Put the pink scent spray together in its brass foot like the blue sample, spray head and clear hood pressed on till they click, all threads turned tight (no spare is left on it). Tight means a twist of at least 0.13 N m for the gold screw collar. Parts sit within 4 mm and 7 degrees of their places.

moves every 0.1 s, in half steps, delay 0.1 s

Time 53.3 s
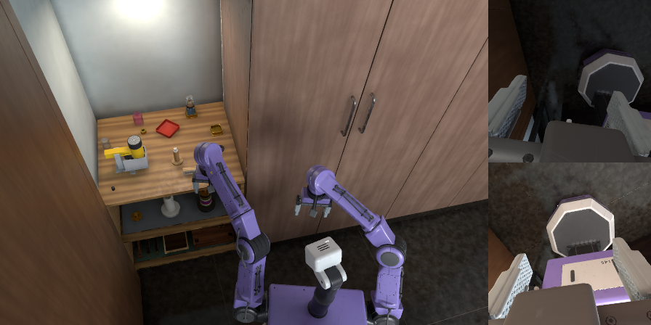C552 R568823446500600500600500494094e628806401 L476816464500600500600500494094e514804403

hold
R500498500 L500498500
R500492500e500492500 L500492500e500492500
R500484500e500484500 L500484500e500484500
R500474500e502472501 L500474500e502472501
R500466500e502466501 L501464498e502464501
R500456500e502456501 L500456500e500456500
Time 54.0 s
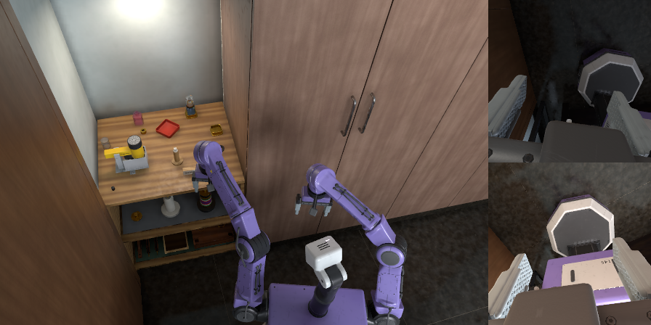C552 R568820446500600500600500494094e627802401 L476813464500600500600500494094e514800403

R500450500e498450499 L500448500e498450499
R501440498e495446497 L500442500e492448498
R500436500e491448496 L500436500e487448498
R500438500e492448498 L500438500e489448499
R500446500e498448499 L500444500e496448500
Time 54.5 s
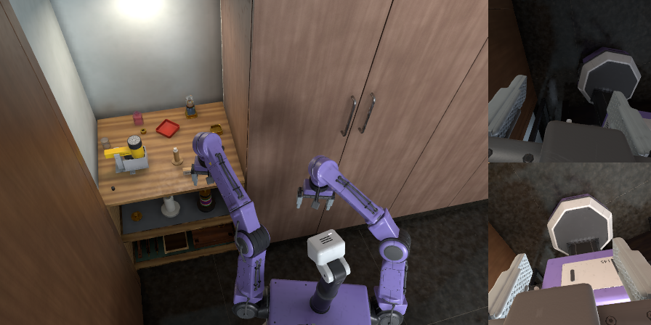C552 R568807446500600500600500494094e626791401 L476800464500600500600500494094e512789403

R500446500e498448499 L500446500e496448498
R500450500e502448501 L502450501e503448499
R500444500e498448499 L500446500e498448499
R500450500e502448501 L500450500e502448501
R500446500e500448500 L500446500e498448499
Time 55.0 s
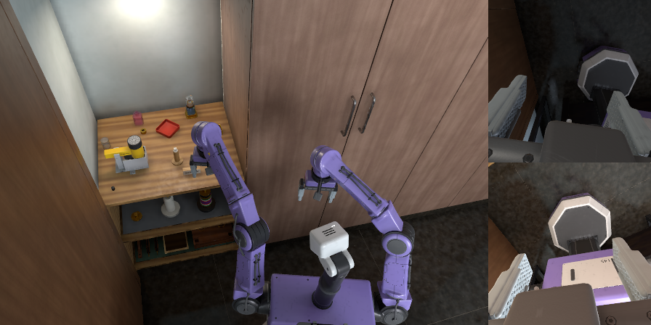C552 R568795446500600500600500494094e626780401 L476789464500600500600500494094e511777403

R500450500e503448499 L500450500e503448499
R501446498e500448500 L500446500e500448500
R501450498e503448499 L500448500e502448501
R500446500e500448500 L500446500e500448500
R500450500e500448500 L500448500e502448501
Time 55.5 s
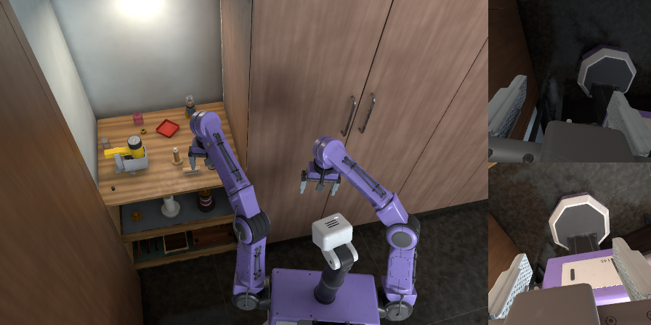C552 R568784446500600500600500494094e626768401 L475777464500600500600500494094e511765403

R500450500e500448500 L500450500e503448499
R500448500e500448500 L500448500e500448500
R500444500e498448499 L501446498e498448499
R500446500e500448500 L501446498e498448499
R500452500e502448501 L500450500e503448499
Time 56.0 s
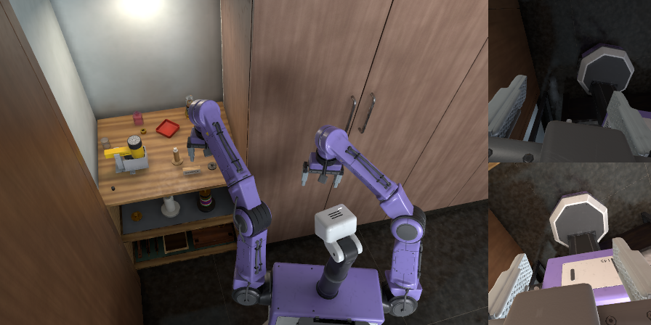C552 R568772446500600500600500494094e626757401 L476766464500600500600500494094e511754403

R500450500e502448501 L500450500e502448501
R502448501e500448500 L502448501e502448501
R500446500e500448500 L502448501e500448500
R501448498e502448501 L500448500e502448501
R501448498e500448500 L500446500e500448500
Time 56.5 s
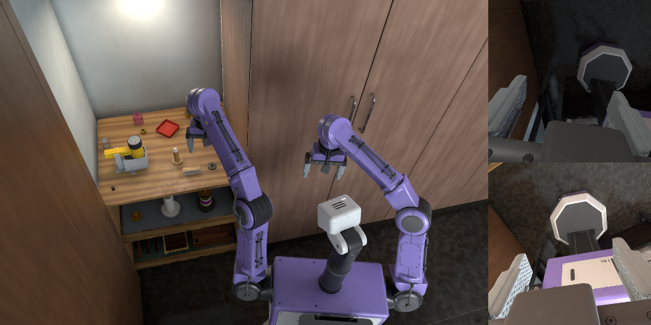C552 R568761446500600500600500494094e626745401 L476754464500600500600500494094e512742403

R500448500e500448500 L500446500e498448499
R500448500e498448499 L500446500e498448499
R500448500e498448499 L500448500e500448500
R500448500e500448500 L500450500e502448501
R500448500e500448500 L500448500e502448501
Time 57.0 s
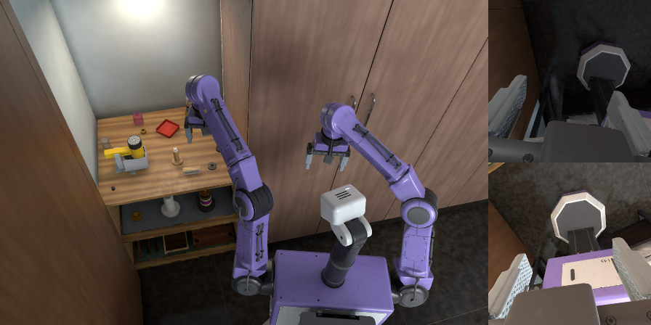C552 R568750446500600500600500494094e626734401 L476743464500600500600500494094e511731403

R500450500e502448501 L501450498e504448500
R500456500e506450501 L501454498e509450500
R501462498e512452504 L500464500e515452501
R503472499e510464503 L500472500e513464502
R502482501e505476503 L502482501e506476501
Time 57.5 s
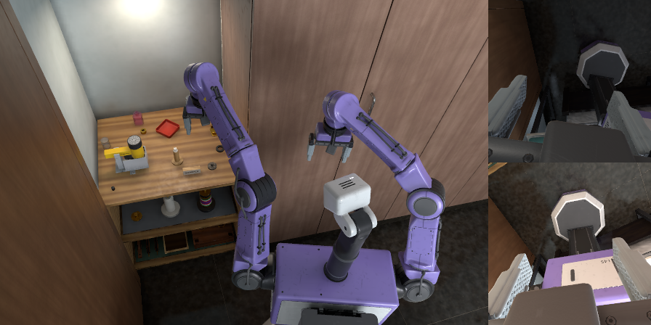C552 R568740446500600500600500494094e628723401 L476733464500600500600500494094e514720403

hold
hold
hold
hold
hold
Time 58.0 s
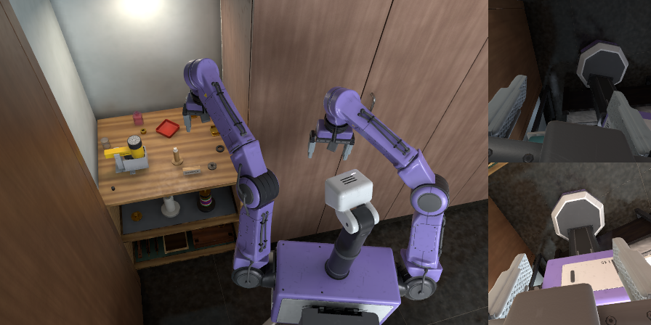C552 R568738446500600500600500494094e628722401 L476731464500600500600500494094e514719403

R503500499
R514514503500502500500
R530532508500504500500
R553554515500508500500
R569568518500512500500e592512512
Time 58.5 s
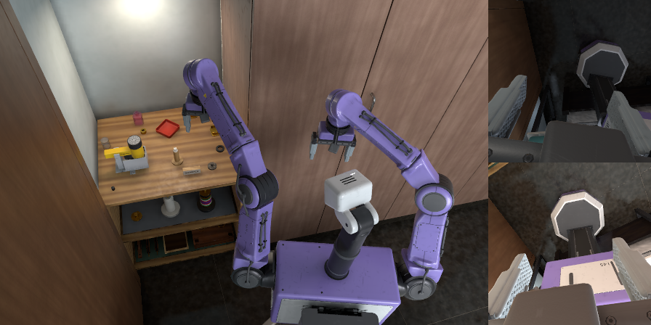C552 R572743447500600500600500492094e634722402 L475731464500600500600500494094e514719403

R582582518500514500500e606520512
R590592517500514500500e611528510
R592598512500514500500e610532503
R592600508500516500500e606538498
R592598503500516500500e599542493
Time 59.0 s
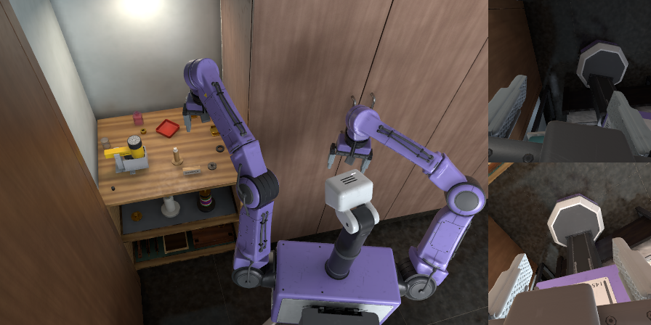C552 R591763451500600500598500481094e658728403 L476731464500600500600500494094e514719403

R591600500500516500500e595546489
R591600496498516499500e592550485
R589602491498516499500e588556481
R588602485498516499500e585560477
R585604482500516500500e581566471
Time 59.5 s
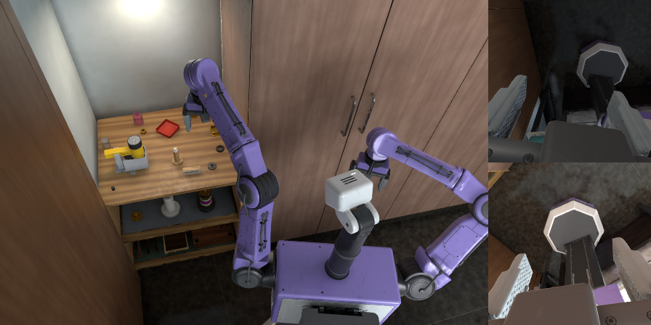C552 R611786449499600500595500469094e679740400 L476731464500600500600500494094e513719403

R582602478501516498500e579568467
R582604474501516498500e574574463
R579604470500516500500e570580458
R577606466498516499500e568588453
R574608463498516499500
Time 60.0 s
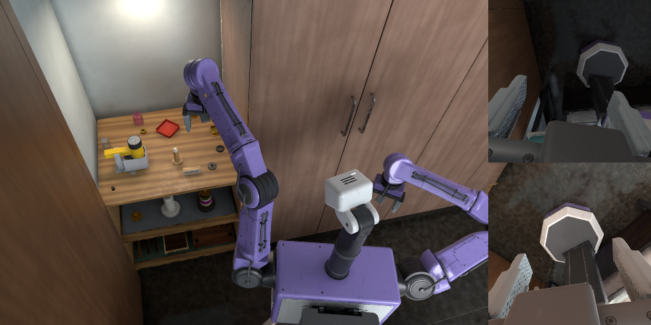C552 R629809444499600500590501457094e695757391 L476731464500600500600500494094e514719403

R572608462499516497500
R570610470501516498500
R570610481500516500500
R572612491500518500500
R573612496500518500500
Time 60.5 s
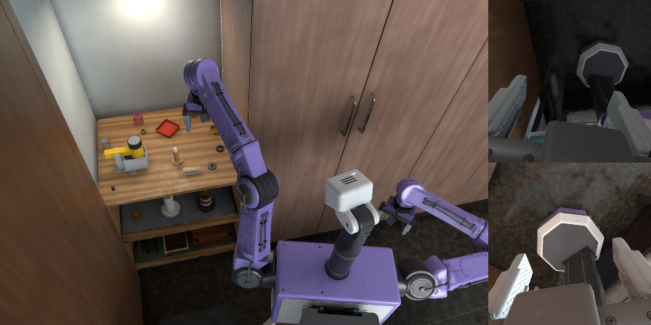C552 R645834438499600500584501446094e704779378 L476731464500600500600500494094e514719403

R574614490501518498500
R572614480499518497500
R564614465499518497500
R559612453501518498500
R548610439501516498500
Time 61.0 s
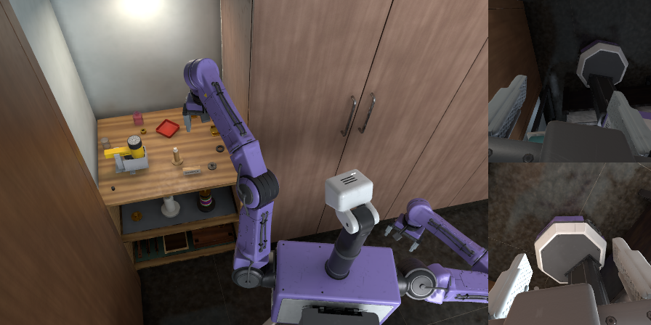C552 R659859432499600500576501435094e704800361 L476731464500600500600500494094e514719403

R540608428501516498500
R525604418499516497500
R514602413499516497500
R503600408500516500500e438530396
R493598405500516500500e431524399
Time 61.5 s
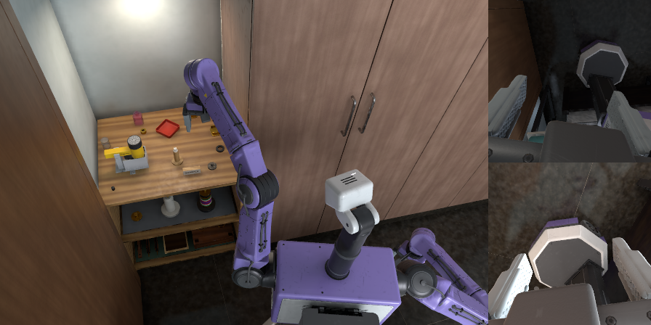C552 R664882415500600500568500426094e693812337 L476731464500600500600500494094e514719403

R484596405500516500500e446502420
R478598409501514498500e468482448
R482606420501516498500e495474479
R490614430500516500500
R492618438500518500500e498510504
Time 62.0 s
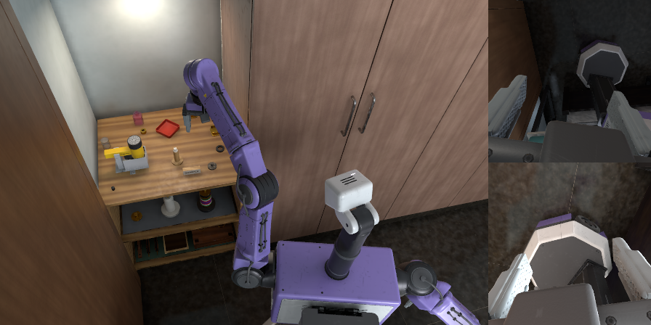C552 R661905396500600500558500419094e686811326 L476731464500600500600500494094e514719403

R492620440500518500500e493526505
R487616445500518500500e485538504
R485608450500518500500e487540509
R484586461500514500500e487536509
R487564471500510500500e494526513
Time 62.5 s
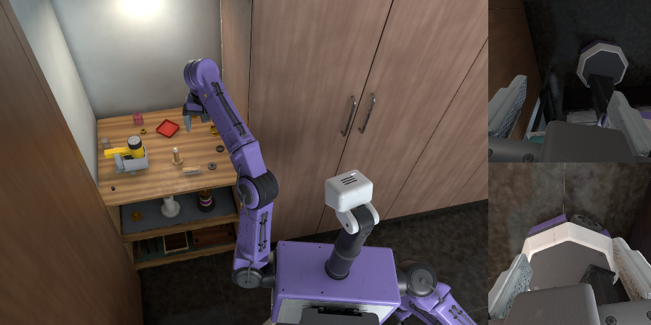C552 R658930384500600500547500412094e683818328 L476731464500600500600500494094e513719403

R492536485e496514507
R496516494e500506504
Re501500503
hold
hold
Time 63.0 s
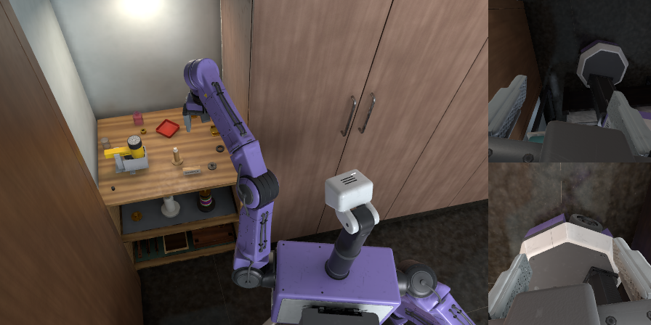C552 R657935382500600500545500411094e683820329 L476731464500600500600500494094e514719403

hold
L503502504501500498500
L510508512503498495500
L520520523504496491500e499502502
L533532536505492485500e499502502
L546542552508490479500e497500501
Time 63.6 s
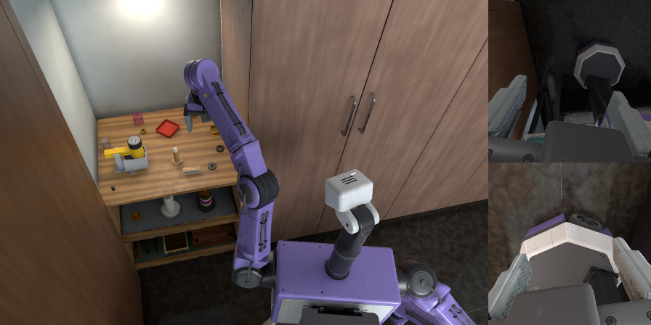C552 R657935382500600500545500411094e683820329 L478733467503600502600497495094e514719403

L559550565510486476500e497500501
L572560576511484472500e499500502
L580572582512482470500e499502502
L581588585511482472500e496502504
L569618577505488480500e486502506
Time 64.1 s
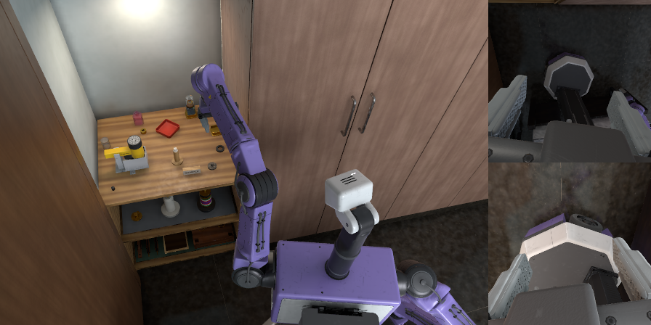C552 R657935382500600500545500411094e683820329 L492746482522597510597477506094e513720404

L546658556495500491500e472504511
L519694525488520505500e459506515
L499710493485542517500e451508518
L494708466484560523500e446510518
L502692452488572525500e445512517
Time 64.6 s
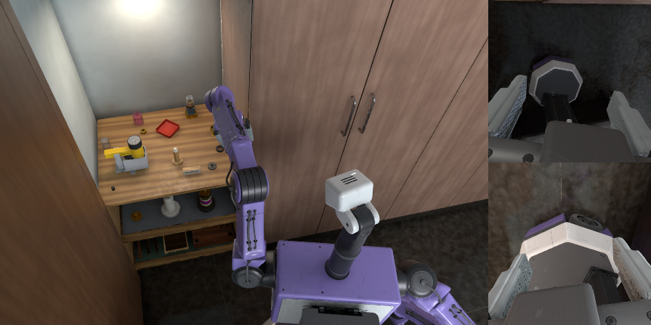C552 R657935382500600500545500411094e683820329 L499784489523597502597477496094e505721408

L512672448493582523500e447514516
L525650450499588520500e451516514
L534628454504590515500e454516513
L542606460508588511500e455516509
L545586467510584507500e460516509
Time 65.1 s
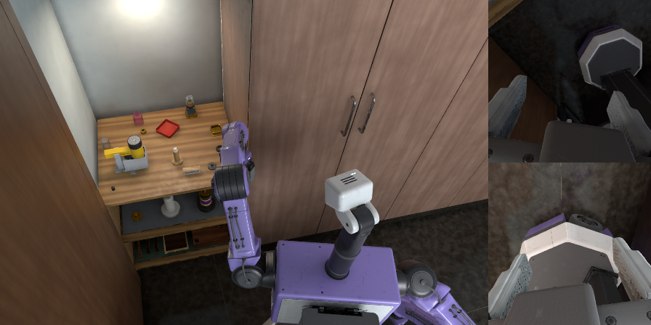C552 R657935382500600500545500411094e683820329 L504819479504599490579491439094e494725411

L548568470512578504500e465514507
L547550476512568499500e471512504
L542536483511556496500e477510502
L533524487508540497500e481508502
L521514493505526498500
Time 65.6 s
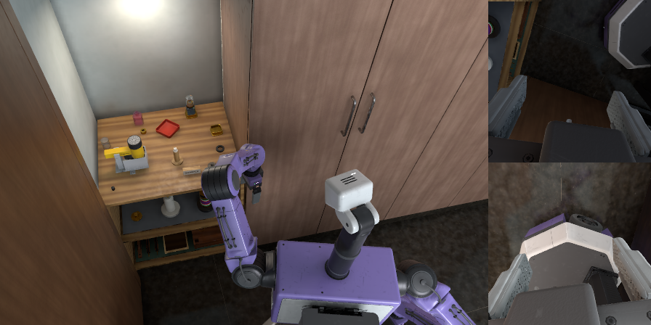C552 R657935382500600500545500411094e683820329 L514832473499600498536498407094e488727412

L511506496
hold
hold
hold
B500500502
L500500500 B502500507
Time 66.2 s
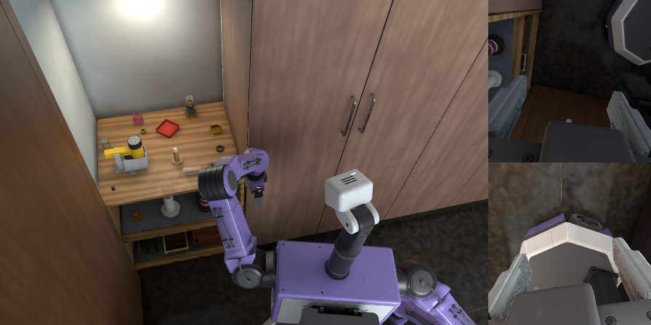C552 R657935382500600500545500411094e683820329 L516833472500600500528500404094e487728412

B504500516
B507500526
L497502501 B509500535
B511500544
B513501552
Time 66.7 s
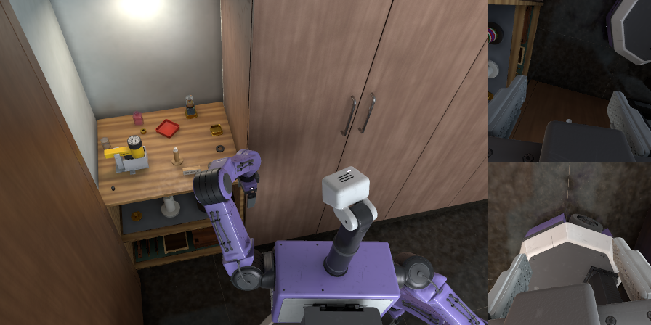C552 R654935394500600500553500415094e685820343 L505834470500600499537500407094e482728408

R499500502 L498500499 B516501560
B518501566
B519501571
B519501577
B521502581
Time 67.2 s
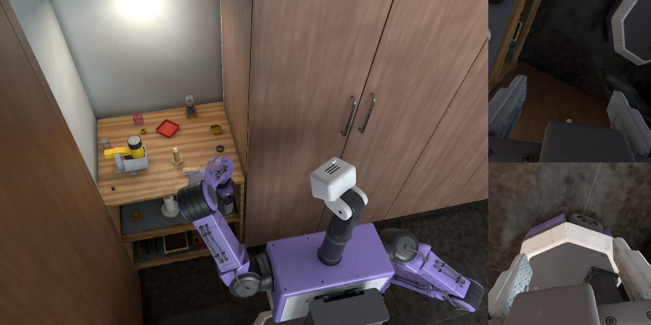C552 R643935422500600500571500430094e684820379 L480834461500600499558500418094e472728395

L497500496 B522502585
B523502587
B523502588
B523502588
B523502588
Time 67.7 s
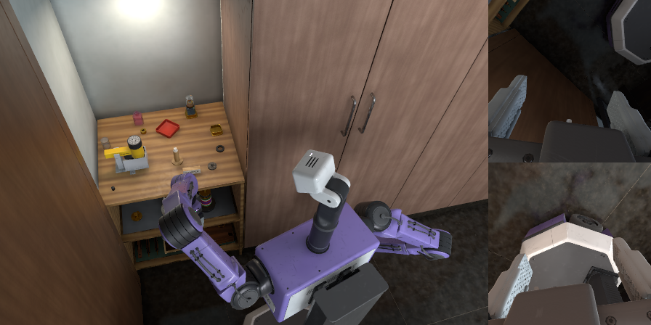C552 R619935452500600500589500455094e671820424 L451834440500600499580500440094e464728374

B522502586
L500498500 B522502583
B521502579
B520502575
B518502570
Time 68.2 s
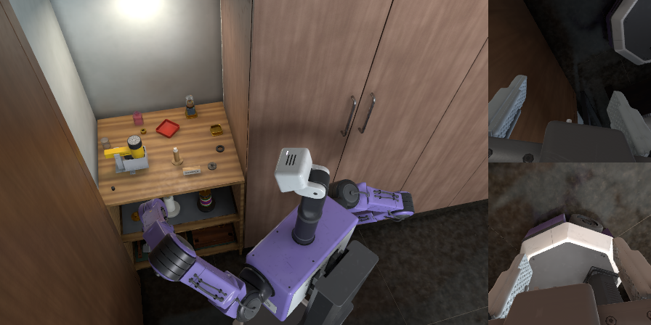C552 R588935472500600500598500482094e647820461 L431833413500600500594500465094e462728354

B516501563
B514501555
L502500501 B512501548
B511501541
B509501532
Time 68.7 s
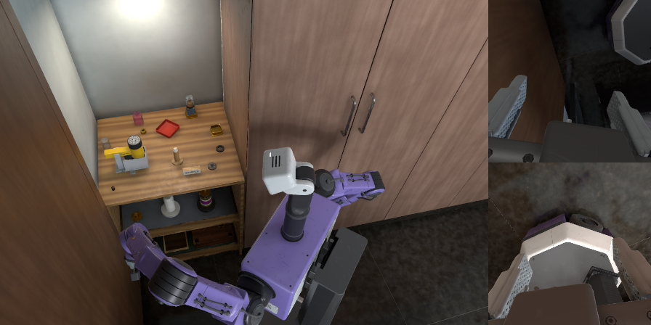C552 R566935481500600500600500501094e625820481 L423834393500600500599500483094e465728341

B506501523
B503501513
R504500500 L503498504 B501501504
B503501494
L501500503 B507501484
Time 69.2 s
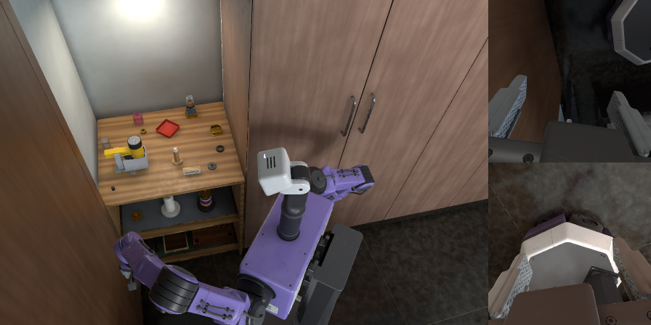C552 R561935482500600500600500505094e620820485 L422833389500600500599500487094e465728339

B512500473
L496502503500500500500 B516500462
R500500500 B520500452
B524499443
R500500500500502500500 L501500503 B527499434
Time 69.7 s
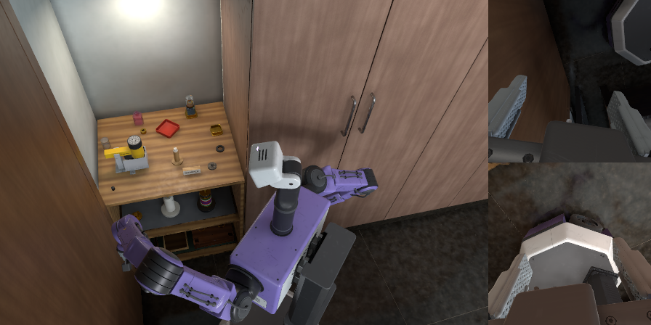C552 R565935484500600500600500493094e624820479 L415833409500600500597500475094e452727354

R500500500 B530498426
B533498420
L498500504 B536497414
B537497411
B538496408
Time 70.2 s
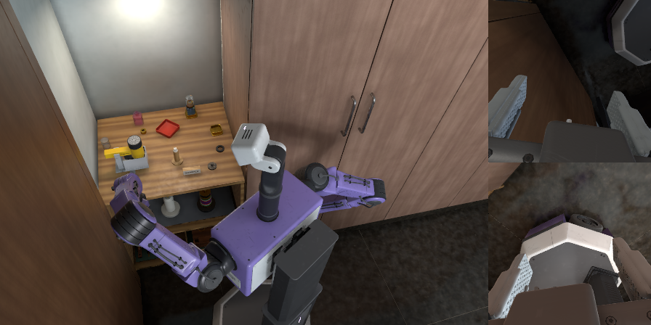C552 R575935486500600500594500466094e630820466 L410834454500600500587500451094e431728390

B539496407
R503500499 B540496408
B539496410
B538496412
R500500500 B536496416
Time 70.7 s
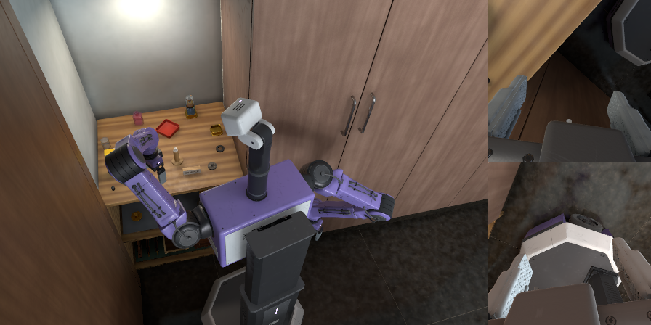C552 R587935485500600500579500439094e633820449 L420834505500600500567500426094e421728438

B535497422
B532497429
B530497435
L499500497 B526498442
R500500500 B522498452
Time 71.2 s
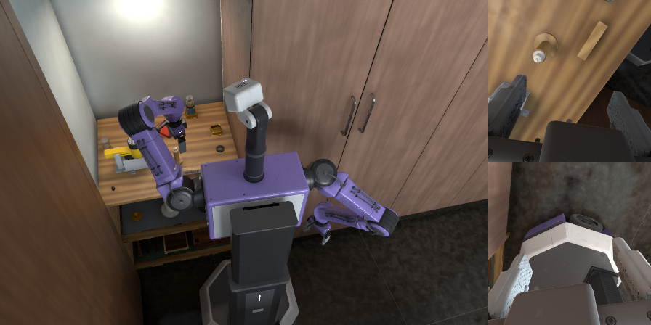C552 R596935482500600500561500421094e631820435 L439834543500600500547500412094e423728478

B518498461
B514499468
L499498497 B510499479
B506499488
R499500502500498500500 L497498496
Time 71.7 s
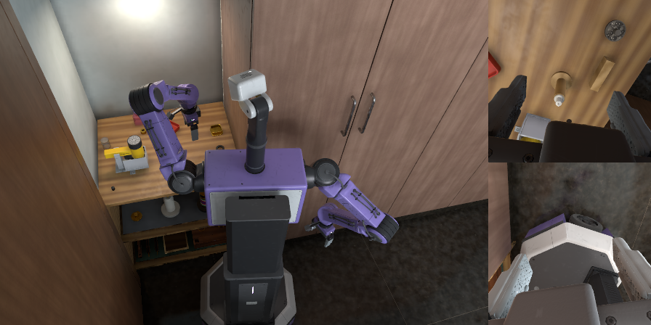C552 R599935481500600500553500415094e630820430 L449834556500600500538500408094e427728493

L497500496
hold
hold
R500500500
hold
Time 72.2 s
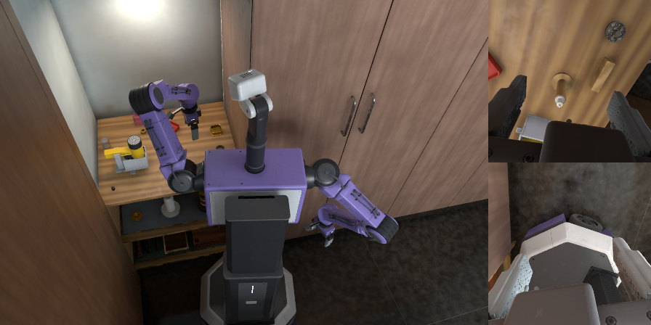C552 R599935481500600500554500416094e630820430 L449834556500600500538500407094e427728493

hold
hold
L487498509501494498500 B500500500
L470500521502488496500
L444506541504476493500
L423516556505468489496
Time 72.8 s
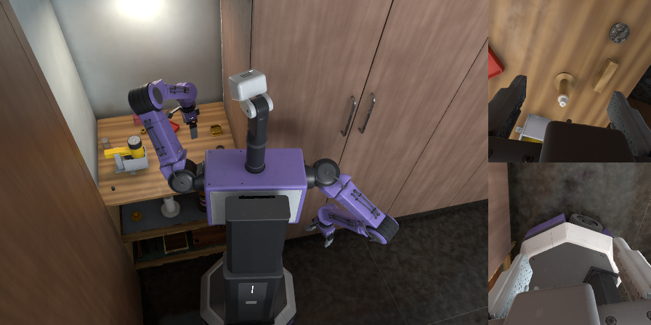C552 R599935481500600500554500416094e630820430 L445834559502600501544500410094e424729494

L410522565508460488500
L409524567508458488497
L413524564510456489500
L416522561512456490496
L419522560513454491500
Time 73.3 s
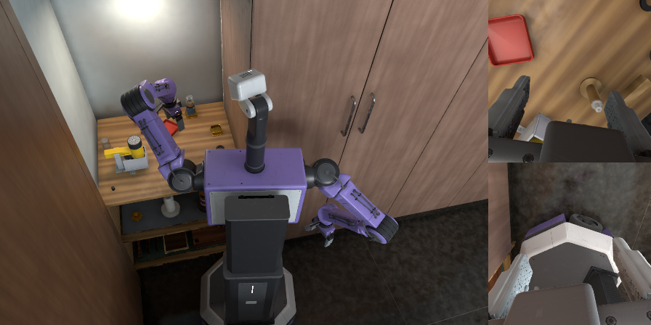C552 R599935481500600500554500416094e630820430 L426839573510599508569499428083e416737499

L421522561513454491496
L422522559512454493500
L422524559512456493496
L423524558514456494500
L422524559516456495497
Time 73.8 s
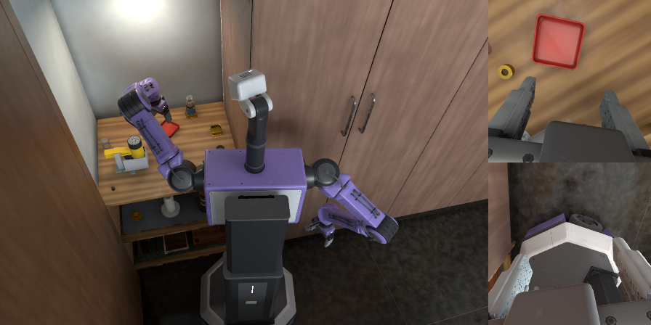C552 R599935481500600500554500416094e630820430 L408844586511597521590500456075e411746504

L420522559515456496500
L416524561515454496500
L415524563517454497500
L412528566516456499500
L406528568516456499500
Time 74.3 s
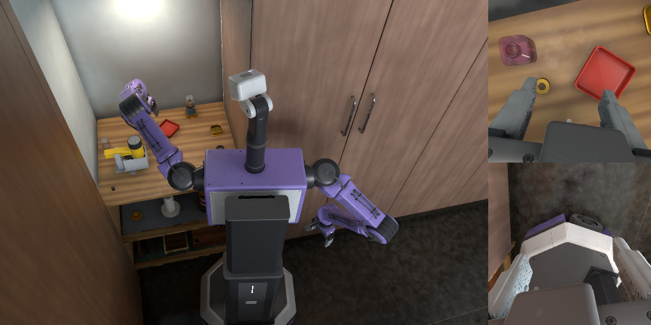C552 R599935481500600500554500416094e630820430 L390849600504594534599500488072e409757511

L406530568515458501497
L422528555513466500500
L444524541510478503500
L471514523506488501500
hold
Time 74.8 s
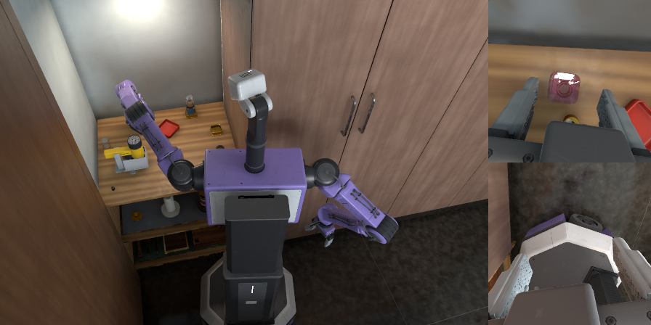C552 R599935481500600500554500416094e630820430 L374855611495591541599500511069e410772518

hold
hold
hold
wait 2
L500510500
L500524500500498500500
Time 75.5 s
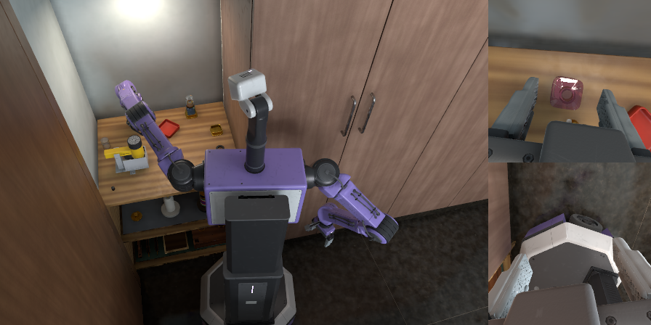C552 R599935481500600500554500416094e630820430 L374855611495591542599500512069e410773518

L499546502
L499560502
L499566502
L500562500
L500550500
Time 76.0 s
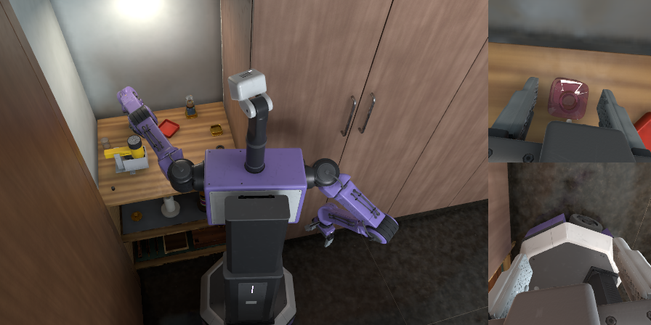C552 R599935481500600500554500416094e630820430 L374867611495591542599500513069e411782520

L500534500
L500518500
hold
hold
hold
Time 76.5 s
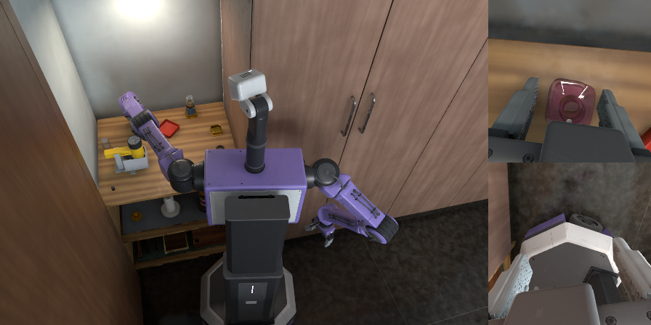C552 R599935481500600500554500416094e630820430 L374872611495591542599500513069e411786521

L500500500500498500460
L500500500500498500460
L500500500500500500460
L500500500500500500490
L500500500500500500490
L500500500500500500490
hold
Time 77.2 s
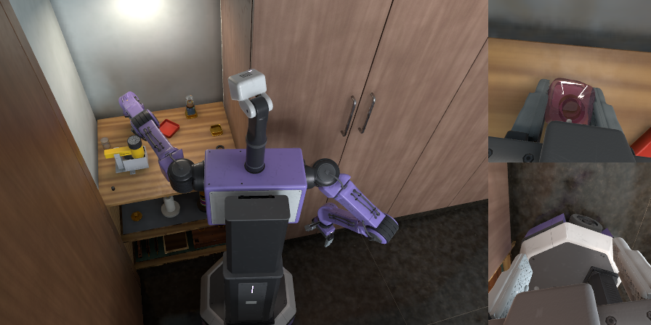C552 R599935481500600500554500416094e630820430 L374872611494591542599500513046e411786521

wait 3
L505486498500504500500
L515470496500508500500
L547454494500520500500
L581450489500532500500
L614452485500542500500
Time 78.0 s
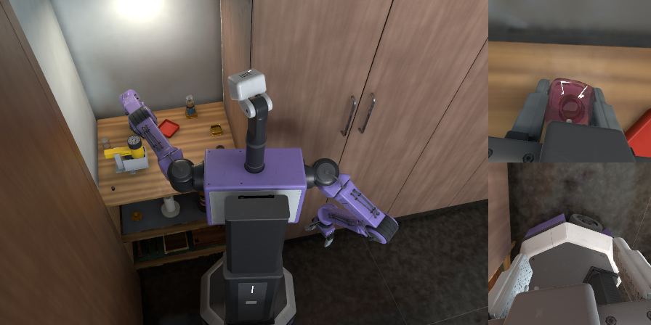C552 R599935481500600500554500416094e630820430 L380866610499590543600500503046e410776519

L628460480500550500500
L635468480498554499500
L637474480498558499500
L639478481498560499500
L639480480500562500500
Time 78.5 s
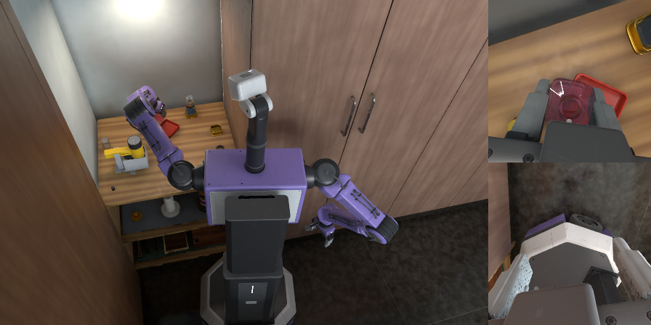C552 R599935481500600500554500416094e630820430 L409859606515591539593500464046e411763515

L639482480500564500500
L639484480498564499500
L639488480498562499500
L638490479499560497500
L636494478501558498500
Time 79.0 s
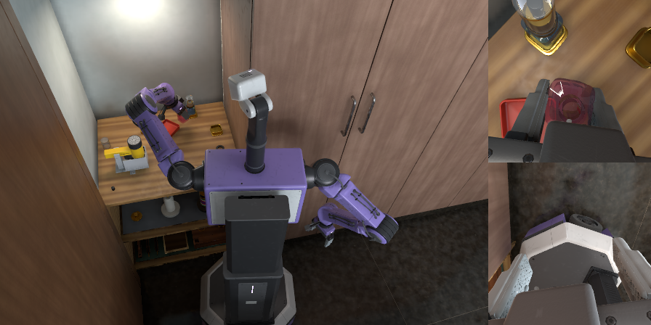C552 R599935481500600500554500416094e630820430 L440856602531591528567500425046e414760516

L635494480501556498500
L631502478500552500500
L623510481498544499500
L594520486500534500500
L561524490500522500500
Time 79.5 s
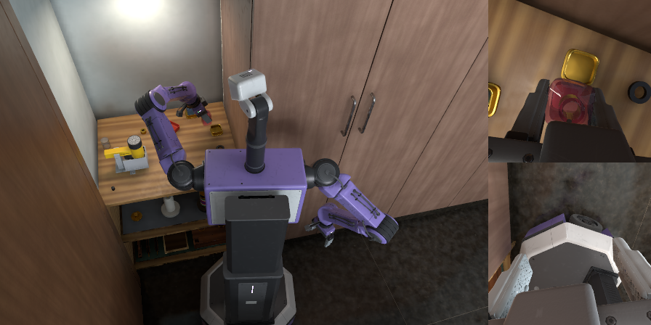C552 R599935481500600500554500416094e630820430 L467857597539591514534500406046e422762522

L527518495501512498500
hold
hold
hold
hold
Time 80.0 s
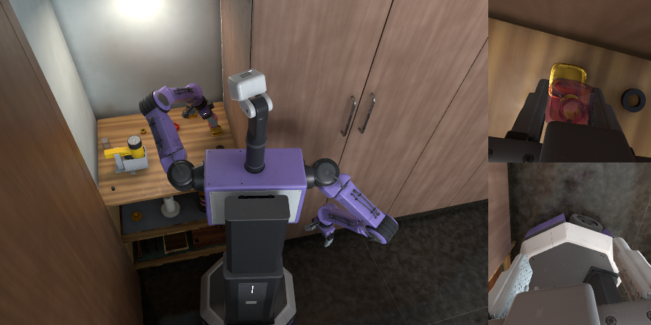C552 R599935481500600500554500416094e630820430 L470859597541591512529500404046e423764524

L513502506500498500500
L522506511
L522518509500498500500
L514530507
L505532503
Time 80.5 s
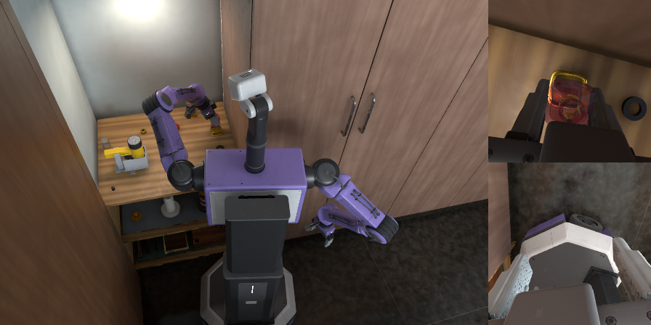C552 R599935481500600500554500416094e630820430 L474862598540591513530500405046e426766526

L500524500
L498516499
L498512499
L500512500
L500514500
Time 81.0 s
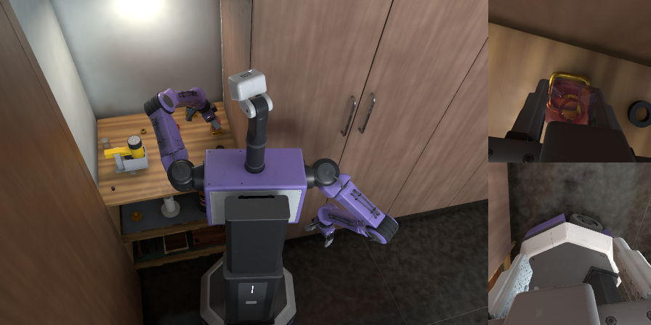C552 R599935481500600500554500416094e630820430 L474866598540591513531500405046e427769527

L501522498
L498528499
L500524500
hold
hold
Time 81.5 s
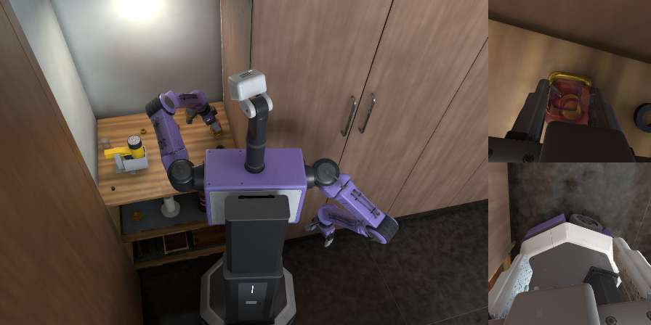C552 R599935481500600500554500416094e630820430 L474871598541591513531500405046e427772527

hold
L494498499
L486498497
L472496493
L461498489
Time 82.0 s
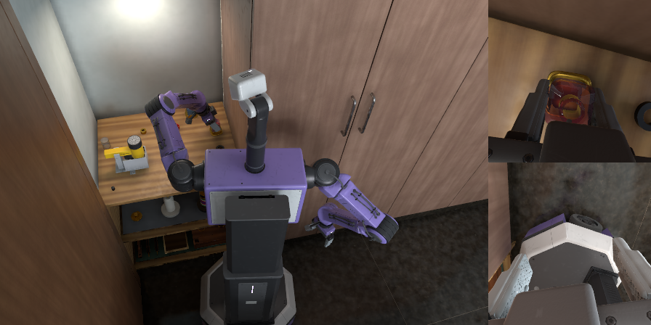C552 R599935481500600500554500416094e630820430 L472871598541590513530500405046e426772527

L454498489
L453502488499500502500
L458506490e471504486
L470506494e481506493
L482508496
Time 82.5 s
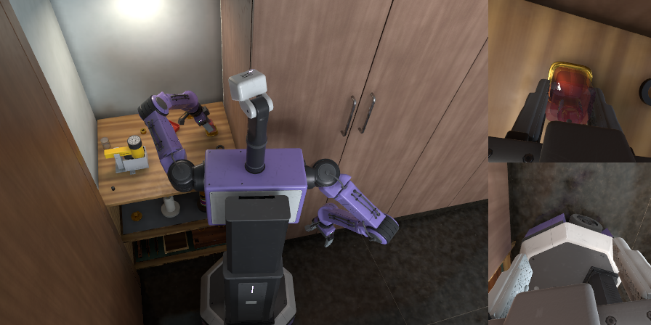C552 R599935481500600500554500416094e630820430 L464869596541590513531500405045e419771524

hold
L498512499
L503512499
hold
hold
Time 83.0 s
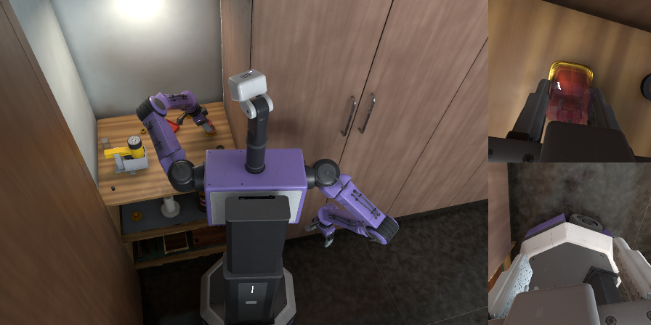C552 R599935480500600500554500416094e630820430 L463869596540591514531501405044e419771524

hold
L503506499496500504500
L503502499495500511500
L503500499493500519500
L504502500491500522500
L505502503491500527500
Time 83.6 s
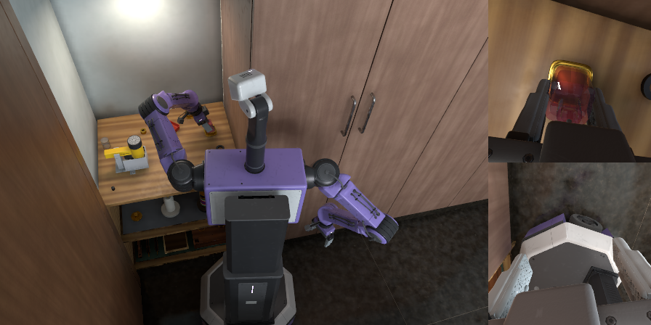C552 R599935481500600500554500416094e630820430 L463869596533594511531500405044e425768526

L505502503491500527500
L505502503492500525500
L504502502493500523500
L504502502494500517500
L503502499496500513500
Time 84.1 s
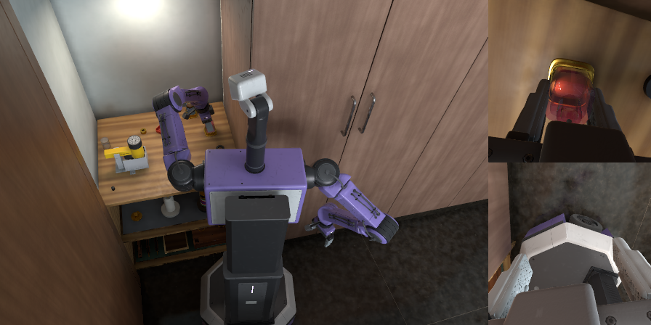C552 R599935481500600500554500416094e630820430 L464870596515599505531500405044e437766529

hold
hold
L500502500
hold
L500502500
L500502500500500500521
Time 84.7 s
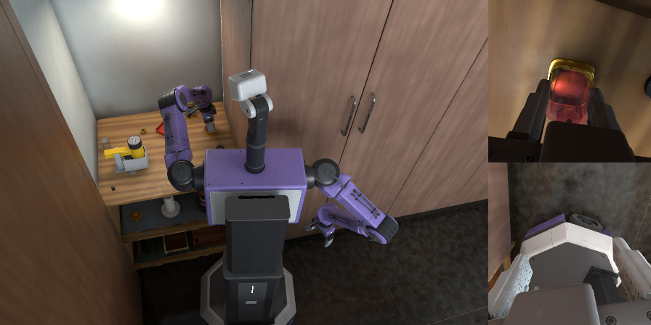C552 R599935481500600500554500416094e630820430 L465870596511599504531500405044e439766529

hold
L500500500
L500484500
L500464500
L501430498501500498500
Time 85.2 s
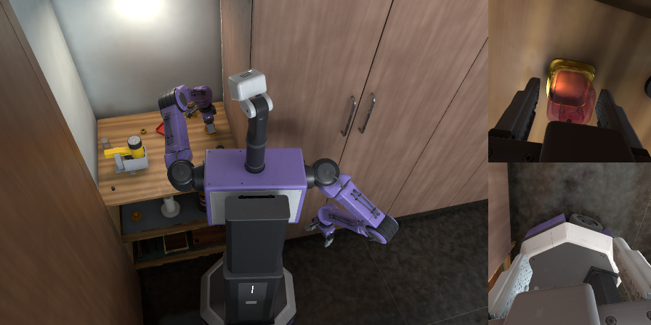C552 R599935481500600500554500416094e630820430 L465869596511599504531500405065e439765529

L503406495
L509396482501502498500
L518412464499504497500
L530452443
L538498427499504497497
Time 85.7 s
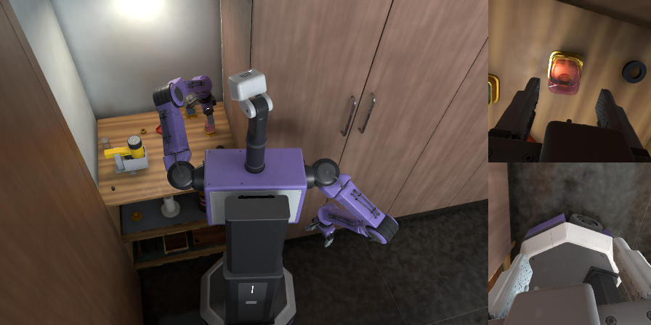C552 R599935481500600500554500416094e630820430 L467850592512599504530500404065e436751522

L542544418501506498500
L543572417501506498500
L542588420499506497500
L538590427499504497500
L527574444
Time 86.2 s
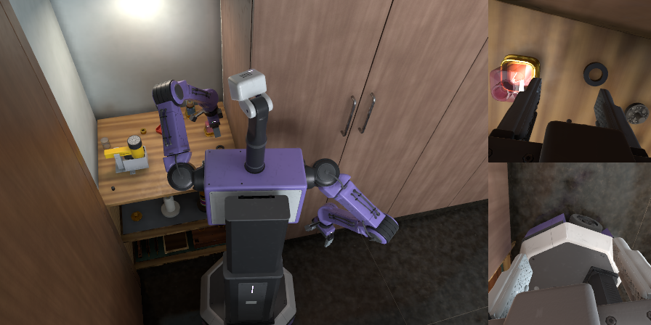C552 R599935481500600500554500416094e630820430 L476862575514599504526500403062e440749521

L519552462501502498500
L510526480
hold
hold
hold
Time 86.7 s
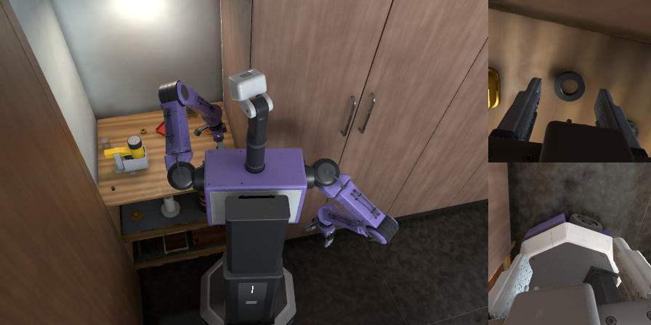C552 R599935481500600500554500416094e630820430 L479871568515599504525500403062e442750523

L500510500
L502520501
L503532499
L504534502
L503532499
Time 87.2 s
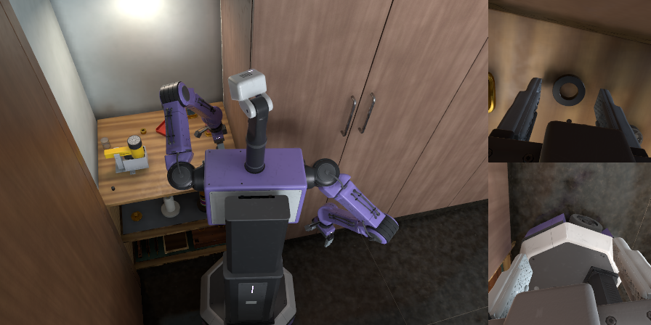C552 R599935481500600500554500416094e630820430 L479875568515599504525500403062e443753525

L500524500
hold
L500506500500500500500
hold
L500500500500500500460
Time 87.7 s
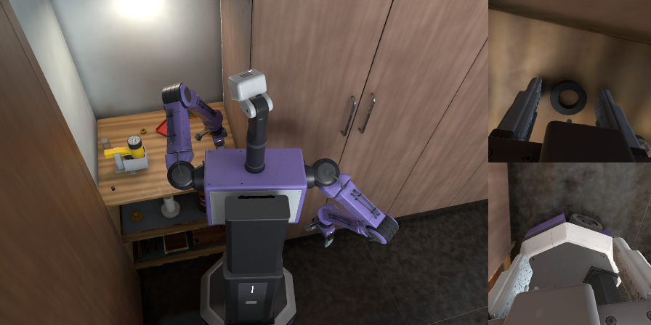C552 R599935481500600500554500416094e630820430 L480878568515599504525500403062e444756526

L500500500500500500460
L500500500500500500460
L500500500500500500490
L500500500500500500490
L500500500500500500490
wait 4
L499488502500498500500
L497472505500496500500
L491446518500490500500
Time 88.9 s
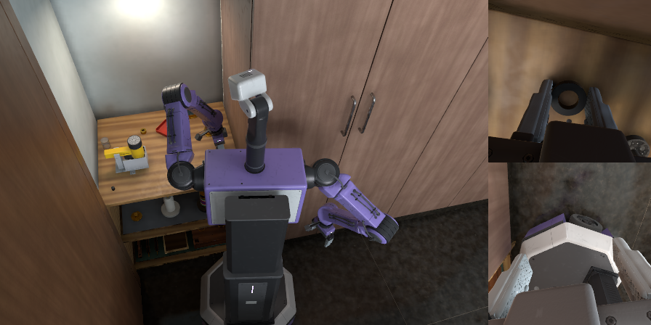C552 R599935481500600500554500416094e630820430 L480878569515599504525500403039e444754525

L484426532500484500500
L474416552500478500500
L468418569500474500500
L463422580498470499500
L460428585500470500500
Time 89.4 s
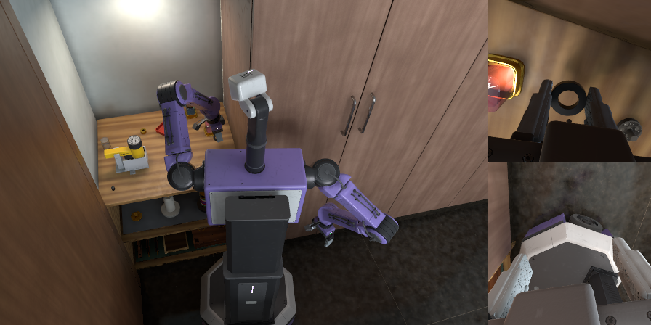C552 R599935481500600500554500416094e630820430 L475862578514599506539500408039e440748521

L461434583500472500500
L463442580500476500500
L471458564500484500500
L478474545500490500500
L489488523
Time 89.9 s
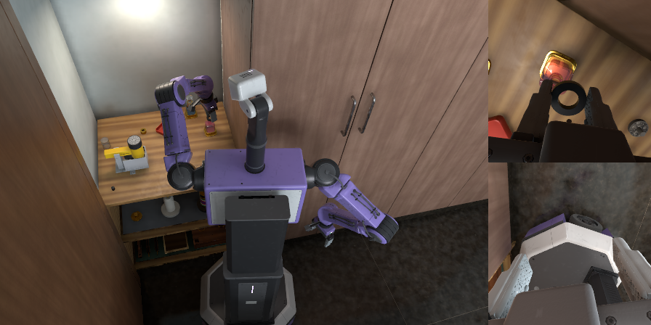C552 R599935481500600500554500416094e630820430 L467849595513599508555499417039e440750522

L496496509
L499500502502498501500
L501500498
hold
hold
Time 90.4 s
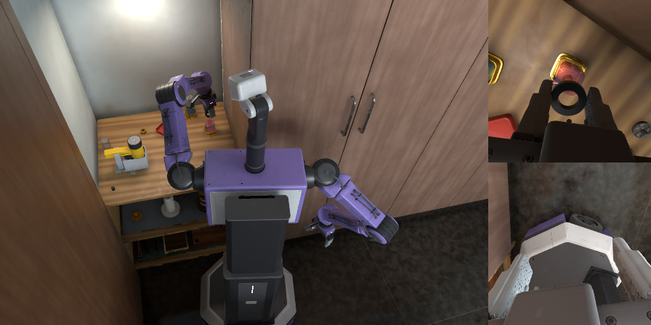C552 R599935481500600500554500416094e630820430 L466848597513599509557500418039e440751523

L500514500
L500526500
L498542499
L498546499
L498542499
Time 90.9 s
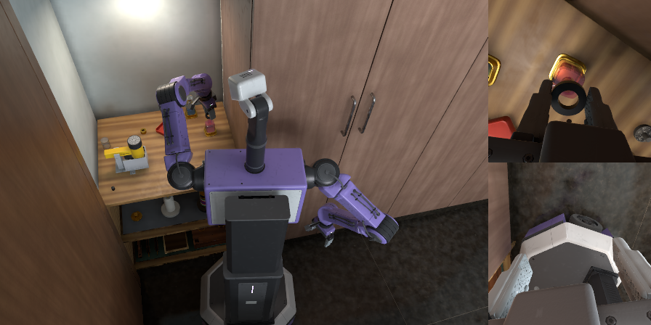C552 R599935481500600500554500416094e630820430 L466853597513599509557500418039e440754524

L500530500
L500524500
L500524500
L500528500
L500530500
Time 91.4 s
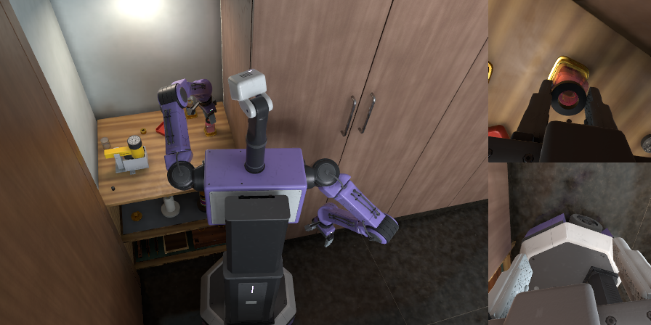C552 R599935481500600500554500416094e630820430 L466860597513599509557500418039e441757526

L500522500
hold
hold
L501502498500500500520
hold
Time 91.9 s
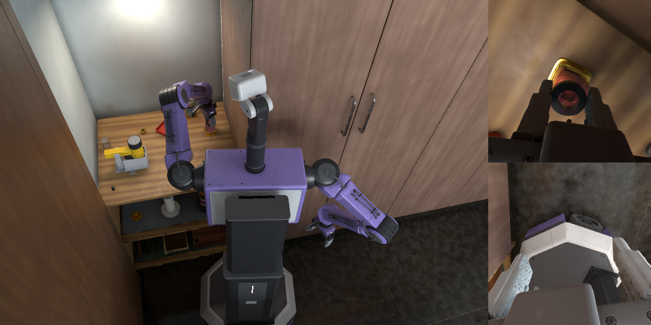C552 R599935481500600500554500416094e630820430 L466863597513599509557500418039e441759527

hold
hold
L500496500
L498488499
L494478495499494502500
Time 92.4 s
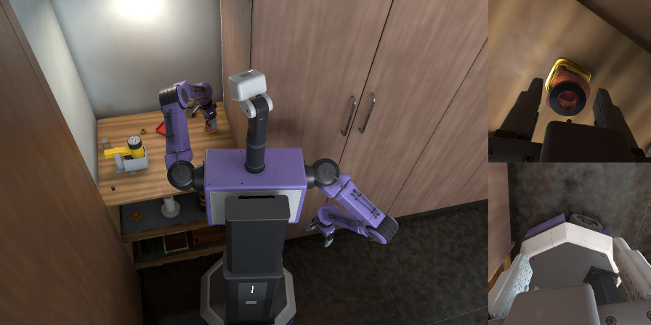C552 R599935481500600500554500416094e630820430 L466862597513599509557500418059e441758527

L478470476496478503500
L461466452496458504495
L445464431493438505500
L437466420492424507489
L432468415490416506500
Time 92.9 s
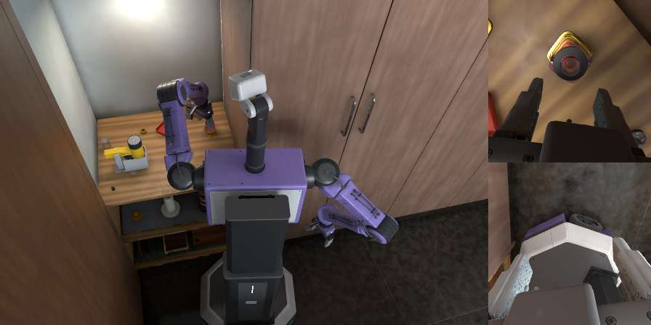C552 R599935481500600500554500416094e630820430 L458855587507599509580500440058e442746520

L432470415488414505484
L433472414487414505500
L431472410486416502494e506450452
L427474404488428501500e494452448
L422476399491442500500e482454442
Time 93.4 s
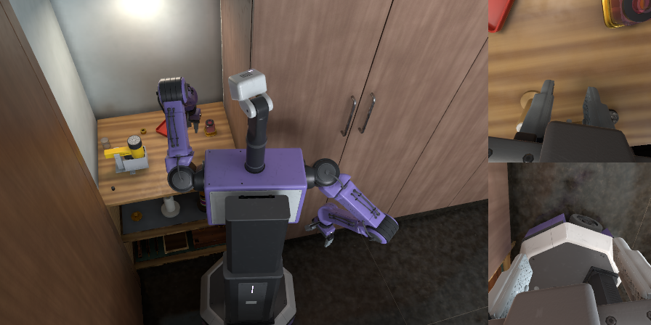C552 R599935481500600500554500416094e630820430 L443849567500600503600500500036e444733509

L422486399493466501500e473462442
L428496406e468472448
L448512430
L466522456
L485520481
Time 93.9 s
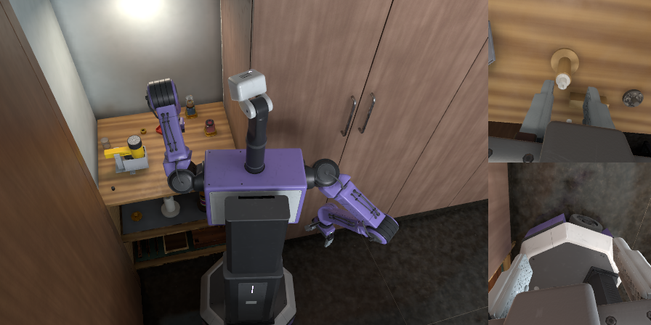C552 R599935481500600500554500416094e630820430 L429849550500600500599500515036e438727499

hold
hold
hold
L501508498
L503520499
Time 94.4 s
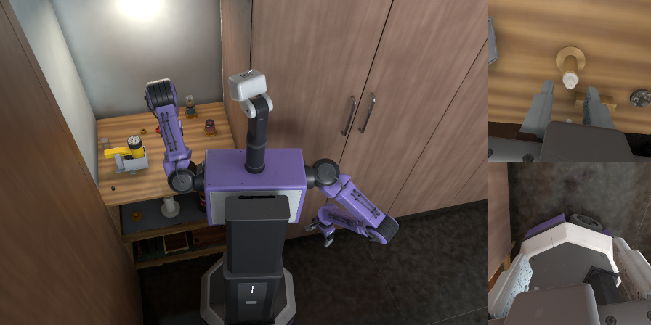C552 R599935481500600500554500416094e630820430 L429850549500600500599500514036e438728500

L502534501
L502540501
L500536500
L499530497
hold
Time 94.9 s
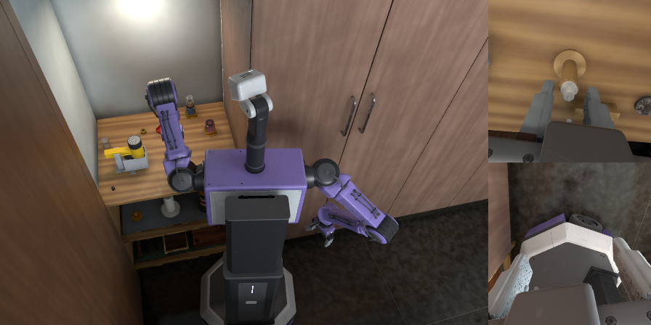C552 R599935481500600500554500416094e630820430 L429858549500600499599500514036e437732505

L500508500
hold
L500500500500500500464
hold
hold
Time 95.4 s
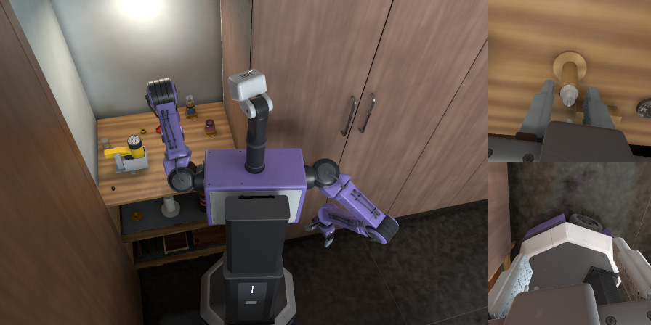C552 R599935481500600500554500416094e630820430 L429859549500600500599500514011e437732506

L500500500
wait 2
L500482500
L500460500
L500424500
L500398500
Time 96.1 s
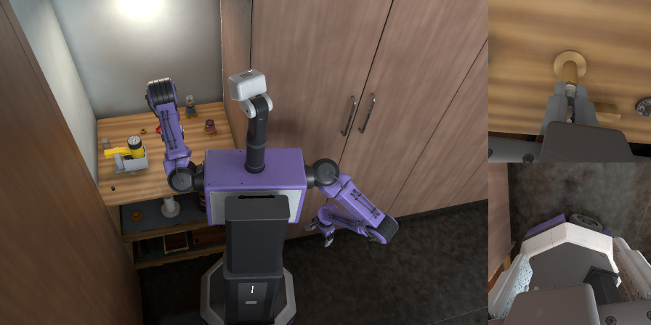C552 R599935481500600500554500416094e630820430 L429855549500600500599500514011e437729502

L500392500
L503406504
L518438522500500500500
L535466546
L559488576
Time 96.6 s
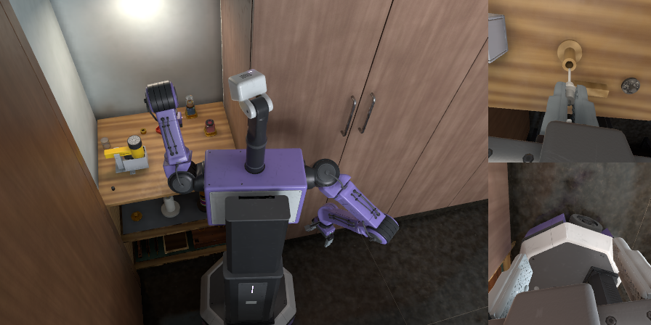C552 R599935481500600500554500416094e630820430 L430835551500600500599500514011e441722492

L573498596
L583504608
L586506611
L586508611
L584510610
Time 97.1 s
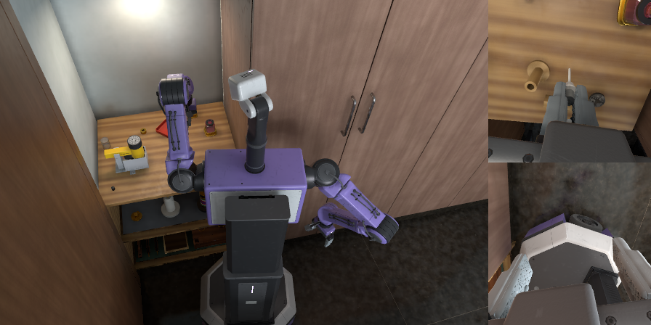C552 R599935481500600500554500416094e630820430 L447835572499600499599501514011e450731507

L583512608
L578514603
L564514583
L544514560
L523510531
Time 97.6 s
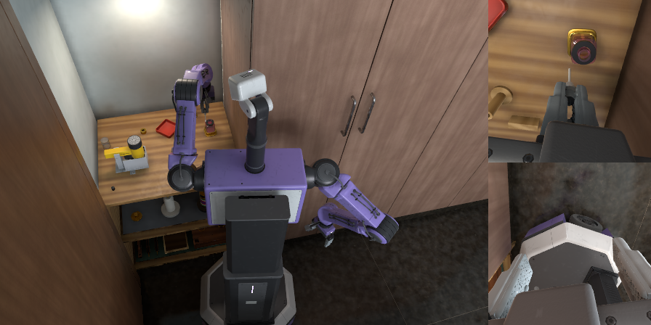C552 R599935481500600500554500416094e630820430 L463838593500600499599501514011e458745520

hold
hold
hold
hold
hold
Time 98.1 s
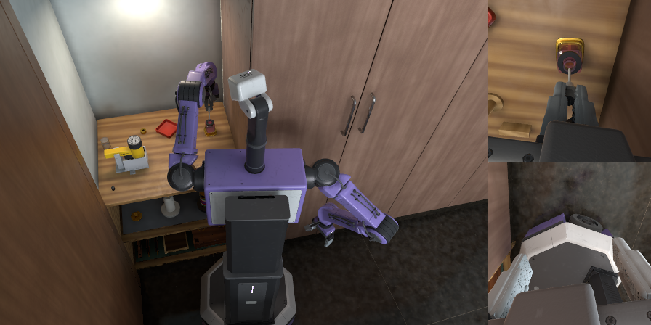C552 R599935481500600500554500416094e630820430 L465839596500600500599500514011e458747521

hold
L497500501
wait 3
L500514500
L500532500
L501558498
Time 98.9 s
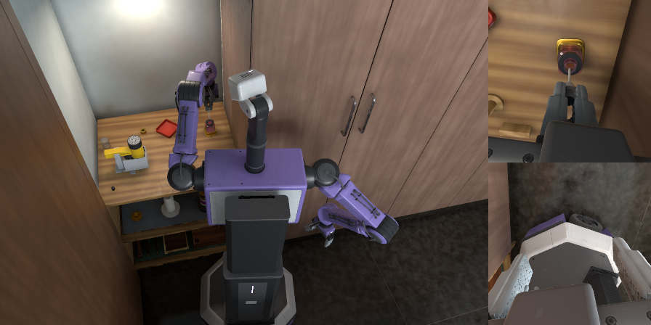C552 R599935481500600500554500416094e630820430 L465840596500600500599500514011e458748522

L500570500
L501564498
L500546500
L500530500
L500526500
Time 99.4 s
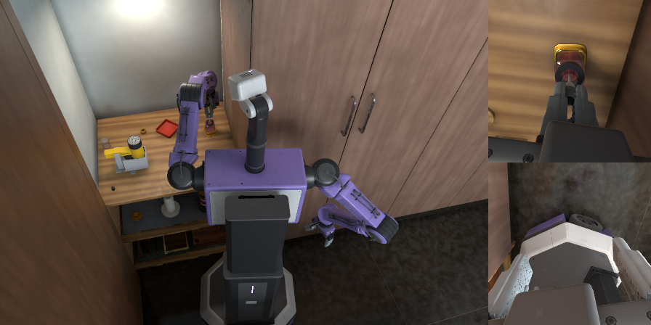C552 R599935481500600500554500416094e630820430 L465852596500600500599500514011e459753525

L500526500
L500530500
L500522500
hold
hold
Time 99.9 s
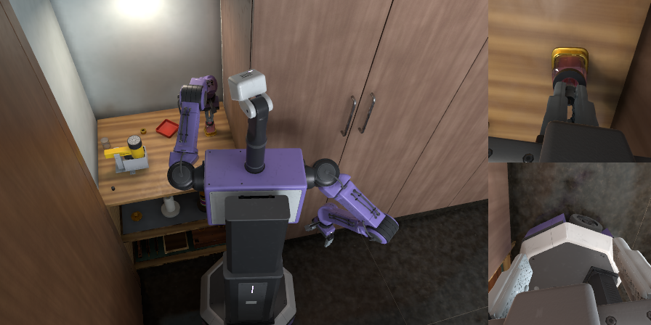C552 R599935481500600500554500416094e630820430 L465858596500600500599500514011e459756527

hold
hold
L498502499500500500520
hold
hold
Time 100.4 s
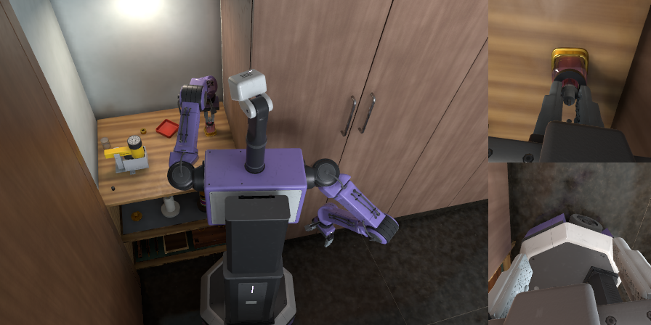C552 R599935481500600500554500416094e630820430 L465858596500600500599500514031e459756527

hold
L500496500
L500482500
L500464500
L497442501
L489432499
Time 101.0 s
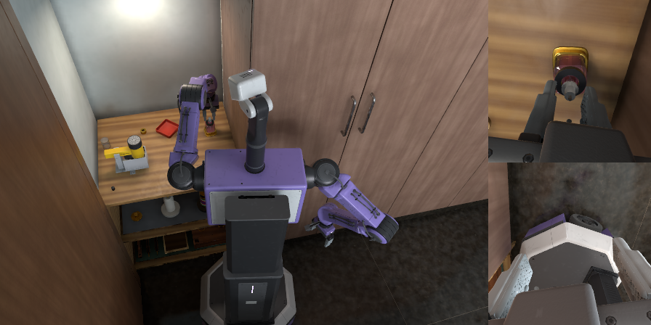C552 R599935481500600500554500416094e630820430 L465853596500600500599500514031e459753525

L459444498
L424470496500500500503
L390498497
L372516497498500499508
L366530496
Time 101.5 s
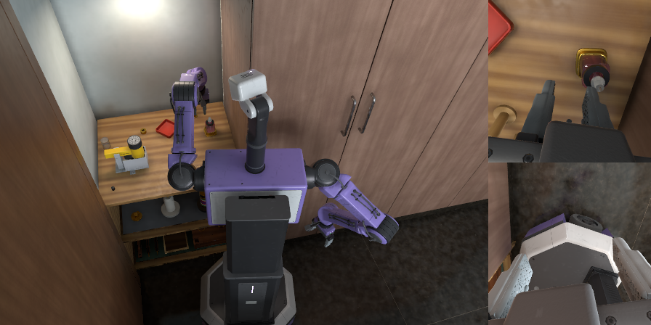C552 R599935481500600500554500416094e630820430 L449847596500600500599500514039e450749523

L364536495500500500505
L368538495
L368540495502500501505
L368542495
L368544495499500502503
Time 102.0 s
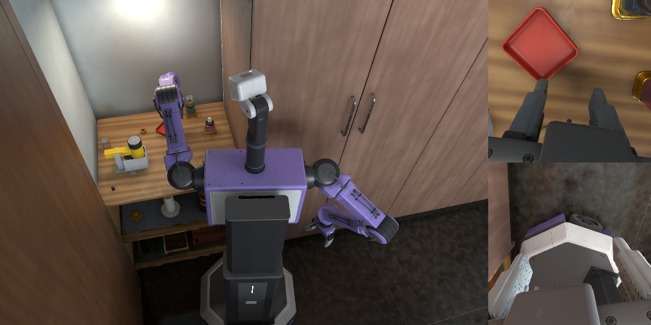C552 R599935481500600500554500416094e630820430 L419855595501600500599499514049e434757524

L368544495
L370546496
L372546497
L381544497
L403538497502498501500
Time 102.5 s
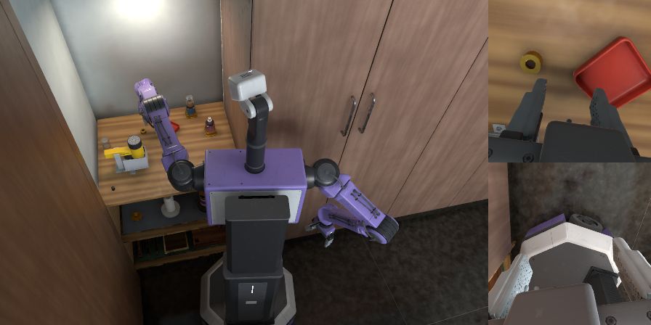C552 R599935481500600500554500416094e630820430 L391865594500600499599500514052e421774525

L434528499
L465516498
hold
hold
hold
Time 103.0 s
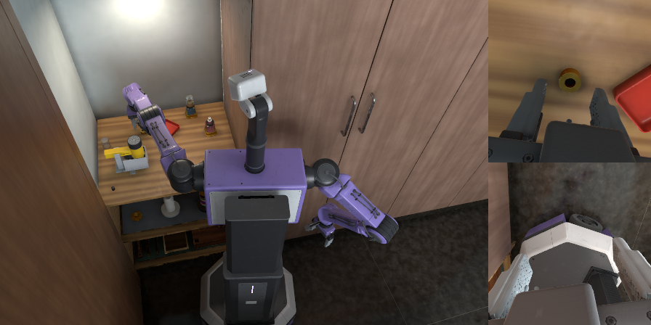C552 R599935481500600500554500416094e630820430 L382869593500600500599500515052e417782524

hold
hold
L502500501
L504500502
hold
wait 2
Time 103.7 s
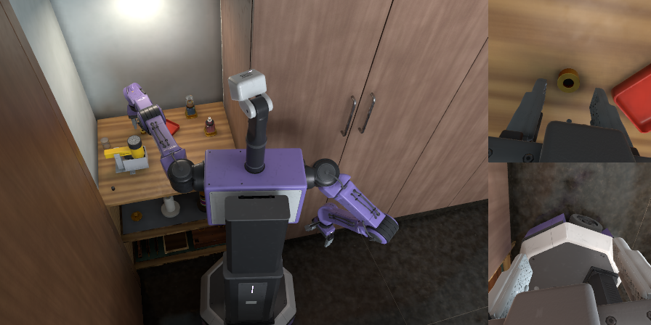C552 R599935481500600500554500416094e630820430 L382869594500600500599500515052e418782525

L498510499
L498524499
L498538499
L498546499
L500542500
L500532500
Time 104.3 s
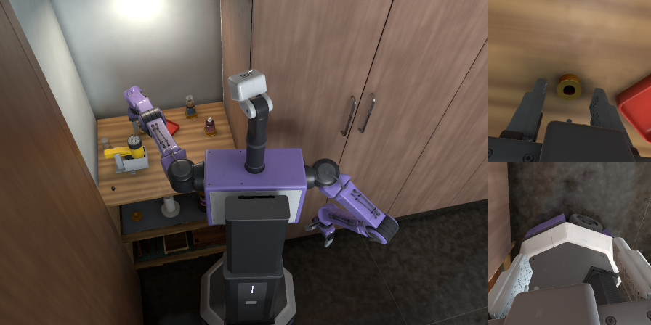C552 R599935481500600500554500416094e630820430 L382876594500600500599500515052e418789525

L502516501
hold
L500500500
hold
L498500499500500500460
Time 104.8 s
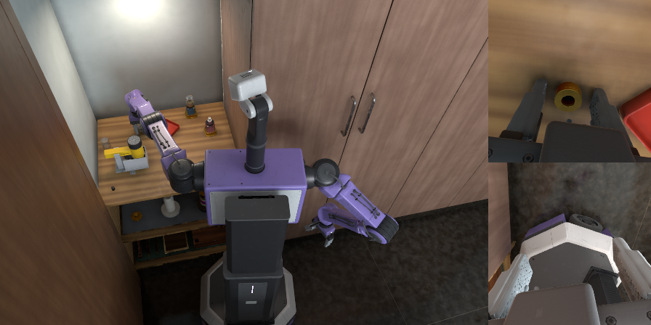C552 R599935481500600500554500416094e630820430 L382879594500600500599500515052e418791525

L500500500500500500460
L500500500500500500460
L500500500500500500490
L500500500500500500490
L500500500500500500490
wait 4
L503486499
L511472501
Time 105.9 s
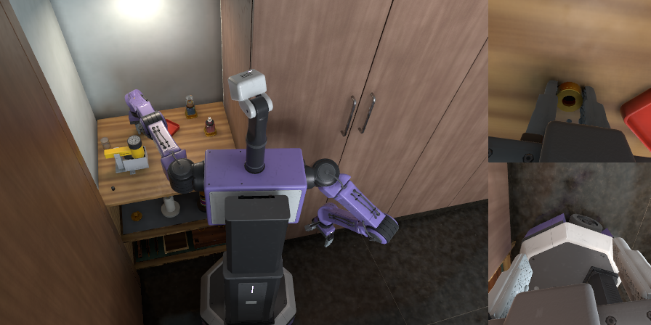C552 R599935481500600500554500416094e630820430 L382879594500600500599500515028e418791525

L537450502
L566438501
L592434503
L606436501
L613444502
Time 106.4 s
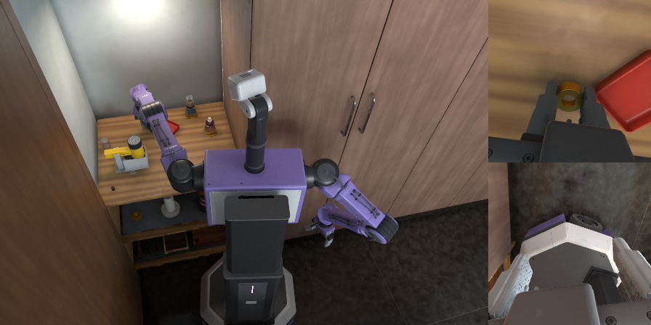C552 R599935481500600500554500416094e630820430 L394868594500600500599500515028e423771525

L615448503
L616454504
L618456505
L619458503
L619458503
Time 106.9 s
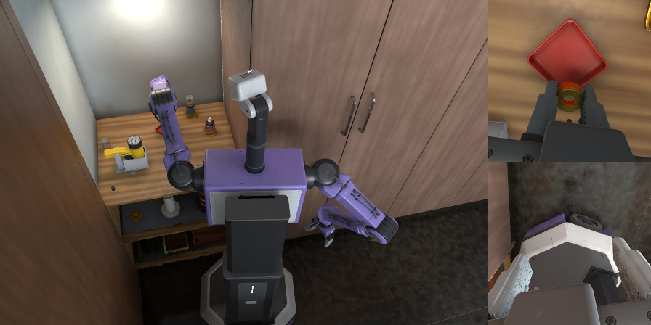C552 R599935481500600500554500416094e630820430 L419857595499600500599501515028e436757525

L621460504
L621462504
L623466505
L621472504
L618480505
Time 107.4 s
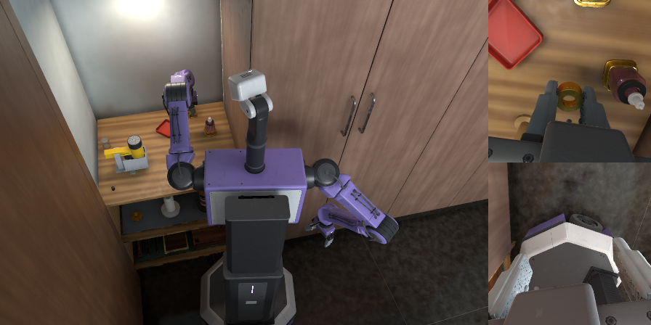C552 R599935481500600500554500416094e630820430 L446848596499600500599501515028e450750523

L608488502
L581502502
L551512501
L521514502
L506508501
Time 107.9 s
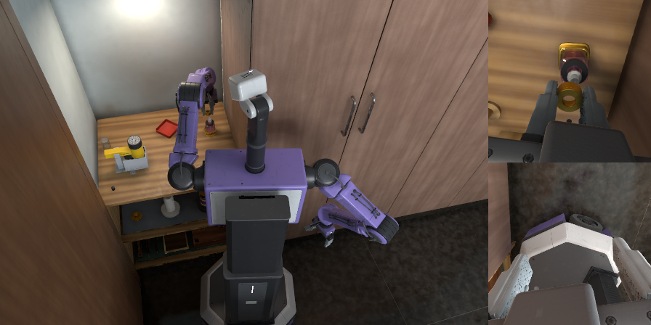C552 R599935481500600500554500416094e630820430 L465847596499600500599501515028e459751524

hold
hold
hold
hold
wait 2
L498500499
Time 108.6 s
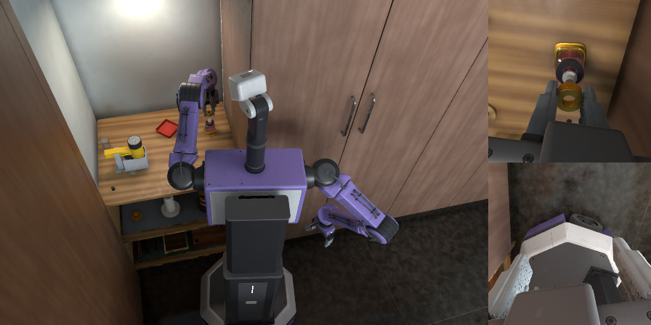C552 R599935481500600500554500416094e630820430 L465848596500600500599500515028e459751524

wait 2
L500516500
L500532500
L501544498
L500540500
L500534500
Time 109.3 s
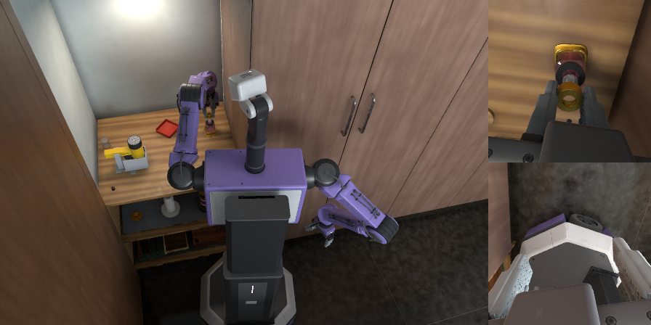C552 R599935481500600500554500416094e630820430 L465853596500600500599500515028e459754526

L500526500
L500524500
L500522500
hold
hold
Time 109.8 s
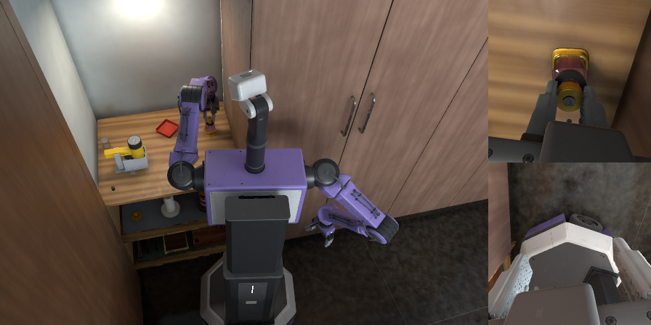C552 R599935481500600500554500416094e630820430 L465859596500600500599500515028e459757527

hold
hold
L500502500
L500506500500506500500
L500510500500516500500
L500512500500534500500
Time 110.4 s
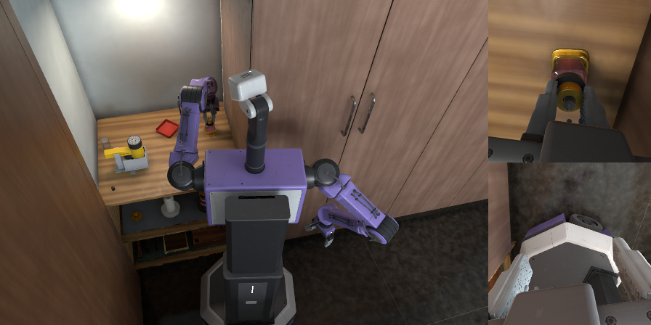C552 R599935481500600500554500416094e630820430 L465860596500600500599500512028e459757527

L500512500500554500500
L498512499500578500500
L498512499498604499500
L498512499498622499500
L500512500498632499500
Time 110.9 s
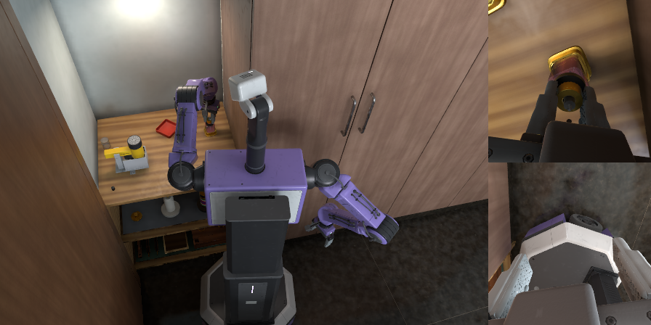C552 R599935480500600500554500416094e630820430 L465860596500600500588500453028e453758528

L498512499500634500500
L498512499500634500500
L498512499500634500500
L498512499498632499500
L498512499498632499500
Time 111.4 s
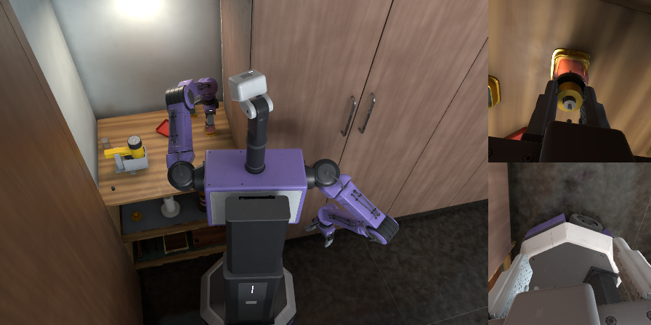C552 R599935480500600500554500416094e630820430 L465860596500600501507501400028e444760528

L498510499500632500500
L500510500500634500500
L500510500499634502500
L500510500499634502500
L498510499500634500500
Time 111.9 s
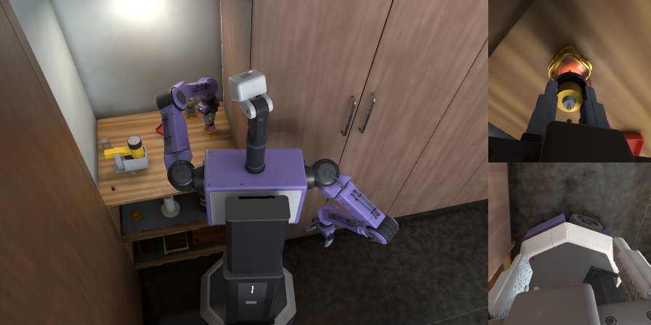C552 R599935481500600500554500416094e630820430 L465860596500600500420500440028e437764528

L498510499498634499500
L498510499498634499500
L498510499498624499500
L498510499500608500500
L498508499500582500500
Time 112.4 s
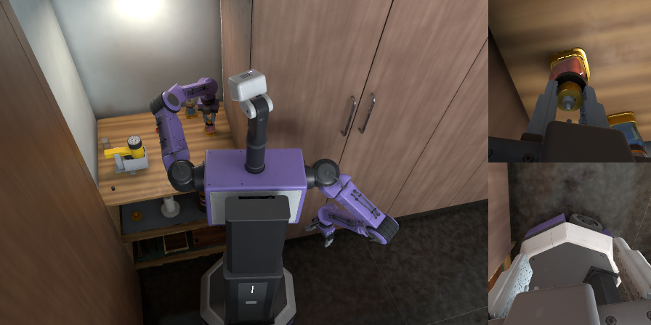C552 R599935481500600500554500416094e630820430 L465860596500600500405500531028e431769528

L498504499500558500500
L498502499497534501513
L500500500499518502500
L500500500
hold
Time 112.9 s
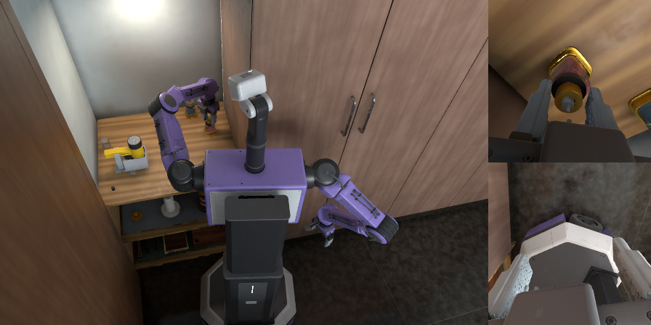C552 R599935481500600500554500416094e630820430 L465860596500600500417500555041e430771528

L500500500500486500500e496506500
L500500500500458500500
L500500500500426500500
L500500500500398500500
L500498500500380500500
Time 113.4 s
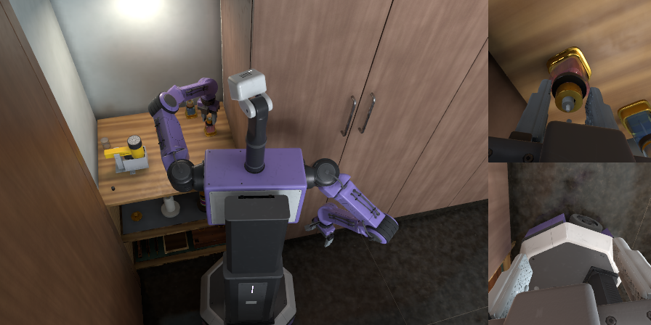C552 R599935481500600500554500416094e630820430 L465860596500600500402500522041e431769528

L500498500500372500500
L500498500500370500500
L500500500500370500500
L500500500500372500500
L500500500500372500500
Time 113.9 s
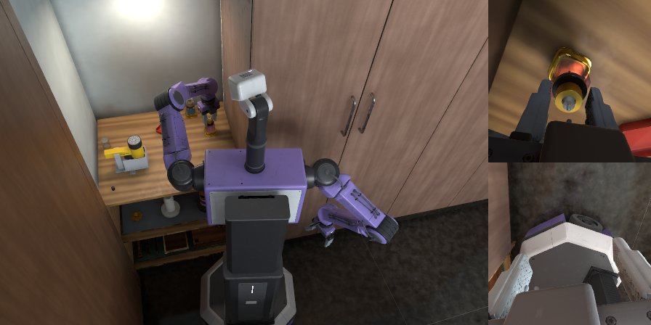C552 R599935481500600500554500416094e630820430 L465860596500600500428500431041e438764528

L500500500500370500500
L498500499500370500500
L498500499500370500500
L500500500500370500500
L500500500499370502500
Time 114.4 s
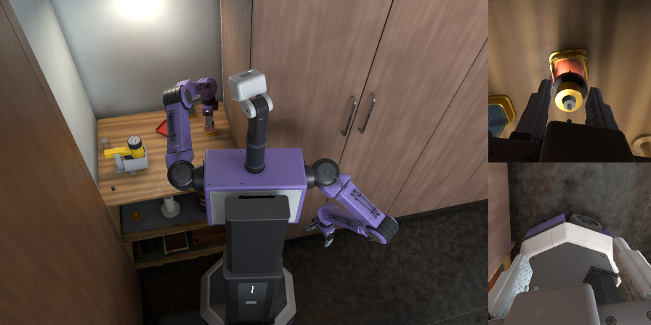C552 R599935481500600500554500416094e630820430 L465860596500600500518500402041e446759528

L500500500499370502500
L500498500500382500500
L500500500500402500500
L500500500500434500500
L500500500500464500500
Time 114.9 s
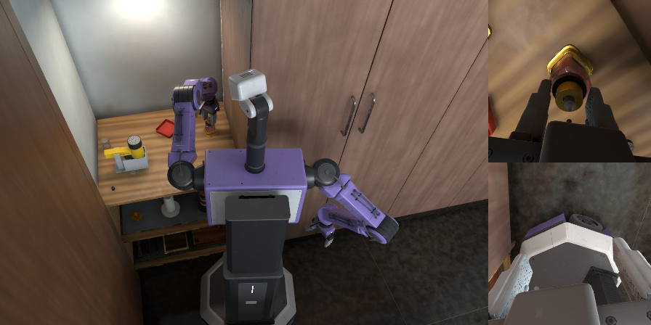C552 R599935481500600500554500416094e630820430 L465860596500600500585500447041e454758528

hold
hold
hold
L500500500500502500460
hold
hold
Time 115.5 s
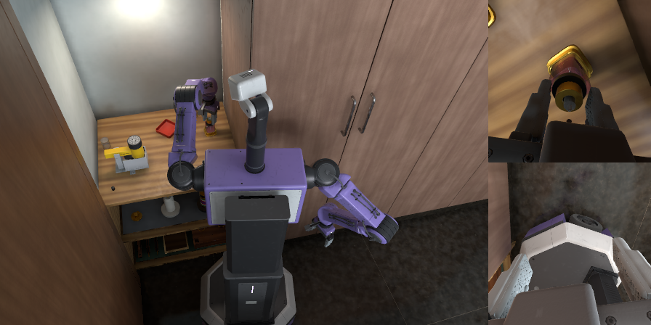C552 R599935481500600500554500416094e630820430 L465860596500600500588500452028e454757527

hold
hold
L498506499500510500500
L498510499500522500500
L498512499500544500500
L500512500500566500500
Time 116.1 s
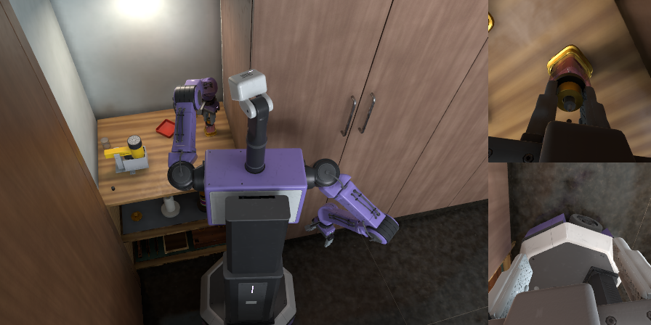C552 R599935480500600500554500416094e630820430 L465860596500600501581500442028e453758528

L500512500498594499500e464514505
L500512500498616499500e456516503
L498512499498630499500
L498510499500636500500
L498510499500638500500
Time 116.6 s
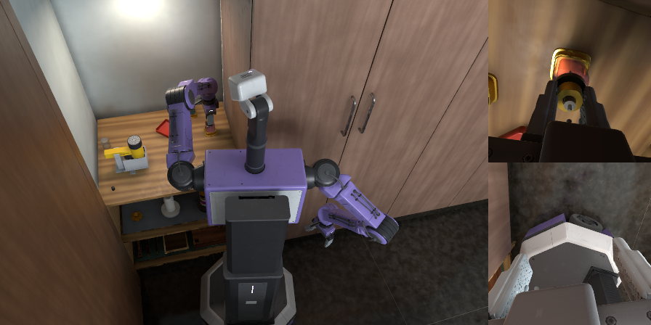C552 R599935481500600500554500416094e630820430 L465860596500600500511500401028e445760528

L498510499500638500500
L500510500500638500500
L500510500498638499500
L498510499498638499500
L498510499498636499500
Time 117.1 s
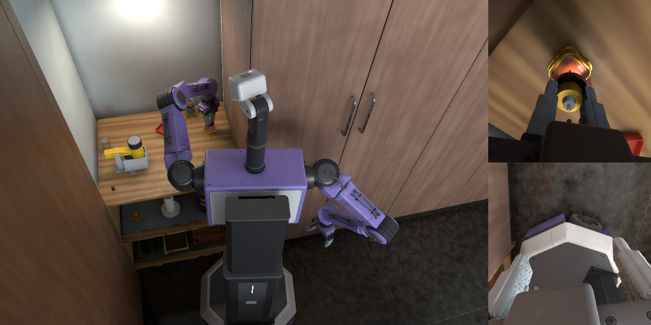C552 R599935481500600500554500416094e630820430 L465860596500600500420500440028e437765528

L499510497500636500500
L499510497500634500500
L498510499500618500500
L498508499498598499500
L498506499499570502500e484522501
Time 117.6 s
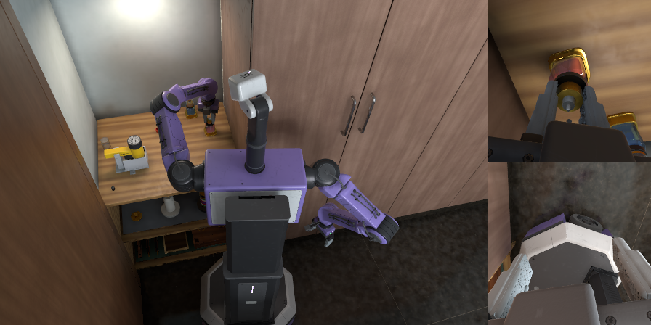C552 R599935481500600500554500416094e630820430 L465860596500600500404500529028e431769528

L498502499499548502513
L498500499
L500500500
L502498501500502500500
L503498499500496500500
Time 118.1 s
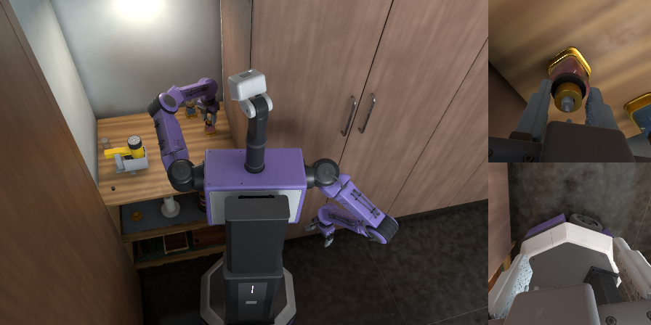C552 R599935481500600500554500416094e630820430 L465860596499600500412500548041e429771528

L500500500500474500500
L500500500501444498500
L500500500501410498500
L500500500500388500500
L500500500500374500500
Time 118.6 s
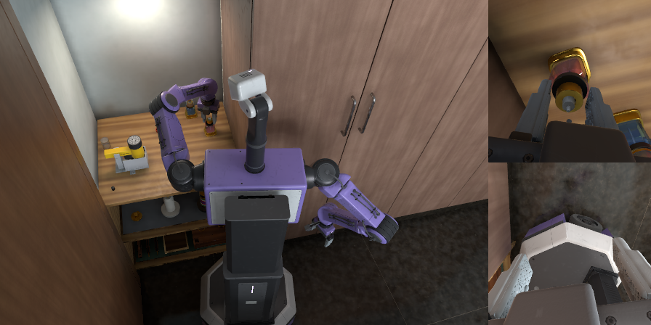C552 R599935481500600500554500416094e630820430 L465860596500600500400500504041e432768528

L500500500500370500500
L500498500500368500500
L498500499500368500500
L498500499500368500500
L500500500500368500500e531482500
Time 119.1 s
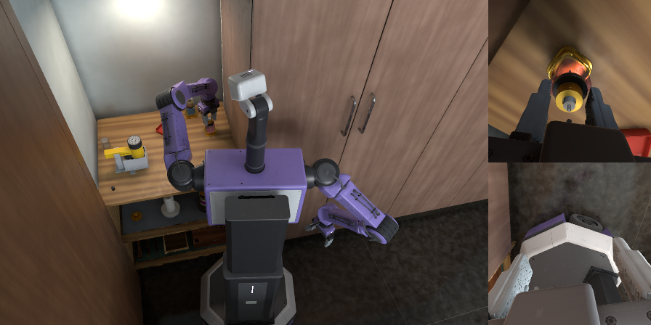C552 R599935481500600500554500416094e630820430 L465860596500600500443500418041e439762528

L500498500500368500500
L500500500500368500500
L500500500500368500500
L500500500498370499500
L500500500500370500500
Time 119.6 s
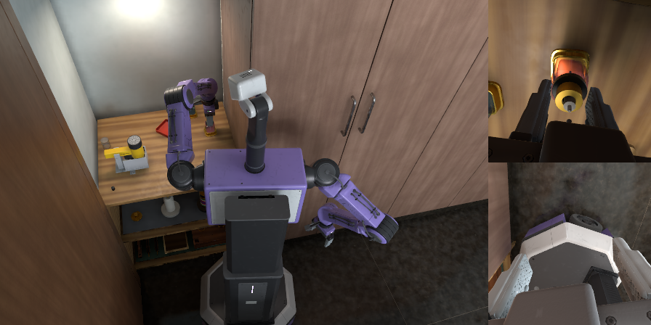C552 R599935481500600500554500416094e630820430 L465860596500600500538500408041e447759528

L500500500500372500500
L500500500500390500500
L500500500500414500500
L500498500500450500500
L500500500500476500500
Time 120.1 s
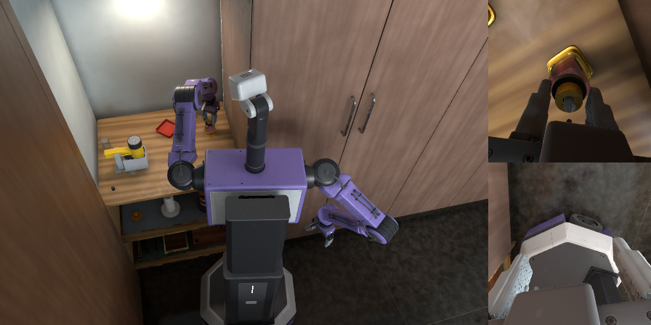C552 R599935481500600500554500416094e630820430 L465860596500600500592500460041e454758528

hold
L498500499
hold
L498500499500502500460
L500500500
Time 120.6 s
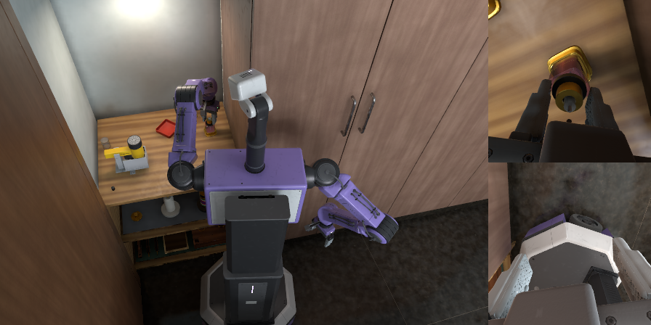C552 R599935481500600500554500416094e630820430 L465860596500600500593500463028e454757528

hold
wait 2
L500506500500510500500
L500510500500522500500
L500510500500544500500
L500510500498564499500
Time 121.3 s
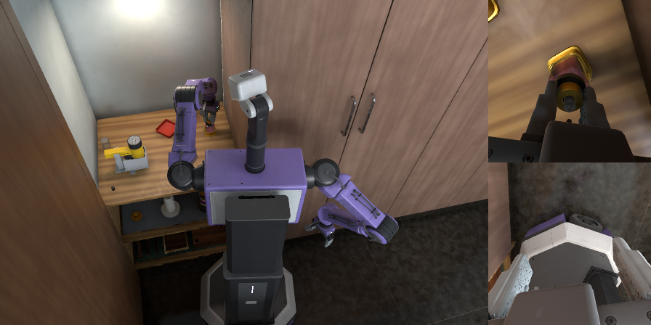C552 R599935481500600500554500416094e630820430 L465860596500600501590500455028e454758528

L500512500498592499500
L500510500498610499500
L501510498500622500500
L499510497500626500500
L499510497498628499500
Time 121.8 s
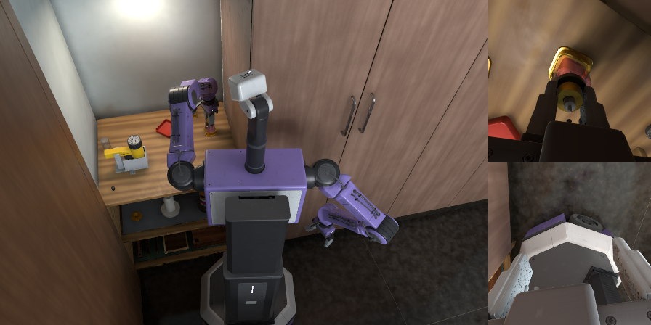C552 R599935481500600500554500416094e630820430 L465860596500600500537501407028e447759528

L498510499498628499500
L500510500498628499500
L500510500500628500500
L500510500500628500500
L498510499500628500500
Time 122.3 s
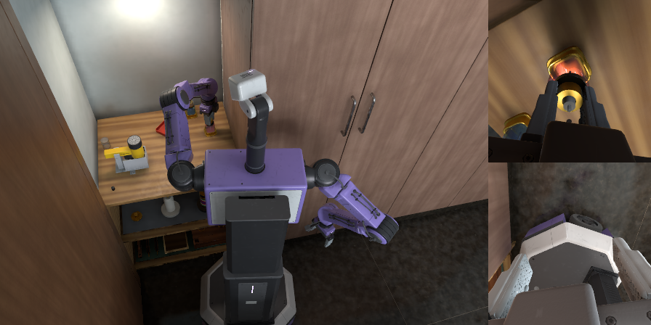C552 R599935481500600500554500416094e630820430 L465860596500600500445500417028e439763528

L498510499498628499500
L498510499498628499500e464532500
L498510499500628500500e466534501
L498510499500626500500
L498510499500612500500
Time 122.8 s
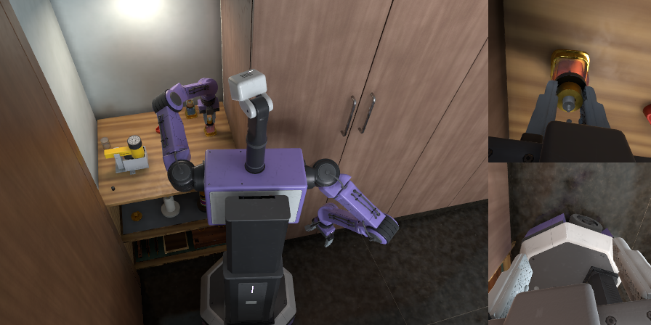C552 R599935481500600500554500416094e630820430 L465860596500600500400500498028e432769528

L500508500500594500500
L500504500500568500500
L500502500500546500513
L498500499500526500500
hold
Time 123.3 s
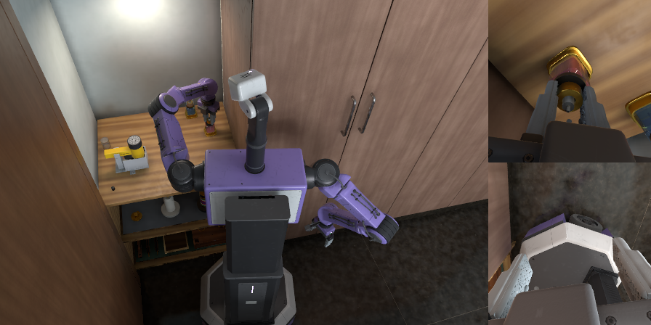C552 R599935481500600500554500416094e630820430 L465861596500600500415500553041e429771528

hold
L500498500500496500500
L500500500500472500500
L500500500500444500500
L500500500500412500500
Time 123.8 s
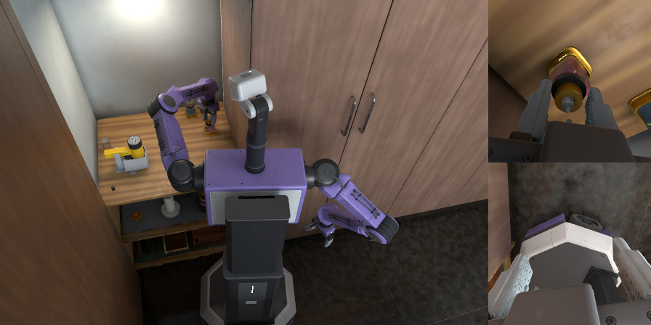C552 R599935481500600500554500416094e630820430 L465860596500600500413500549041e430770528

L501500498500390500500
L502500501500378500500e523480503
L500500500500374500500
L500500500500372500500
L498500499500372500500
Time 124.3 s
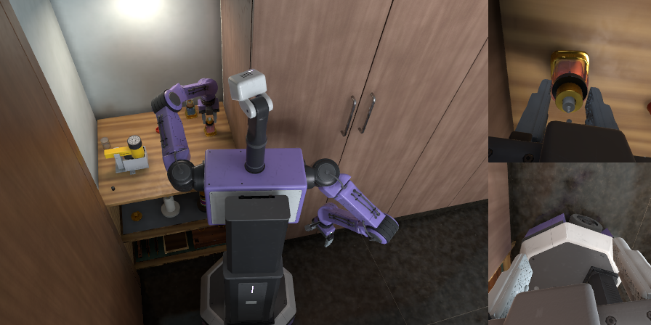C552 R599935481500600500554500416094e630820430 L465860596500600500406500466041e435766528

L500500500498372499500
L500498500500372500500
L500500500500372500500
L500500500500372500500
L500500500500374500500
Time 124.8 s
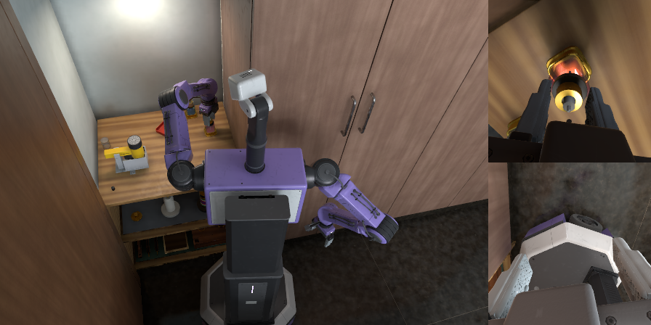C552 R599935481500600500554500416094e630820430 L465860596500600500475500403041e443761528

L500498500500374500500
L500500500500374500500
L500500500498376499500
L500500500498392499500
L500500500500416500500
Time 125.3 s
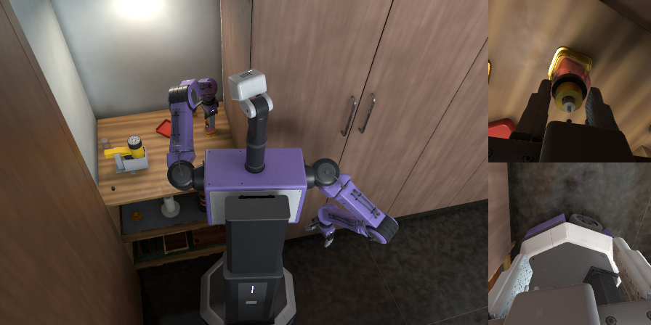C552 R599935481500600500554500416094e630820430 L465860596500600500565500424041e451758528

L500500500500450500500
L500500500500476500500
hold
hold
hold
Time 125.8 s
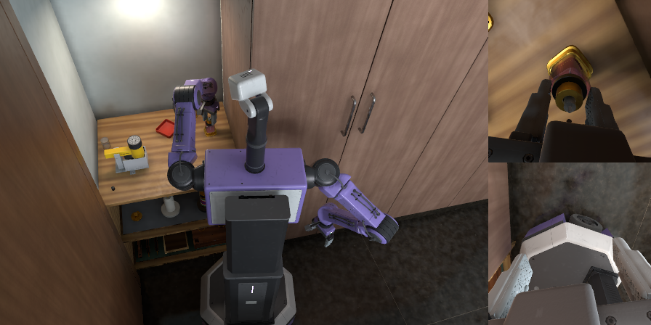C552 R599935481500600500554500416094e630820430 L465860596500600500585500448041e453758528

L501500498500502500460
hold
hold
hold
L500502500500504500500
L500508500500514500500
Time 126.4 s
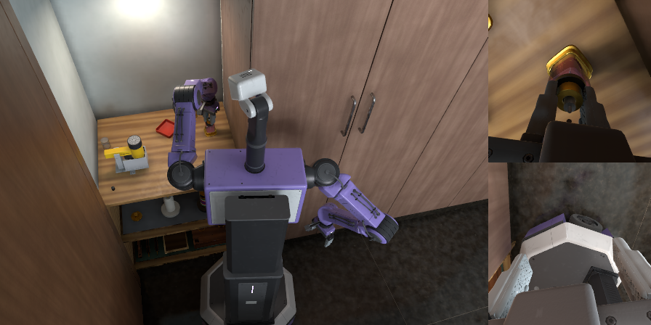C552 R599935481500600500554500416094e630820430 L465860596500600500585500447028e453758528

L500510500500532500500
L498510499500554500500
L498510499500578500500
L500510500500598500500
L500510500500612500500
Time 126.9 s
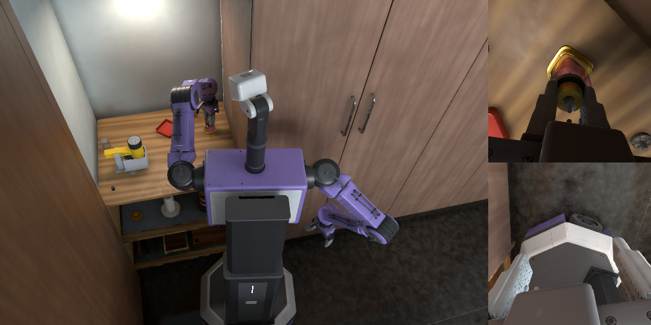C552 R599935481500600500554500416094e630820430 L465861596500600500554500416028e449759528

L500510500500618500500
L498510499500620500500
L498510499500620500500e459520502
L498510499500620500500e459522502
L500510500498620499500e462526501
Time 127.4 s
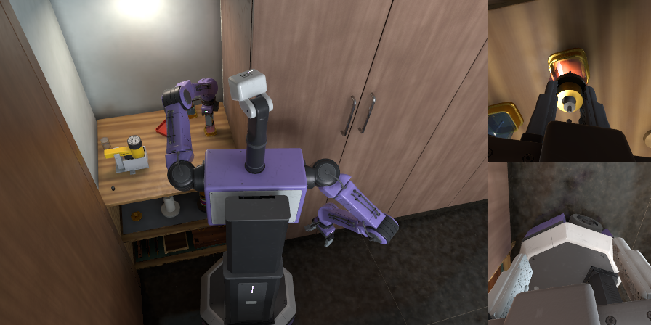C552 R599935481500600500554500416094e630820430 L465861596500600500469500405028e441762528

L500510500498616499500e466526501
L498510499498608499500
L498510499500590500500
L498512499500572500500
L498514499500556500500
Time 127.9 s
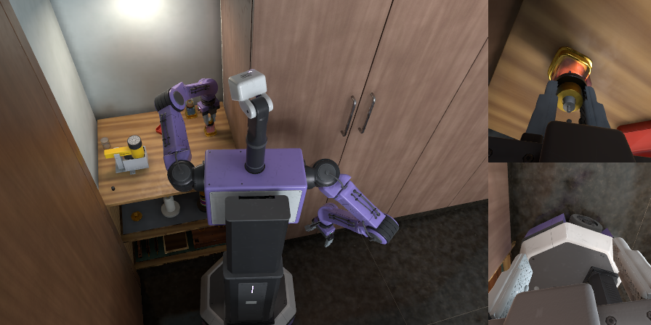C552 R599935481500600500554500416094e630820430 L465861596500600501412500452028e436766528

L498516499498550499500
L498518499498546499500
L498518499498546499500
L499518497500548500500
L499518497498548499500
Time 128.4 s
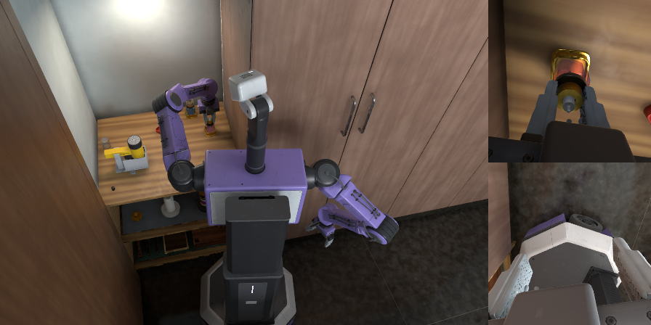C552 R599935480500600500554500416094e630820430 L465861596500600501401500485028e433768528

L499518497497548501500
L498516499497548501500
L498516499498540499500
hold
hold
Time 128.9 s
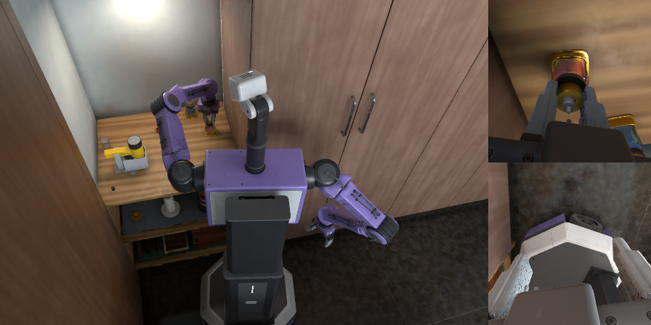C552 R599935481500600500554500416094e630820430 L465861596500600500401500516028e432770528

L498514499499504502500
hold
hold
L498508499
L498504499498500499500
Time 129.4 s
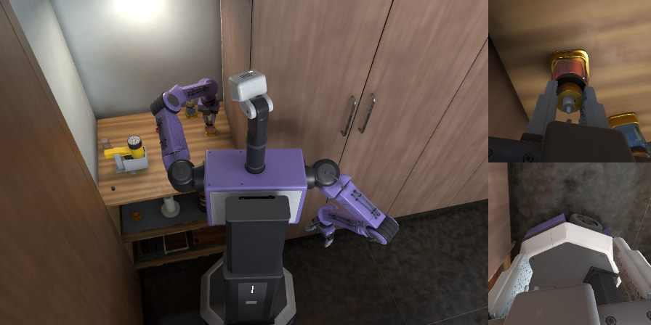C552 R599935480500600500554500416094e630820430 L465861596500600500401500517028e432770528

L498502499498492499500
L498502499500484500500
L498500499500476500500
L499500497500474500500
L500500500500480500500
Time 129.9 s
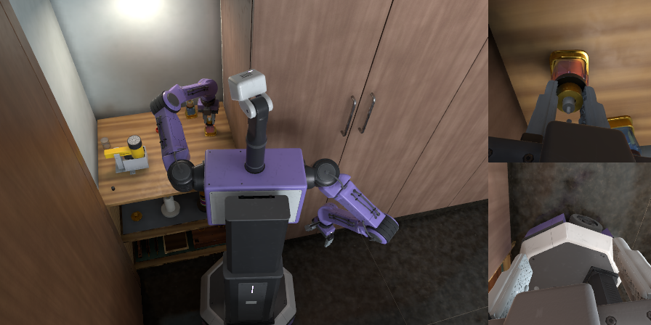C552 R599935481500600500554500416094e630820430 L465861596500600500400500505028e432768528

L500500500500490500520
hold
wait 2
L500498500
L500484500
L501466498
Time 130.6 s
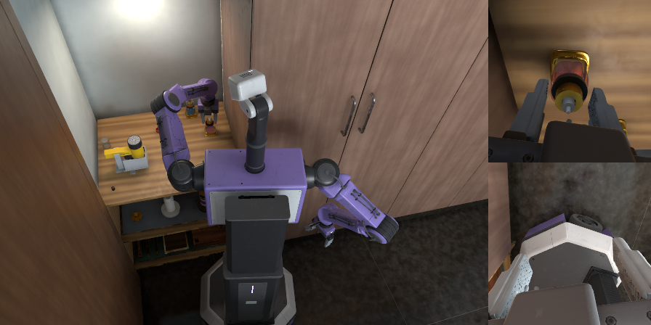C552 R599935481500600500554500416094e630820430 L465861596500600500400500501048e432768528

L498438495
L494416486e478456478
L479412461
L462422432
L442444409
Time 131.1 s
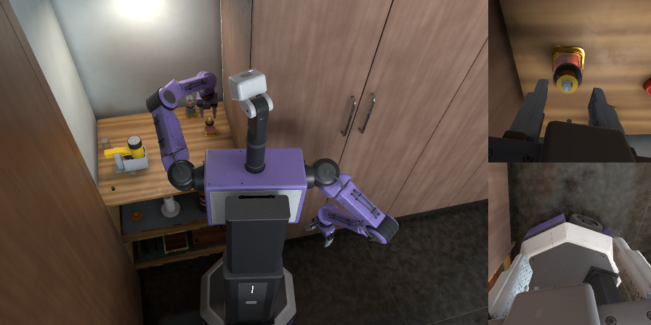C552 R599935481500600500554500416094e630820430 L463846592500600501400500501048e425757521

L430462398497500501497
L421480394
L416492394497496501500
L414502398497484501500
L416508403497466501500e425498407
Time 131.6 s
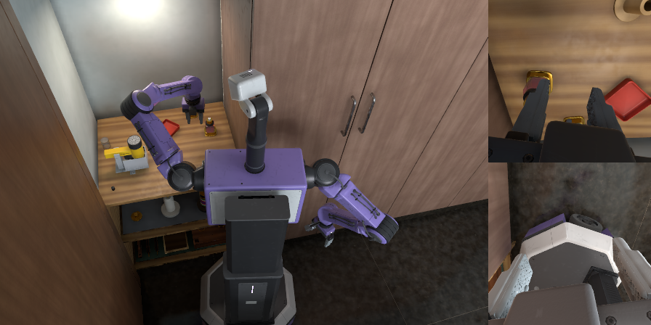C552 R599935481500600500554500416094e630820430 L447839570500600501400500500045e407749502

L420512414497444501500e440500414
L424516423498426499497e455496420
L430516430497416501500e468490429
L434518434497412501500e479486434
L436518440499412502500
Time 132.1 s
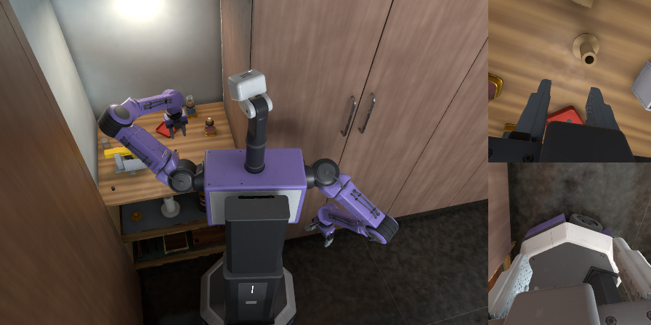C552 R599935481500600500554500416094e630820430 L431842553501600500411501454042e396748485

L436518444499410502500
L437518447499410502500
L439518448497412501500e528452469
L440520450498412499500e556430490
L441518453499412502497e572424504
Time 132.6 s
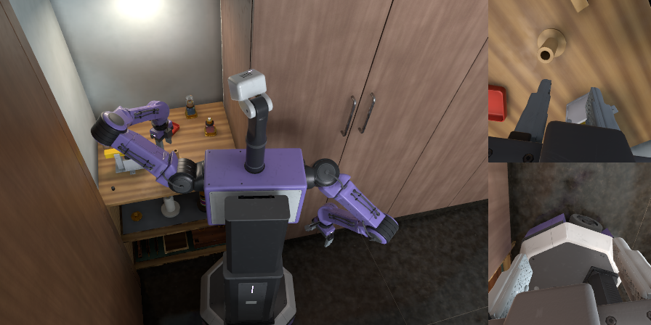C552 R599935481500600500554500416094e630820430 L417846541501600500459500409042e399740475

L440516455499412502500e564440509
L442518456499412502500e554456513
L442520456500412500500e555464525
L441520457500412500500e556470536
L440520459499414502500e542482532
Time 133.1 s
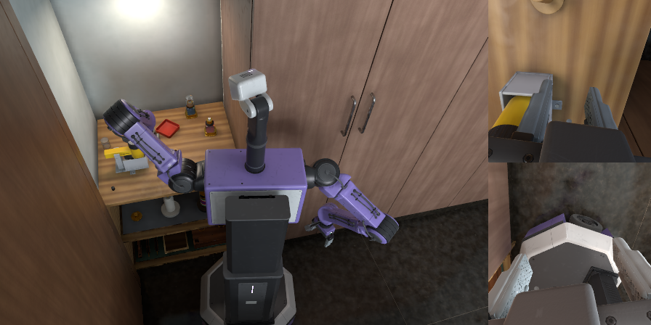C552 R599935481500600500554500416094e630820430 L404850531501600500526500403039e413729479

L440520459499414502500e520494523
L440522459499414502500
L440522459500412500500
L437524460500412500500
L436524462500414500500
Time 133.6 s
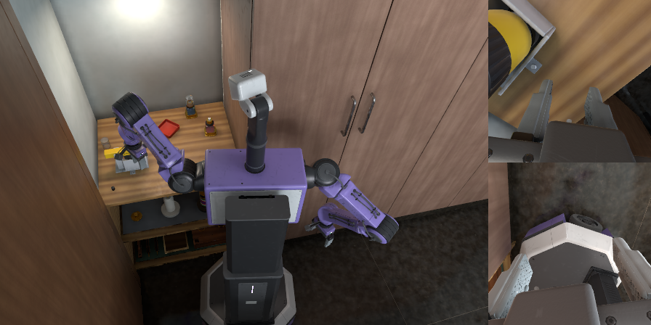C552 R599935481500600500554500416094e630820430 L391855522500600500580500440039e414730483

L434526461500414500500
L432528462500414500500
L429530463500412500500
L425532463500414500500
L421534466499416502500
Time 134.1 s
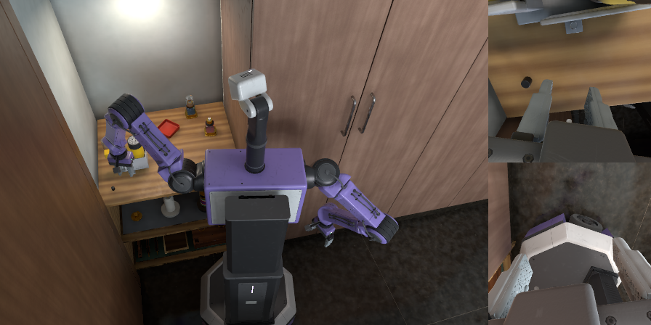C552 R599935481500600500554500416094e630820430 L376861514500600500600500503039e408735486

L424538469499420502500
L438536476499434502500
L458532486500454500500
L479520492500476500500
hold
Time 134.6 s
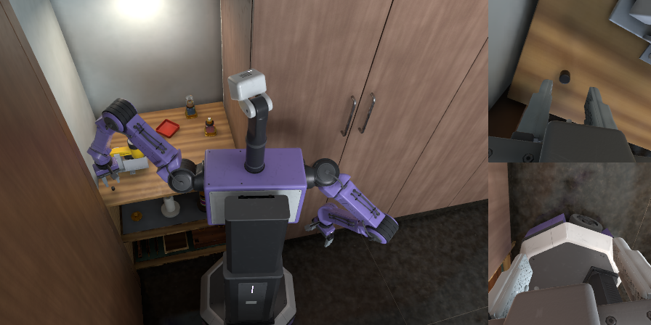C552 R599935481500600500554500416094e630820430 L362869508500600500586500552039e402743489

L500502500
hold
hold
L500512500
L501524498
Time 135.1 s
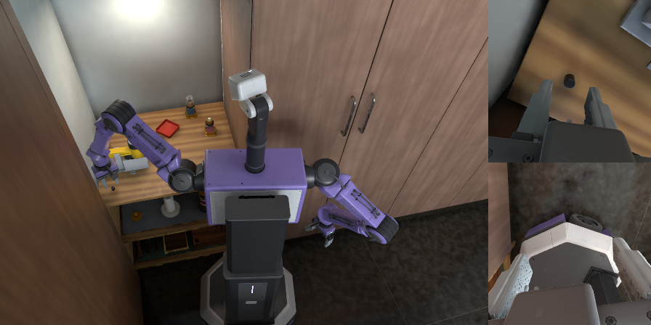C552 R599935481500600500554500416094e630820430 L362869508500600500584500554039e402743489

L501538498
L498542499
L500540500
L500530500
L500518500
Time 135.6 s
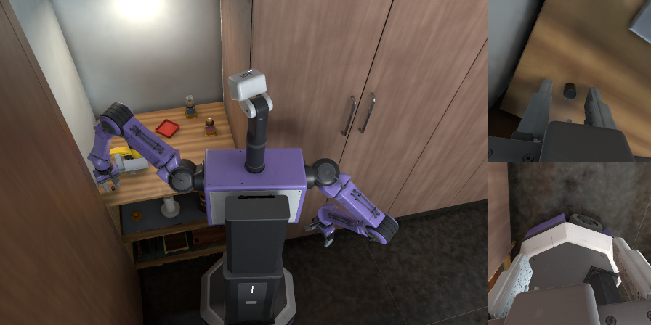C552 R599935481500600500554500416094e630820430 L362877508500600500585500553039e398749490

hold
hold
hold
L500500500500500500461
hold
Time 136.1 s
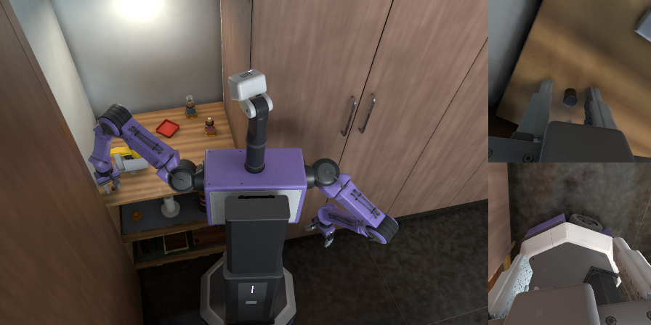C552 R599935481500600500554500416094e630820430 L361879508500600500585500553034e397750491

hold
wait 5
L503500499
hold
hold
hold
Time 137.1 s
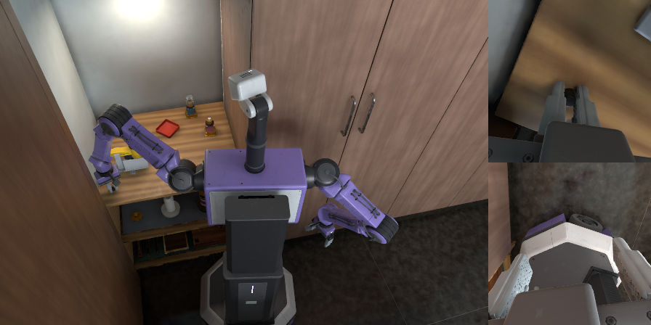C552 R599935481500600500554500416094e630820430 L362879508500600500585500553013e398750491

hold
L504484502500502500500
L510464503500504500500
L534438508500510500500
L560422514500516500500
L585418526500522500500
L600424538500526500500
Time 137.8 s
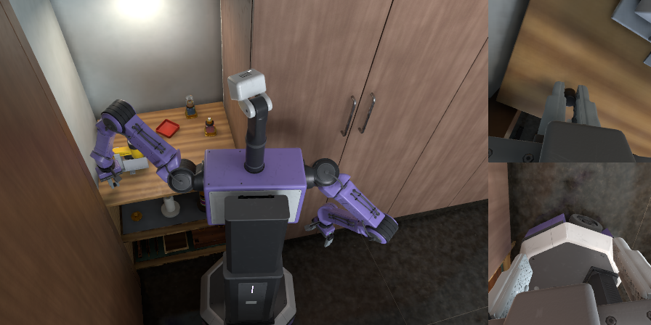C552 R599935481500600500554500416094e630820430 L368868509500600500588500548013e407738489

L606436552498528499500
L608444562498530499500
L607454568499532497500
L606460575501532498500
L606466579501532498500
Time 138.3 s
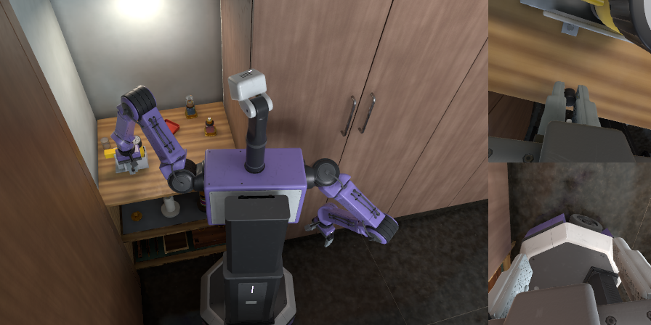C552 R599935481500600500554500416094e630820430 L391855521499600500596501527013e425728492

L603470584501532498500
L602474588499534497500
L599476593499534497500
L598480595501536498500
L597482597501534498500
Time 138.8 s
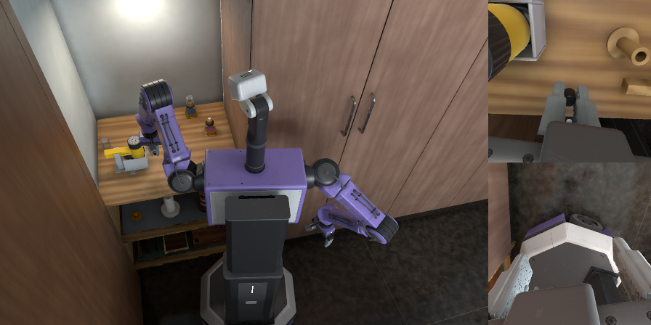C552 R599935481500600500554500416094e630820430 L413849540500600499600500503013e438726497

L596486599501534498500
L595488601501534498500
L595492602501534498500
L593492601501532498500
L591494601501530498500
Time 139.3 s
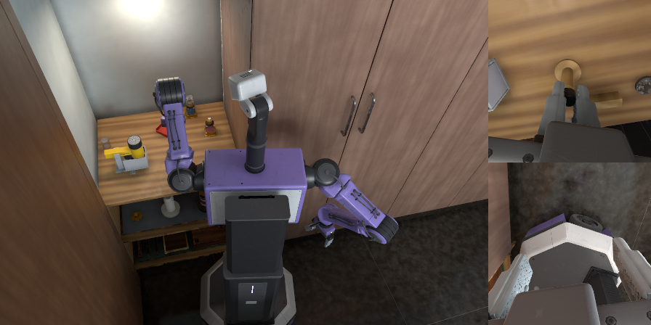C552 R599935481500600500554500416094e630820430 L434846561500600499597500477013e446730506

L590496602503530499500
L590500602502530501500
L589502604502528501500
L586506601500526500500
L583510594501524498500
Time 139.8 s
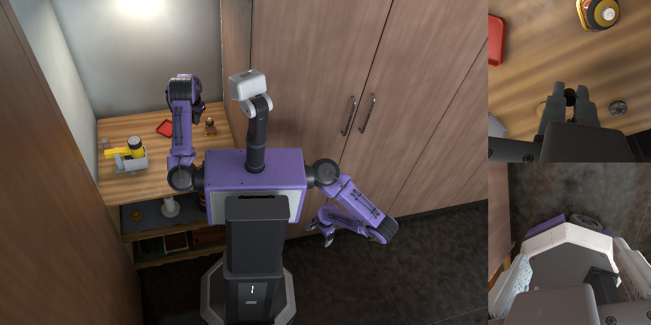C552 R599935481500600500554500416094e630820430 L454845583499600499590500456013e454742518

L565518572501518498500
L543522548503512499500
L520518523
hold
hold
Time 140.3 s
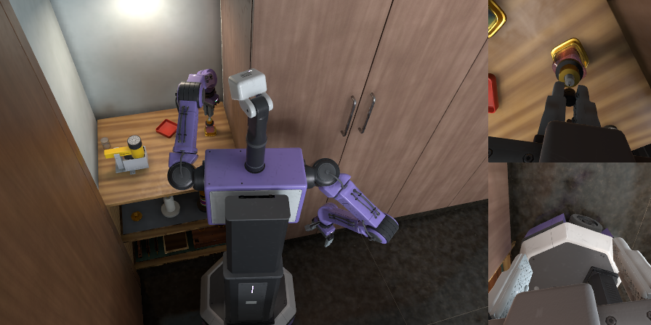C552 R599935481500600500554500416094e630820430 L465849596500600500584500446013e458751524

hold
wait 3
L497498501
hold
hold
hold
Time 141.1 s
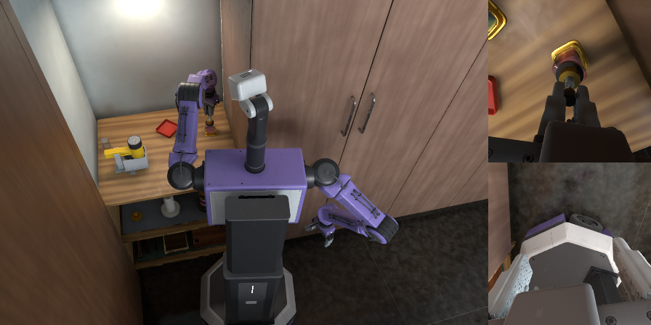C552 R599935481500600500554500416094e630820430 L465849596500600500584500446013e458751524

L501508498
L501516498
L502520496
L501520498
L499518497
L498518499
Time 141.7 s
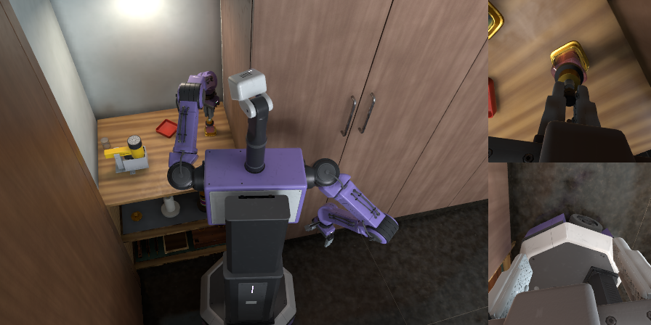C552 R599935481500600500554500416094e630820430 L465852596500600500584500446013e458753525

L500518500
L500522500
L500528500
L498530499
hold
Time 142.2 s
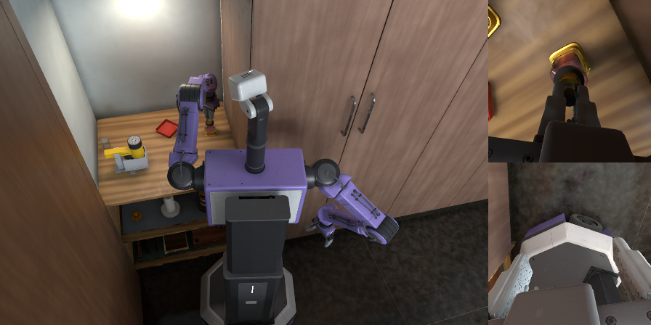C552 R599935480500600500554500416094e630820430 L465854596500600501584501446014e458754526

L498526499
hold
hold
L498512499
L498502499
L498496499
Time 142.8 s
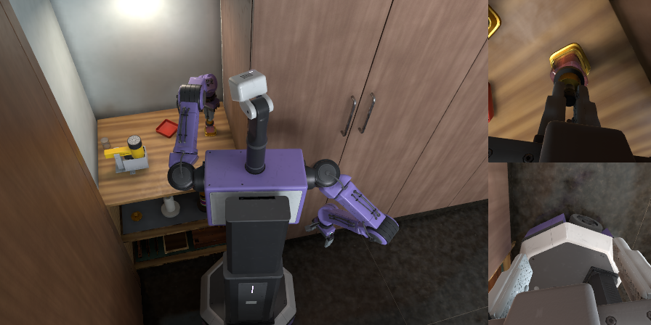C552 R599935480500600500554500416094e630820430 L465854596500600501584501446013e458754526

L498494499e506496496
L501492498
hold
hold
hold
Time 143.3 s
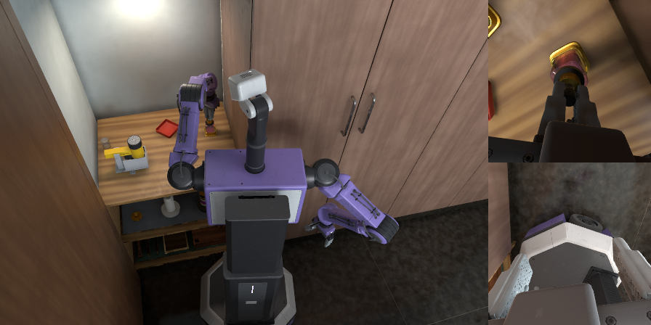C552 R599935481500600500554500416094e630820430 L465853596500600500584500446013e459753525

hold
L500504500
L500506500
hold
L498502499500500500520
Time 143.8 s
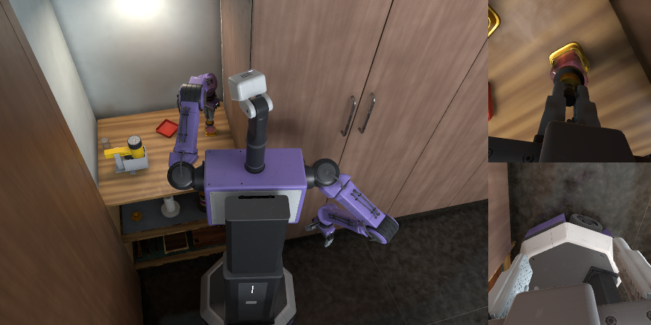C552 R599935481500600500554500416094e630820430 L465854596500600500584500446013e459754525

hold
hold
L500500500
L500498500
L500486500
L500468500
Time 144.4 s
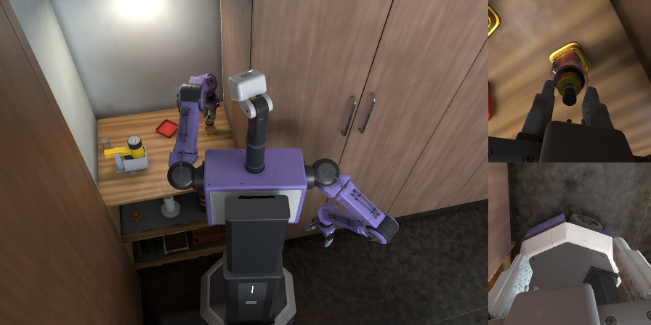C552 R599935481500600500554500416094e630820430 L465854596500600500584500446033e459753525

L500450500
L494444499500498500500
L471458495501490498500
L442478487504480497500
L409498482506466496500
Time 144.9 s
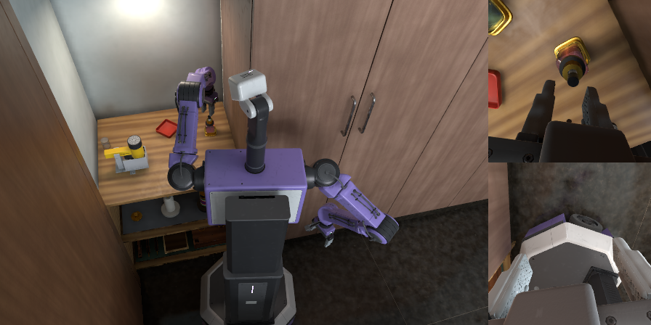C552 R599935481500600500554500416094e630820430 L461844595501600501587500450033e456747522

L386506477509456495503
L376512475511448496500
L374512476513444497507
L372512475512442499500
L372512475513440500504
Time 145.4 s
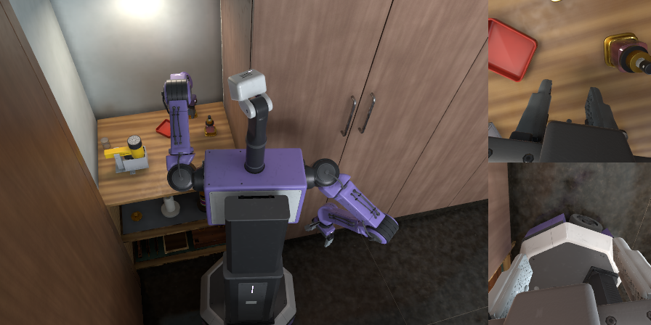C552 R599935481500600500554500416094e630820430 L435846590501600510599500487040e445742518

L370514474513436500500
L369514476514434503504
L369516476513434504500
L369516476513434506504
L370516474514434507500
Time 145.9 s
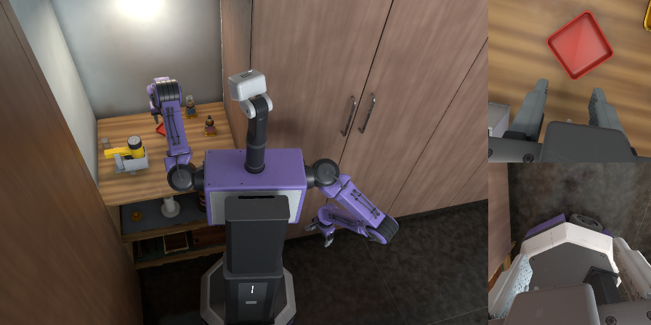C552 R599935481500600500554500416094e630820430 L406850585493598519594500535053e438742516

L368514473513432509504
L368514473513434509500
L368516473511434510503
L367516472510436512500
L367516470507438512500
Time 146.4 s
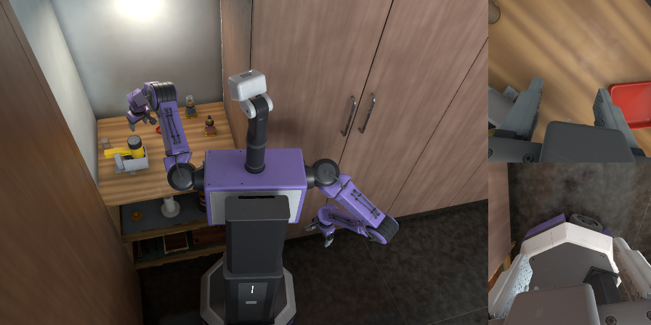C552 R599935481500600500554500416094e630820430 L377853579477595520564500577060e433748519

L369516471507442512500e485558530
L370518469507444512500
L375518469505448512500
L381520470504454511500
L406518478502466510500
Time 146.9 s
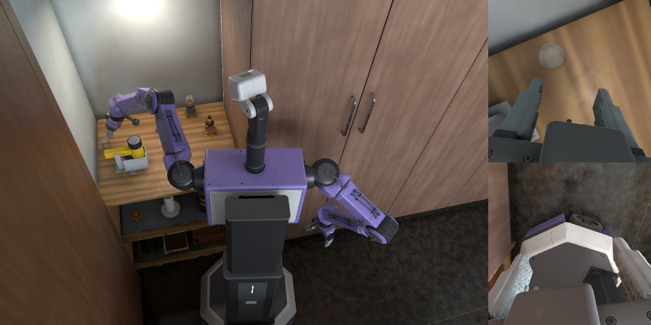C552 R599935481500600500554500416094e630820430 L349857572462592511527500596060e427762524

L434516485501478507500
L468508493500488504500
L488502496
hold
hold
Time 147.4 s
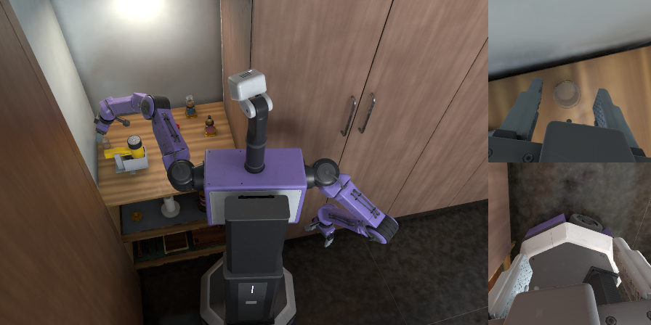C552 R599935481500600500554500416094e630820430 L340859570458591507517500599060e423768525

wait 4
L502500501
hold
hold
hold
L500514500
L499530497
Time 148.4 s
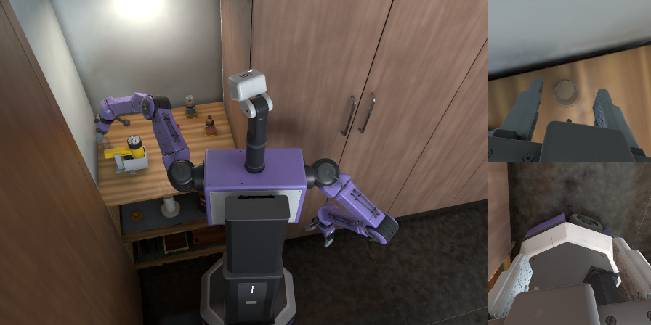C552 R599935481500600500554500416094e630820430 L340859570458591507517500599060e424768525

L499554497
L498564499
L500560500
L500542500
L501522498
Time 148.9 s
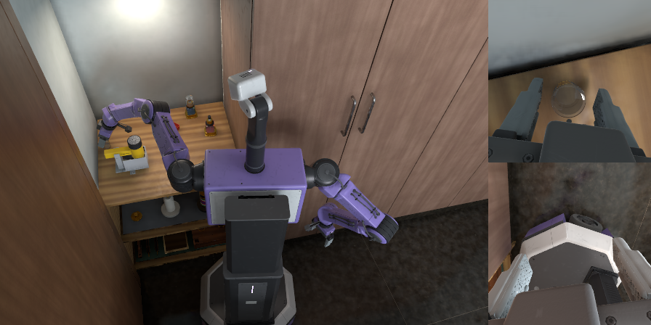C552 R599935481500600500554500416094e630820430 L340871570458591507517500599060e422776526

hold
hold
hold
L500500500500500500460
L500500500500500500460
L500500500500500500461
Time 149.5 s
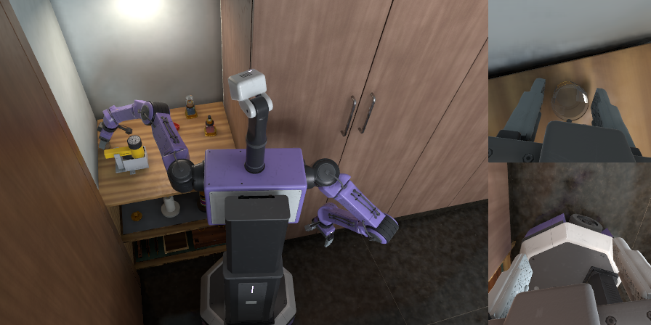C552 R599935481500600500554500416094e630820430 L340872570458591507517500599036e421777526

hold
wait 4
L505486503
L516470503
L548452510
L580446515
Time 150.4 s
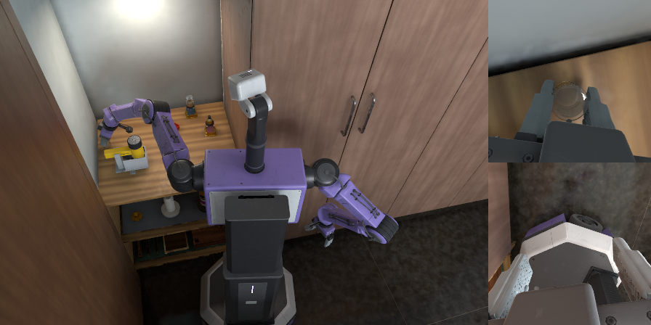C552 R599935481500600500554500416094e630820430 L343868570458591507517500599036e424773526

L607446522
L620452523
L624460523
L625464526498504499500
L627466527498522499500
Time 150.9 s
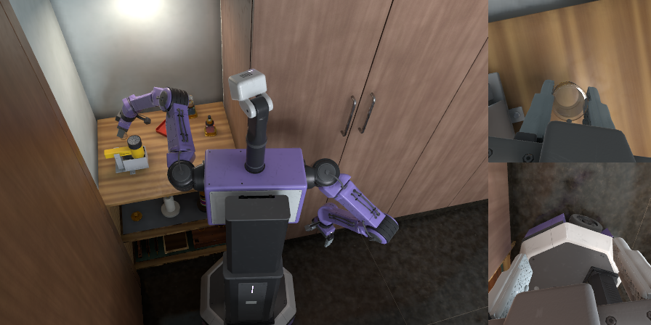C552 R599935481500600500554500416094e630820430 L368858576458590507517500598036e445760528

L631468529498542499500
L633470528501564498500
L632472527501576498500
L627472527501586498500
L624474528498588499500
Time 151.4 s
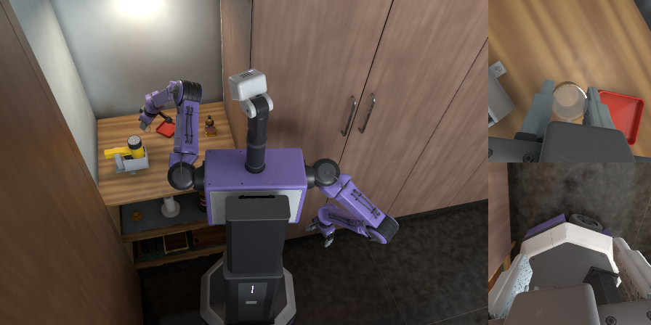C552 R599935481500600500554500416094e630820430 L396851581465590525559500581036e455745520

L622476529498590499500
L620478528498588499500
L618478527501590498500
L617478524501590498500
L617478524501590498500
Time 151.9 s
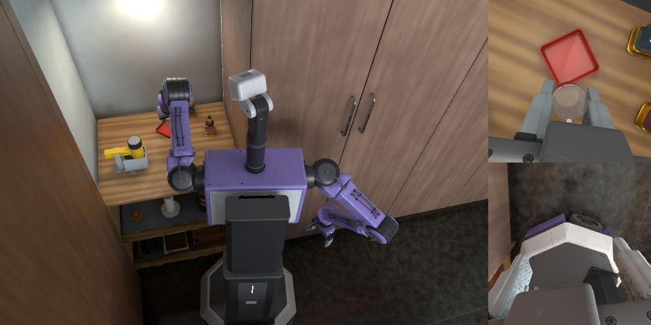C552 R599935481500600500554500416094e630820430 L422846587488591541596500527036e445734511

L619478525500588500500
L624476525500588500500
L628476525500588500500e453514501
L629478523499584497500e462522510
L624480523499576497500
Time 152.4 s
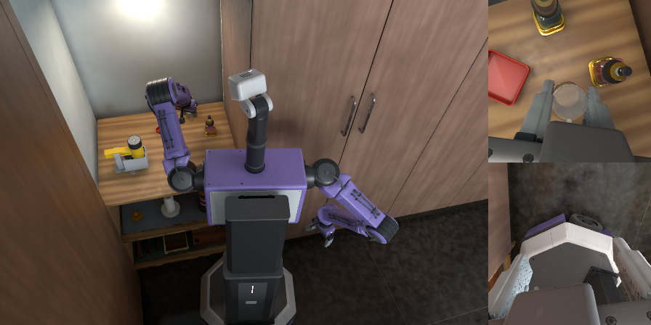C552 R599935481500600500554500416094e630820430 L450841592515591539592501461036e434735509

L599486520499558497500
L571492515501540498500
L537498507501520498500
hold
L503500499500502500500
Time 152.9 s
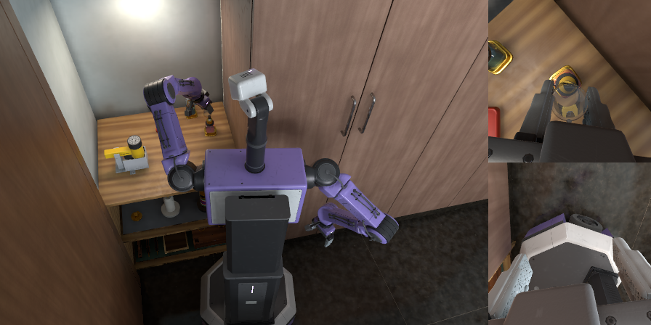C552 R599935481500600500554500416094e630820430 L465839595527591533577500436036e433739512

hold
hold
L504506504
L507514508
L509522509
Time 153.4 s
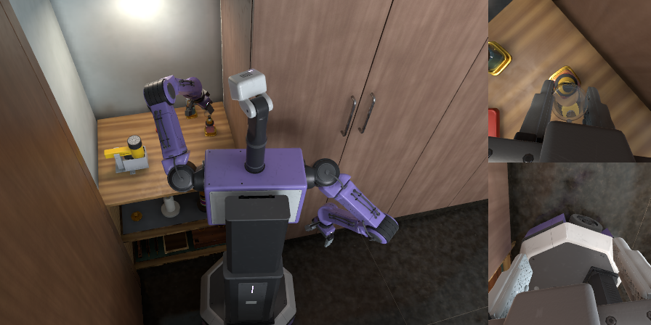C552 R599935481500600500554500416094e630820430 L465840596527591532577500436036e433740513

L507528508
L504536504
L501538503
L500534500
L498524499
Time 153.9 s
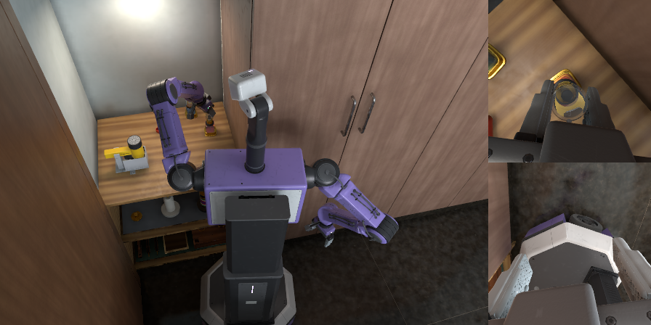C552 R599935481500600500554500416094e630820430 L466848597527591532577500436036e434744517

L498520499
L500518500
L500522500
L500526500
L500528500
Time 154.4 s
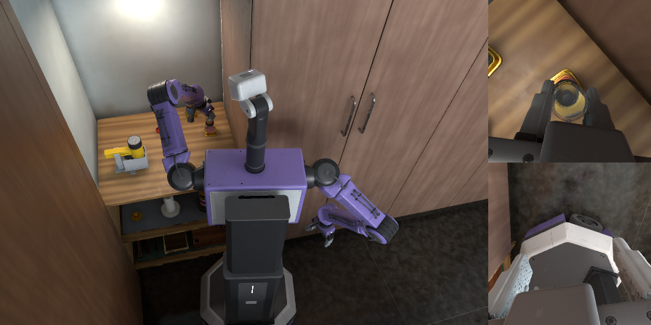C552 R599935481500600500554500416094e630820430 L466853597527591532577500436036e434747519

L500528500
L501526498
L499530497
hold
hold
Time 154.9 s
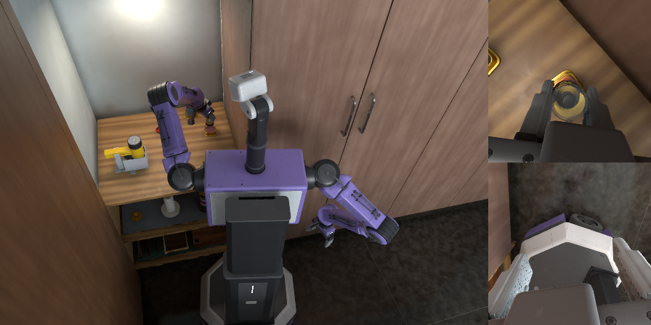C552 R599935480500600500554500416094e630820430 L466854597527590534577501436036e433749520

hold
L500514500
L500502500
L500496500
L501494498
hold
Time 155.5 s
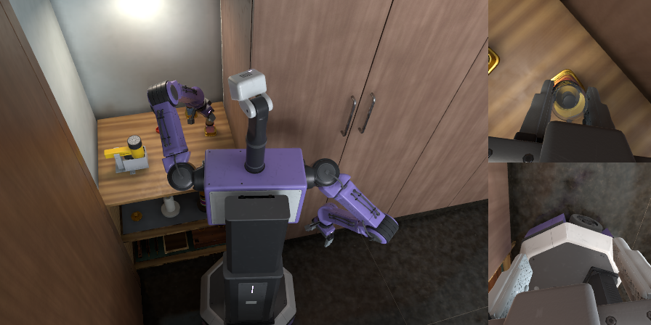C552 R599935481500600500554500416094e630820430 L466854597527591532577500436036e434748519

L501494498
hold
hold
hold
hold
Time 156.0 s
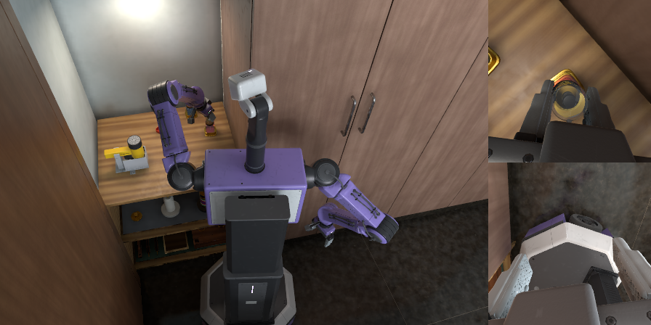C552 R599935481500600500554500416094e630820430 L466854597527591533577500436036e434748519

hold
L499502497
L498506499
hold
L500502500500500500520
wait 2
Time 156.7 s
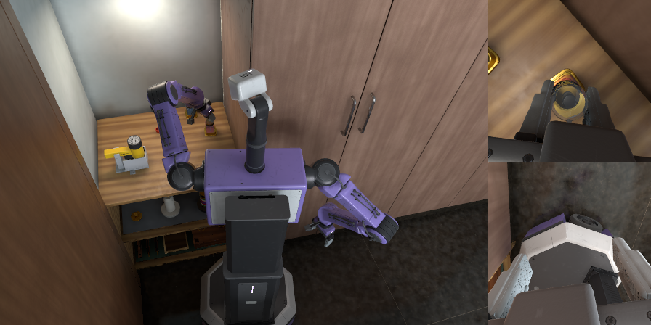C552 R599935481500600500554500416094e630820430 L466854597527591533577500436036e433748519

hold
hold
hold
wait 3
L500490500
L499478497
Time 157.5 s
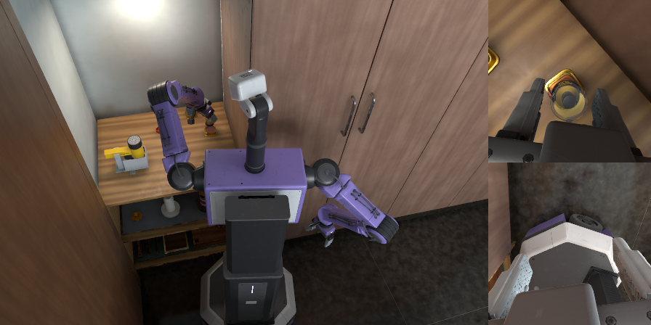C552 R599935481500600500554500416094e630820430 L466854597527591533577500436056e434748519

L493464492
L486456482
L470446465
L457442447
L449442437
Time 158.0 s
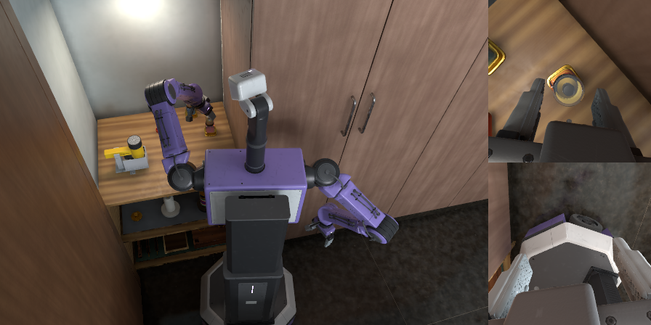C552 R599935481500600500554500416094e630820430 L463846593527591533577500436056e430740512

L449448437
L459466448
L470482465
L485496481
hold
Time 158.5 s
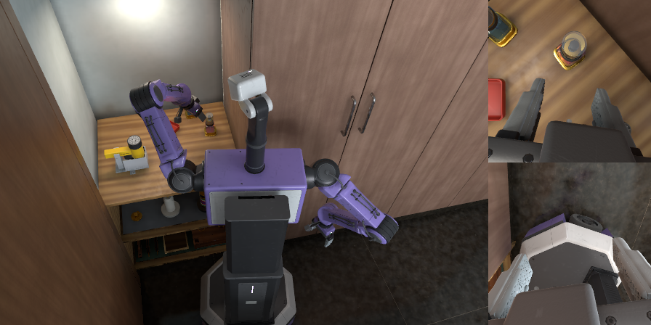C552 R599935481500600500554500416094e630820430 L454837582527590533577500436056e423734501

hold
hold
hold
hold
hold
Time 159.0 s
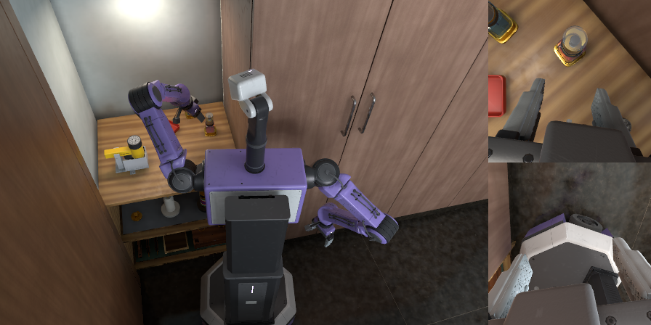C552 R599935481500600500554500416094e630820430 L453837581527591533577500436056e423733500

hold
hold
hold
hold
hold
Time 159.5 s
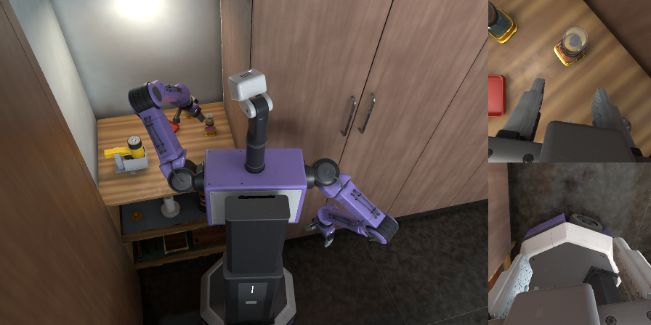C552 R599935481500600500554500416094e630820430 L453837581527591533577500436056e423733500

done
